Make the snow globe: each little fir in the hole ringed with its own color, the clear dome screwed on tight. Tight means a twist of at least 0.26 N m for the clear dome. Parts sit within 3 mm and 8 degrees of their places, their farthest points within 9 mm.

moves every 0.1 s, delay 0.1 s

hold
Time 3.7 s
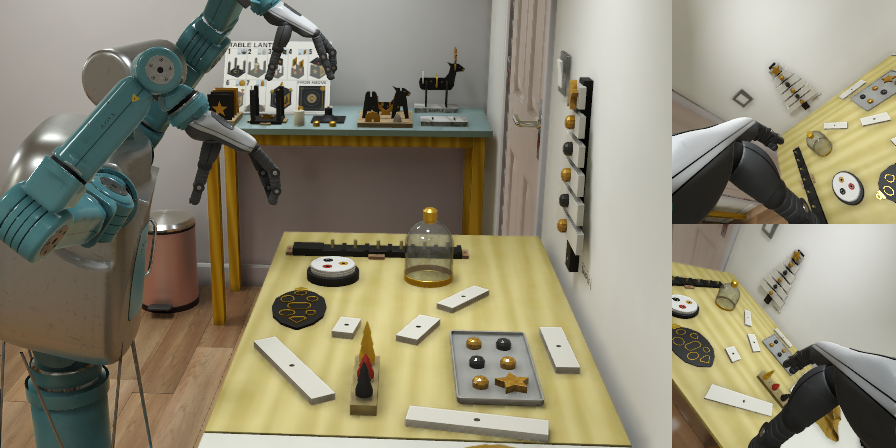C518 R461593588500600500599500511096t515488623i524605624m506606625e391595561 L483562691500600500401500489096t515512623i521394624m504394625e430554742

hold
Ri501500500
Ri502500500m501500500
Rm502500500
Rm502500500
hold
Ri501500500
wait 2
Lt500501499i500498499
Lt500508497i500491496m500495498
Lt499515492i500485491m500486492
Lt500520487i500478485m500484489
Lt501517486m500485488
Lt499510490i500489490
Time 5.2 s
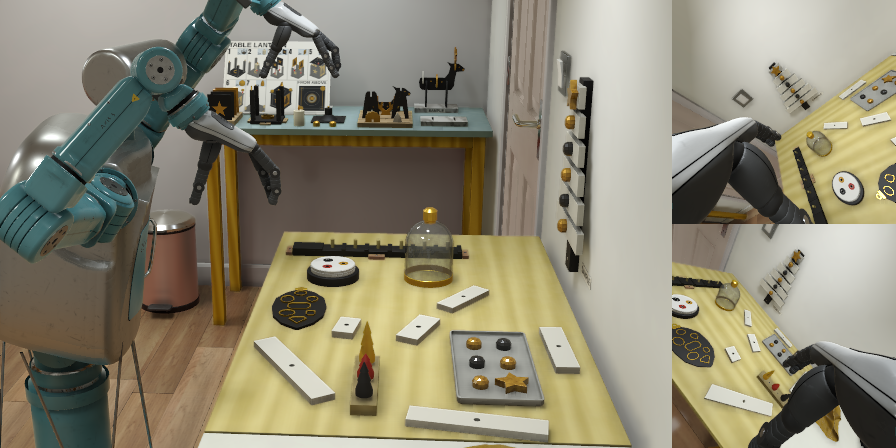C518 R461593588500600500599500511096t515488623i524605624m506606625e391595561 L483562691500600500401500489096t515526616i521381618m504382619e430554742

Lt500504495i500495494m500492493
hold
Ri500498501
R505505498t500505501i500491501m500494500
R513512496t500511501i500486501m500488500
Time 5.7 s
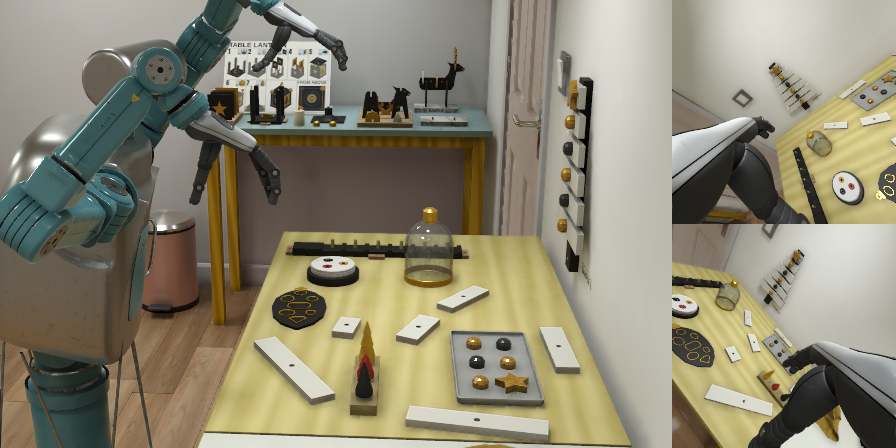C518 R461593588500600500599500511096t515488623i524605624m506606625e391595561 L483562691500600500401500489096t515536606i521371607m504370608e430554742

R521520493t500511501i500488500m500488500
R528526490t500513500i500490500m500488500
R532530488t500512500i500489500m500488500
R533532488t500512500i500489500m500488500
R533532488t500512500i500489500m500488500
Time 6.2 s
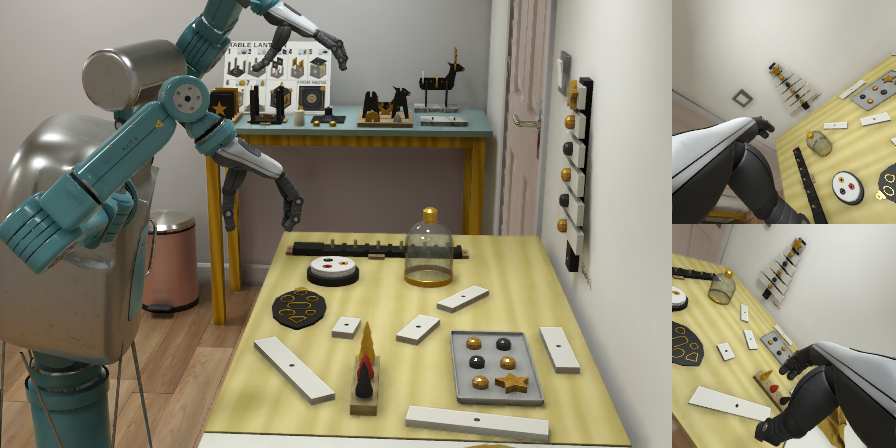C518 R473604584500600500599500511067t515505624i524586626m506589625e395599560 L483562691500600500401500489096t515536606i521370607m504370608e430554742

R533531488t500511500m500488500
R534531488t500510500i500495500m500495500
R534532489t500502500i500496500m500495500
R534532488t500503500
R533532488i500497499m500497499
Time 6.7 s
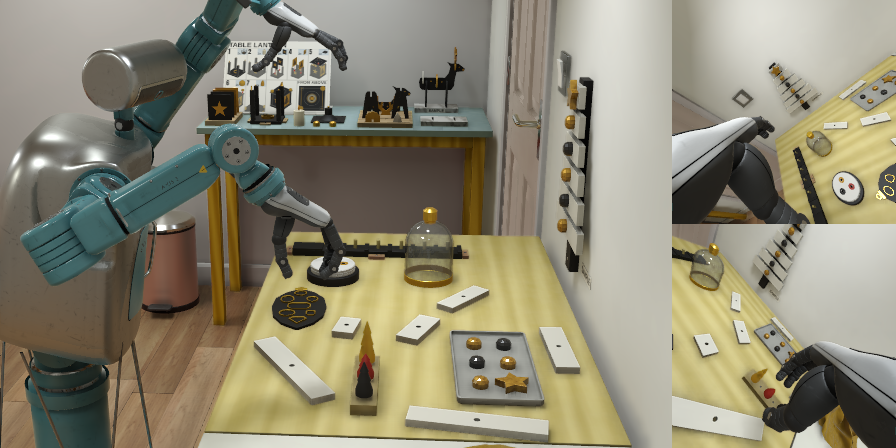C518 R490621578500600500599500511040t515520624i524574626m506575625e404604560 L483562691500600500401500489096t515536606i521370607m504370608e430554742

R533532488t501511498i499493499m500494498
R532532489t500502500i500498500m500498500
R528530490t500499500i500502500m500501501
R522528492
R515523495
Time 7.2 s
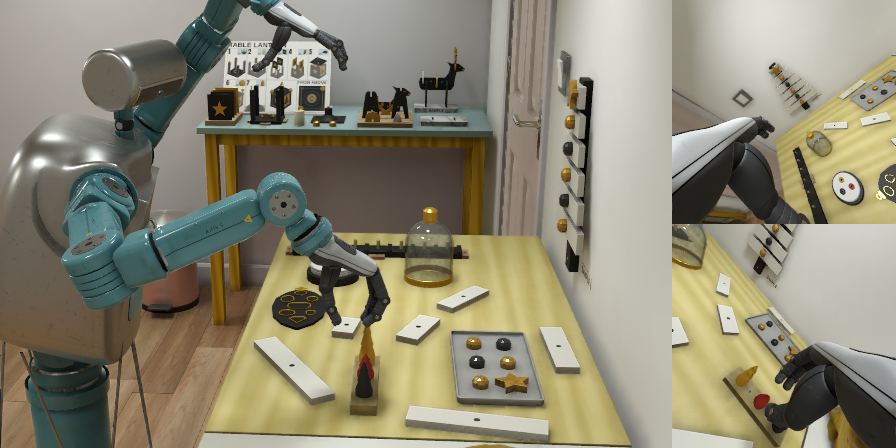C518 R507638571500600500599500511031t515524624i524570625m506571625e416614562 L483562691500600500401500489096t515536606i521370607m504370608e430554742

R508518497
R503511499
R500505500
R500501500
hold
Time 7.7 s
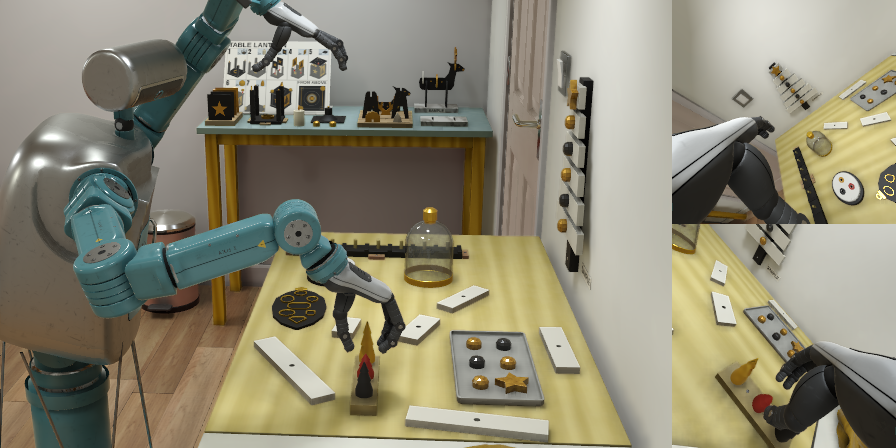C518 R511646570500600500599500511035t515522624i524572625m506572625e419617563 L483562691500600500401500489096t515536606i521370607m504370608e430554742

hold
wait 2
R500508500
R500517500
R500522499
R500522499t500502500i500498500m500497500
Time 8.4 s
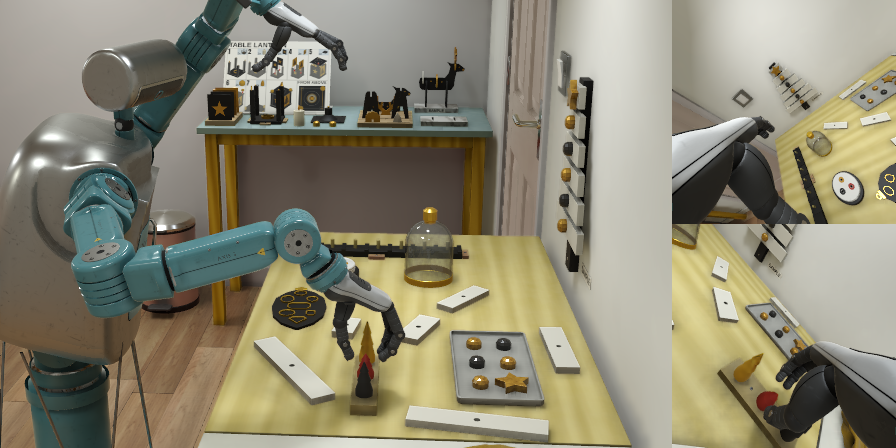C518 R512651570500600500599500511035t515522624i524572625m506572625e418617562 L483562691500600500401500489096t515536606i521370607m504370608e430554742

R500518500t500505500i500496500m500495500
R500513500m500495500
R500507500t500504500i500496500m500495500
Rt500503500i500496500m500495500
Rt500503500m500495500
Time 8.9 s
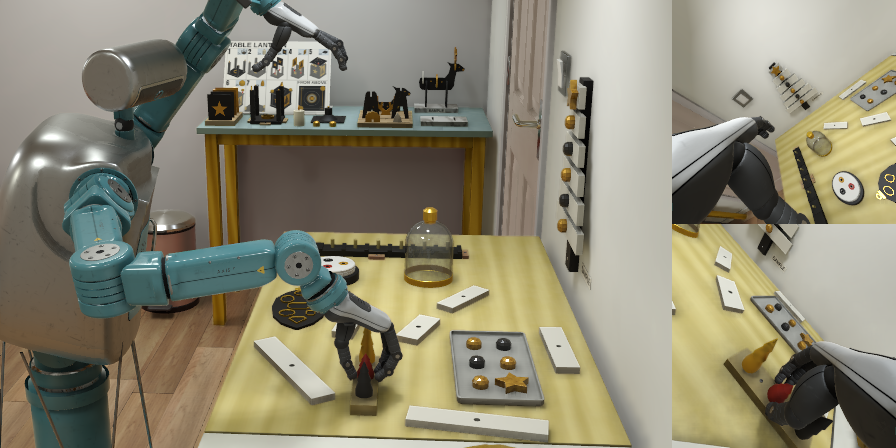C518 R512658570500600500599500511025t515527624i524568625m506566625e416617562 L483562691500600500401500489096t515536606i521370607m504370608e430554742

Rt500504500i500496500m500495500
Rt500499500i500496500m500497500
Ri500496500m500500499
Rt500506499i500499500m500497499
Rt501514497i499498499m500495498
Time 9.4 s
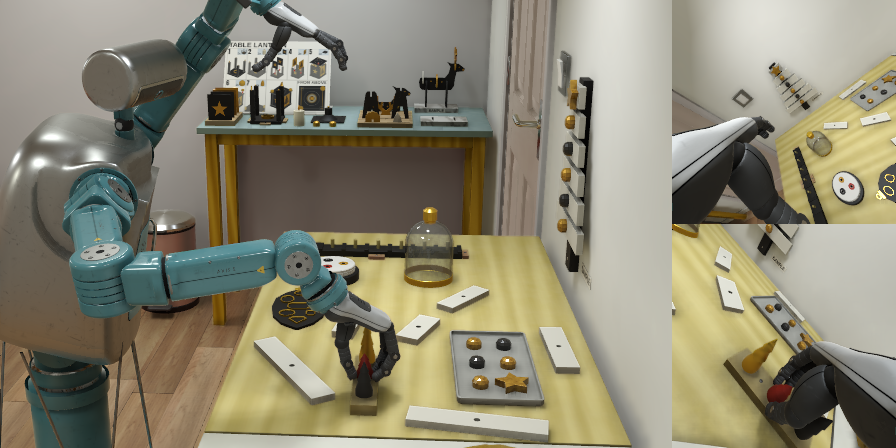C518 R512658570500600500599500511021t515526624i524563625m506562625e416617562 L483562691500600500401500489096t515536606i521370607m504370608e430554742

hold
Rt501511497i499496499m500494498
R500498500t500513496i499493498m500492497
R500488500t501521493i499489497m500488495
R500476501t501523492i499488496m499487494
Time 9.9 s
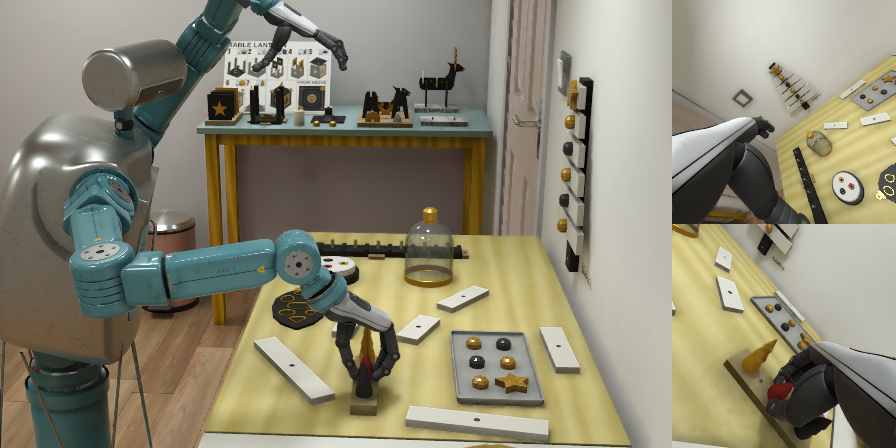C518 R511657570500600500599500511018t516530624i524564625m506562626e416617562 L483562691500600500401500489096t515536606i521370607m504370608e430554742

R499464504t501524491i498488496m499486494
R499457509t501525491
R498457520
R496462531
R494473541
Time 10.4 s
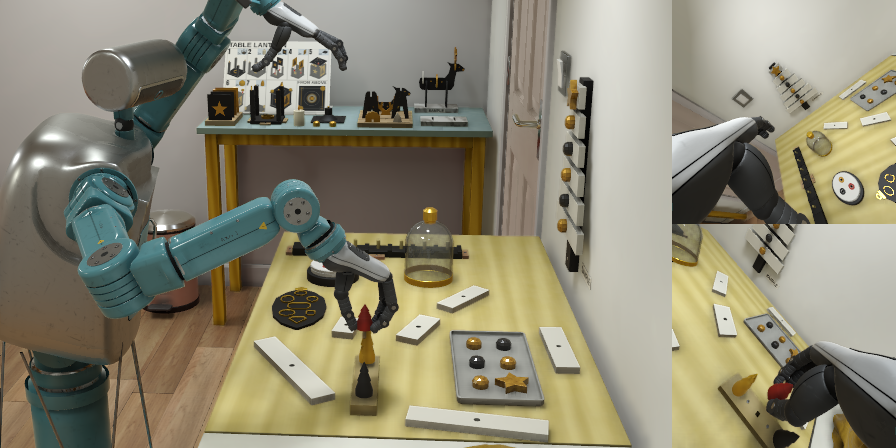C518 R511638576500600500599500511017t516530624i523564625m506561625e421617563 L483562691500600500401500489096t515536606i521370607m504370608e430554742

R493485547t502528489i498487495m500486493e510501504
R493496551t502531488i498485495m499484493
R493503552t502531487
R493506552
R493506552
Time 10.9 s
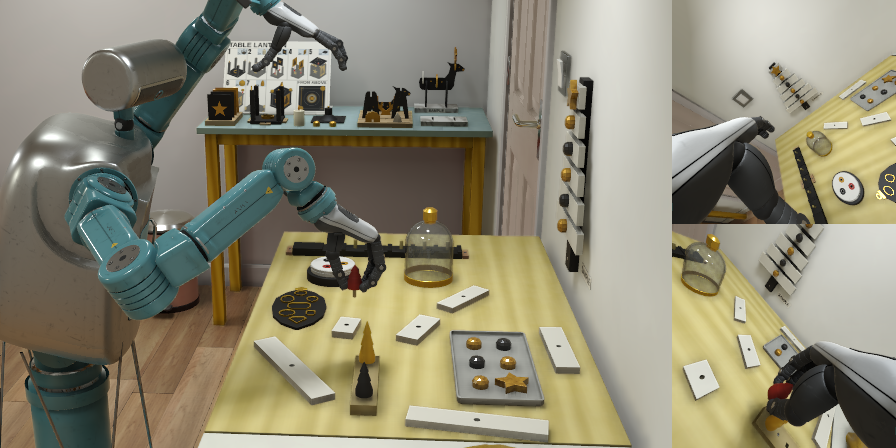C518 R507633601500600499599500511016t516531624i524564625m505561626e427619566 L483562691500600500401500489096t515536606i521370607m504370608e430554742

R493506552
R493507552
R493506552
R493506552
R493506552e530506526
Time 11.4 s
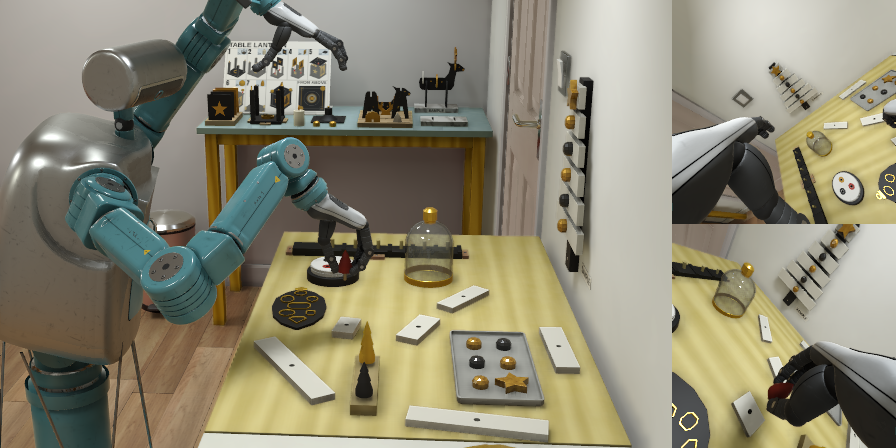C518 R504636629500600500599500511016t516531624i524564625m504561626e441625574 L483562691500600500401500489096t515536606i521370607m504370608e430554742

R492506552e529504529
R492506552e528499530
R493506552e526490529
R493506552e525486530
R493506552e524484532
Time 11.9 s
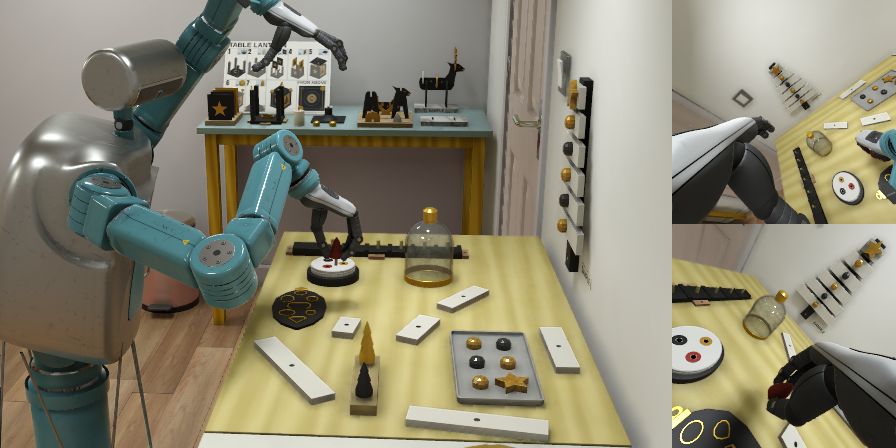C518 R500639657500600499599500511016t516531624i524564625m504561626e456625590 L483562691500600500401500489096t515536606i521370607m504370608e430554742

R493506551t501529488i498484494m501484492e522483534
R493506548e519485535
R494507542e515489533
R495508535e511489527
R497509524e507494518
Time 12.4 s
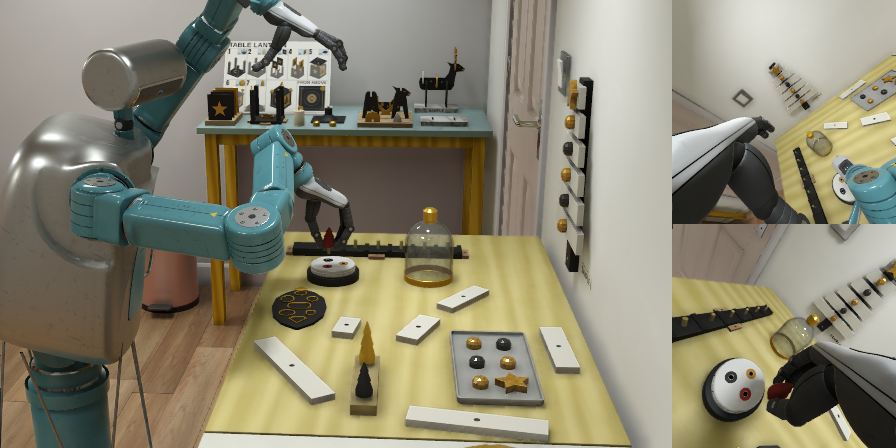C518 R496643682500600499599500511016t516531624i524563625m506561626e467617608 L483562691500600500401500489096t515536606i521370607m504370608e430554742

R498509514e503500510
R499506506
hold
R500501500
hold
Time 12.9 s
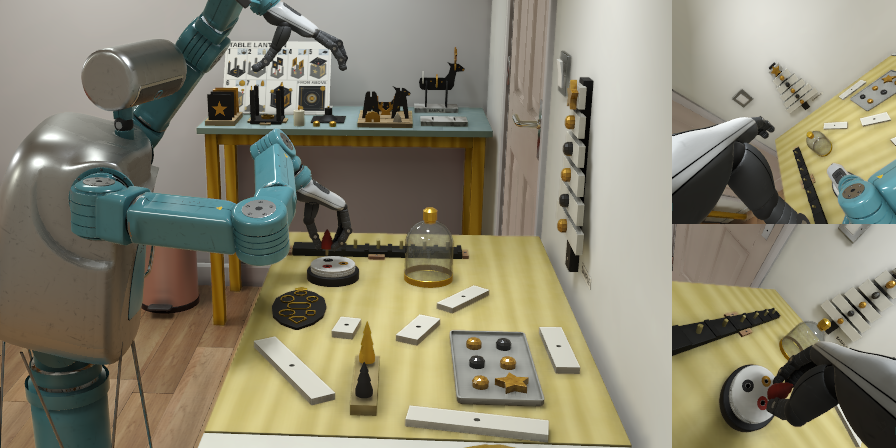C518 R495646687500600500599500511016t516531624i524563625m506561626e469616613 L483562691500600500401500489096t515536606i521370607m504370608e430554742

hold
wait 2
R500507498
R500513497
R501514498
R500511499
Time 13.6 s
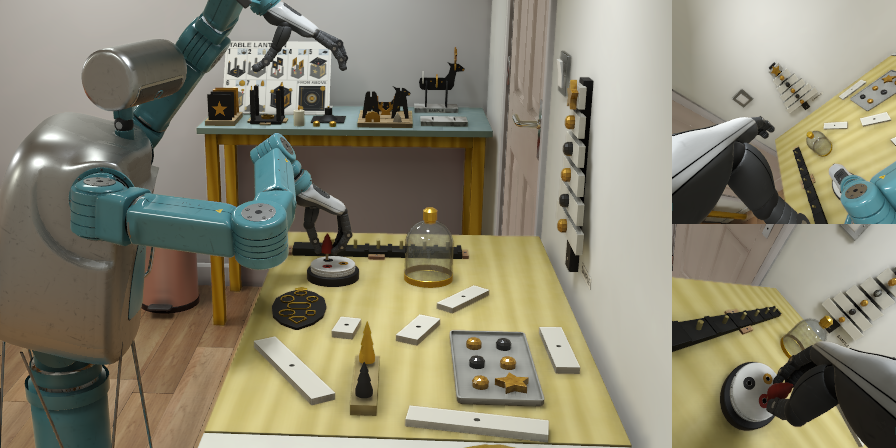C518 R496649687500600500599500511016t516531624i524563625m506561626e468617612 L483562691500600500401500489096t515536606i521370607m504370608e430554742

R500509500
R500507500
R500504500
R500503500
hold
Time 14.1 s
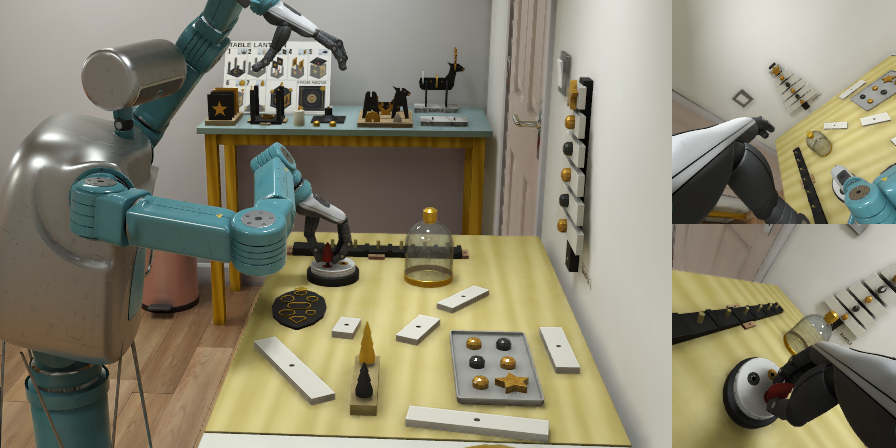C518 R496653686500600500599500511016t516531624i524563625m506561626e468620612 L483562691500600500401500489096t515536606i521370607m504370608e430554742

hold
R500506500t502533485i497483494m499482491
R499511500t502536483i496482493m499481490
R499513500
R499513500
R499510499
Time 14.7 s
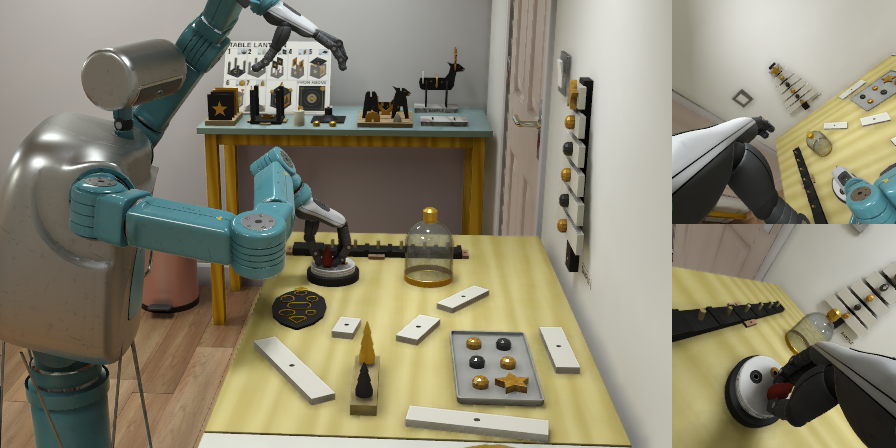C518 R496655686501600500599499511016t516530624i524563625m508561625e468621611 L483562691500600500401500489096t515536606i521370607m504370608e430554742

Rt503537483
Rt504537482
hold
R499511500
R500513499500500502500
R500516498501500503500
hold
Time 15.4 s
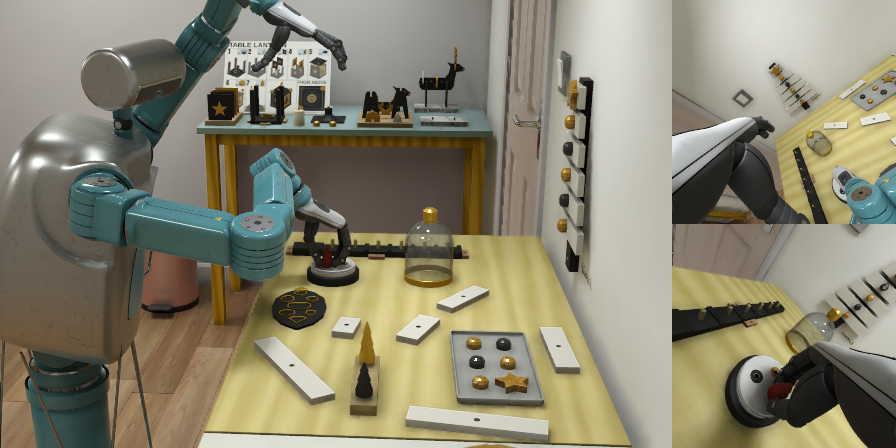C518 R496655686501600501599499511016t516530624i523563625m508561625e468622611 L483562691500600500401500489096t515536606i521370607m504370608e430554742

R500516498
hold
hold
R500518498499500502500
R500521497500500503500
hold
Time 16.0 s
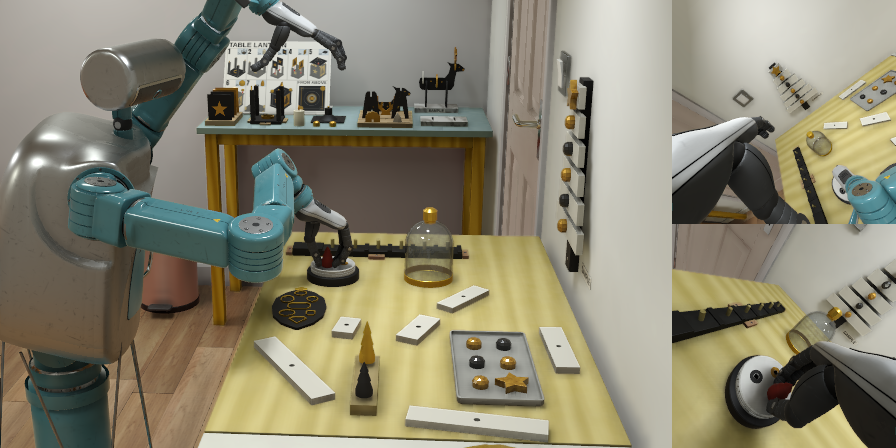C518 R496655686499600503599500511017t516530624i523563625m508560624e467622610 L482561691500600500401500489096t515536606i521370607m504370608e430554742

hold
hold
R501511498t502521493i499491497m498491496
R502502499t500501500i500500501m500499500
R502500499t500499500i500501500m500501500
R501499499t499499500i500502500m501502500
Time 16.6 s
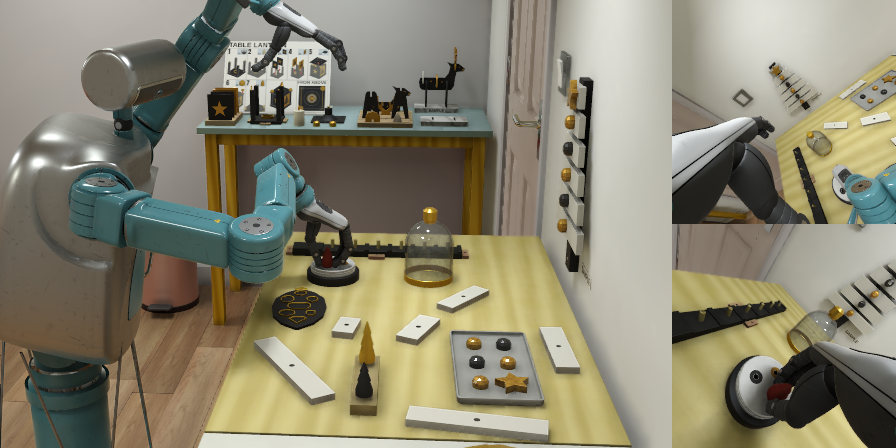C518 R496655686497600503599502511018t517528624i524562625m507560624e467622610 L483562691500600500401500489096t515536606i521370607m504370608e430554742

Ri500503500m501503500
R500499500t500499500i500503500m500503500
Rt499496499i500506500m500508500
Rm499506500
Rt499498500i500502501m499504501
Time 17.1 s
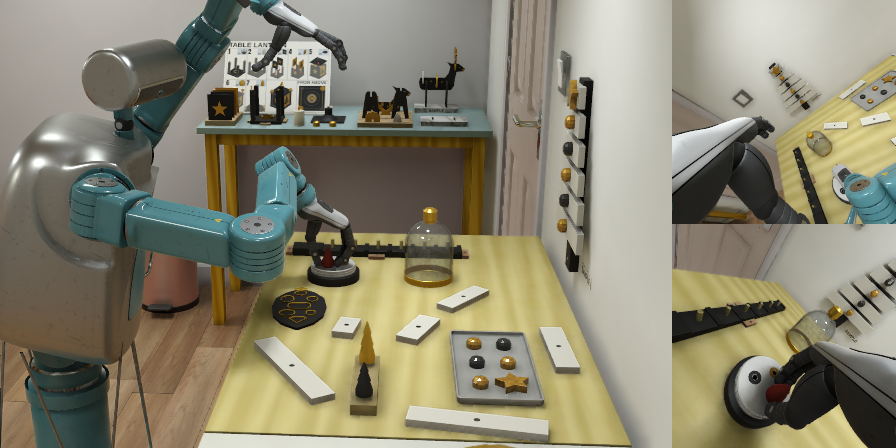C518 R496655686497600502599503511026t516525624i524567625m508565625e467622610 L483562691500600500401500489096t515536606i521370607m504370608e430554742

hold
Ri500499500m499501500
Rt500501500m499500500
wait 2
R498495502499500498500t500502500i500498500m500498500
R496491503498500497500t500504500i500496500m500495500e503490506
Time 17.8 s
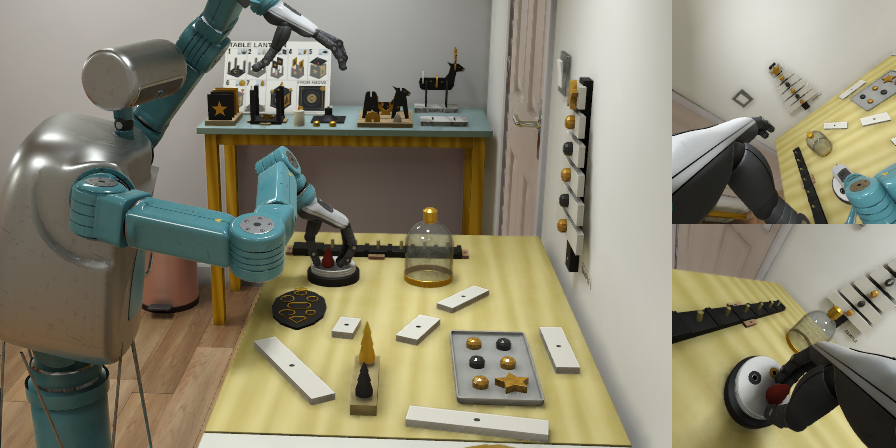C518 R496655686497600502599503511031t515523624i524569625m506570625e467622610 L483562691500600500401500489096t515536606i521370607m504370608e430554742

R496493503498500498500m500495500
Rt500504500i500496500m500495500
Rt500503500i500496500m500495500
Rt500503500i500496500m500500499
R500500500t499503500i500496500m500501499
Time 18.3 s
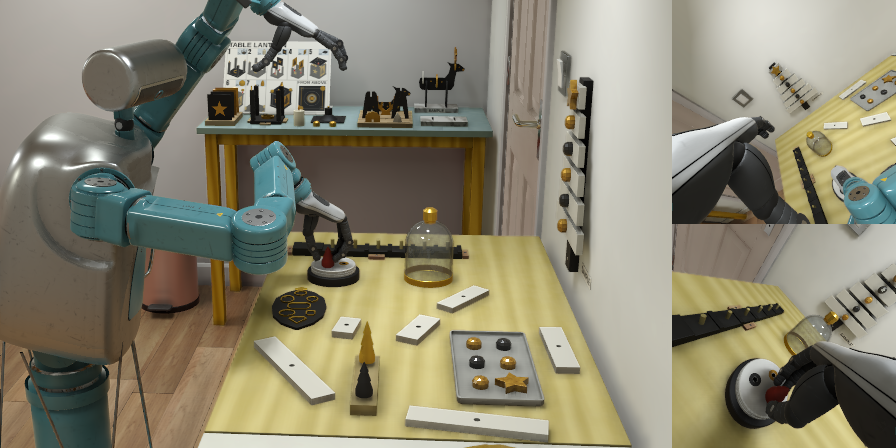C518 R495652687500600500599500511021t516528624i524564625m506564626e468619612 L483562691500600500401500489096t515536606i521370607m504370608e430554742

Rt499504500i500496500
Ri500499500
Rt500504500i500501500
Rt501503499i499497499m500499500
Rt501508497i499494498m500496499
Rt501509497i499493498
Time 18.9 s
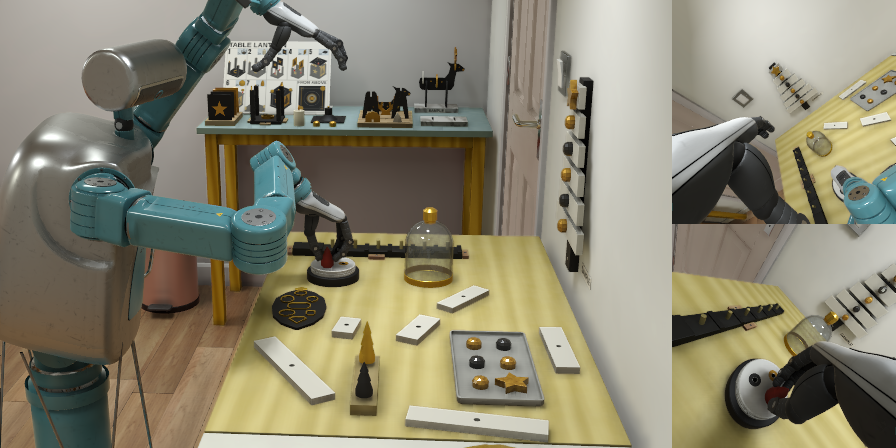C518 R495652687500600500599500511015t515533624i524561625m506565625e468619612 L483562691500600500401500489096t515536606i521370607m504370608e430554742

Ri499493498m500496499
R500501500t501512496i499492497m499495498
R500504500t501515495i498491497m499494497
R499507500
R498510499t502515495i498491497m500493497
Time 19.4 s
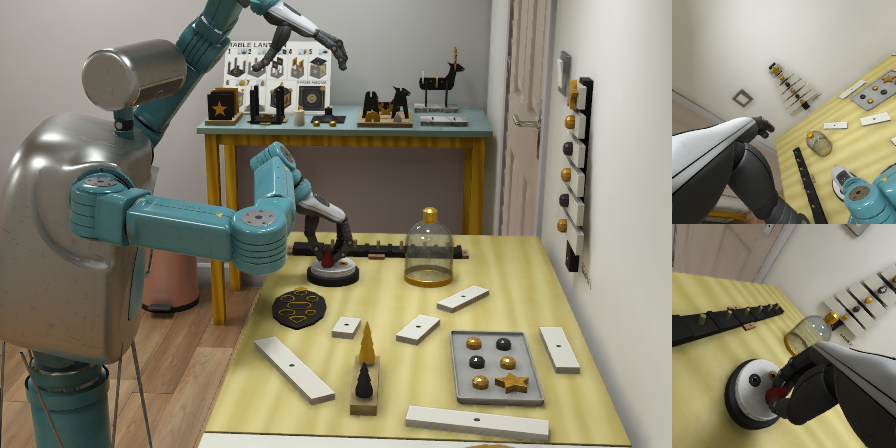C518 R495652687500600501599500511012t514534623i524560625m506563624e468619612 L483562691500600500401500489096t515536606i521370607m504370608e430554742

R498513499t503517494i498489496m500492497
R498516499t503519493i498488496m500490497
R498519499t503521492
hold
R498519498
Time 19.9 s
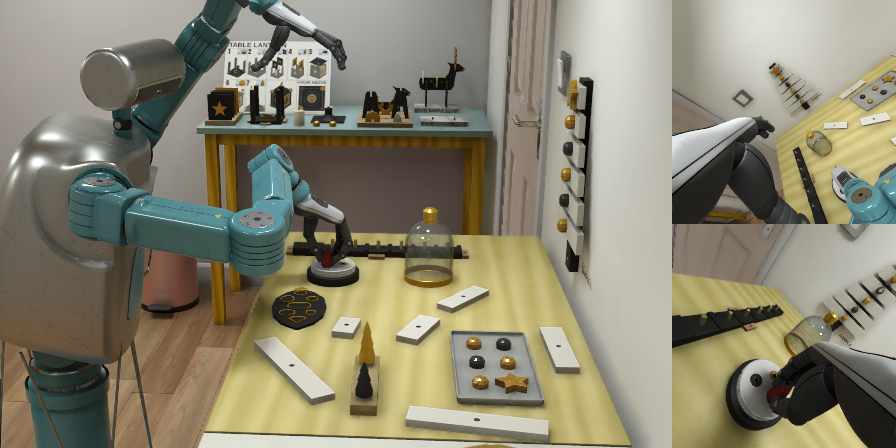C518 R495653687502600502599498511012t514535623i524560625m506564625e468620611 L482561691500600500401500489096t515536606i521370607m504370608e430554742

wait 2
R500510499t503515495i498490497m500492497
R501502499t501505499i499497499m500497499
R502500499t500499500i500501500m500501500
R501500499t500499500m500502500
R500500500t500499500i500502500m500503500
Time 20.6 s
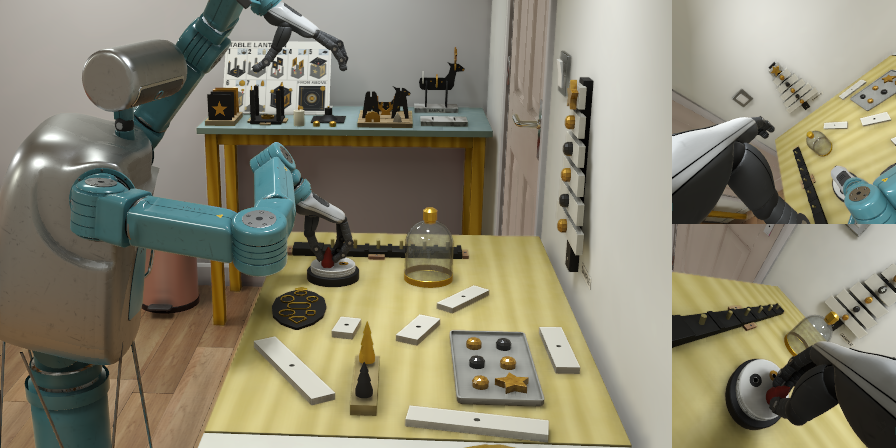C518 R495652687500600500599500511013t514534623i524561625m506564625e468620612 L483562691500600500401500489096t515536606i521370607m504370608e430554742

R500498500t500498500i500502500m500503500
R500488500t500495500i500507500m500505500
R500476499t501496500i500505500m500501500
R501467493t501492501i500508500m500505500
R502464484t501493501m500503500e496472487
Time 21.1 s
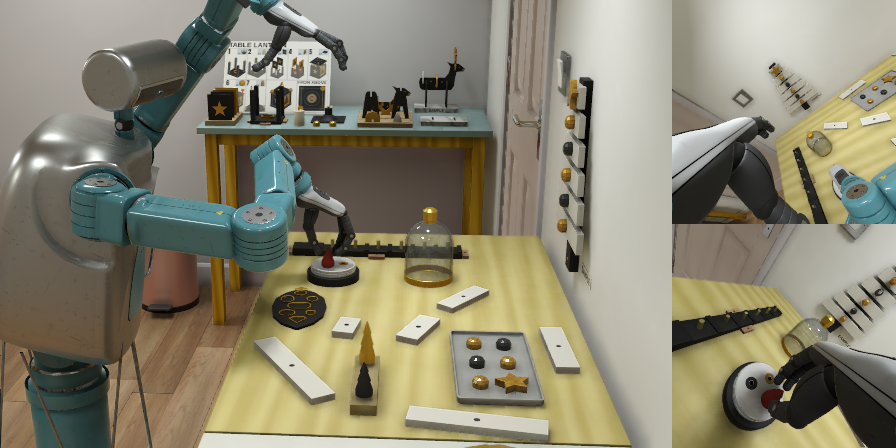C518 R495647687500600500599500511024t514530623i524567625m506569625e469617613 L483562691500600500401500489096t515536606i521370607m504370608e430554742

R504475468t501494501e488473468
R505490454
R506498447t500498500
R507500447
R506500448t500499500m501500500
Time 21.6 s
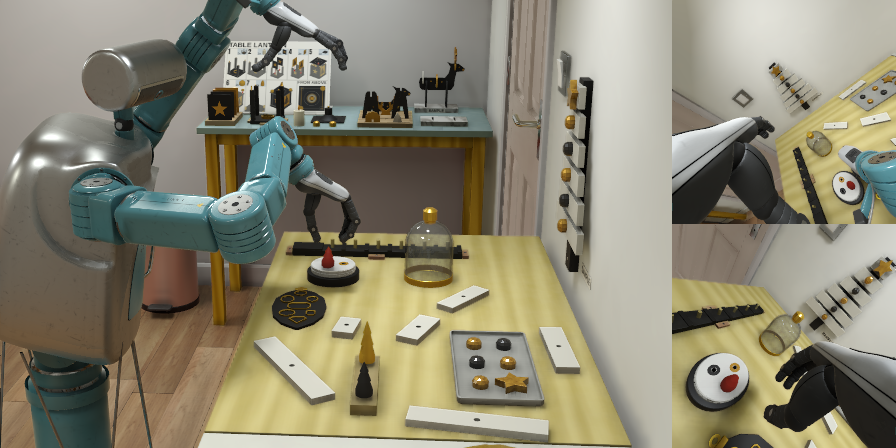C518 R497637669500600500599500511035t515522624i524572625m506572625e461609596 L483562691500600500401500489096t515536606i521370607m504370608e430554742

R506500448
R506499447
R506499447
R507500448
R507500448
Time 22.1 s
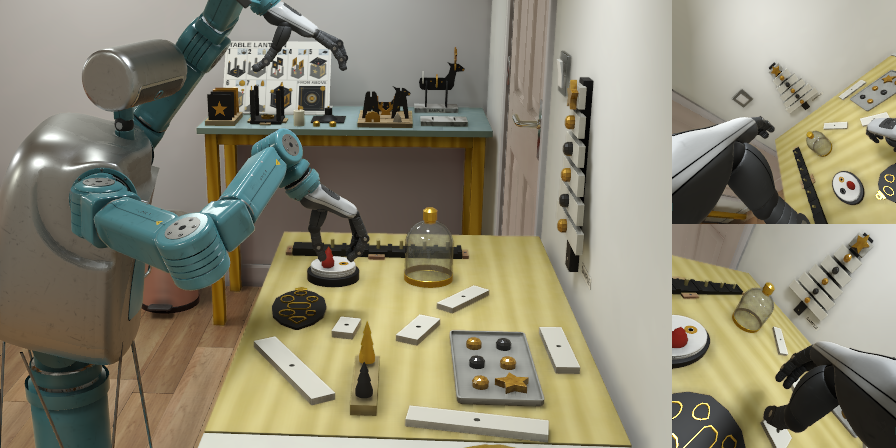C518 R501636641500600500599500511036t515521624i524572625m507572625e444612576 L483562691500600500401500489096t515536606i521370607m504370608e430554742

R506499448
R506499447
R506500447
R506500448
R506499448
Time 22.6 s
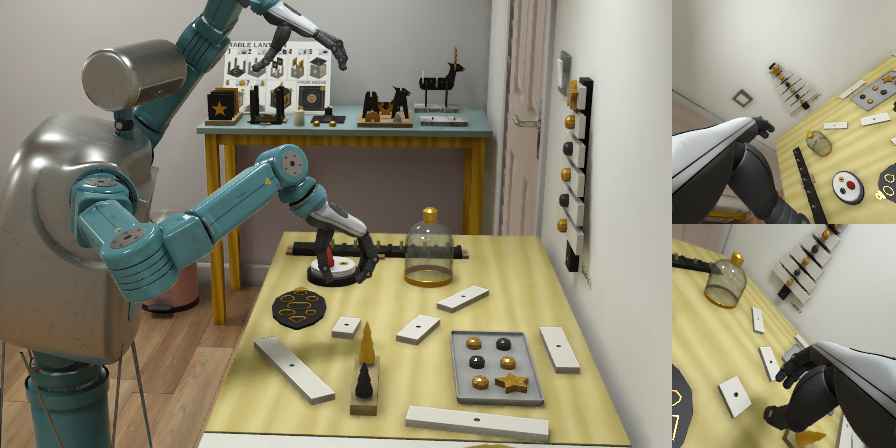C518 R504636613500600500599500511036t515521624i524572625m507572625e427612565 L483562691500600500401500489096t515536606i521370607m504370608e430554742

R506499448
R506500448
R506499448
R506499447
R506500448
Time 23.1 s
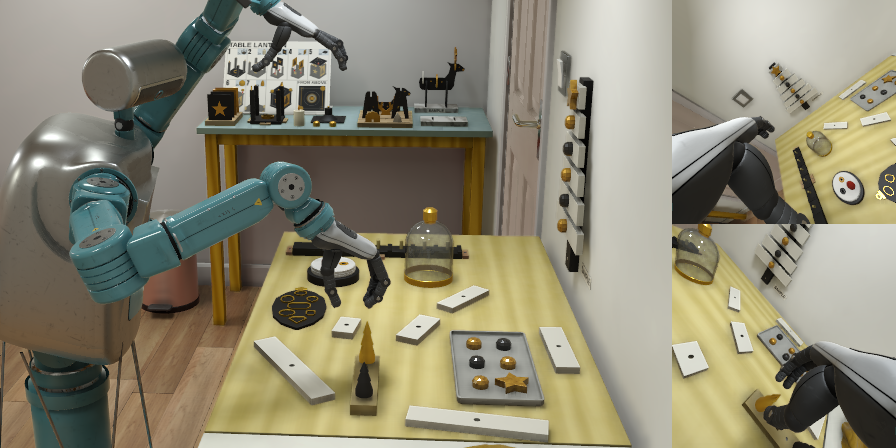C518 R507635585500600501599500511036t515521624i524572625m507572625e418611562 L483562691500600500401500489096t515536606i521370607m504370608e430554742

R506503449
R506507452
R505515462
R504521473
R502520485
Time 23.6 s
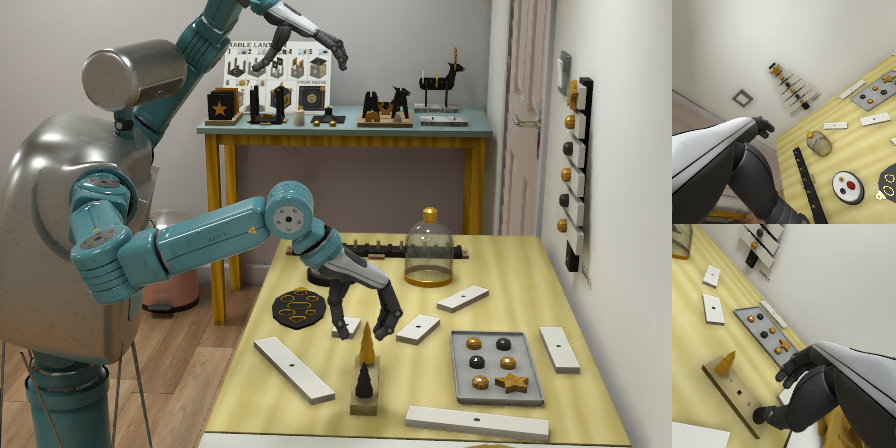C518 R510639560500600501599500511036t515521624i524572625m507572625e419612562 L483562691500600500401500489096t515536606i521370607m504370608e430554742

R500516494
R500509499
hold
R500501501
hold
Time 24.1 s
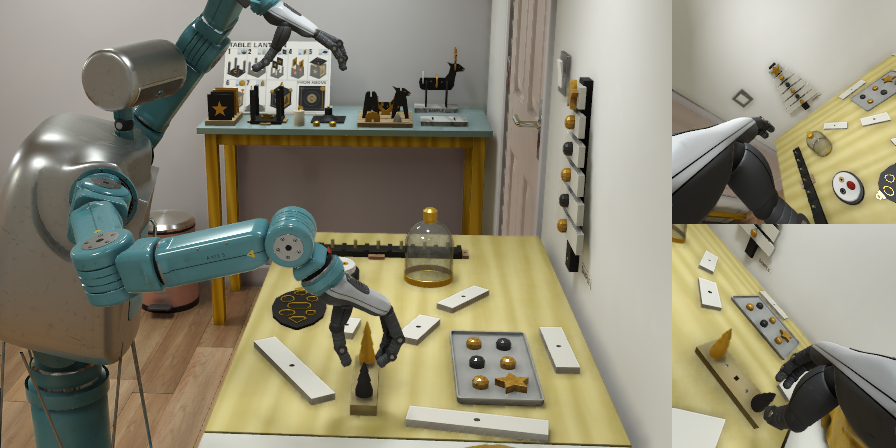C518 R510645555500600500599500511036t515521624i524572625m507572625e418613562 L483562691500600500401500489096t515536606i521370607m504370608e430554742

hold
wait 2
R500508500
R500517501
R500523501
R500522500t500503500i500497500m500498500
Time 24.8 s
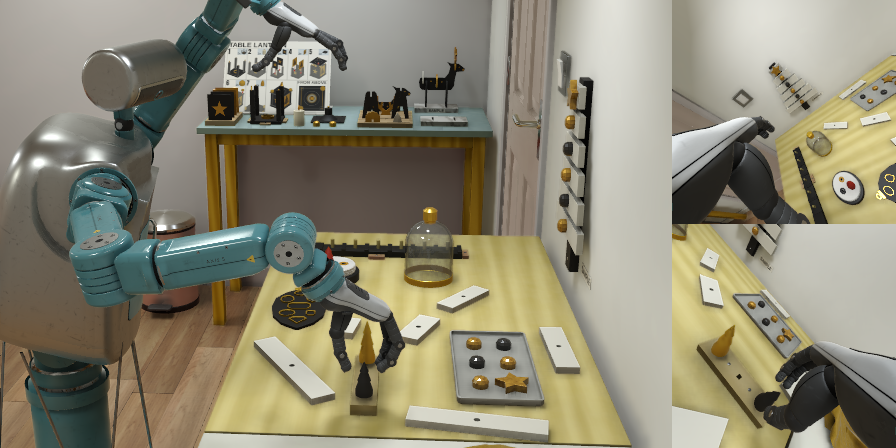C518 R510649556500600500599500511036t515521624i524572625m507572625e417613562 L483562691500600500401500489096t515536606i521370607m504370608e430554742

R500518500t500505500i500495500m500496500
R500514500m500496500
R500508500t500504500i500495500m500496500
Rt500504500i500495500m500496500
Rt500504500i500495500m500496500
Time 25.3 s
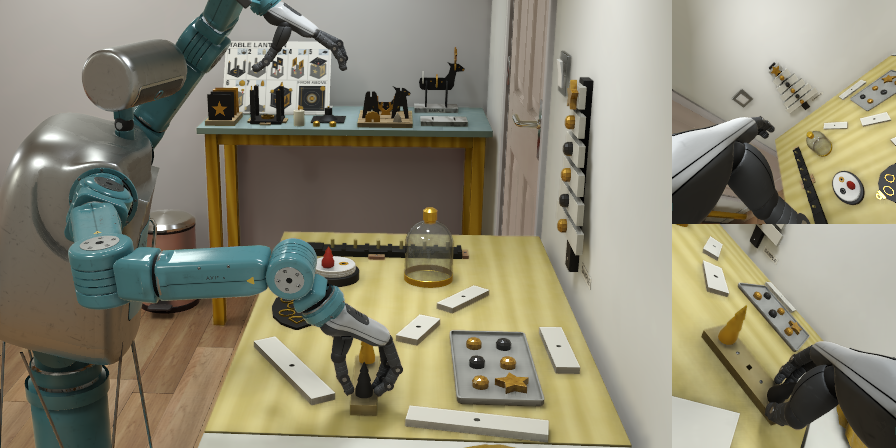C518 R510658556500600500599500511026t515526624i524567625m507568625e416614562 L483562691500600500401500489096t515536606i521370607m504370608e430554742

Rt500504500i500495500m500496500
Rt500499500i499500500m500496500
Rt500503499i499498499m500499500
Rt501509498i499496499m499498499
Rt501515496i499493498m499496498
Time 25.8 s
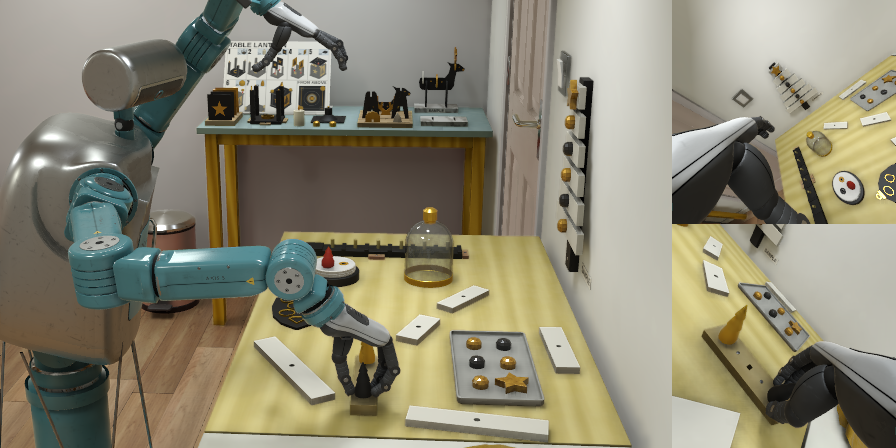C518 R510658556500600500599500511021t515527625i524564626m507564625e416614562 L483562691500600500401500489096t515536606i521370607m504370608e430554742

Rt501511497i499494498
Rt501511497i499493498m500495498
R500498500t501513497i499492498m500494498
R500487500t502521493i498488496m500490496
R500474501t502525491i498487495m500489495
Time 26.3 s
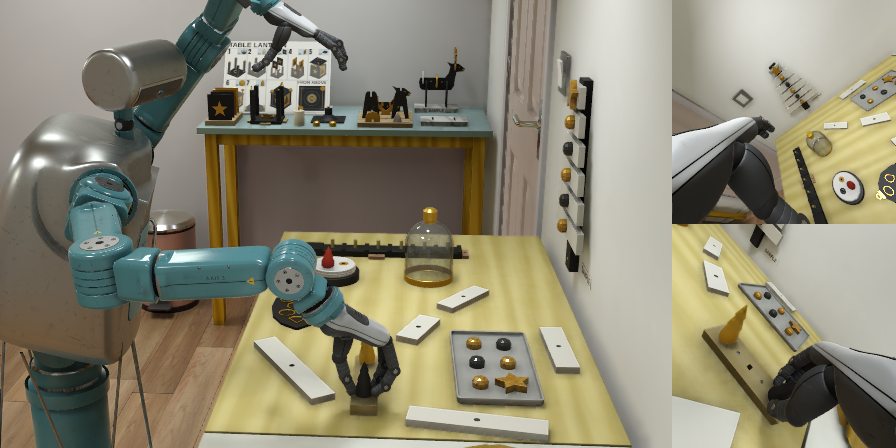C518 R510657556500600500599500511018t515530624i524563625m506564625e416614562 L483562691500600500401500489096t515536606i521370607m504370608e430554742

R499462507t502526490i498486495m500488495
R498456515
R497461529500499500500t503527490m499488495
R496470541500498500500
R495483550500497500500t503528489i497485495m499487494
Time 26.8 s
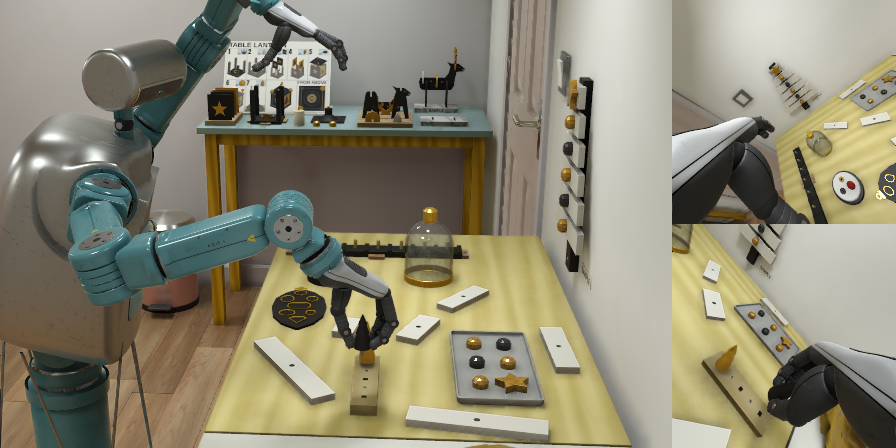C518 R509639563500600500599500512017t515531624i524562625m507563625e418612562 L483562691500600500401500489096t515536606i521370607m504370608e430554742

R494493554500496500500t504531487i497484494m499485494
R494499555500496500500
R494500555500496500500i497483494
R494500556501496501500t503530487
R494500556501496501500
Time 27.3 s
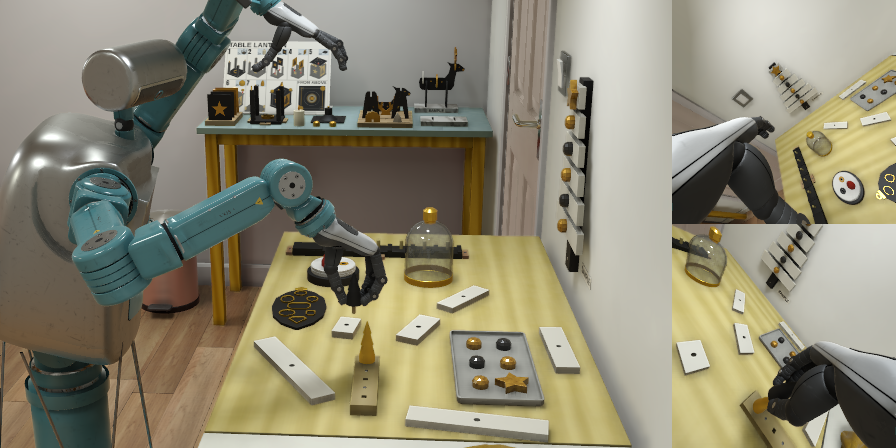C518 R507634590500600499598500518016t515531624i524562625m506563625e420612563 L483562691500600500401500489096t515536606i521370607m504370608e430554742

R494500555501496500500e520501508
R494500555500497500500e523501510
R494499555500497500500e527502513
R494500555501496500500
R495500555501496500500
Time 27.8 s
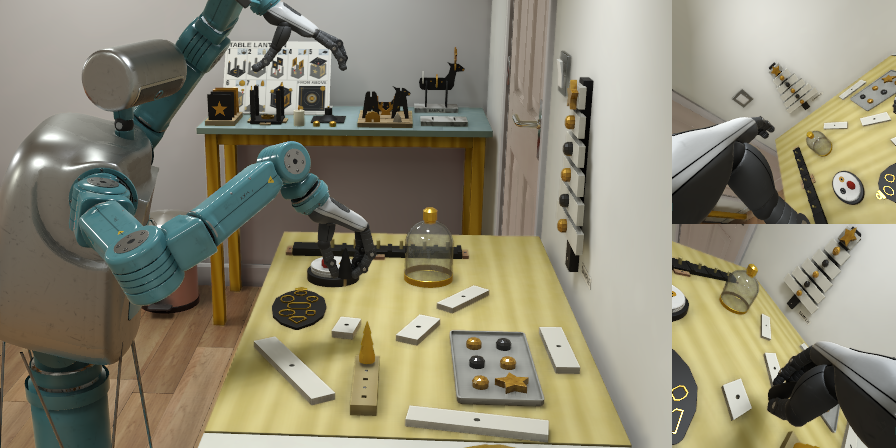C518 R503634620500600499597500524016t515531624i524563625m506563625e431614568 L483562691500600500401500489096t515536606i521370607m504370608e430554742

R495500555500496500500
R494499556500496500500
R494499556501497500500
R494500555501497500500e533497534
R494500555500496500500e531495536
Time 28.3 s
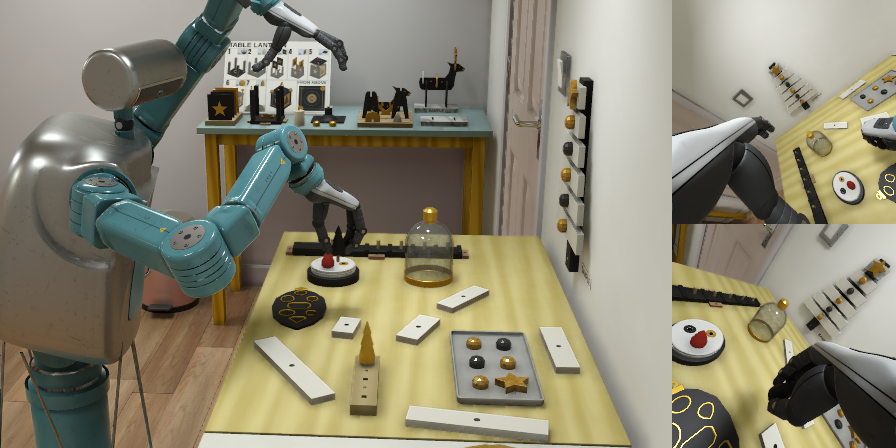C518 R500634650500600500595500530016t515531624i524563625m506563625e450616581 L483562691500600500401500489096t515536606i521370607m504370608e430554742

R494500555500496500500
R494500555500497500500
R494500554500497500500
R495500553501496500500
R495503547501496500500
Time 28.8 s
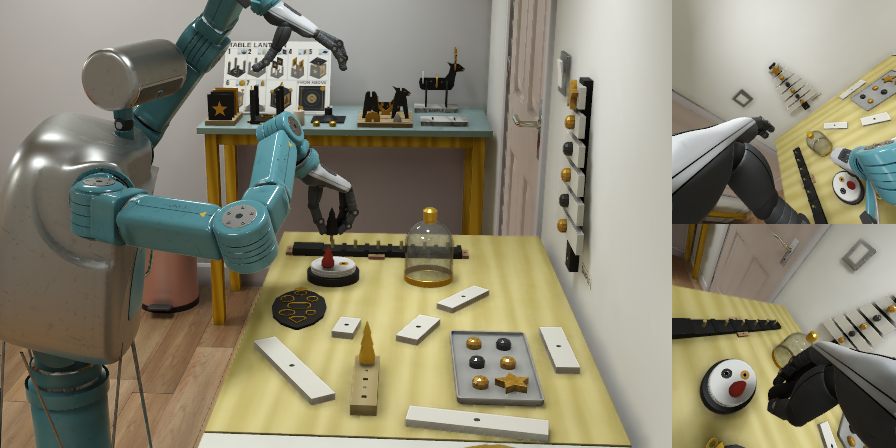C518 R497634679500600500593500536016t515531624i524563625m506563625e465614603 L483562691500600500401500489096t515536606i521370607m504370608e430554742

R496506538e510498531
R497510524500499500500
R499512512
R499510504
hold
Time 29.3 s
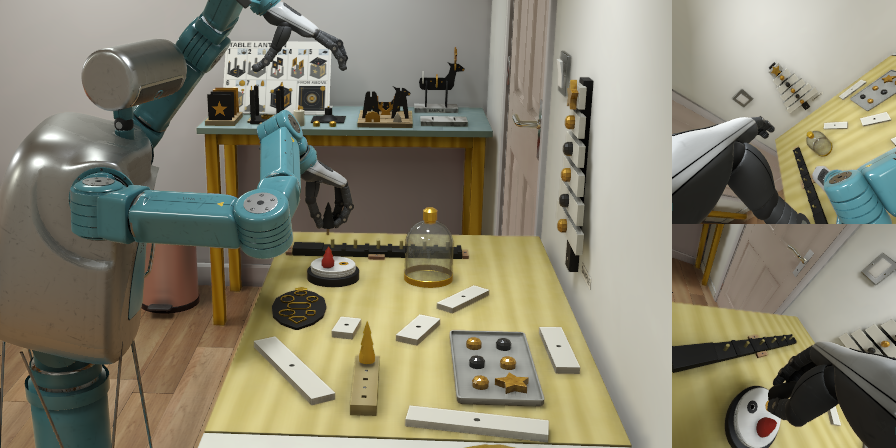C518 R496638696500600500592500539016t515531624i524563625m506563625e470614617 L483562691500600500401500489096t515536606i521370607m504370608e430554742

hold
hold
hold
Rt502529488m500485493
hold
hold
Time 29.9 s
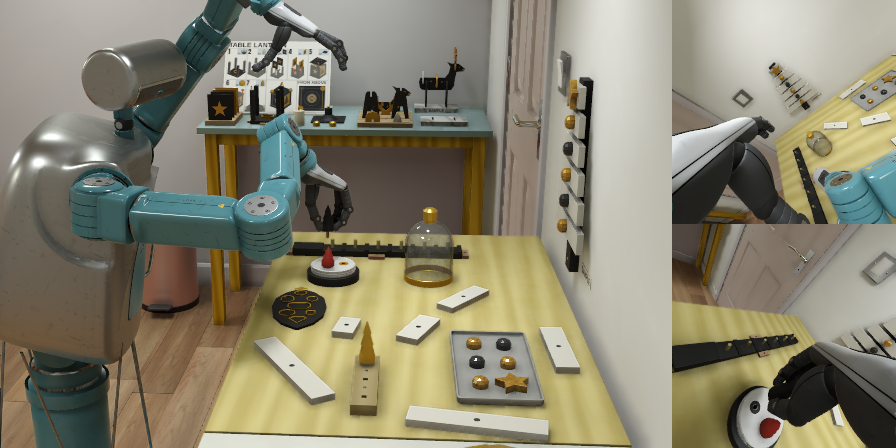C518 R496639696500600500592500539017t515531624i524563625m506563625e470615617 L483562691500600500401500489096t515536606i521370607m504370608e430554742

R501510500
R501521500
R500525499
R500522499
R500517500
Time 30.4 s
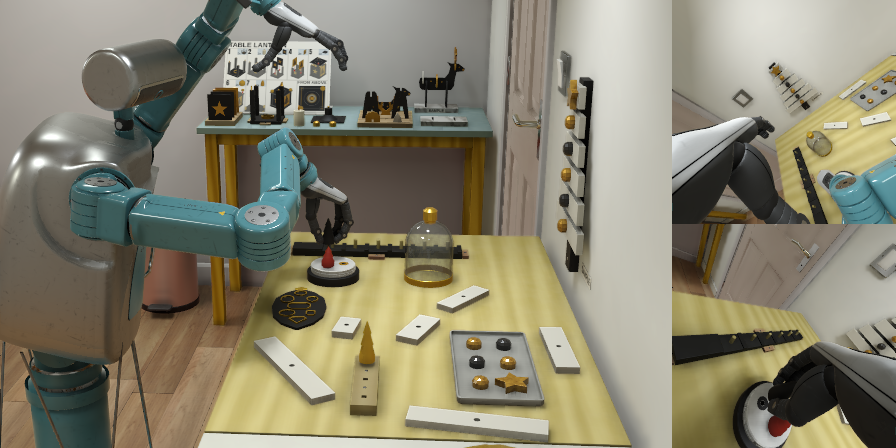C518 R496647696500600500592500539017t515531624i524562625m506563625e469619616 L483562691500600500401500489096t515536606i521370607m504370608e430554742

R500512500
R500509500
R500508500
hold
hold
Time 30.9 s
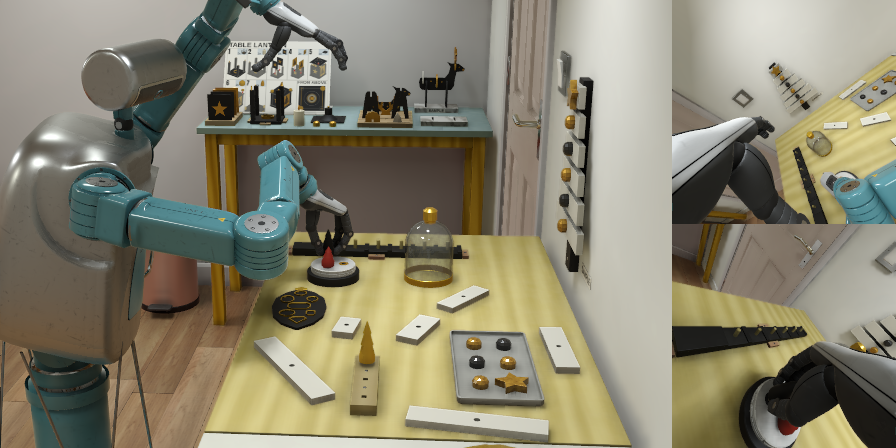C518 R496652696500600500592500539016t514531624i524562625m506563625e469622615 L483562691500600500401500489096t515536606i521370607m504370608e430554742

hold
R500505500t504535484i497481492m499483491
R500508500t504536483i497480492m499482491
R500510499
R499512499
R499513500
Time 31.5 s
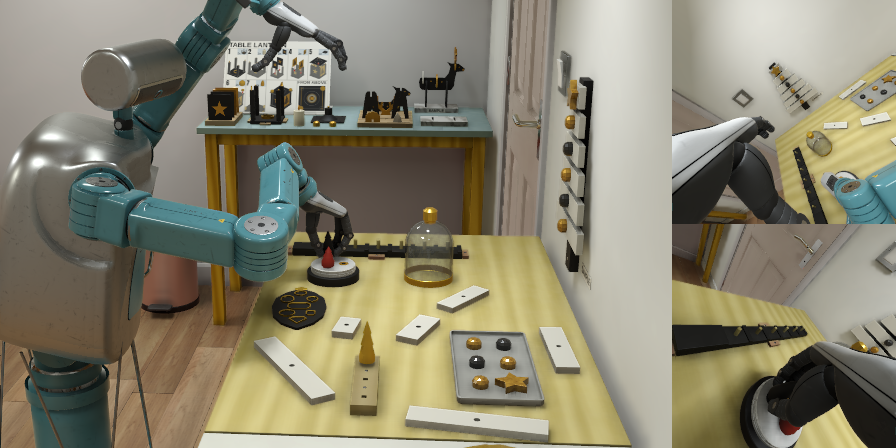C518 R496653696500600501592499539016t514531624i524562625m506563624e469623615 L483562691500600500401500489096t515536606i521370607m504370608e430554742

R499514500
hold
hold
R500505500t504529488i497485494m499487494
R501501500t501510497i499495498m500495498
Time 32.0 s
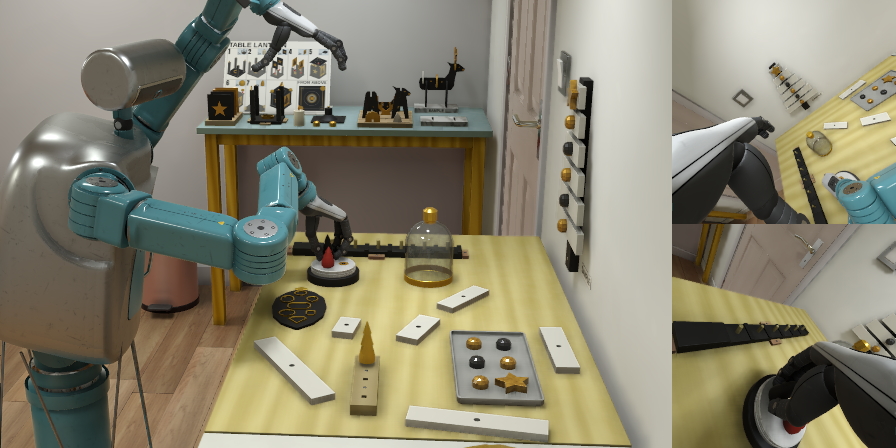C518 R496655696501600501592499539016t514531624i524562625m506563624e468624614 L483562691500600500401500489096t515536606i521370607m504370608e430554742

R501500500t500499500i500501500m501500500e501495500
R500499500t500499500i500501500m500501500
R500499500t500499500i500502500m500502500
R500497500t500499500i500502500m500502500
R500487500t500495500i500505500m500505500
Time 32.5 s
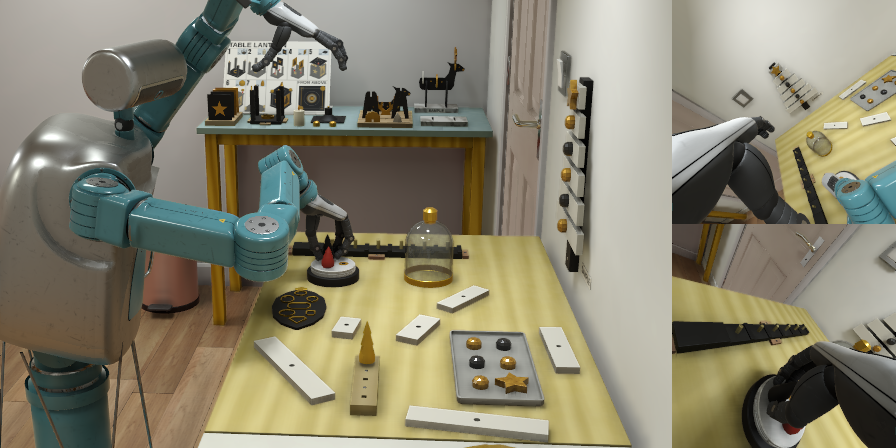C518 R496654696500600500592500539022t514528624i524564625m507565625e469623615 L483562691500600500401500489096t515536606i521370607m504370608e430554742

R500475499t501496500i500504500
R501466493t501494500i500506500m500507500
R503464483m500503500
R505476468i499503500
R507490455m500500501
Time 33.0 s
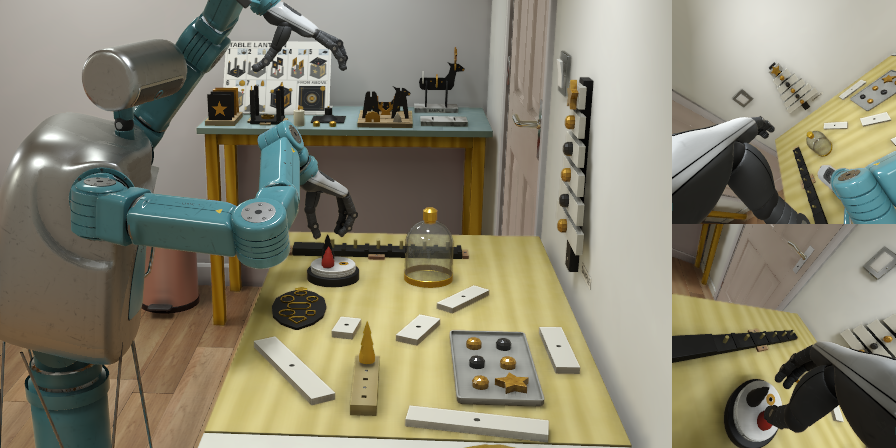C518 R497640691500600500592500539035t515522624i524571625m507572625e469617613 L483562691500600500401500489096t515536606i521370607m504370608e430554742

R508498448
R508499447e476500455
R508499448e474499457
R508499448e472500460
R508499447e470501464
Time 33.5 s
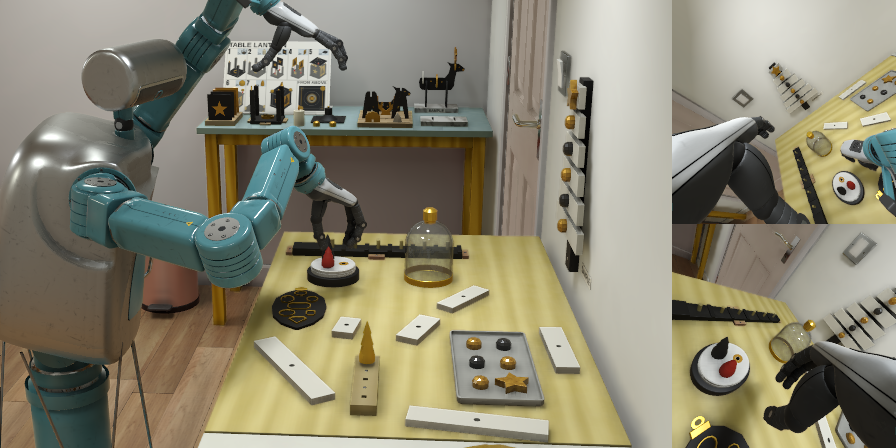C518 R501638664500600500592500540036t515521624i523572625m507572626e458616591 L483562691500600500401500489096t515536606i521370607m504370608e430554742

R508499447e469499467
R507499448
R508500448
R509498448
R508498448
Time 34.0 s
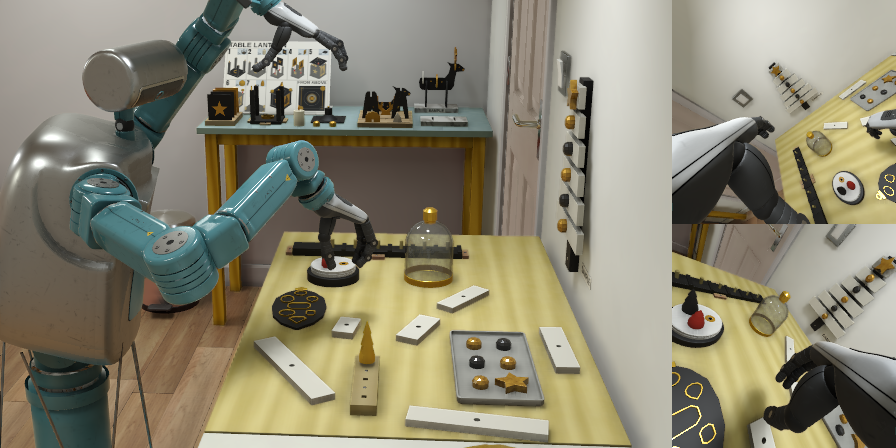C518 R505638636500600500592500540036t515521624i523572625m507572626e442616574 L483562691500600500401500489096t515536606i521370607m504370608e430554742

R508499448
R508500447
R508499447
R508499448
R508499449
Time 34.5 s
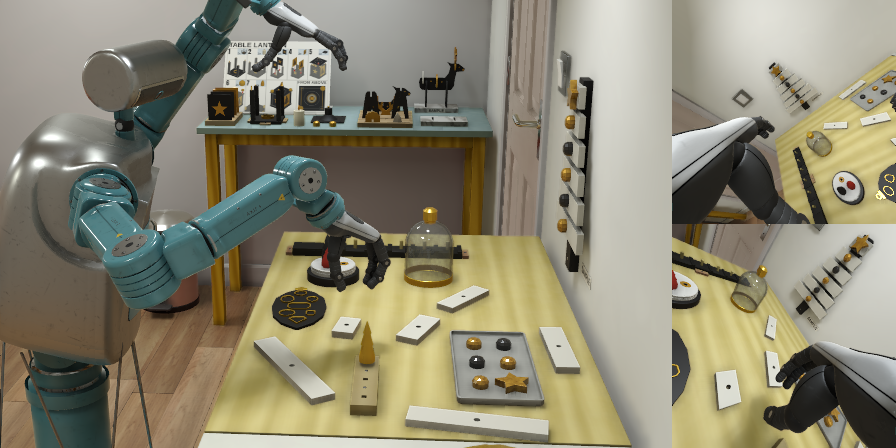C518 R509637608500600501592500540036t515521624i523572625m507572626e429615566 L483562691500600500401500489096t515536606i521370607m504370608e430554742

R507500451
R506503457
R505507465
R504511478
R502512489
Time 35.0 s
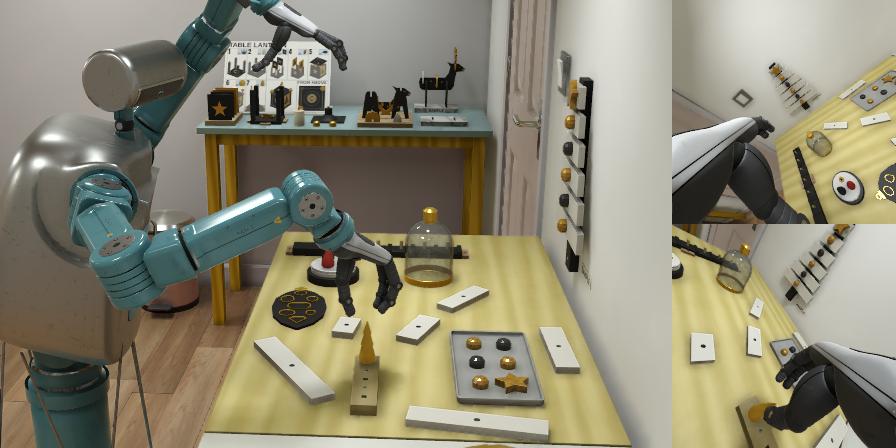C518 R512639586500600501592500540036t515521624i523572625m507572626e425614565 L483562691500600500401500489096t515536606i521370607m504370608e430554742

R500508496
R500503499
hold
hold
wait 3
R500511500
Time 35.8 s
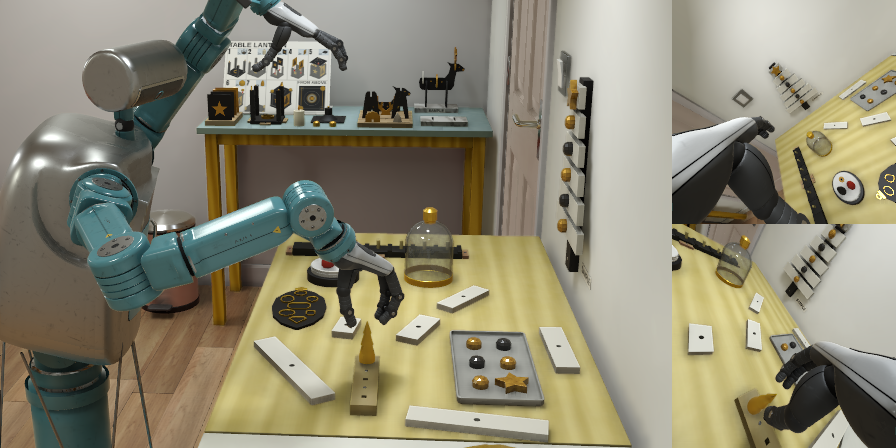C518 R512642584500600500592500539036t515521624i523572625m507572626e424615564 L483562691500600500401500489096t515536606i521370607m504370608e430554742

R500522500
R500530500
R500530500t500503500i500498500m500496500
R500525500t500505500i500495500m500494500
R500518500m500494500
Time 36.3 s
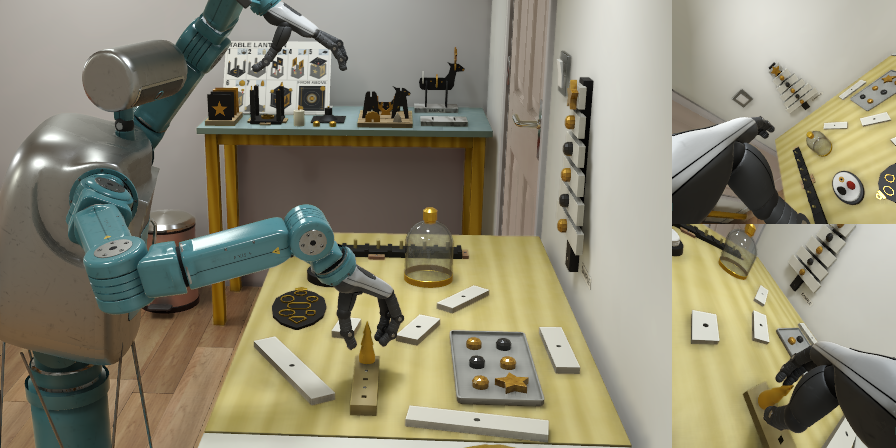C518 R512653584500600500592500539035t515521624i523572625m507572626e422616563 L483562691500600500401500489096t515536606i521370607m504370608e430554742

R500510500t500504500i500495500m500494500
Rt500504500i500495500m500494500
Rt500504500i500495500m500494499
Rt500499500i500495500m500499499
Rt500503500i500499500m500497499
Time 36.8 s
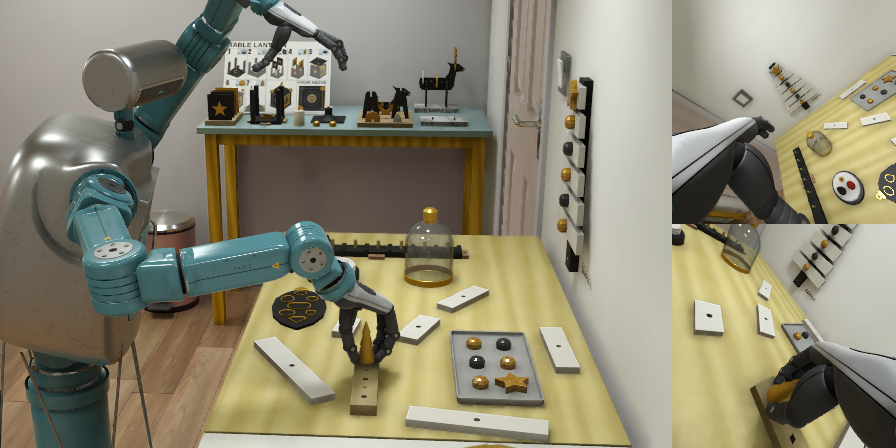C518 R512657584500600500592500540021t515527624i524564626m507563626e421617563 L483562691500600500401500489096t515536606i521370607m504370608e430554742

Rt501510498i500497499m499495498
Rt502516496i499495498m499493498
Rt501512497i499496498m499494498
Rt501512497i499494498m500493498
Ri499493498
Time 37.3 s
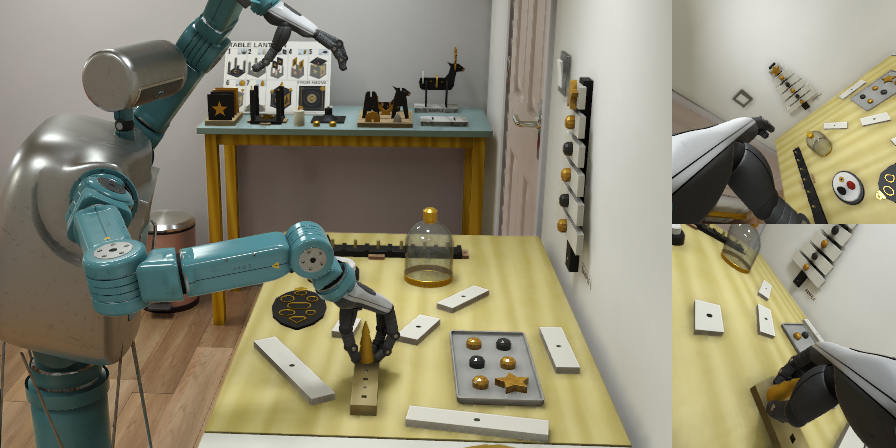C518 R512658584500600500592500539019t515529624i524564625m506562626e421617563 L483562691500600500401500489096t515536606i521370607m504370608e430554742

R500498500t501515496i499492498m500491497
R500487501t502523493i498488497m499488495e500494500
R499475503t502526491i498487496m499487494
R499467512500498500500t502527490i498486495m499486494
R498468524500496500500t503528490i498485495
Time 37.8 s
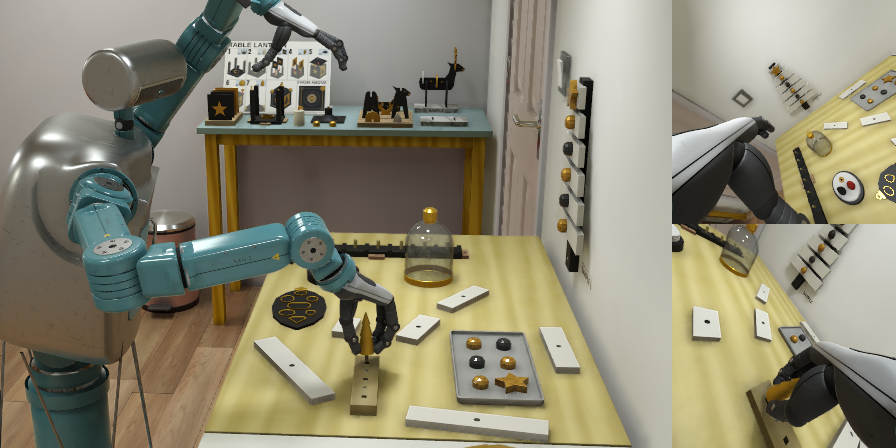C518 R512652584500600500592500539018t515529624i524563626m506561626e421615563 L483562691500600500401500489096t515536606i521370607m504370608e430554742

R498477536500492500500t503528489m500486494
R496487545500487500500t503529489
R496493552500485500500t503529488
R496494555500486500500t503530488i497484494m499485493
R495494556500487500500
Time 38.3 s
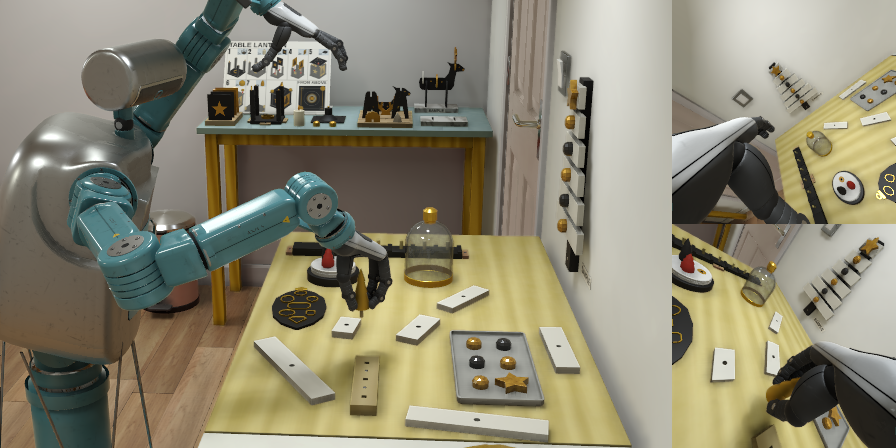C518 R511642604500600500584500555017t515530624i524563626m507561626e428616566 L483562691500600500401500489096t515536606i521370607m504370608e430554742

R495494555500487500500t503530488i497483494
R495494555501486500500t503531487m499484492e526501516
R496494555501486500500e527500518
R496494555500486500500e529500522
R495495555500487500500
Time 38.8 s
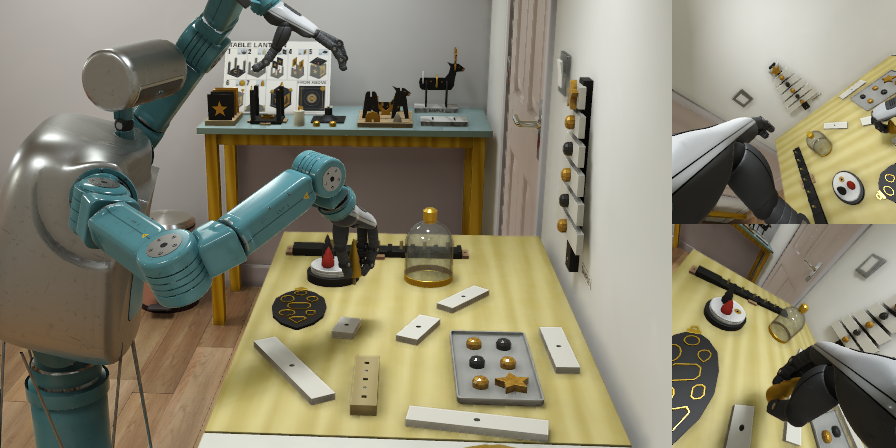C518 R508638633500600500568500574017t515530624i525562626m507561626e441617574 L483562691500600500401500489096t515536606i521370607m504370608e430554742

R495494555501487500500
R495494555501487500500
R496494555500486500500
R496495555500486500500
R496495554501486500500e524495537
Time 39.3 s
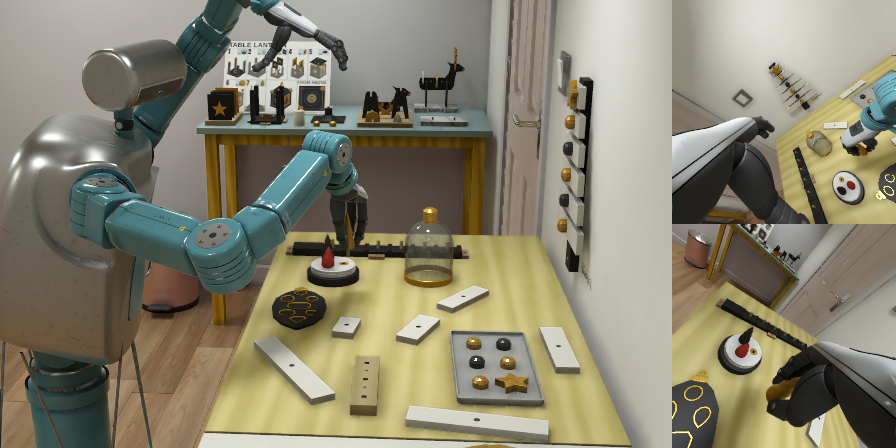C518 R506635663500600500548500588017t515530624i525562626m507561626e457617590 L483562691500600500401500489096t515536606i521370607m504370608e430554742

R496495550501487500500
R496497541500489500500
R497500531500491500500t504531487i496482493
R498504521
R499507514
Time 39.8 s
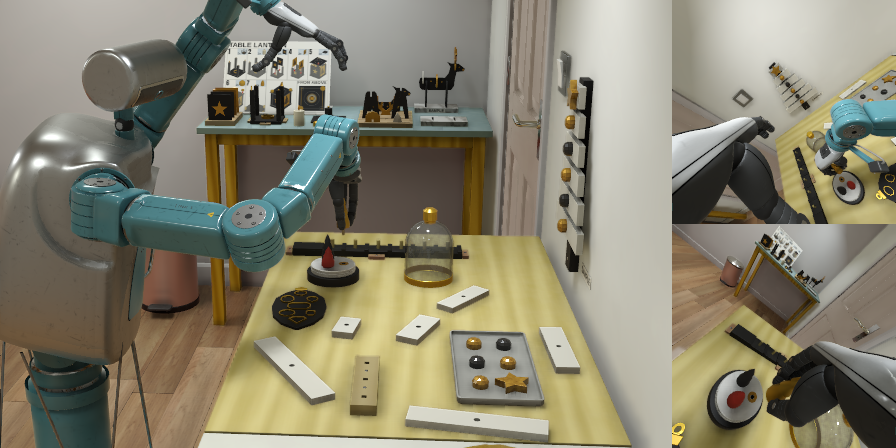C518 R504634687500600500527500596017t515530624i525563626m507561626e467615607 L483562691500600500401500489096t515536606i521370607m504370608e430554742

R500505507
R500502503
hold
hold
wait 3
R500512500
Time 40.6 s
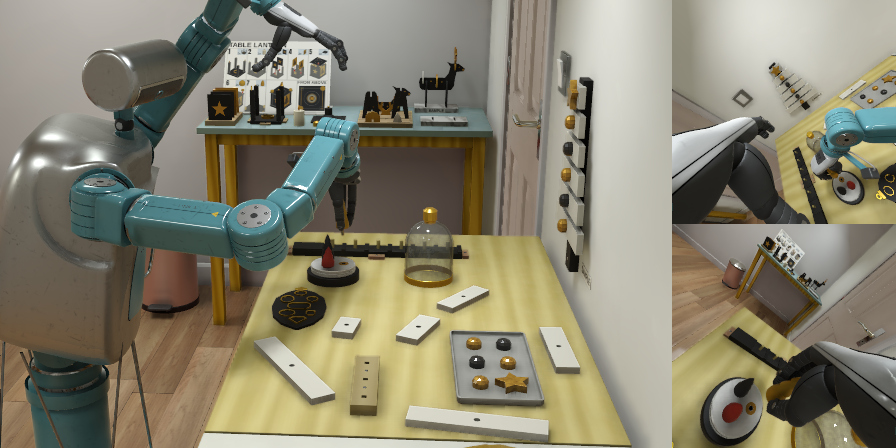C518 R504636691500600500526500596017t515530624i524563626m507561626e468616610 L483562691500600500401500489096t515536606i521370607m504370608e430554742

R501525500
R501531500
R500528500
R500522500
R500515500
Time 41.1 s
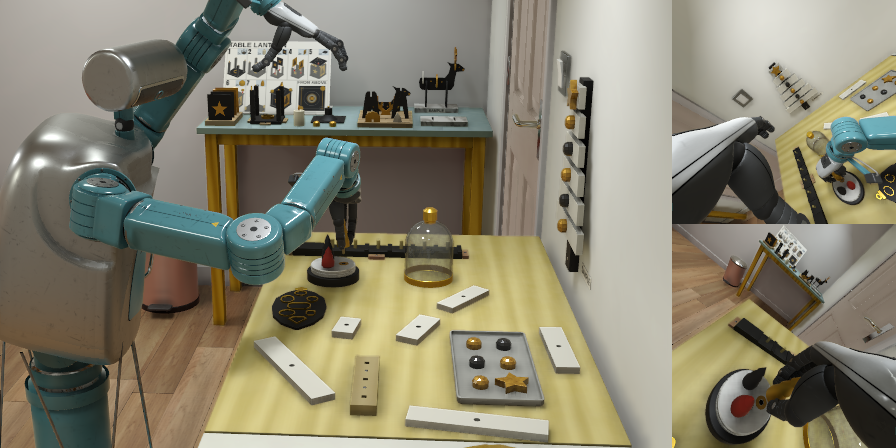C518 R504647691500600500526500596017t515530624i524563626m507561626e467623609 L483562691500600500401500489096t515536606i521370607m504370608e430554742

R500511500
R500509500
hold
hold
hold
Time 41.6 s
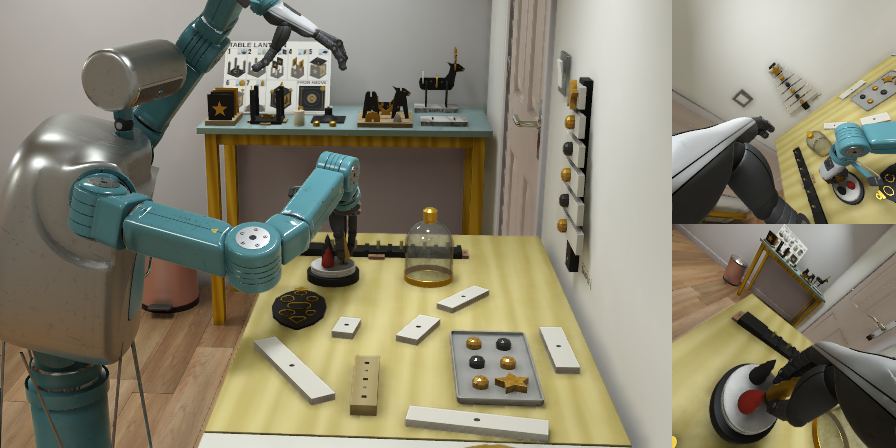C518 R504652691500600500526500596017t515530624i524563626m507561626e466626608 L483562691500600500401500489096t515536606i521370607m504370608e430554742

R500506499t505537483i497479491m499482491
R499509499t505538482e499500497
R499511499i496479491
R499511499
R499512499t507538482m495481491
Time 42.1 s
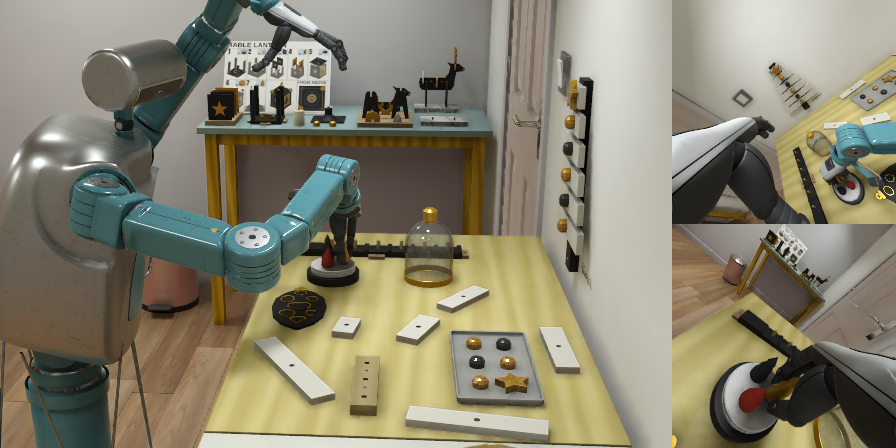C518 R504653691500600501526499596016t514530624i527561625m510561625e466625607 L483562691500600500401500489096t515536606i521370607m504370608e430554742

R498511499
R498510499
hold
Rt510537482i495479491m500481491
hold
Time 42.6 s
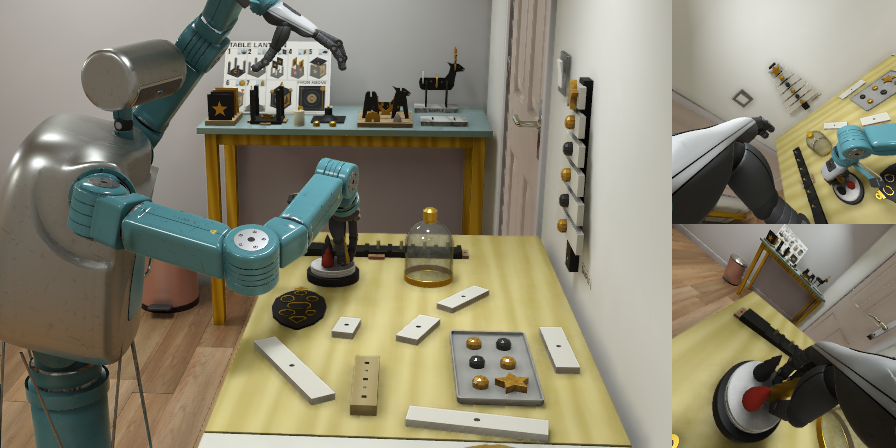C518 R504655691501600501526499596015t512531624i525562625m504560625e465626607 L483562691500600500401500489096t515536606i521370607m504370608e430554742

R500509500t508529488i496484494m501486493 L501502500t500498503i500503503m500503503
R500505500t502510497i499494498m503497498 L502511502497498499500t500492507i500508507m500508507
R500501501t499499500i500499500m502503501 L502524505495496498500t500488509i500512510m500511510e508502531
R500499501t499498500i500500499m501503500 L503537509492494497500t500489508i500513509m500512509e511506542
R500499501t499498500i500501500m500503500 L502545510490493496500t500492505i500506504m500507505e513511545
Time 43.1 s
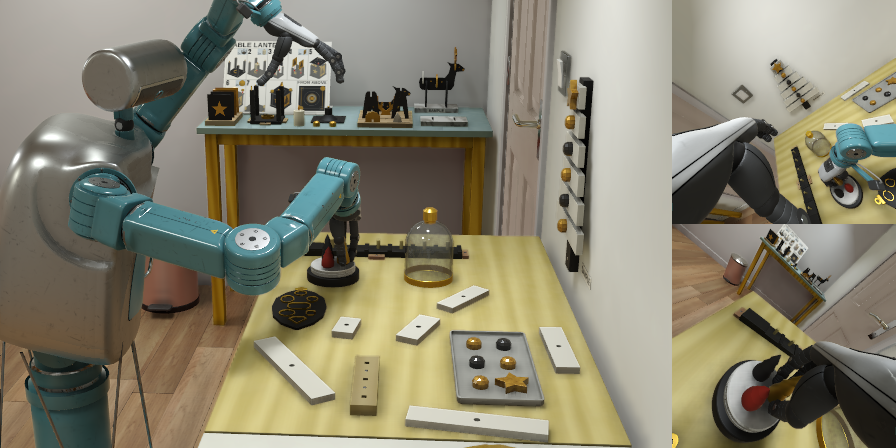C518 R504654691500600500526500596018t513529624i526564625m504560625e466626607 L484569692502600495401502485096t515527614i521379615m504379616e432554749

R500499501t500498500i500502500m500503500 L502551511489492496500t500495503i500505504m500506504e513516544
R500496500t500495500i500505500m500507500 L501553511489492496500t500497502i500503502e511517539
R500486500t502495500i499505500m501507500 L501553510488491496500t500500501i500503501m500502501
R501475500t502498500i499502500m502504500 L501553510488491496500t500492502i500512504m500507502
R505464500t502495500i499506500m502507500 L502553510489492495500t500502498i500500501m500501500
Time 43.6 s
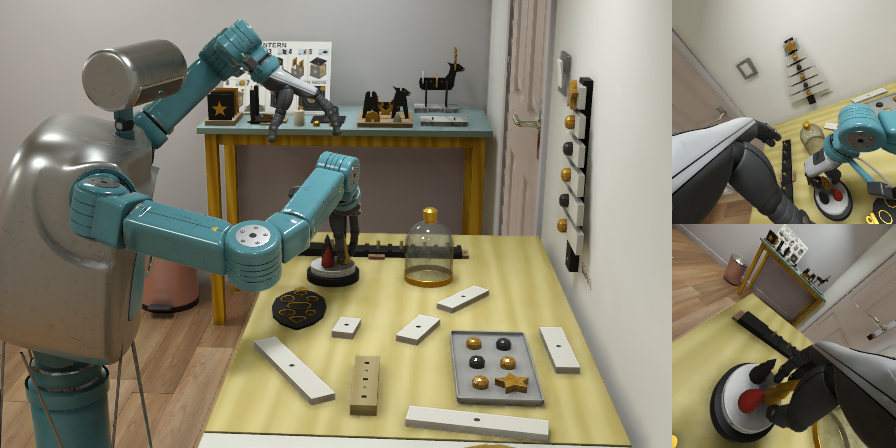C518 R504650691500600500526500596030t513523624i525569625m504568625e466625608 L485595697513596476405505470096t515521619i521388620m504386621e438562770

R512459499500503500500i499506500 L502554510489492495500t500498500i500500501m500501500
R524464499500509500500m501505500 L501554510488491496500t500488504i500506502m500503501e508521518
R535471499500515500500 L502554510488491496500t500500501i500499499m500499500
R542474498500518500500 L502552510489492496500t500497501i500503500m500501500
R545475498500519500500 L502551510489492496500t500508497i500493497m500496499
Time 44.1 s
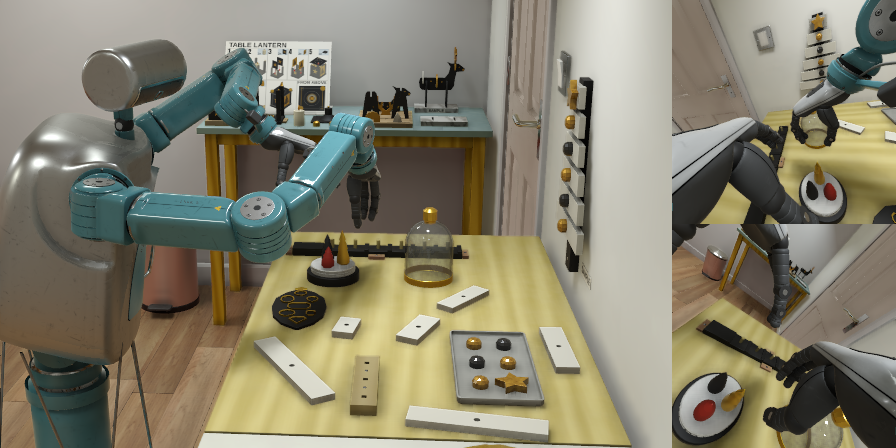C518 R516632690499600500541500591040t515519624i524575625m506575625e469614614 L487624702526588459411505454096t515514621i521392622m504389622e443574781

R547475498500519499500 L501545509490493496500t500505498
R546475498499519499500 L501537507492494497500e509525503
R540479498499519499500 L501528505494495498500e506517501
R533486499500518499500 L501520503496496498500
R529494499500513499500 L500510502
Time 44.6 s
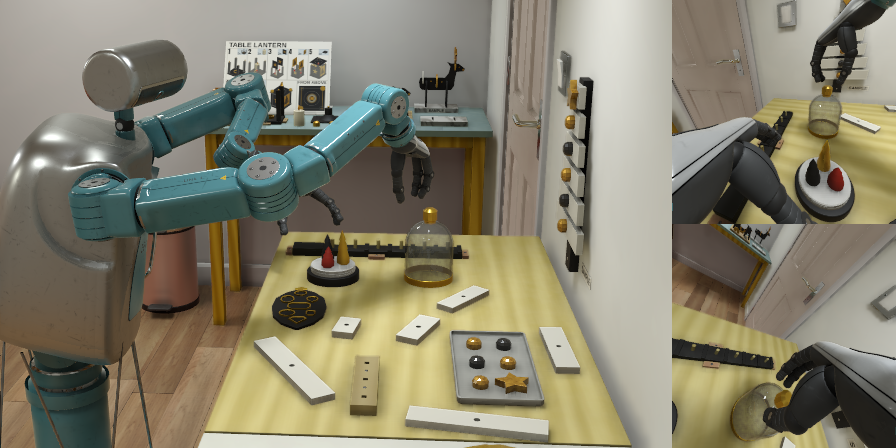C518 R538620689499600500569501572040t515519624i524575625m506575625e471601630 L488643705536579450417502444096t515519619i521387620m504386621e449589785

R526503499500508499500
R517510500
R508513500
R503510499
hold
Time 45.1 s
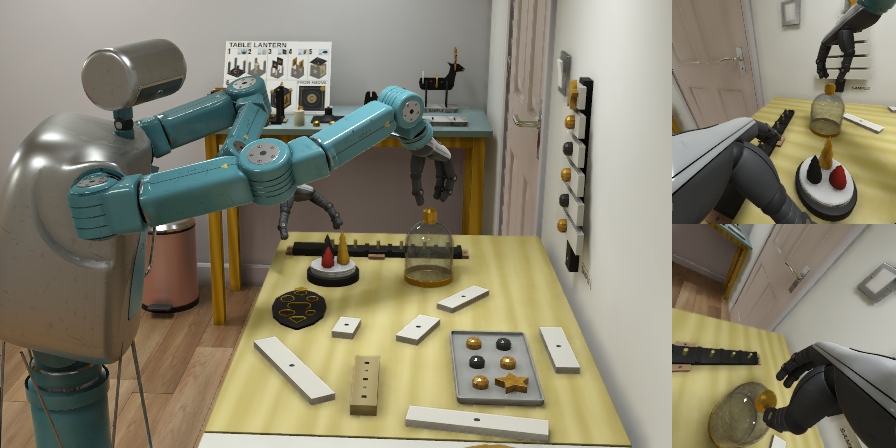C518 R547623689500600500576500565040t515519624i524575625m506575625e470597641 L488645705537578450418502443096t515519619i521387620m504386621e449591785

hold
hold
R499509500
R498516499t500502500i500497500m500497500
R499518499t500505500i500495500m500495500
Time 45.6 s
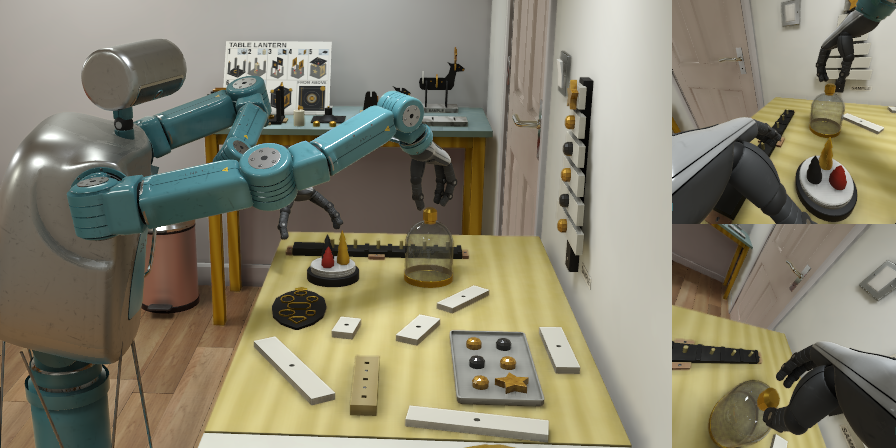C518 R547626689500600500576500565040t515519624i524575625m506575625e471599639 L488645706537578450418502443096t515519619i521387620m504386621e449591785

R500514499m500495500
R500508500i500495500m500495500
Rt500503500i500495500m500495500
Ri500495500m500495500
Rt500503501i500495500m500495500
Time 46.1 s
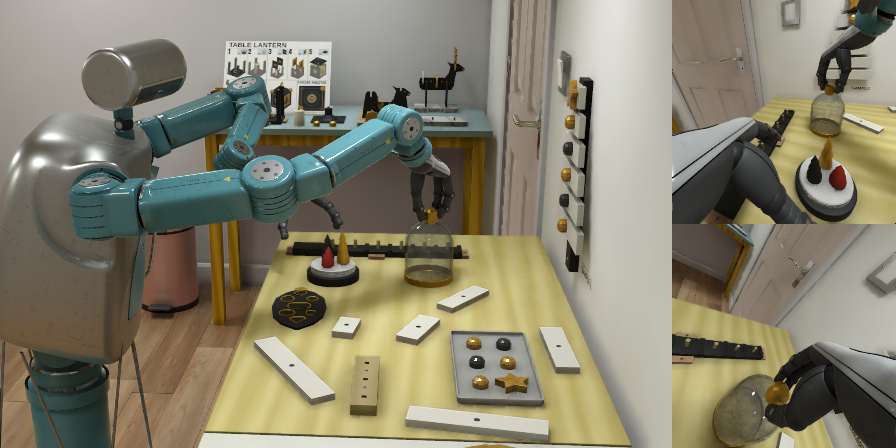C518 R547631688500600500576500565027t515525624i524567625m506567625e472604636 L488645705537578450418502443096t515519619i521387620m504386621e449591785

Rt500503501i500495500m500495500
Rt500503499i499498499m500498499
Rt501513496i499495498m500495497
Rt502521493i498491497m499491496
Rt502522493i499490497m499490496
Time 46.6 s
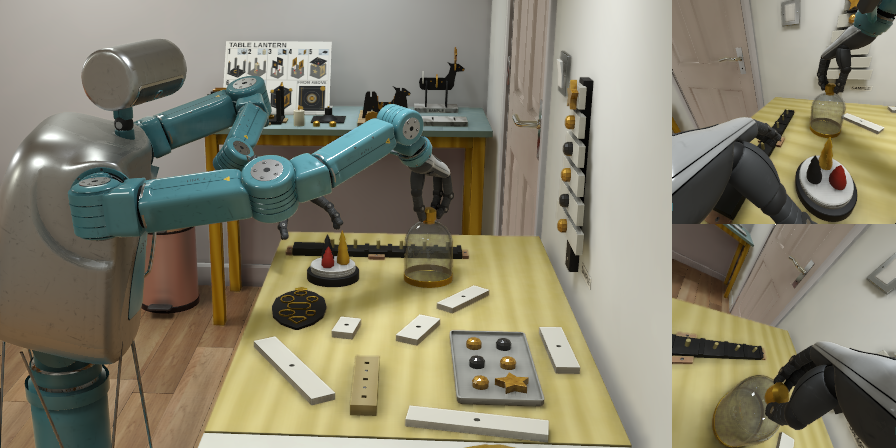C518 R547631688500600500576500565022t515527624i524565625m506564625e472604636 L488645705537578450418502443096t515519619i521387620m504386621e449591785

Rt502522493i498488497m499489496
R500497500t502522493i498487496m500488495 L501502499
R499488500t502523492 L504510495
R497476501t502524492 L508519489e510519490
R492465501 L511525485e513533488
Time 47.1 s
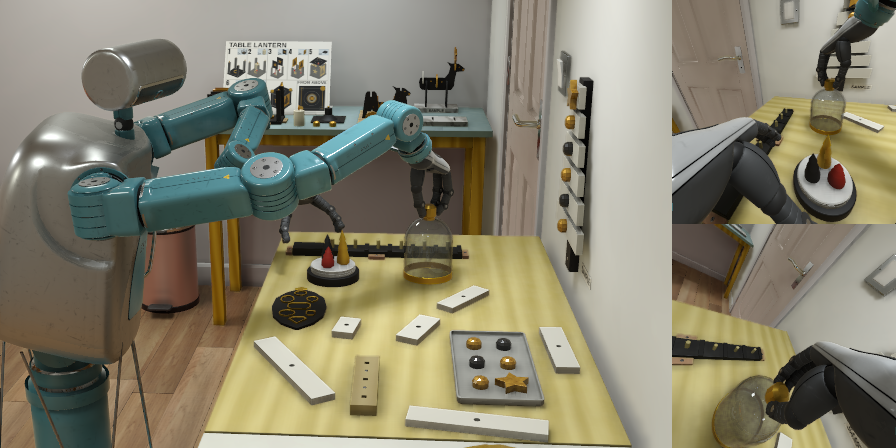C518 R547627688500600500576500565021t515528624i524564625m506563625e471603637 L489648704537578450418502443096t515519619i521387620m504386621e450592784

R485459501 L512527484t500497502i500502502m500503502e513541488
R475460501500496500500e496480485 L511524486t500495503i500505503m500505503
R466464502500492500500e496485478 L509519488t500495503i500506504m500505503
R458470502500491500500 L505512491t500495502i500508503m500506502e503514492
R453477502500491500500 L503509494t500495502m500506501e502515497
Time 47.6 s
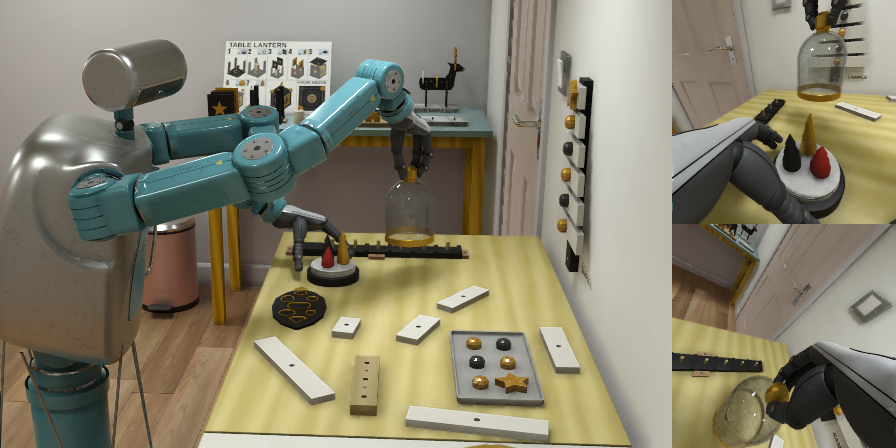C518 R534608689501600500571499570021t515528624i524564625m506563625e470593632 L494659697537578450418502443096t515515622i521392623m504391624e456607777

R452481502500491501500 L504507496t500495502i500504502m500505501e501514498
R451482502500491501500 L503506496i500501501m500505501e501512498
R452483503500490501500 L501504498t500497501i500502501m500506500e501508499
R454487503500489501500 Lt500497501i500498499
R462496502500492501500 Lt500493501
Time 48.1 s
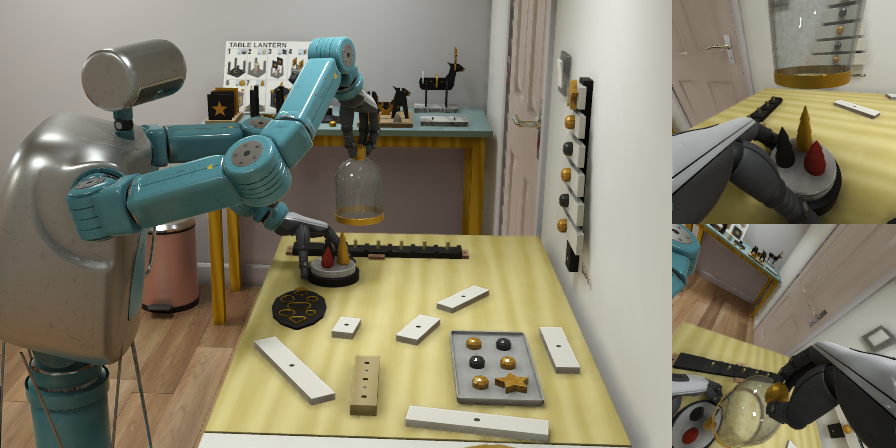C518 R509598691501600500558500581021t515528624i524564625m506563625e468592620 L496662695538578450418503443096t515510624i521396625m505397625e456613775

R470505501500496501500 Lt500498501m499506501
R482512501 Lm499506501
R493514501 Lm499506501
R499510501 Lt500499500
Lm499506500
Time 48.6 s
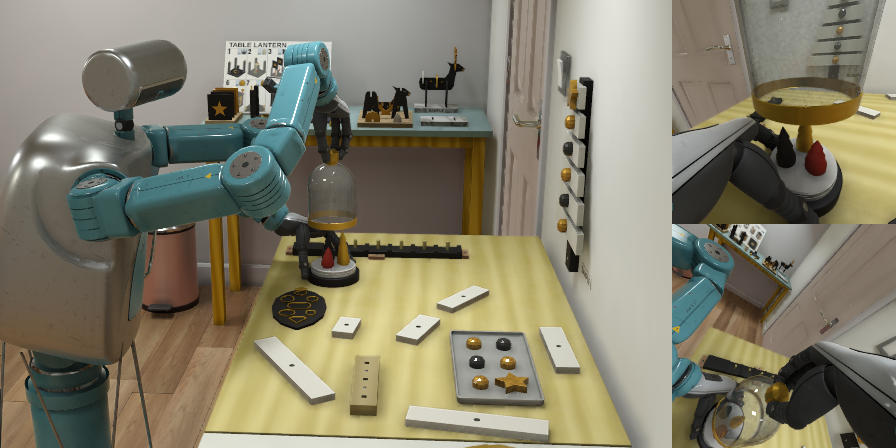C518 R498602691500600500554500584021t515528624i524564625m506563625e467595615 L496662695538578450418504443096t515509624i521397625m505400625e456613775

hold
Lm499501501
Lt500487503i500505502m499503501
Lt501476504i500512503m499507501
Lt501468503i499517504m499511501
Li499518503m499512500
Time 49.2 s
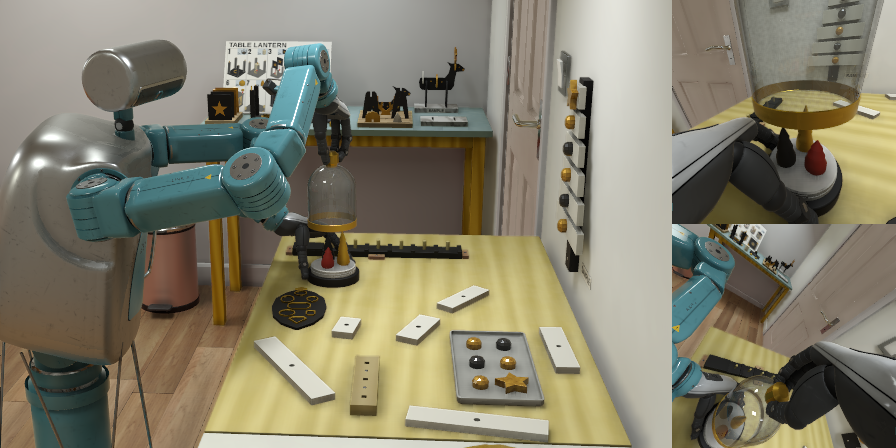C518 R498602691500600500554500584021t515528624i524564625m506563625e468596615 L495662695538578450418504443094t515507624i521397625m505400625e456613775

Li499519504
Lt500472502
hold
Rt501524492
R500501500
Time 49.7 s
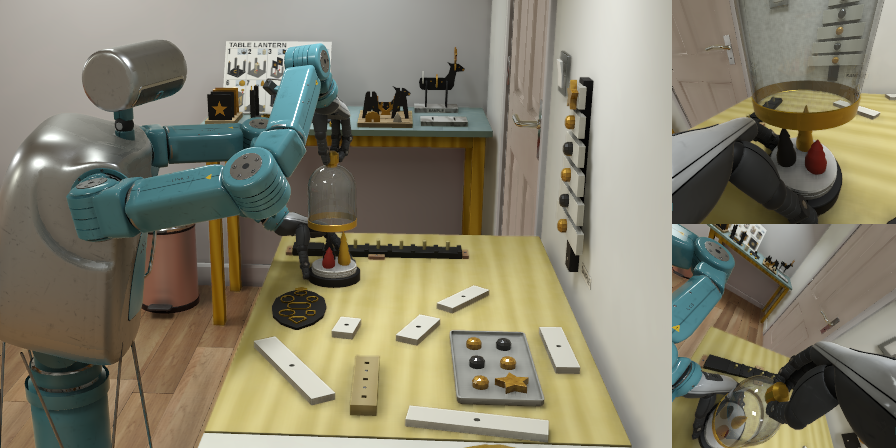C518 R498602691500600500554500584021t515528624i524564625m506563625e468596615 L496662695538578450418504443092t515506625i522398625m505401625e456613775

R502509499 L500503500
R504520498
R503529498
R501533499
R501531500
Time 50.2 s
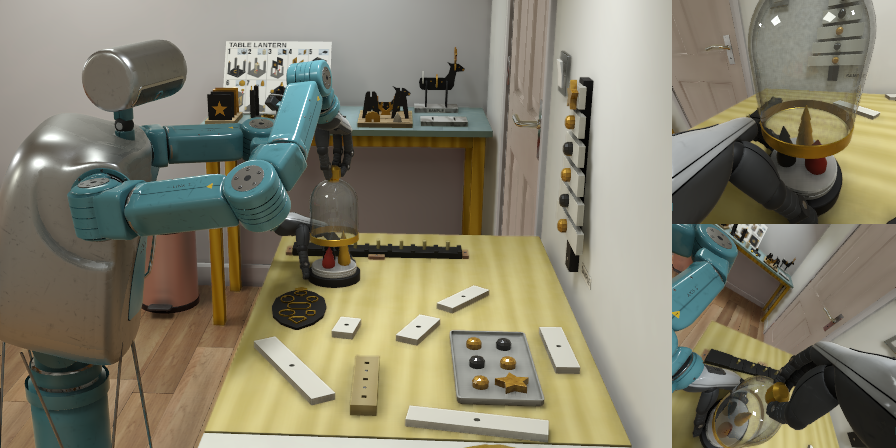C518 R499611691500600500554500584021t515528624i524564625m506563625e468600613 L496662695538578450418503443092t515506625i522398625m505401625e456613775

R501526500
R500518500
R500518501
R501518502e499506497
R501519502
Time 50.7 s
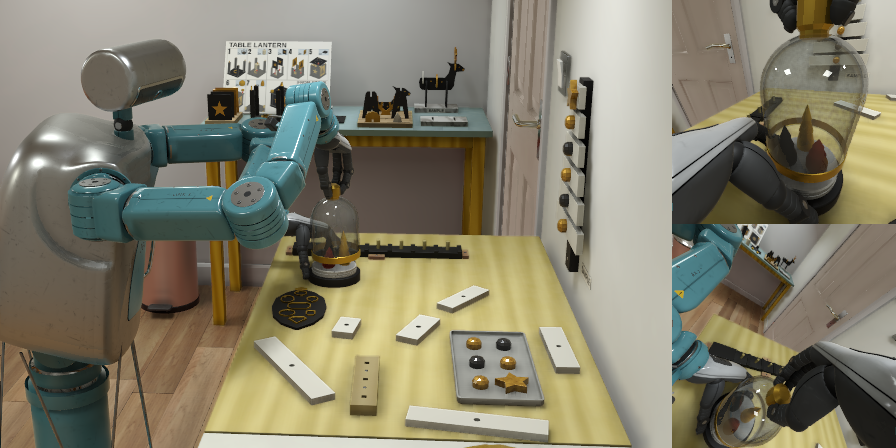C518 R499619690501600501554499584021t512525624i523561624m506561623e468607610 L496662695538578449418503443092t516507625i521398625m507402624e456613776

R501520503
R501522503
hold
hold
Lt499471502i503515503
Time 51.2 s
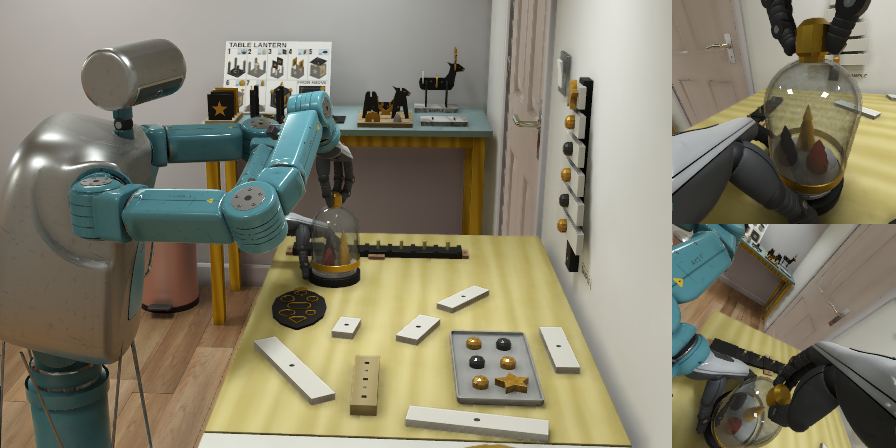C518 R499623691501600500554499584021t511526624i523561624m506562624e467608609 L496662695538578450418503443091t516507625i519399626m507402625e456613776

hold
hold
R500504501
R500501501
R499498501
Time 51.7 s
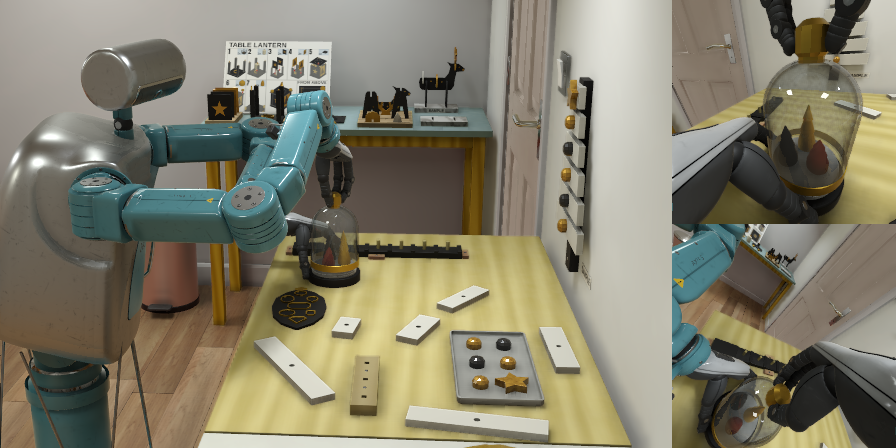C518 R499623691500600500554500584021t512526624i523561624m506562624e467608609 L496662695538578450418503443091t516507624i519399626m507402625e456613776

R499497501
R499497501
R499498501
hold
hold
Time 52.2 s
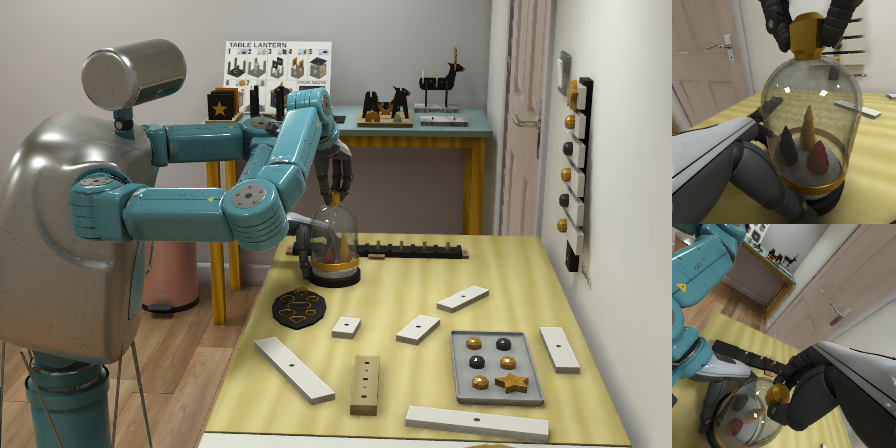C518 R499622691500600500554500584021t513526624i523562625m506563625e468608609 L496662695538578450418503443091t515507624i520399626m506402625e456613775

R500499500
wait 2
Lt498471502i502515503m497510501
hold
R501500499502500501500t502524492i498488496m499488495
R502501498503500501500
R502501497503500501500
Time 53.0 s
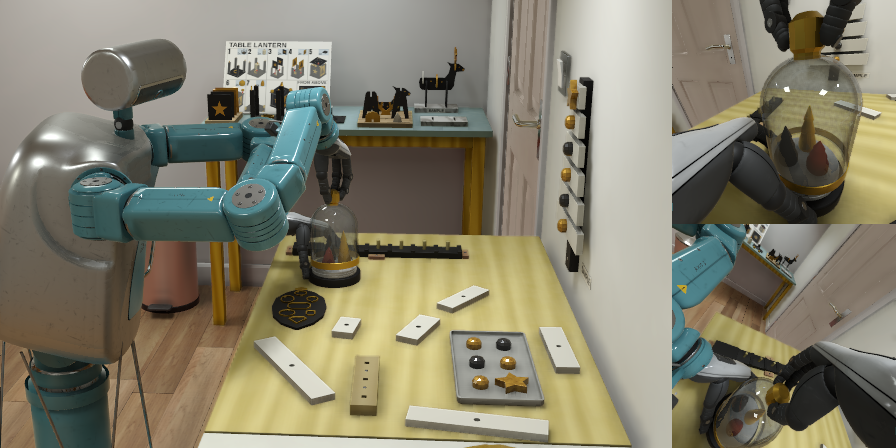C518 R499622691499600501554500584021t513527624i523563625m506563625e467608609 L496662695538578450418503443091t514507624i520399626m506403626e456613775

R502501498503500501500
R502502499
R501503500
R500505500
R500507500 Lt500471502i502515503
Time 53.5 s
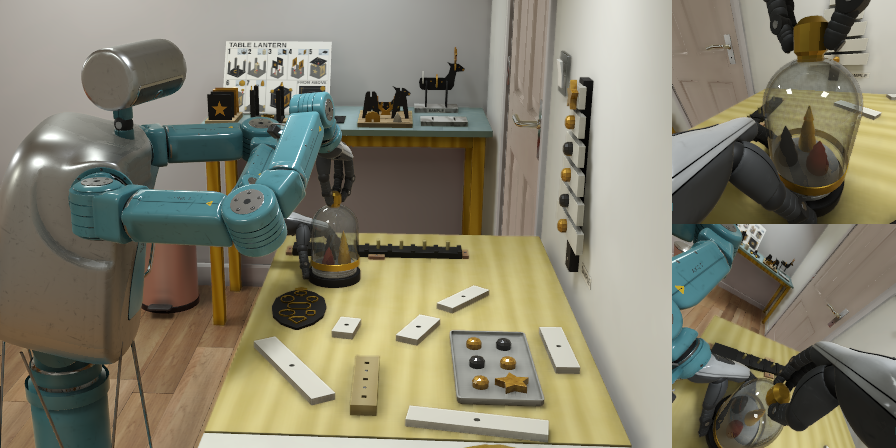C518 R499623690498600504554498584021t512527624i523563625m505563625e467609608 L496662695538578450418503443091t514507624i520399626m506403625e456613775

R501507500
R500509501
R500509501
hold
hold
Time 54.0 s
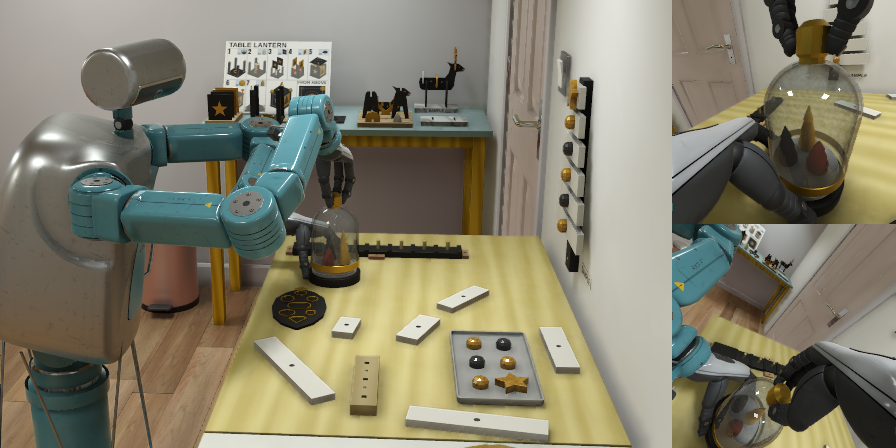C518 R499623690499600505554497584020t511527623i523562625m505562625e467610607 L496662695538578450418503443091t514507624i520399626m506402625e456613775

R500504501
R499500501
R499497502
R500494501t502524493
R501494500 Lt501471502i503515503m496510500
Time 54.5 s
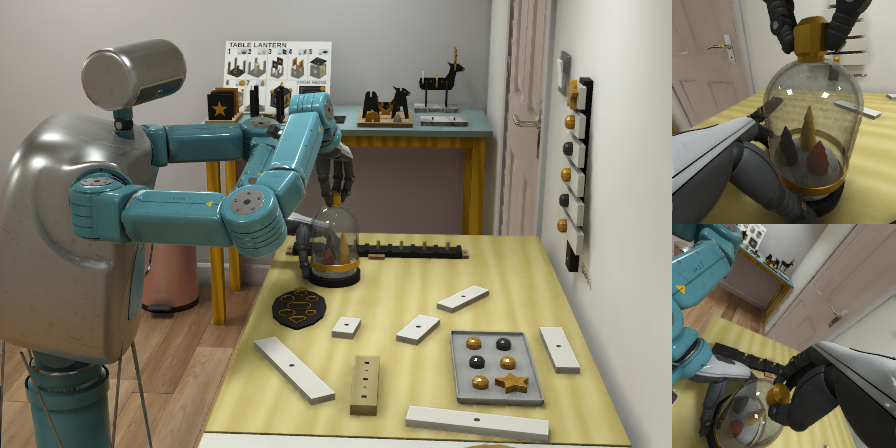C518 R499622690498600504554498584021t512527624i523562625m505563625e467610608 L496662695538578450418503443091t514507624i521400626m506403626e456613775

hold
hold
R500499500
hold
Lt502471502i500514503
hold
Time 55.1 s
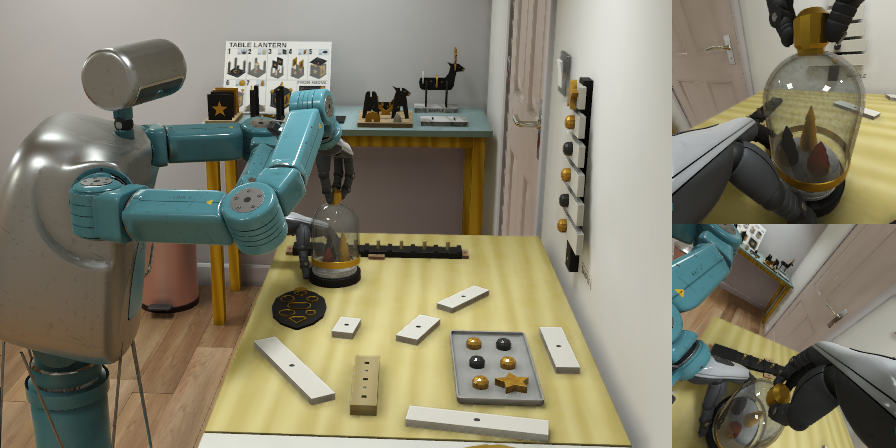C518 R499621690498600504554498584021t511527624i523562625m505563625e467609608 L496662695538578450418504443090t514507624i523399626m505403625e456613775

hold
R499500503
R498500504 Lt503472502i499515503
R498500503
hold
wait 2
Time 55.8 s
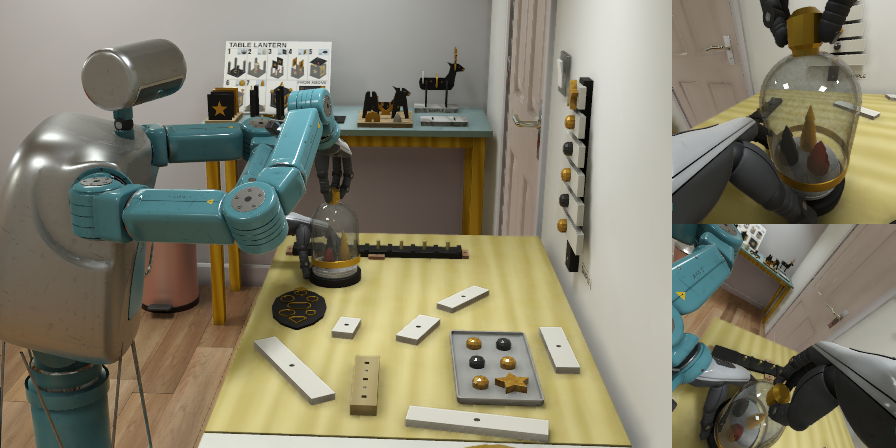C518 R498621691498600504554498584021t511527624i523562625m505563625e467608609 L496662695538578450418504443090t515506624i522399626m504403625e456613775

R501500499 L499501500t501486502i500507502m499505500
R502500498 L500500500t499500500i500499500m500500501
R502500497 L500499500t500501500m500499500
R502500497 Lt500501500i500498499m500498500
Rt501523493m501487494 L500499499498498502500t501501500i500498499m500498500
L499499498497496503500t501502500i500496499m500497500
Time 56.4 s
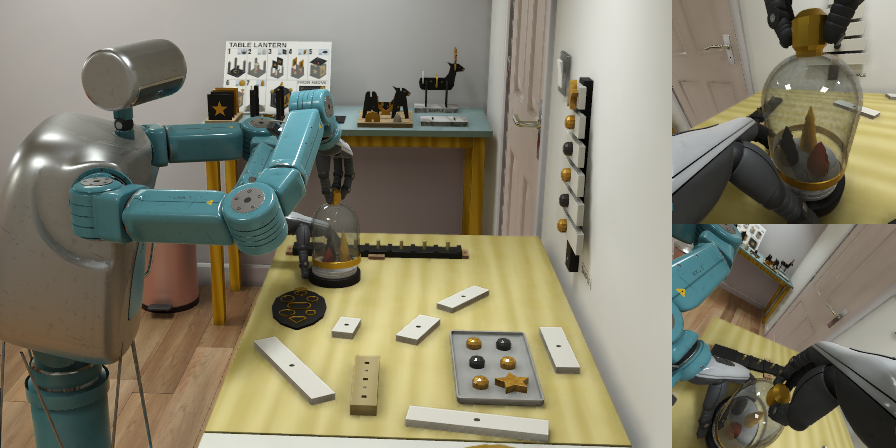C518 R499621690498600504554498584021t511527624i523562625m505563625e467609608 L496661695537578450418503443094t514509624i521398625m505402625e456613775

L499500497498497503500t501507497i501485493m500489498
Lt501507497i500482491m499489498
Lt500505498i500488493m499490498
Rt504524493 Li500495497
Li500500499m500499500
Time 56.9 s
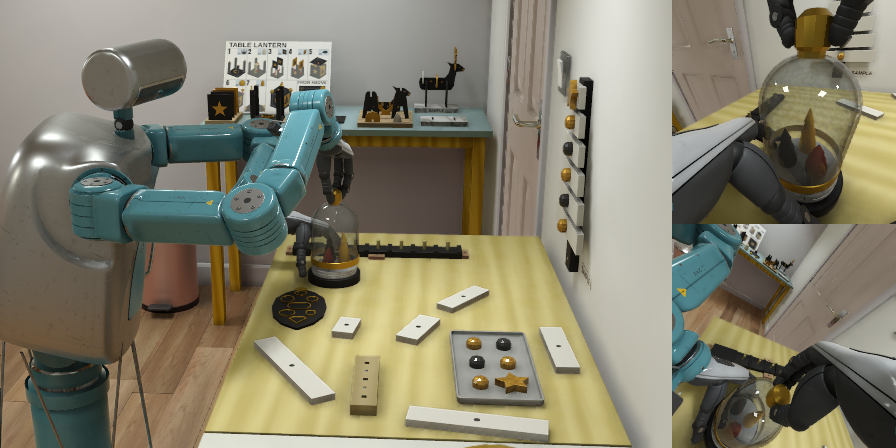C518 R499621690498600504554497584021t509526624i523561625m507563625e467609608 L496661694536578450420499440096t516516621i521386621m504390624e456613774

Li500503501m500501500
Rt506524493 Lm500502500
R499500500498500500500
R498500500497500500500 Li500497498
Li500496497
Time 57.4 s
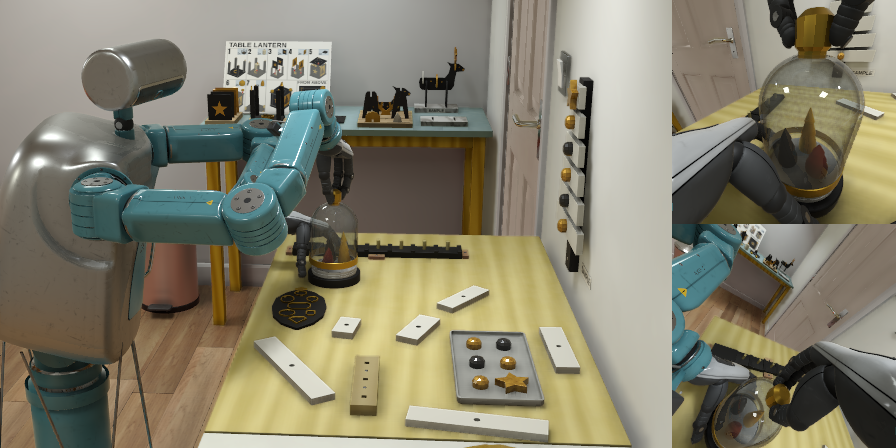C518 R499621690498600503554498584021t510526624i523561625m507563625e467609608 L496661694536578450420499440096t515516621i521393624m504390623e456613774

R500500500499500499500 Li500496498
Li500497498
Li500498499
hold
hold
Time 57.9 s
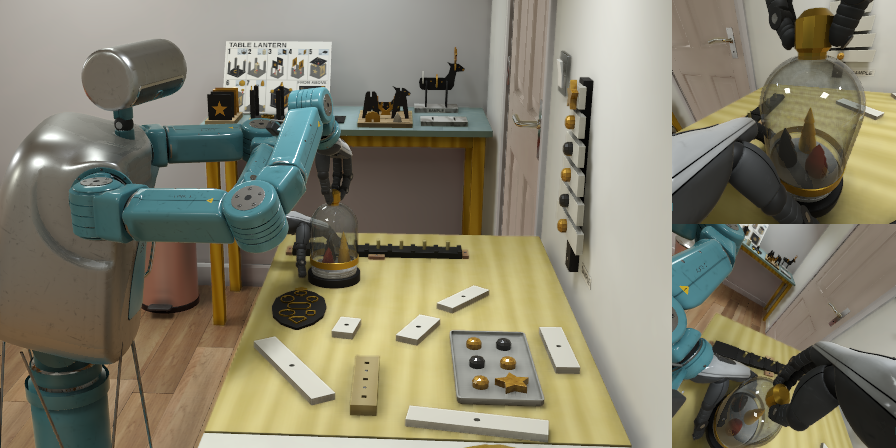C518 R499621690499600501554500584021t510526624i523561625m507563625e467608609 L496661694536578449420499440096t515516621i521394624m504390623e456613774

hold
R500501500
R500502500
R500504500
R500505500t506525492 Li501494497
R501506500 Li501495497
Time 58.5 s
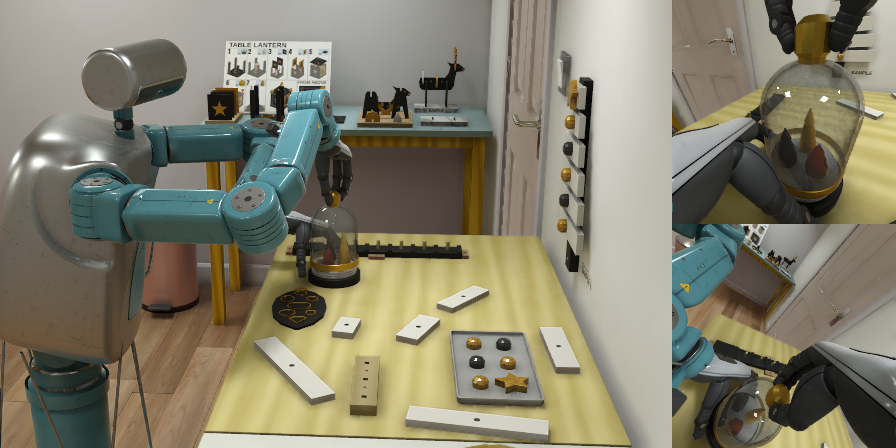C518 R499623690499600501554500584021t510526624i523561625m507563625e467608608 L496661694536578449420499440096t515516621i520395624m504390623e456613774

R501506500 Li501496498
R500505500
R500504500
R500503500
hold
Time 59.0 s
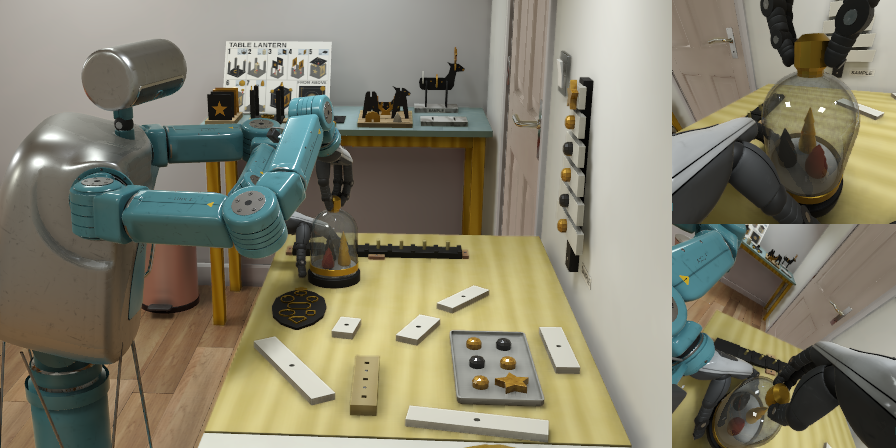C518 R499625690499600501554500584021t512526624i523562625m507563625e467610608 L496661694536578450420499440096t515516621i521394624m504390623e456613774

hold
L499501500t500494502i500506501m500505502
L498502500i500506501
Lt500495502i500501500m500505502
L498503499500500500500i500498499m499505501
Lm499505501
Lt500498501
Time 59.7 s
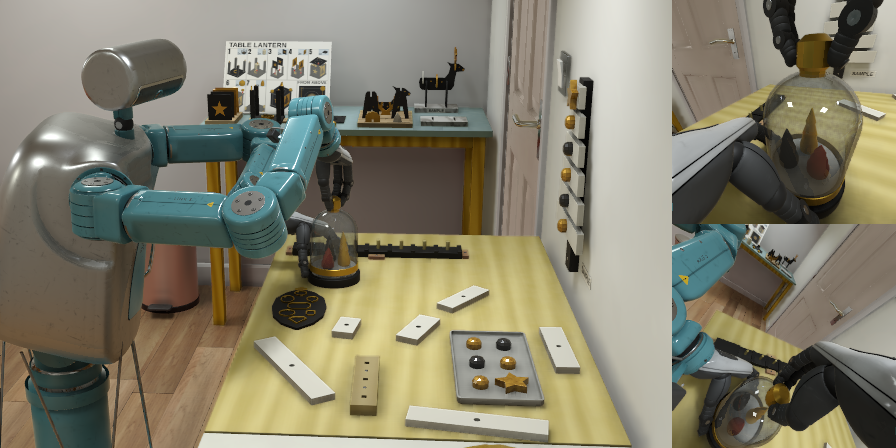C518 R499625690499600501554500584021t511526624i523562625m507563625e467610608 L496661695537578450420499440096t515511623i521399626m505392625e456613774

Lt500492501
hold
Lt499500500
Lt500499501m499499500
Lt500494502i500503501m499501500
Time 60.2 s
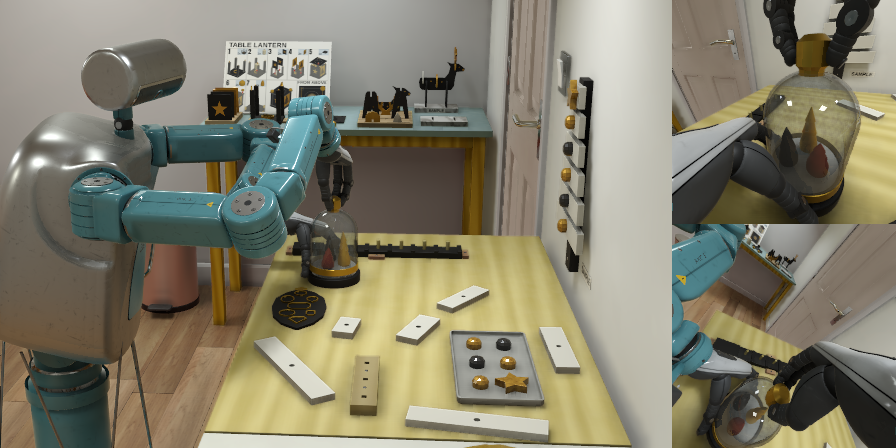C518 R499625690499600501554500584021t511526624i523562625m507563625e467610608 L495661694537578450420500440096t515509623i521397625m505393625e456613774

Lt500488503i500506502m499503501
Lt500490503
L500501499t500498500i500501500m500501500
L500500499t500502500i500499500m500500499
L500499500498500500500t500503499i500498499m500499499
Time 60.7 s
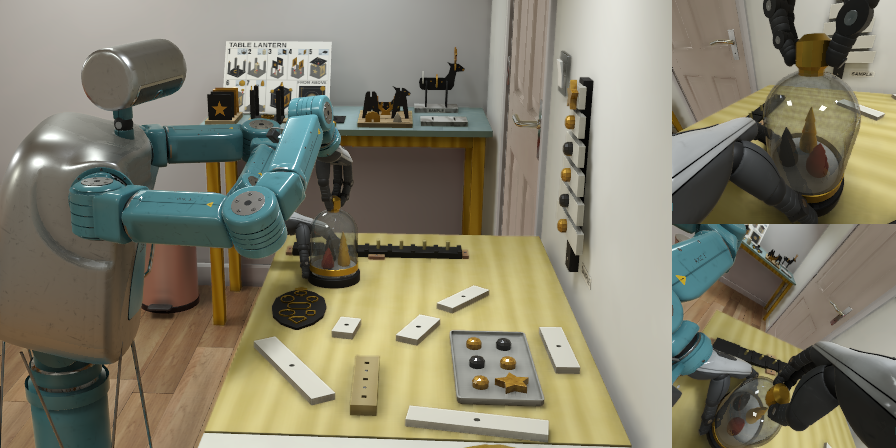C518 R499625690499600501554500584021t511526624i523562625m507563625e467610608 L495661694537578450420500440096t515507625i521398625m505393625e457613774

L499499500496500498500t500504499i500498499m500498499e498510506
L499499501494500496500t500504499i500497499m500496499e497519509
Re500498498 L499500501493500495500t500506497i500494497m500494496e495525511
L499502502492500494500t500513494i500489494m499489493e493528512
L499502502491500493500t502516490i500485490m499485489e491529511
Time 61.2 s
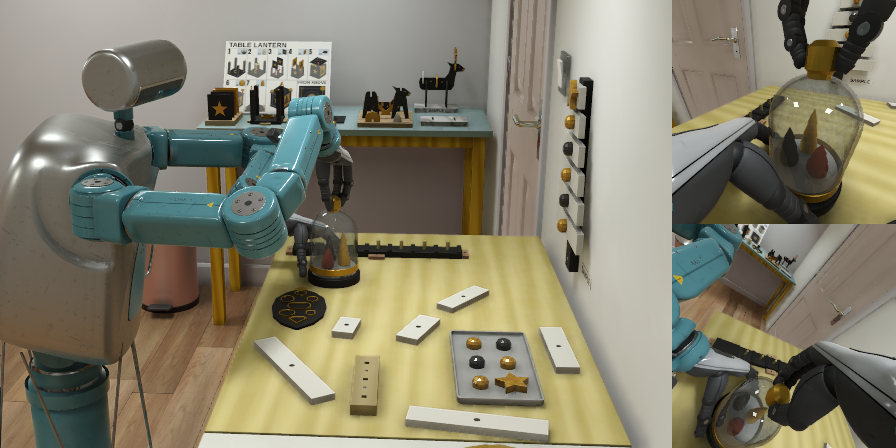C518 R499625690499600501554500584021t511526624i523562625m507563625e467610608 L495661694540572444420499440096t515512623i521393624m505389623e455620777

L500504501492500494500t500516491i500485490m499486491e491525509
L500504500494500496500t498503498i500500501m499503503e493520506
L500504500497500498500t499494503i500505504m500504504e495515504
L500504501t500495503i500508505m500506504e496512502
Li500509505m500506504
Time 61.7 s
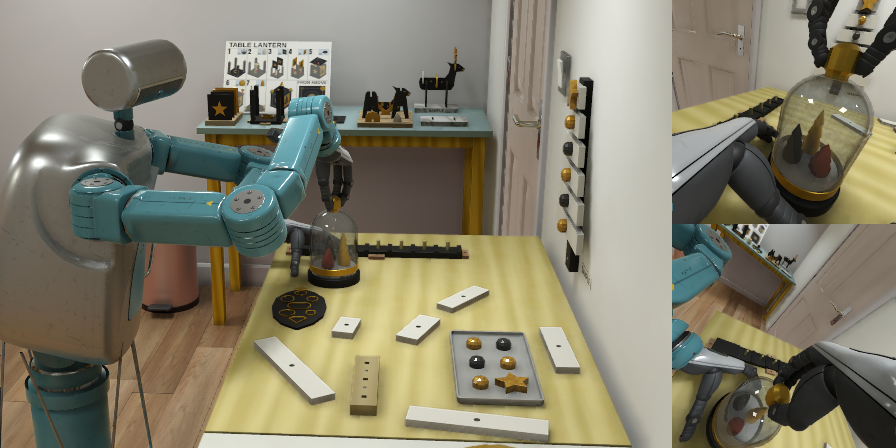C518 R499625690499600501554500584021t511526624i523562625m507563625e467609607 L495662694546562436420498440096t514526616i521382618m504380617e451632782

L500502500i500507504
Li500506504m499506504
Lt500497501i500507503m499507504
Lt500495502i500507502m498508503
Rt506524493m498486494 Li500506502m498508504
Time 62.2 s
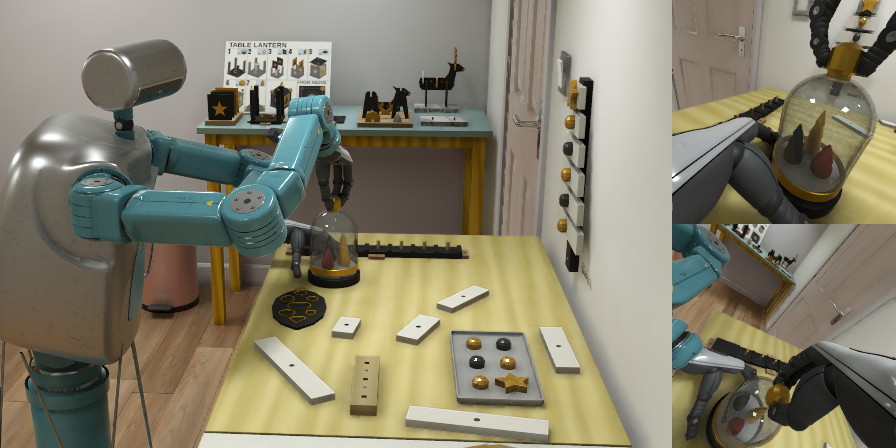C518 R499625690499600501554500584021t511526624i523562625m507563625e467609607 L495662695547561437420499440096t515523618i521393624m506383621e451633782

Lt500496502i500503500m498508503
Lt500496502i500497499m498508503
Lt500496503m498509503
Lt500496503
Lt500495502m498508502
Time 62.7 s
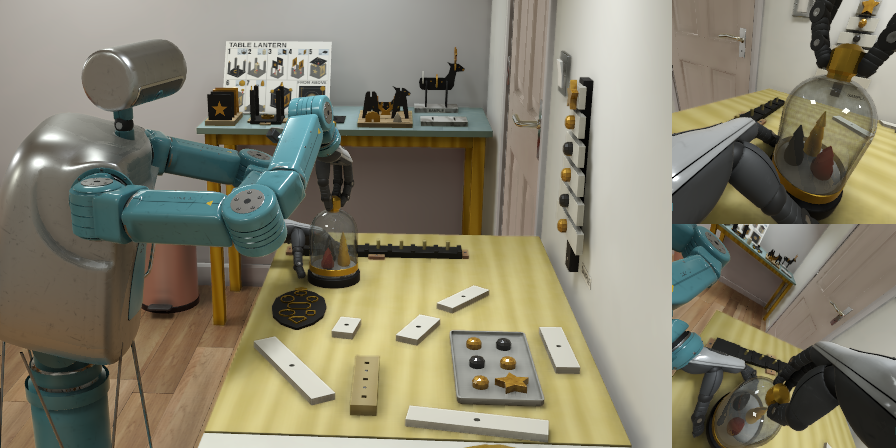C518 R499625690499600501554500584021t512526624i523562625m506562625e467609607 L495662695548561437420500440096t515516621i521399626m507388623e451633782

Lt500493502
Lt500493502m497508501
Rt503524493i499489496m499487494 Lt500492501m497507501
Lt500494501
Rt503525492 Lt500500501m497505501
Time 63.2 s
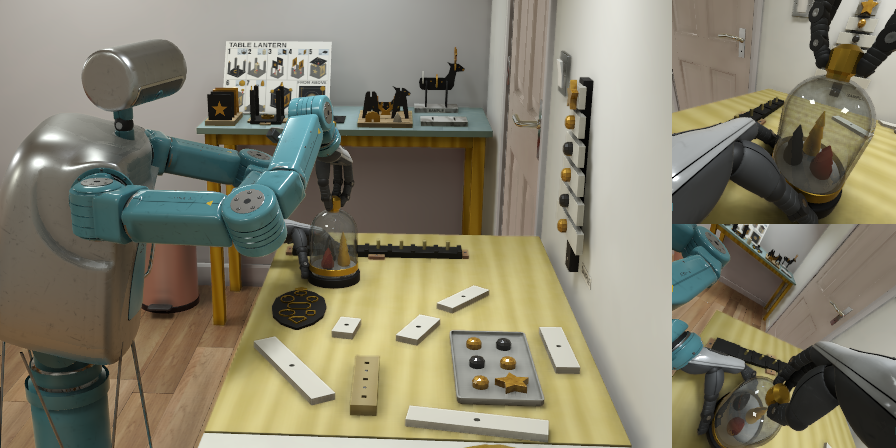C518 R499625690499600501554500584021t512526624i523562625m506562625e467609607 L495662695547561437420500440096t515509624i521398625m507391624e451633782

R500502501499500499500
R500502501499509499500 Lt501499501i501500500m497501500
R500502500499529500500 Lt501491502i500504501m497503500
R501502500499546500500 Lt500484503i500508502m497505501
R501502500500553500500 Lt500482503i500509502m497507501
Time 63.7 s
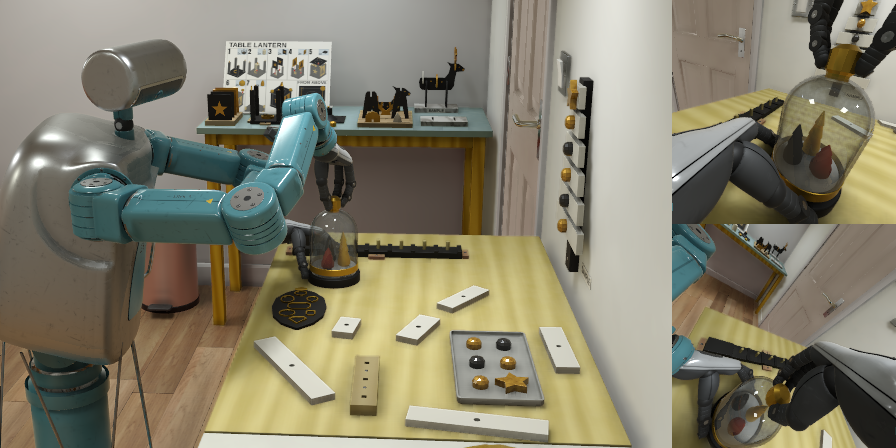C518 R499625690500600500568500573020t511526624i524561625m505562625e467608608 L495662695547561437420500440096t515507625i521399626m507391623e451633782

R501502499500554500500 Li500509502m498507502
R501502499500553500500e503470531
R501502500499553500500t509525493m500486493e497454532
R501502498499554500500e491446537 Lt501483503
R500502498499554500500e487450542 Le500501500
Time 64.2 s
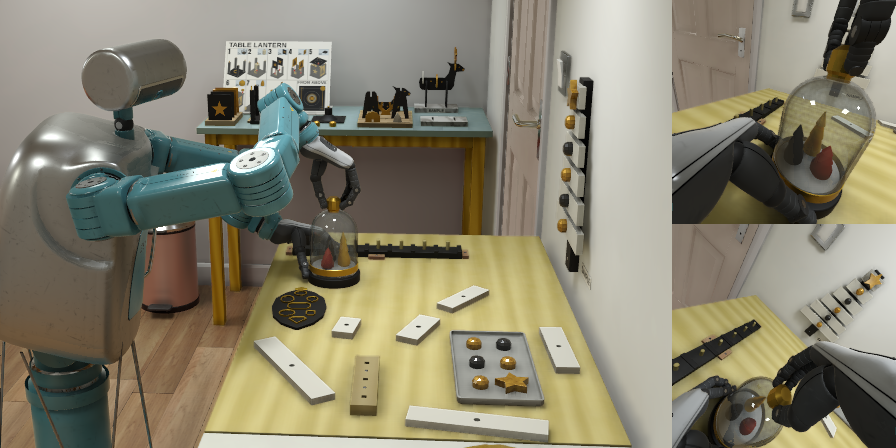C518 R499625690499600500599501488019t507527623i524560624m505563625e468593621 L495662695547561437420500440094t514506625i521400626m507393624e451633782

R500502498499554500500t512525493m500485493e483456547
R500503498499554500500e481465549
R500502498500554499500e484479548
R500502499500553499500e491497544
R499503499499553500500e490502545
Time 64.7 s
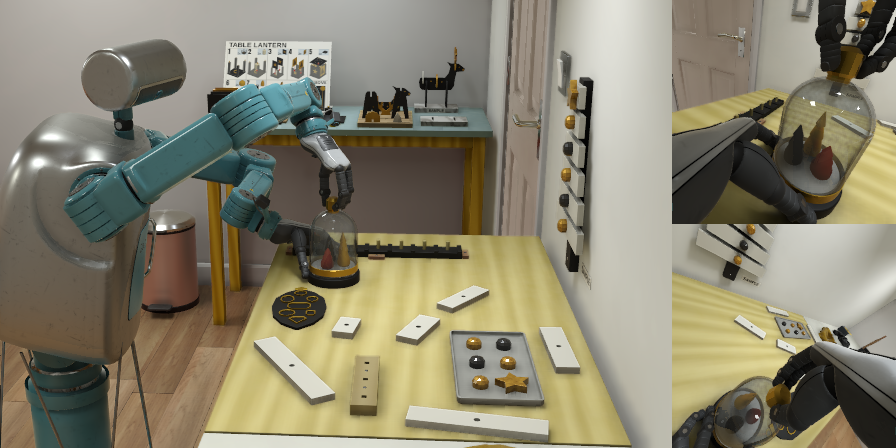C518 R499625689500600500545500411020t508526624i525560624m507563624e460573645 L495662695547561436420500440095t514506625i521400626m507393624e451633782

R499502500499544501500t511526492e487501538 Lt502483503i499508502
R500502501500523500500
R500502501500507500500
R501502500
hold
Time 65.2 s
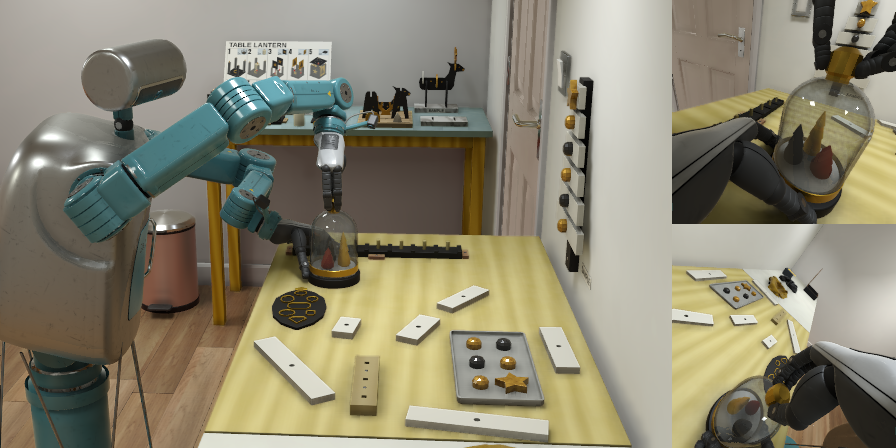C518 R499625689500600500488500401021t512526624i525561624m507562624e457574659 L495662695547561436420500440094t514505625i521399626m507393624e451633782

Rt505515497i498494498m499492497
R500501500t500501500i500499500m500499500
R500500500t500499500i500501500m500501500
Rt500499500i500502500m500502500
Rt501499500i500502500
Rt501498500i500503500m500502500 Lt502485503i499510502
Rt502497500i500506500m500505500
R500500500t503498499
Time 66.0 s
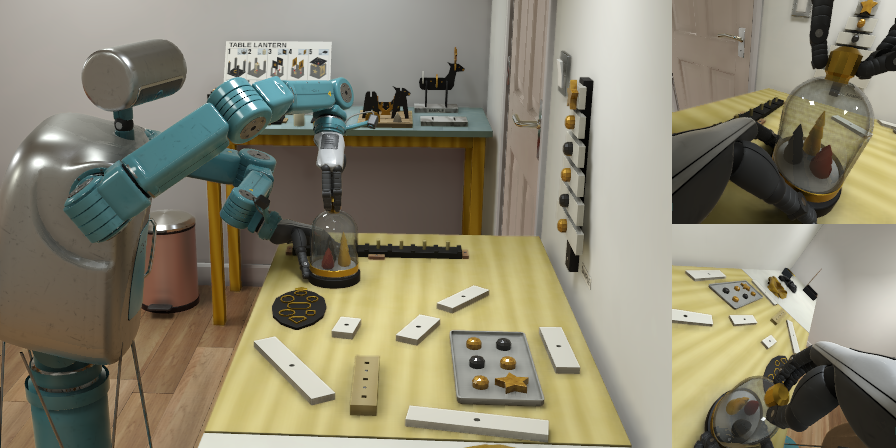C518 R499625689500600500488500401028t512522624i525565625m507566625e457573659 L495662695547561437420500440094t515505625i521399626m507393624e451633782

R500499500500490500500t502500500i499504501m500504501
R500500500500469500500t502501500e504493475
R501500500500452500500 Li499513503
R502500500501446500500t501501500m499501500 Lt501486502i500514503m497505502
R501499501500446500500
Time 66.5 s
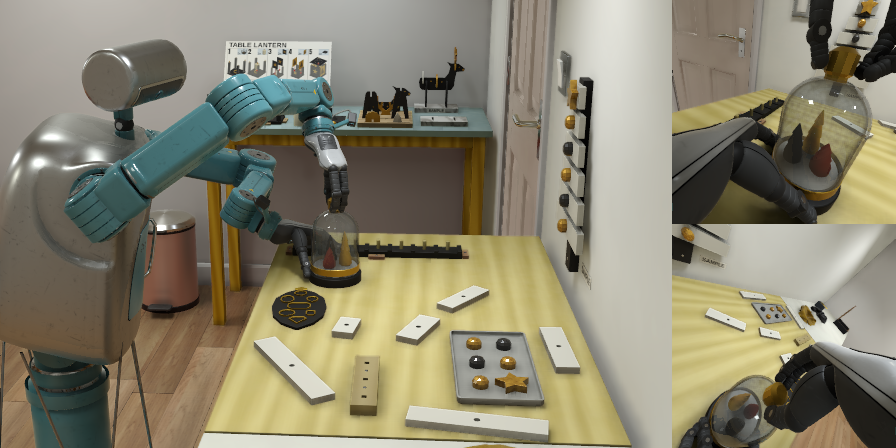C518 R499625689500600500536500407033t515522624i524570626m507570626e458571650 L495662695547561437420500440093t515504625i520398625m507394624e451633782

R501500501500446500500
R501500500500446500500
R500500500501446501500e499504448
R500501500500446501500
R500500500500446500500
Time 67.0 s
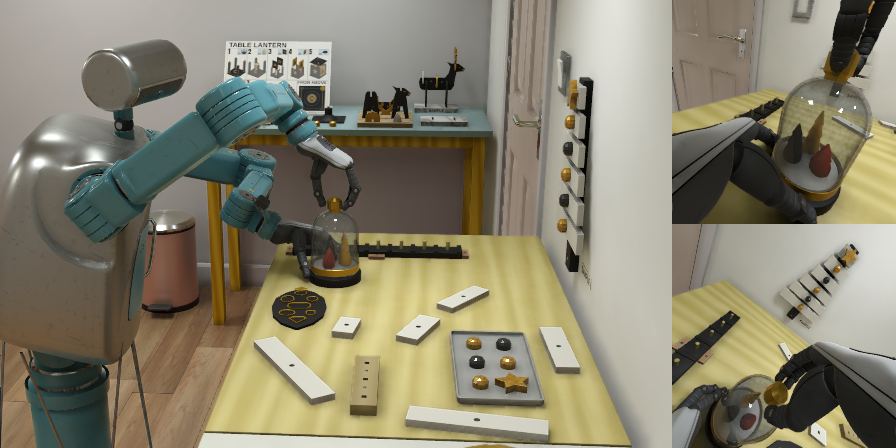C518 R499625689500600500598500480033t515523624i524570626m506571625e457568626 L495662695548561437420500440093t515504625i520398625m507395625e451633782

R500501500500445500500e501524454
R500501500500445501500
R500501500500447501500
R501501499501450501500e505527482
R501501499501451500500
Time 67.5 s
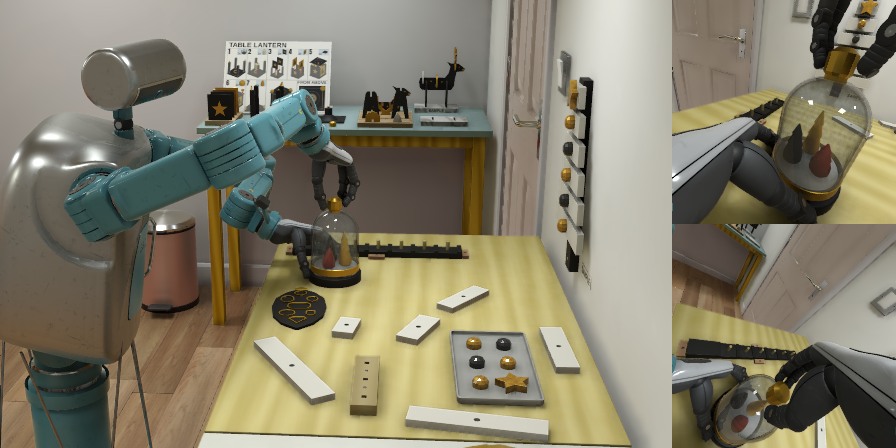C518 R499625689500600499571501571033t515523624i524570626m506571625e458581604 L495662695548561437420500440093t515504625i520398625m507395625e451633782

R501500500500451500500 Lt500486501i500515503
R501501500499449500500e516524516
R500501500500446500500
R500501500500445500500
R500501500500445500500e517509549 Lt501484502i500515503
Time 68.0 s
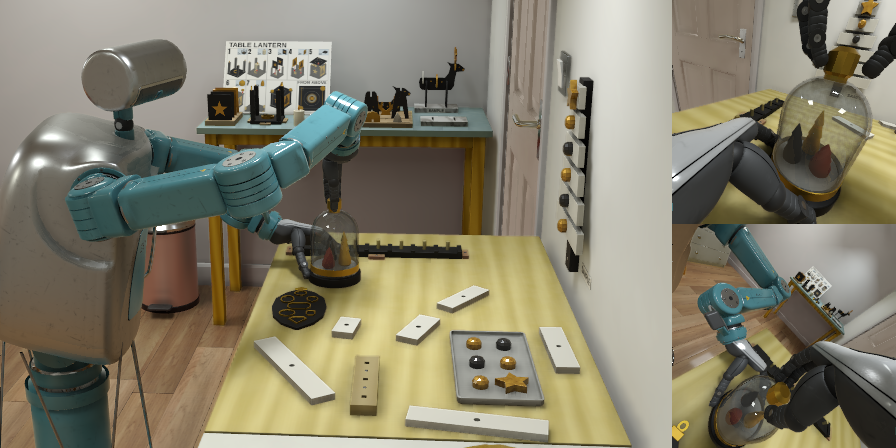C518 R499625689500600500486500599033t515523624i524570626m506571625e465594608 L495662695548561437420500440093t514504625i521398626m507395625e451633782

R500501500500445500500
R500500500500446499500
R500501500499449499500t500502501i500496500m500497500e501492564
R500501500498467499500t500504501i500494500m500495500
R500500500498487499500t500505500i500494500m500495500
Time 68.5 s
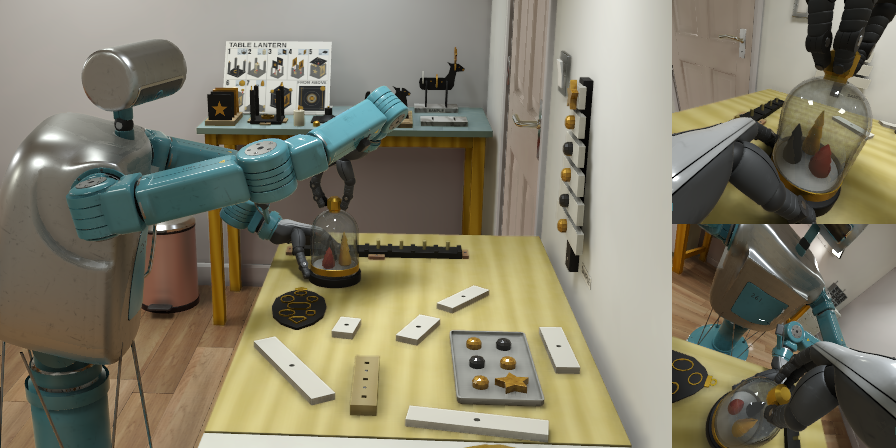C518 R499625689499600501412499547030t515523625i524568626m506570625e470596637 L495662695548561437420500440093t514504625i521398626m507395625e451633782

R501501499t500507500i500493500m500495500
Rt500501500i500493500m500495500
Ri500495500m500499500
R501501500500500500500t501513497i499495498m500495498
R501501499t502526492i498490496m500490496
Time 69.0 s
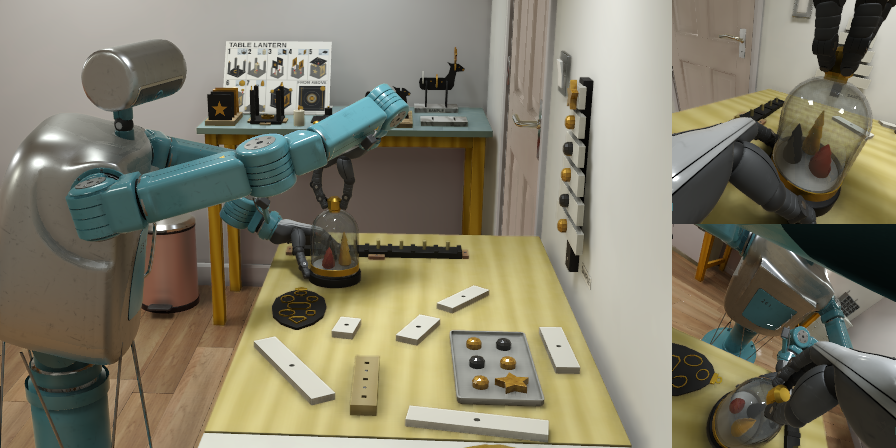C518 R499625689500600500409500542023t515525625i524561626m506565626e470595642 L495662695548561437420500440093t514504625i521398626m507395625e451633782

R501501499500502500500t502528490i498489495m500489495
R501501500500521500500t502523492m500490495e501499471 Lt502485502i500516503m496505501
R500502501500542500500i498490496
R500502500500553500500t503523492i497489496m499488495e494498434
R500501501500556500500t503526491i497488496m499487495
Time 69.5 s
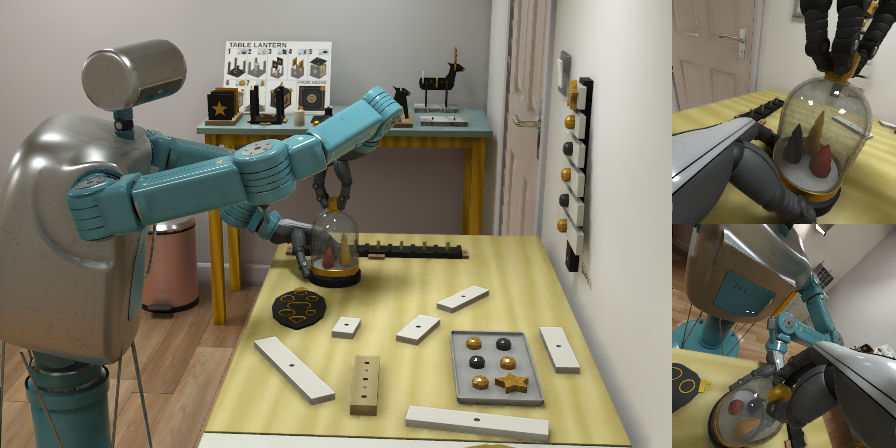C518 R499625689500600499432501574020t515528624i525561625m507565625e470595630 L495662695548561437420500440093t514505625i521399626m507395625e451633782

R500501501501557500500t504528489i497486495m499486494
R501502500501557500500t504530489m499485494e480484454
R501502500501554500500
R501501501501552500500e477466480
R501502501501551500500
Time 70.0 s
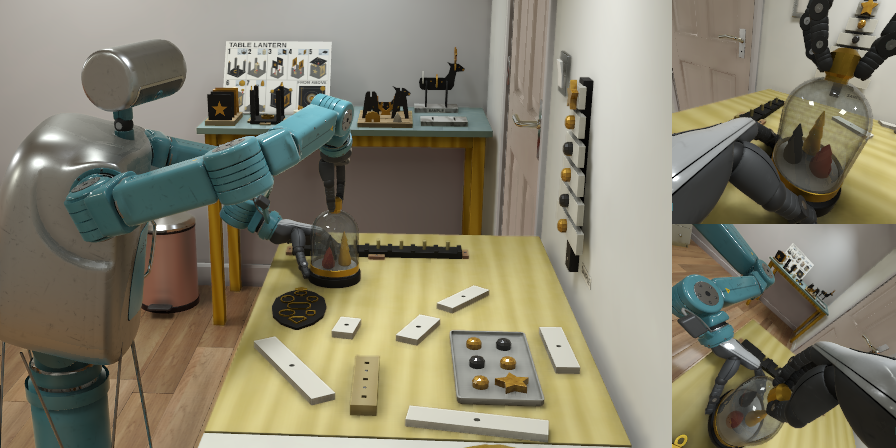C518 R499625690500600499526501597020t515528624i524561625m506565625e462588605 L495662695548561437420500440093t515505625i521399626m507395625e451633782

R501502500501550500500e480459506
R502502500500550501500
R502502499500551501500e490469527
R502502499500553500500e498480533
R502502499500556500500
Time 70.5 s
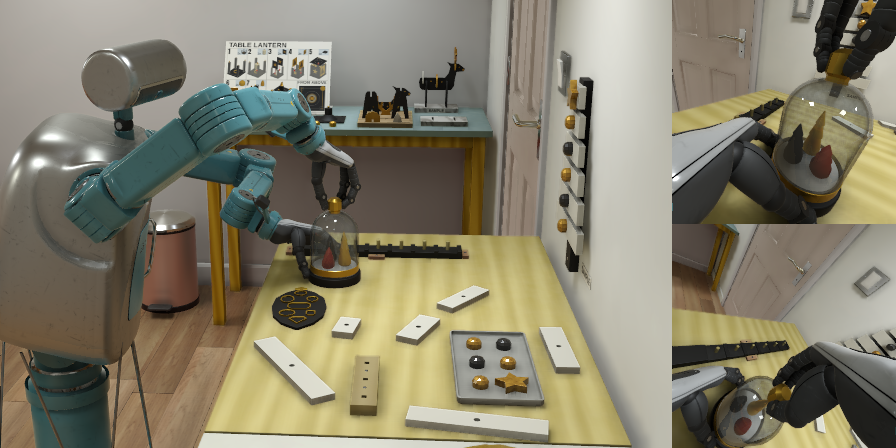C518 R499626690499600500592500538020t515528624i524561625m506565625e453568610 L495662695548561437420500440093t515505625i521399626m507395625e451633782

R502502500500557500500e506491548
R501502500499557500500e511502549
R501502499499557500500
R500502499500557501500
R499502499500556501500
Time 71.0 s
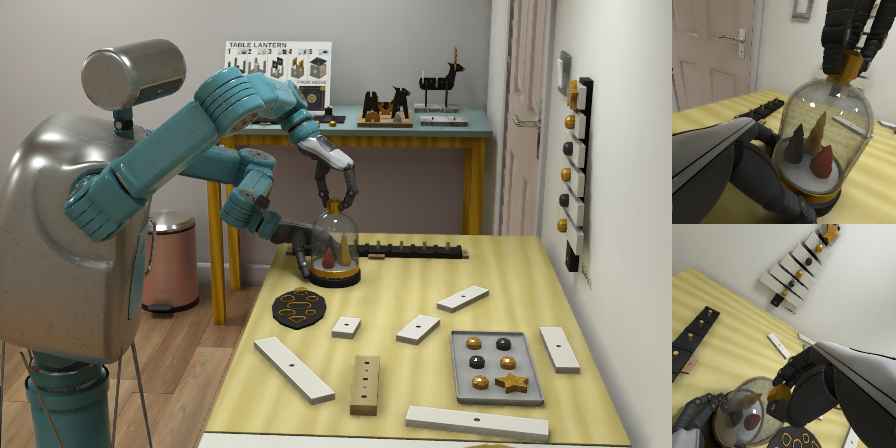C518 R500626690501600501581500441020t515528624i524561625m506565625e456565633 L495662695548561437420500440093t515505625i521399626m507395625e451633782

R499502500499556501500
R499502500499554501500e509526540
R499503500499550501500e502520538
R499503499500545501500t504527490i497487495m500487494e491508538
R499501500500530500500t502512497i499494498m500494498e488501531
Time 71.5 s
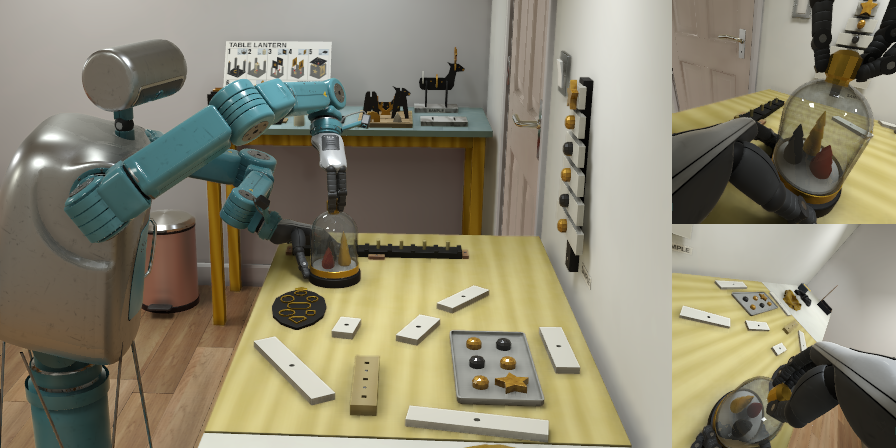C518 R500626689500600500497500400020t515528624i524561625m506565625e458574656 L495662695548561437420500440093t514505625i521399626m507395625e451633782

R500500501500513500500t500499500i500501500m500501500
hold
Rt500499500i500502500m500502500 Lt503484502m497504500
Rt500499500i500502500m500502500
Rt500497500i500504500m500504500
Rt501496500i500508500m500505500
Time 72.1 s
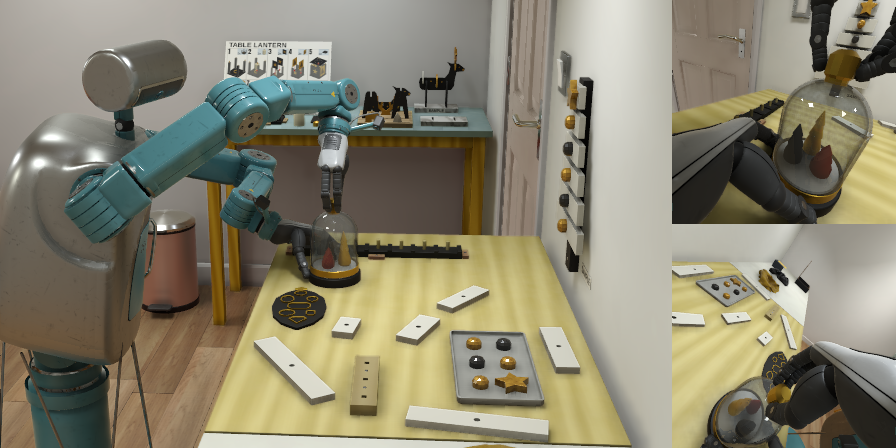C518 R500626689500600500478500402026t514525625i524564625m506568625e455574664 L495662695548561437420500440093t515505625i521399626m507394625e451633782

Rm500502500
R500500500500497500500t500499500i499504500
R500501499500479501500e502491483
R500501500500459501500e507489465
R500499501501448500500e509490455
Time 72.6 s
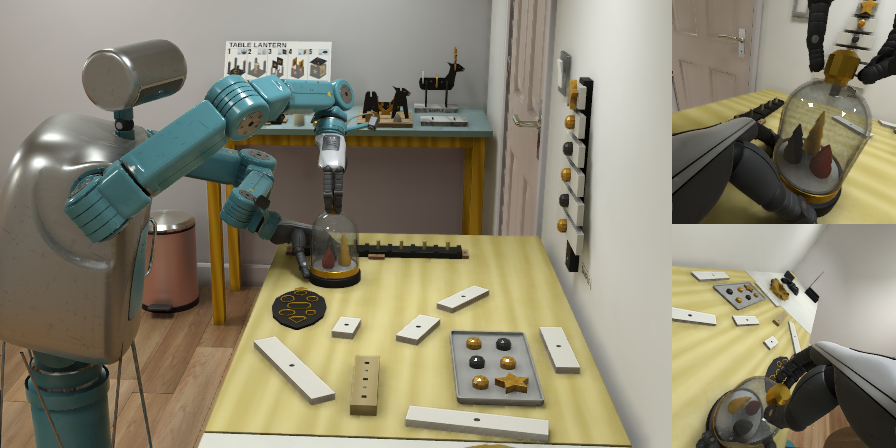C518 R500626689499600499499499400034t515522625i524571625m506571625e455573661 L495662695547561437420500440093t515505625i521399626m507395625e451633782

R500499501501447499500
R500499500501447499500
R500500500500447500500
R500501500500447501500
R499501501500447501500e499503451
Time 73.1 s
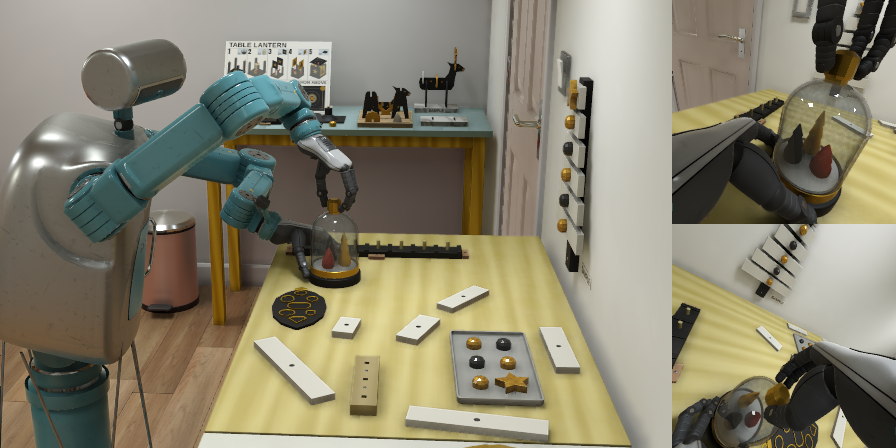C518 R500626690500600500582500443034t515522625i523571625m506571625e457567637 L495662695547561437420500440093t515505625i521399626m507394625e451633782

R499500500500447500500
R500500500500447500500
R500501499500447500500e500521454
R500501499500447501500
R500500499500448501500
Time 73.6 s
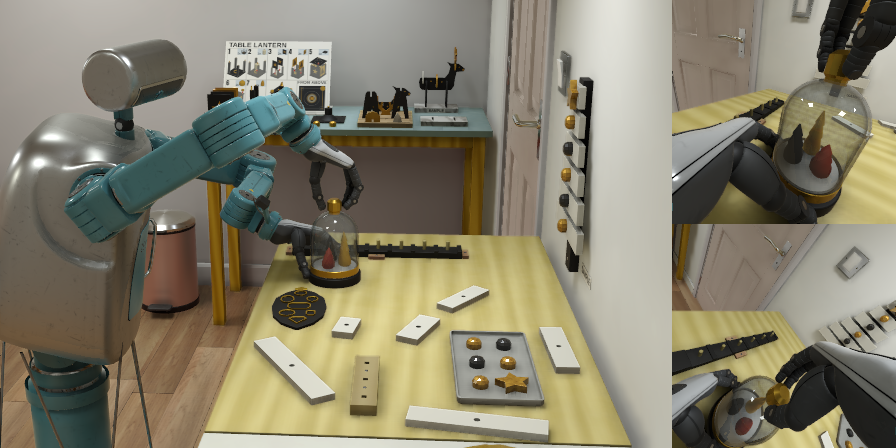C518 R499626690500600500593500536034t515522625i523571625m506571625e457574612 L495662695547561437420500440093t515505625i521399626m507394625e451633782

R501501499500449501500e506530480
R501501499500450500500e507525490
R501501500500451500500
R500500500500450500500
R500502500500448500500
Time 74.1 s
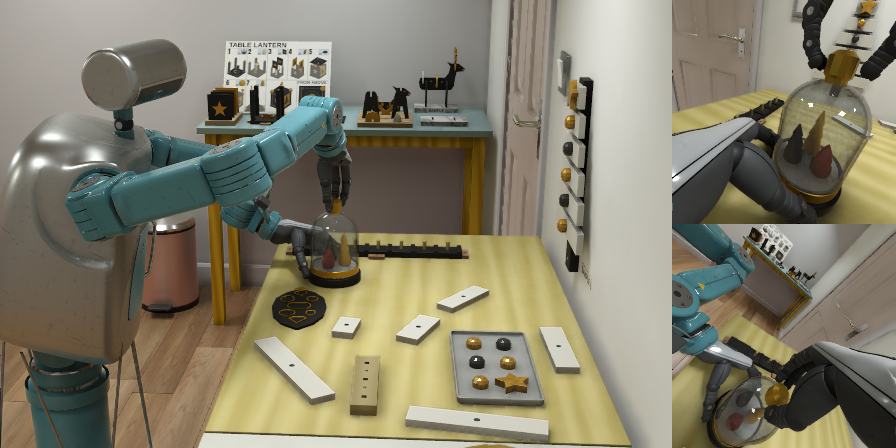C518 R499625689500600499528501596034t515522625i523571625m506571625e461588603 L495662695548561437420500440093t515505625i521399626m507394625e451633782

R501501500500446500500e518517535
R501500500500446500500
R501500500500446500500
R500501500500447500500t500502500i500499500m500499500
R500501501499462499500t500506500i500495500m500495500e503496546
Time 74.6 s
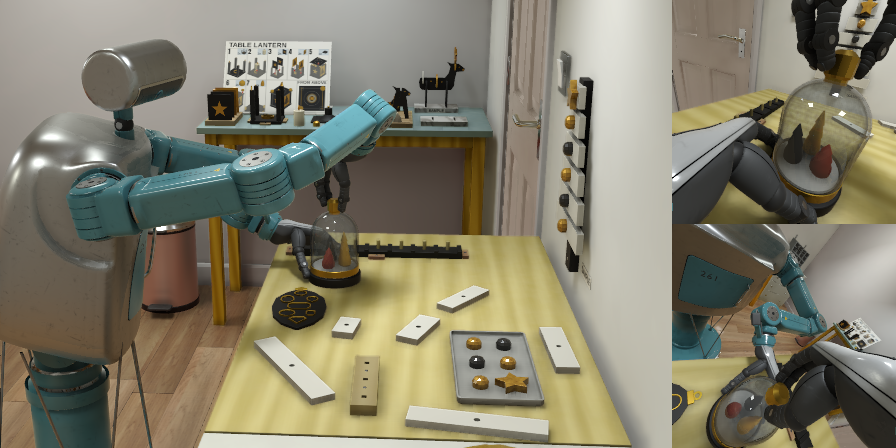C518 R499626689499600501436499577033t515522625i523571625m506571625e470597622 L495662695548561437420500440093t515505625i521399626m507394624e451633782

R500501501499483499500
R500501499499496499500t500501500i500495500m500495500
Ri500495500m500495500
Ri500495500m500495500
Ri500495500m501500500
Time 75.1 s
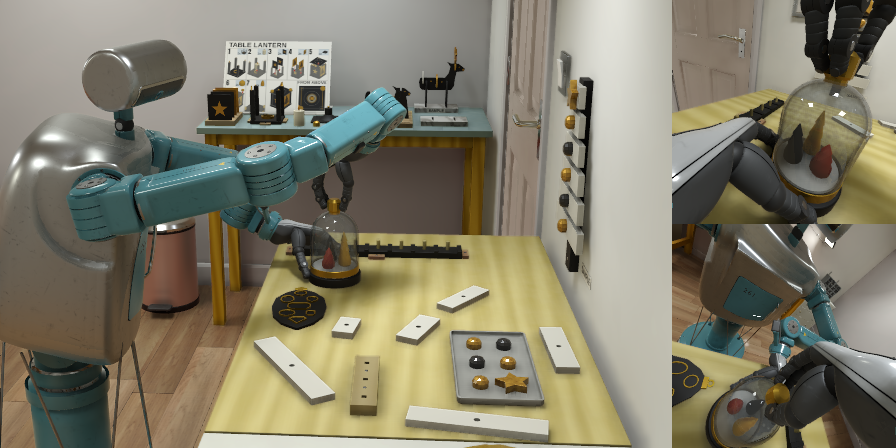C518 R499626690500600501419500559025t515524625i524565626m506565626e470596634 L495662695548561437420500440093t515505625i521399626m507394624e451633782

Rt501511498i500497499m500497499
Rt502523494i499492497m499492496
Rt503531489i498488495m499487494
Rt502527491
Rt503528490i498486495m500486494
R501501500500514500500t503530489i498485495m499485494
R501502500500533500500
R500502499500545500500t503532487i497485494m499484493e493499448
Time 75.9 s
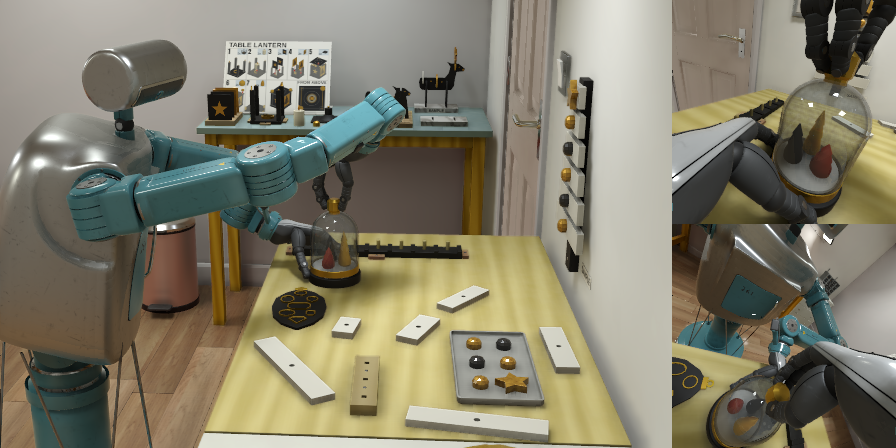C518 R499626690500600500424500565020t515528624i525563625m507564625e470596631 L495662695547561437420500440093t515505625i521399626m507395625e451633782

R500502500500548500500t504535485i496483493m499483492
R501503500500549500500m499482492
R501503500501549500500t505535485i497483494e484487462
R501503500501549500500
R501503500501549500500
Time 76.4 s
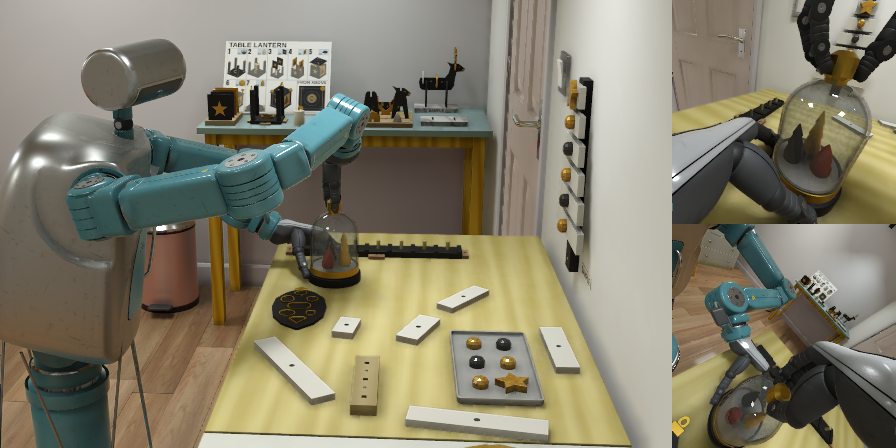C518 R499626690500600499499501600020t514528624i524563625m505563625e464593608 L495662695547561437420500440093t515505625i521399626m507394624e451633782

R501504500500548500500e485472491
R501504500500548500500e486467502
R501504500500543500500e490471509
R502504500500535500500e494478513
R502504500500530500500
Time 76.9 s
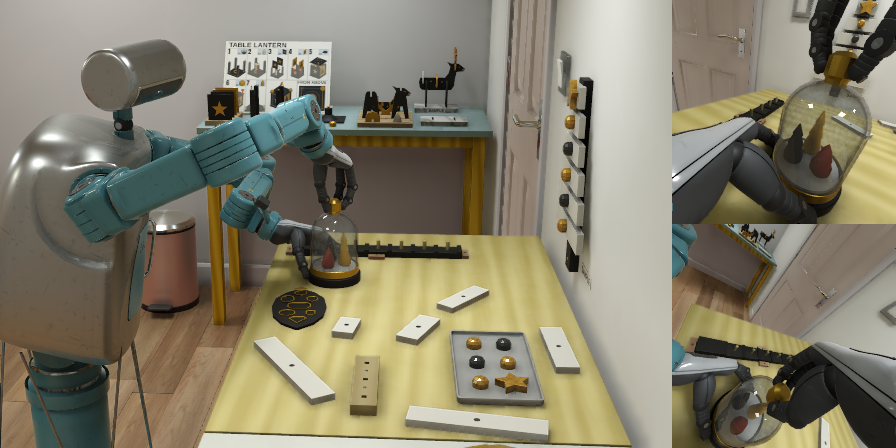C518 R499626690500600500575500567020t514528624i525562625m505564625e457579604 L495662695547561437420500440093t515505625i521399626m508394624e451633782

R501504500500528500500
R501504500499528500500 Lt501485502i499516503
R501503500499528500500
R501503500499528501500e499486526
R501503500499528500500
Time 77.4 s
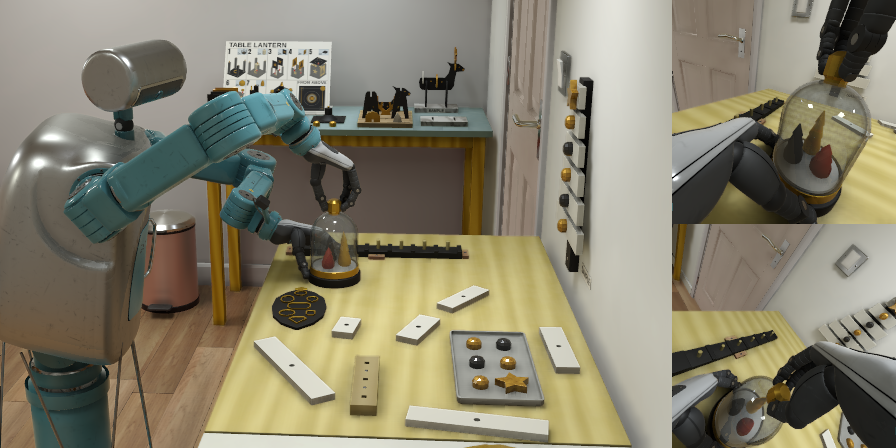C518 R499626690500600501598500521020t514528624i525562625m505564625e456571613 L495662695547561437420500440093t515505625i521399626m507394624e451633782

R501503500499528500500
R501503499499528500500
R501503499499528500500t506535485i496482493e500494528
R501503500499528500500
R501503499499529501500e506505526
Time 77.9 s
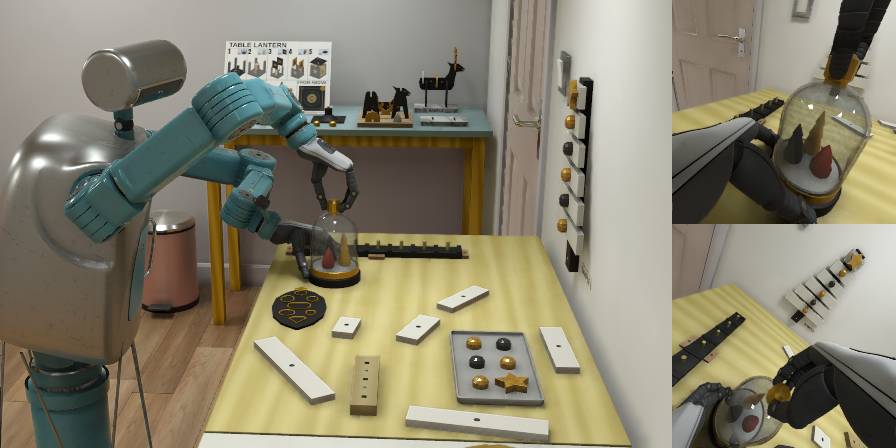C518 R499626690500600501596500471020t513528624i524562625m505564625e456566627 L495662695547561437420500440093t515505625i521399626m507394624e451633782

R501503499500529501500
R500503499500529500500t511535485
R499503499499528500500
R499503499499523501500
R500503499499516501500t515535485m500480491
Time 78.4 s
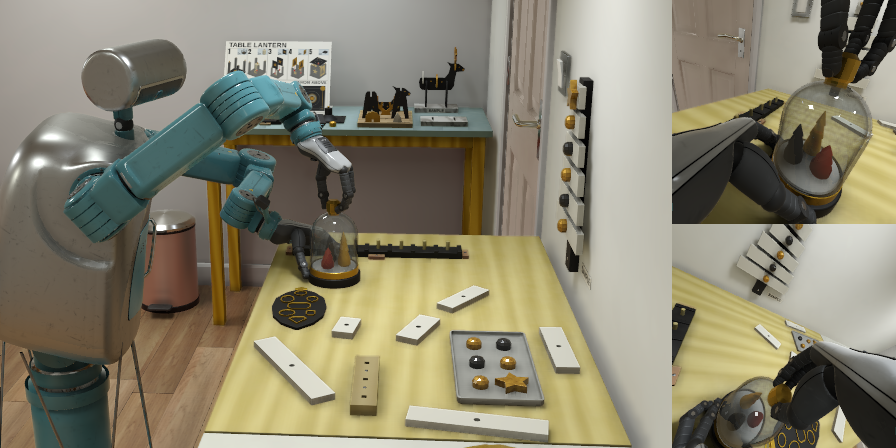C518 R500626690501600501570500429019t508528624i523561625m505565625e457568639 L495662695547561437420500440093t514505625i521400626m507394624e451633782

R500503499499512501500
R499503500500511501500
R501500500500500500500t518536485i497485494 L500500500500500500500
R501500500 Lt504484502i498514502
Rt520536485
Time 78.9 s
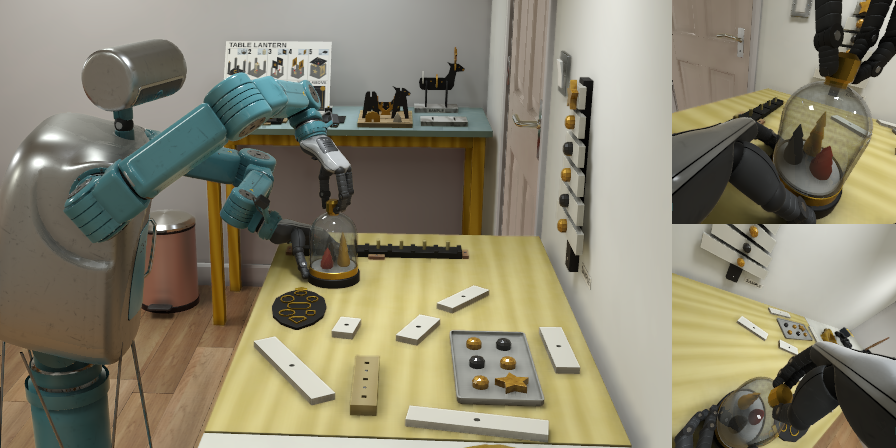C518 R500627690501600500557500418019t506528623i524560625m506565625e458569643 L495662695547561436419500441093t514506624i521400626m506394625e451633782

hold
Rt521536484
Rt517533488i497486495m499482492
Rt509516496i499494498m500491497
Rt499500500i500500499m501500500
Rt500499500i500501500m500501500
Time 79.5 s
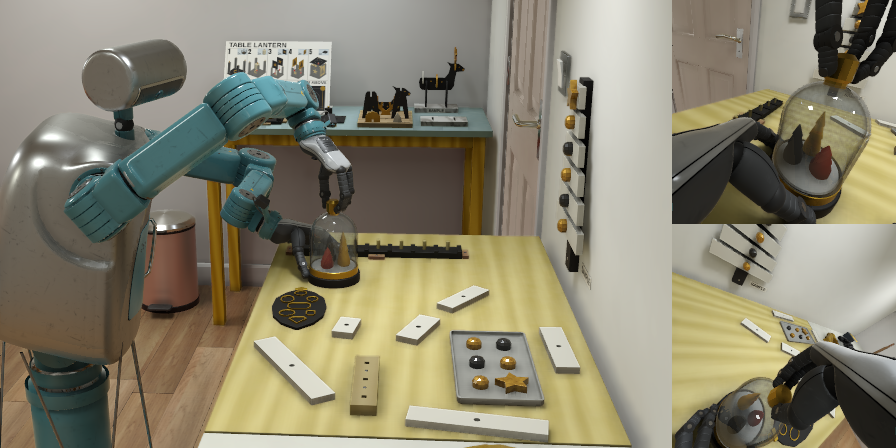C518 R500626690501600500559500419020t507527624i524560625m506565625e458569643 L495662695547561436419501441093t514505624i521400626m506395625e451633782

Rt501499500i500502500m500502500
Rt502499500i500503500m499502500
Rt502497500i500504500m500504500
Rt506494500i500509500m500506499
Rt507496501i500508501m500503500
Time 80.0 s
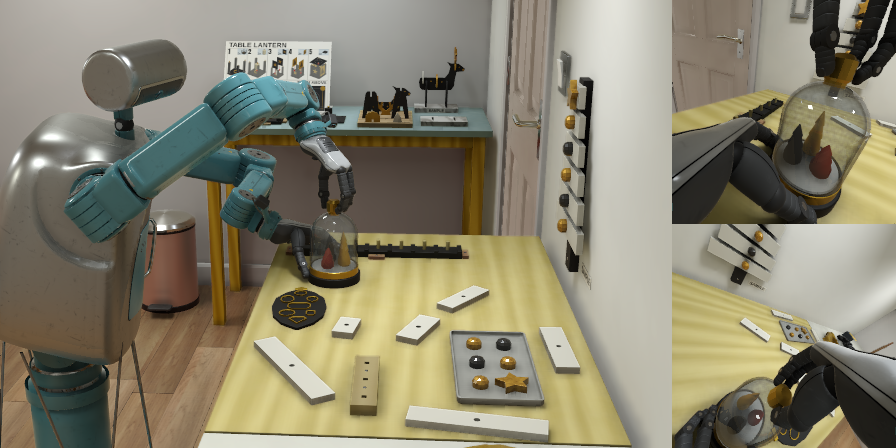C518 R500626690501600500558500419028t507524624i524564625m506569626e458569643 L495662695547561437419501441093t515505624i520400626m506395625e451633782

Rt506499501i500505501
Rt504501500m500499500
Rt502502500
R500501500
R499500499t501501500
R498499499500499501500 Lt502484502m499503501
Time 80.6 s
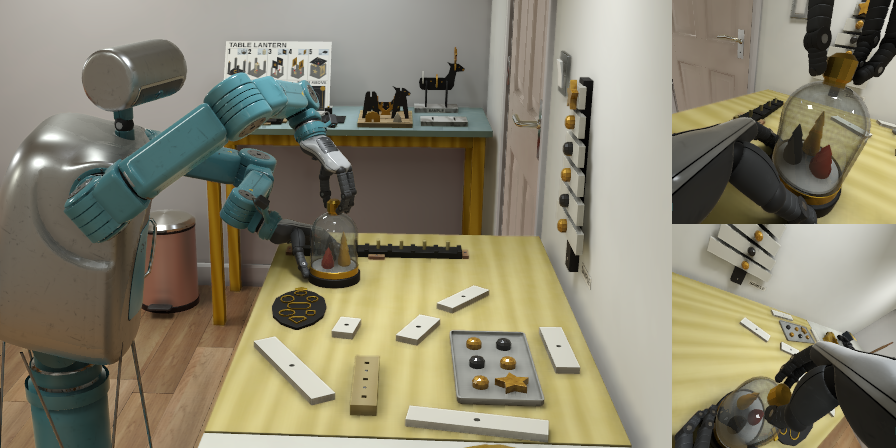C518 R500627690501600500558500419033t514523624i524571626m506571625e458569643 L495662695547561437420501441093t515505624i520400626m506395625e451633782

R498498499500484501500
R499500499500463501500i500498500m500499500
R499500499500465500500t500505500i500494500m500495500e498496469
R500501500500483500500i500494500
Ri500494500m500495500
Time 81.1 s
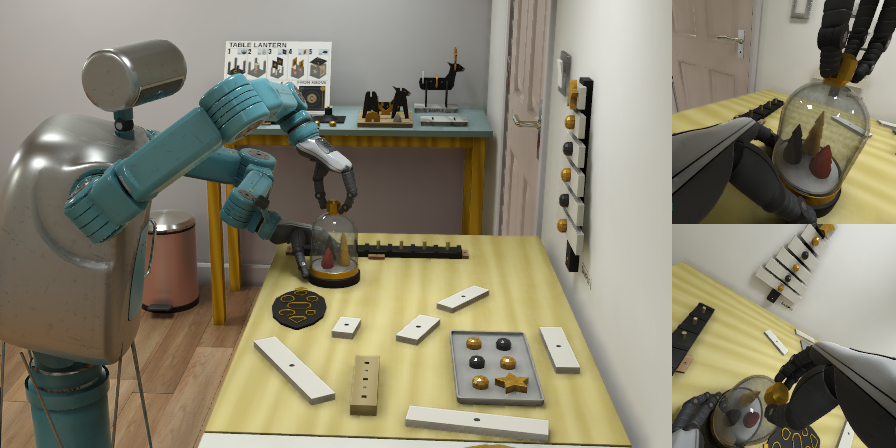C518 R499626689500600500585500448028t515525624i524567626m506568625e458568633 L495662695547561437420501440093t515505624i520400626m507396625e451633782

R501501500500500500500t500499500i500494500m500495500
Ri500499499m500495500
Rm500495500
Rt501510498i499494498m500498498
Rt502521495i498488498m500493497
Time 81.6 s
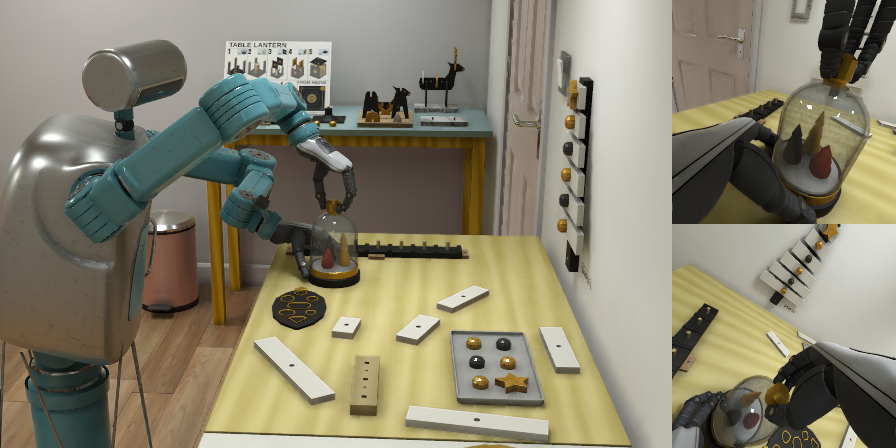C518 R499626689500600500586500448025t515524624i524565625m506563626e457568633 L495662695547561437420501441093t514505624i520400626m507396625e451633782

Ri498489498
Rt502522493i498488496m500491496
Rt503523493i498487496m499490496 Lt501484502i501515503m498502500
R500501500500505500500t503525492i498486495m499489495
R500503500500512500500
R499503500500517500500 Lt502483502i500517503m498503501
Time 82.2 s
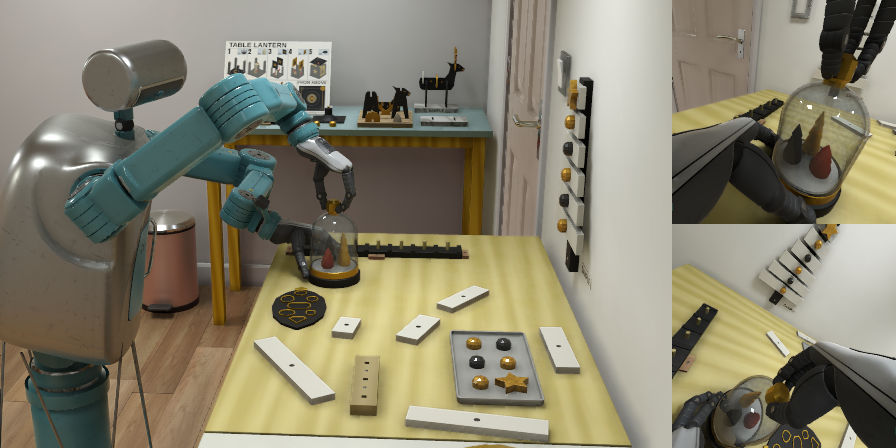C518 R499627689500600500584500446021t514527624i524563626m506563625e457568633 L495662695547561437420501441093t514505624i521399626m507396625e451633782

R499503500500518500500t504528490i497485495m500488495
R500503500500518501500t506531488i496484494m500486494
R500503499500518501500t509534486i496482493m499484492
R499503499500519500500m499483492
R499503500500519500500t512534486
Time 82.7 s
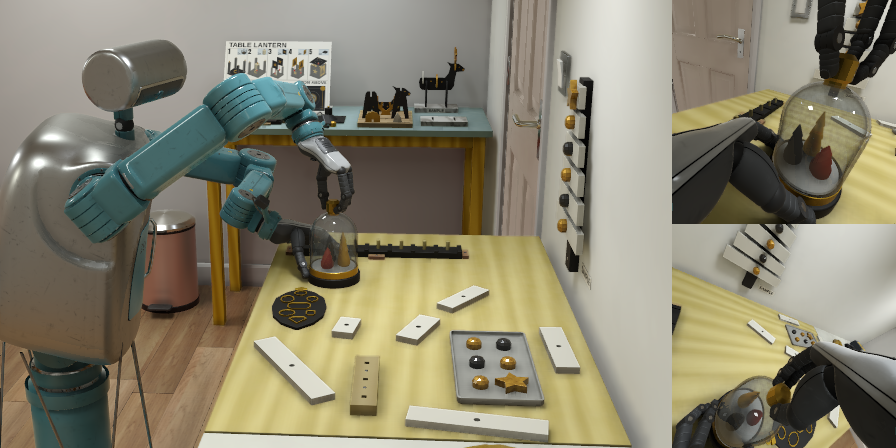C518 R499627689500600500564500423020t509528624i524561625m507564625e458569641 L495662695547561437419501441093t513505624i521400626m507396625e451633782

R499503500499515501500t515534486e500503514 L501501500
R499503500499510501500
R499503500500508501500t518534486m497481491 Lt504483502i498515502m498503500
R500503500500507501500
R500503500500507501500t521534485
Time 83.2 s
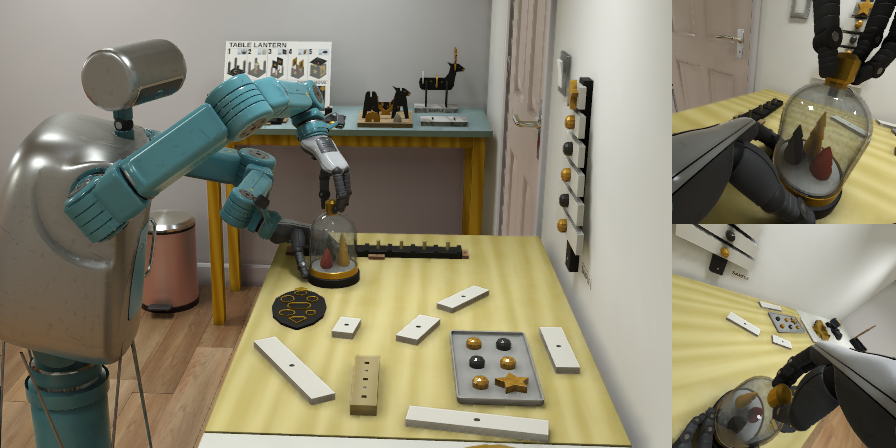C518 R499627689500600500544500410018t505529623i525559625m508564625e458570646 L495662695547561436419501441093t513506624i522401626m506396625e451633782

R499503500500507500500
R500500500500500500500t523534485 L500500500500500500500
hold
Rt525535485i496484493 Lt505482503i498514502
hold
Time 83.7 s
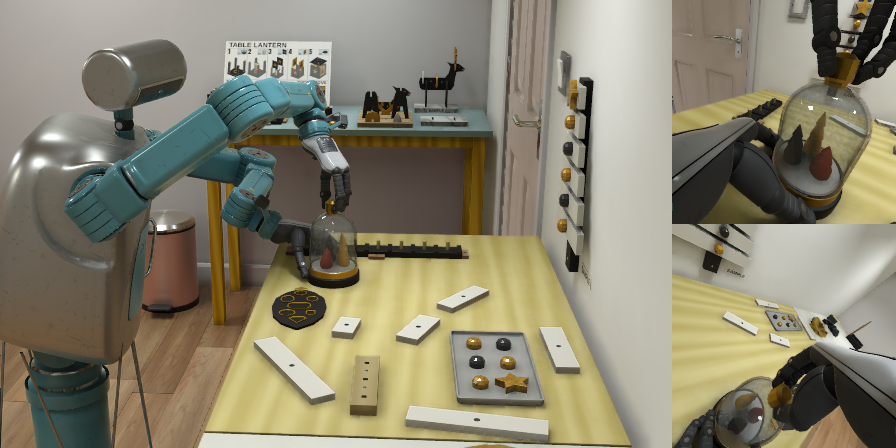C518 R499627689501600499542499409018t505529623i525559625m507564625e458571647 L495662695546561436418501442093t513506624i521401626m506396625e451633783

hold
Rt523531488i497486494m498484493 Lt505485502i499512502m499502500
Rt511513497i498494498m499493497 Lt502494501i499505501m500501500
Rt500499500i500501500m501500500 Lt500501500i500499500m500499500
Rt500499500m501501500 Lt500501500
Rt501499500i500502500m500502500 Lt500502500i500499500m500497500
Rt502498500i500502500m500502500 Lt500502500i500498500m500497500
R500501501500500500500t502495500i500505500m500504500 Lt501504499i500496499m500495499
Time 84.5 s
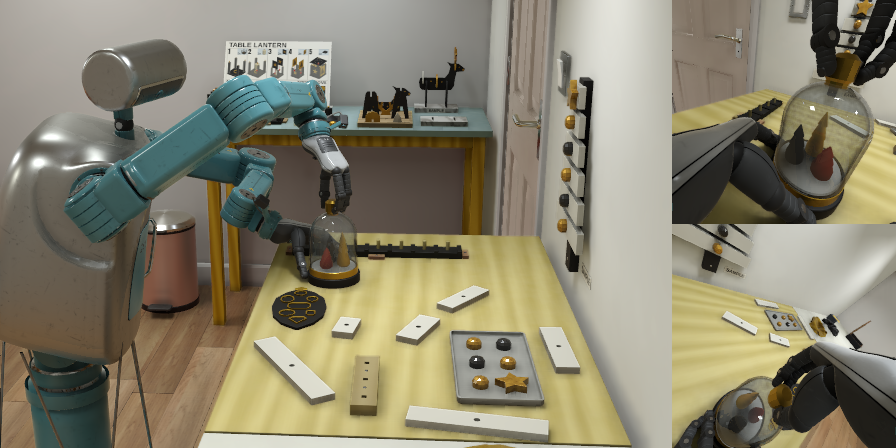C518 R499627689500600500541499409022t504526623i525561625m507567625e458571647 L495662695546561436419501442096t513508624i521399626m506395625e451633782

Rt506492501i500513500m499510500 Lt501511495i500490495m499489494
Rt507491501i500518500m499514500 Lt502515493i500485491m498486491
Rt507494501i498514500m499510500 Lt500513493i500486492
Rt505497501i499504500m500502500 Lt500508495m499496497
Rm500497500 Lt500504498i500496498
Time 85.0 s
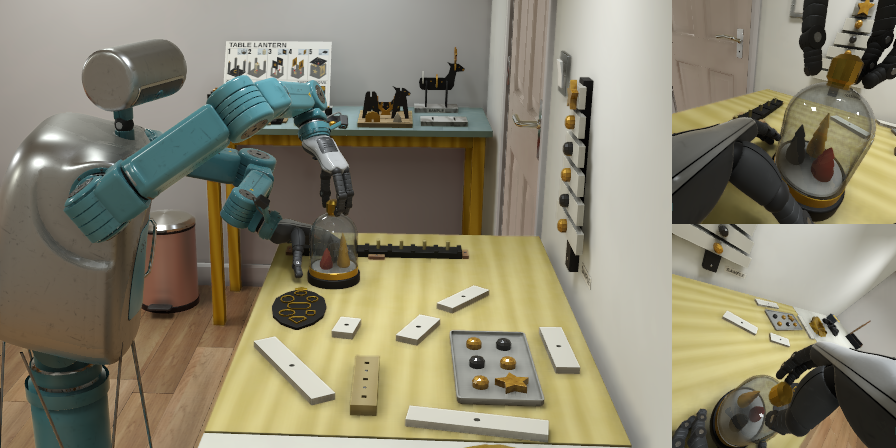C518 R499627689500600500541499409048t511517624i525579625m506581625e458571647 L495662695547561436419501441096t514522618i521385618m504381617e451633782

Rt502500500 Lt502502499
Rm500498500
Lt500500499
Lt500500499
hold
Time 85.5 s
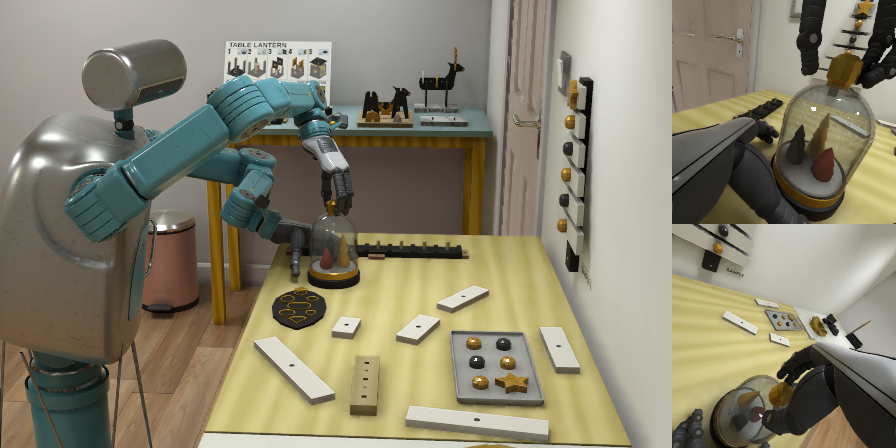C518 R499627689500600500541499409046t515516624i524578625m506578625e458571647 L495662695547561436419501441096t515526616i521381616m504380617e451633782

R500499500
L500499500e498506500
R500499500 Le497509500
R500498500 L500499501
R500492500 L497494504e497503504
R499484500 L493489509e497499509
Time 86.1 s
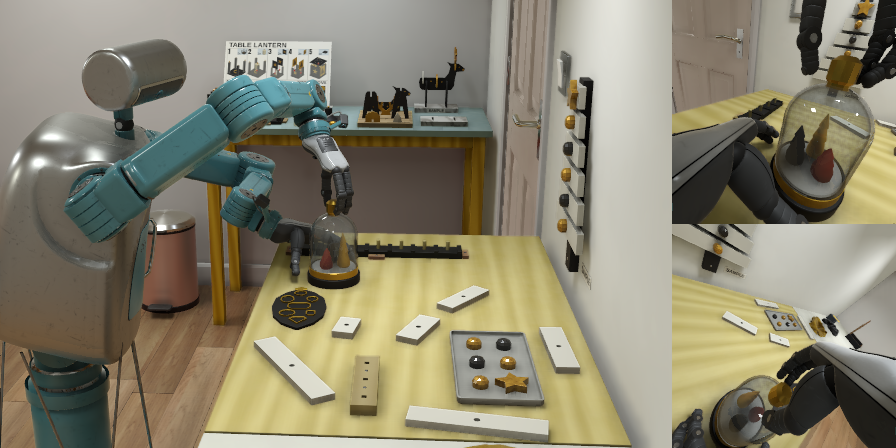C518 R499626689500600500541499409046t515516624i524578625m506577625e458570647 L495661695547561436419501441096t515526615i521381616m504380617e450635782

R496475500 L490482516e496492515
R493468500 L489477521e494487520
R489468501 L489473526e491484525
R486472502 L491472529e488482528
R487478501 L494475528e487483527
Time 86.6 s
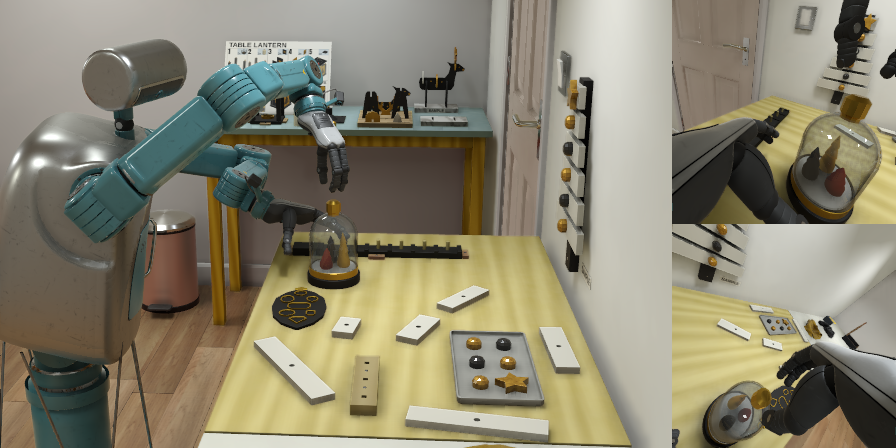C518 R497613689500600500541500409046t515516624i524578625m506577625e454565648 L490651704547561436419501441096t515526615i521381616m504380617e447631791

R489483501 L496478524e487485523
R493490500 L497482519e489488518
L498487515e491490514
Re497497501 L499492509
hold
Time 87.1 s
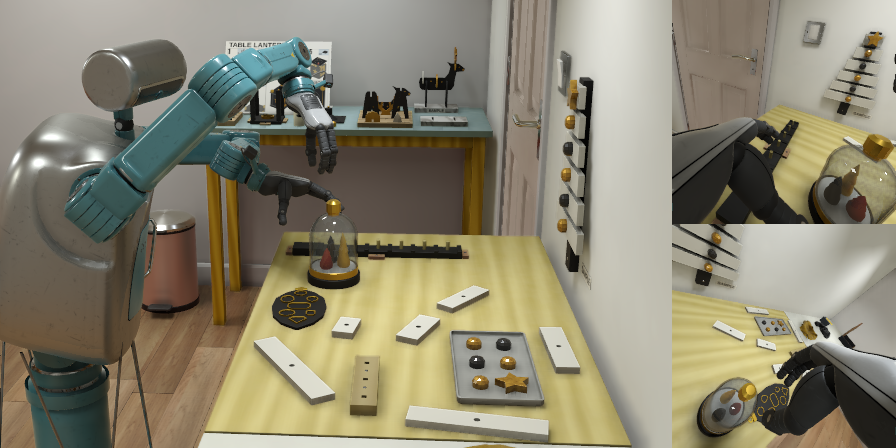C518 R492605690500600500541499409046t515516624i524578625m506577625e451562647 L488640716547561436419501441096t515526615i521381616m504380617e441623803

hold
hold
hold
hold
hold
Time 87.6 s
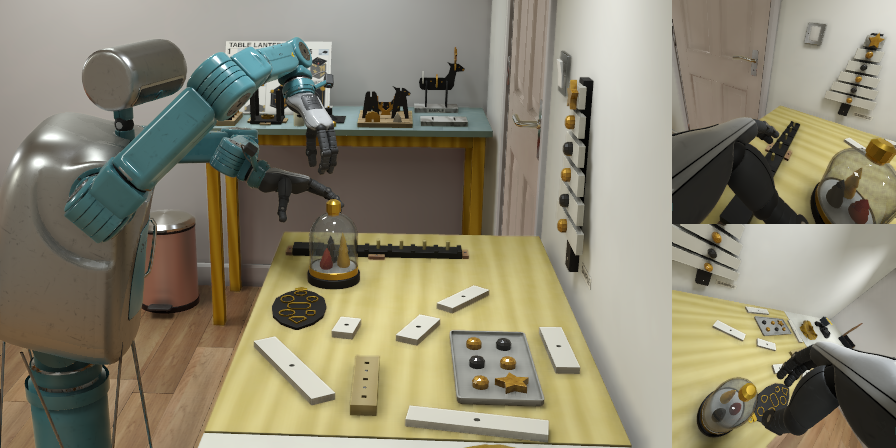C518 R492606690500600500541499409046t515516624i524578625m506577625e450561648 L488640717547561436419501441096t515526615i521381616m504380617e440623803

hold
hold
hold
hold
hold
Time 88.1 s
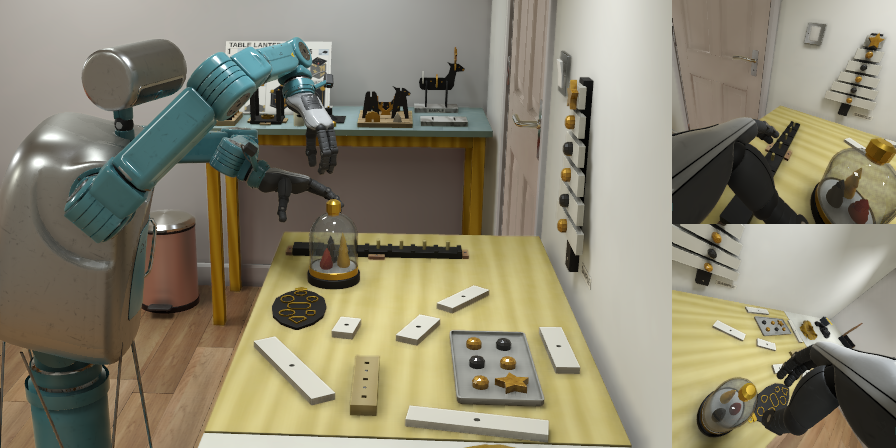C518 R492606690500600500541499409046t515516624i524578625m506577625e450561648 L488640717547561436419501441096t515526615i521381616m504380617e440623803

hold
hold
hold
hold
hold
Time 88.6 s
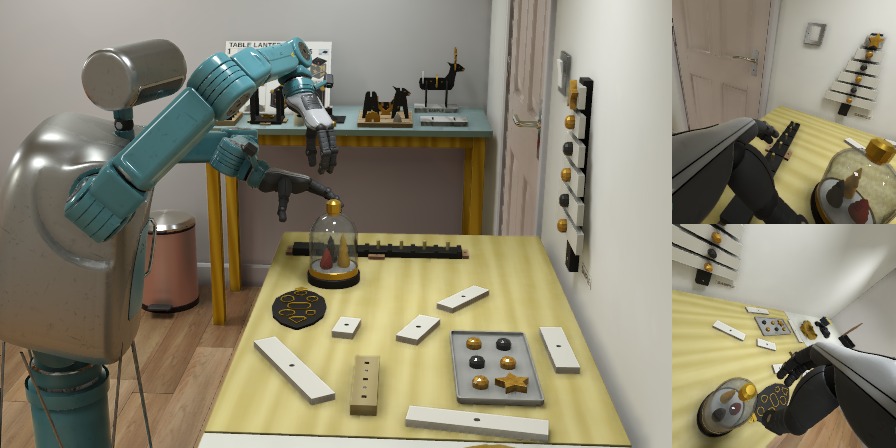C518 R492606690500600500541499409046t515516624i524578625m506577625e450561648 L488640717547561436419501441096t515526615i521381616m504380617e440623803

done
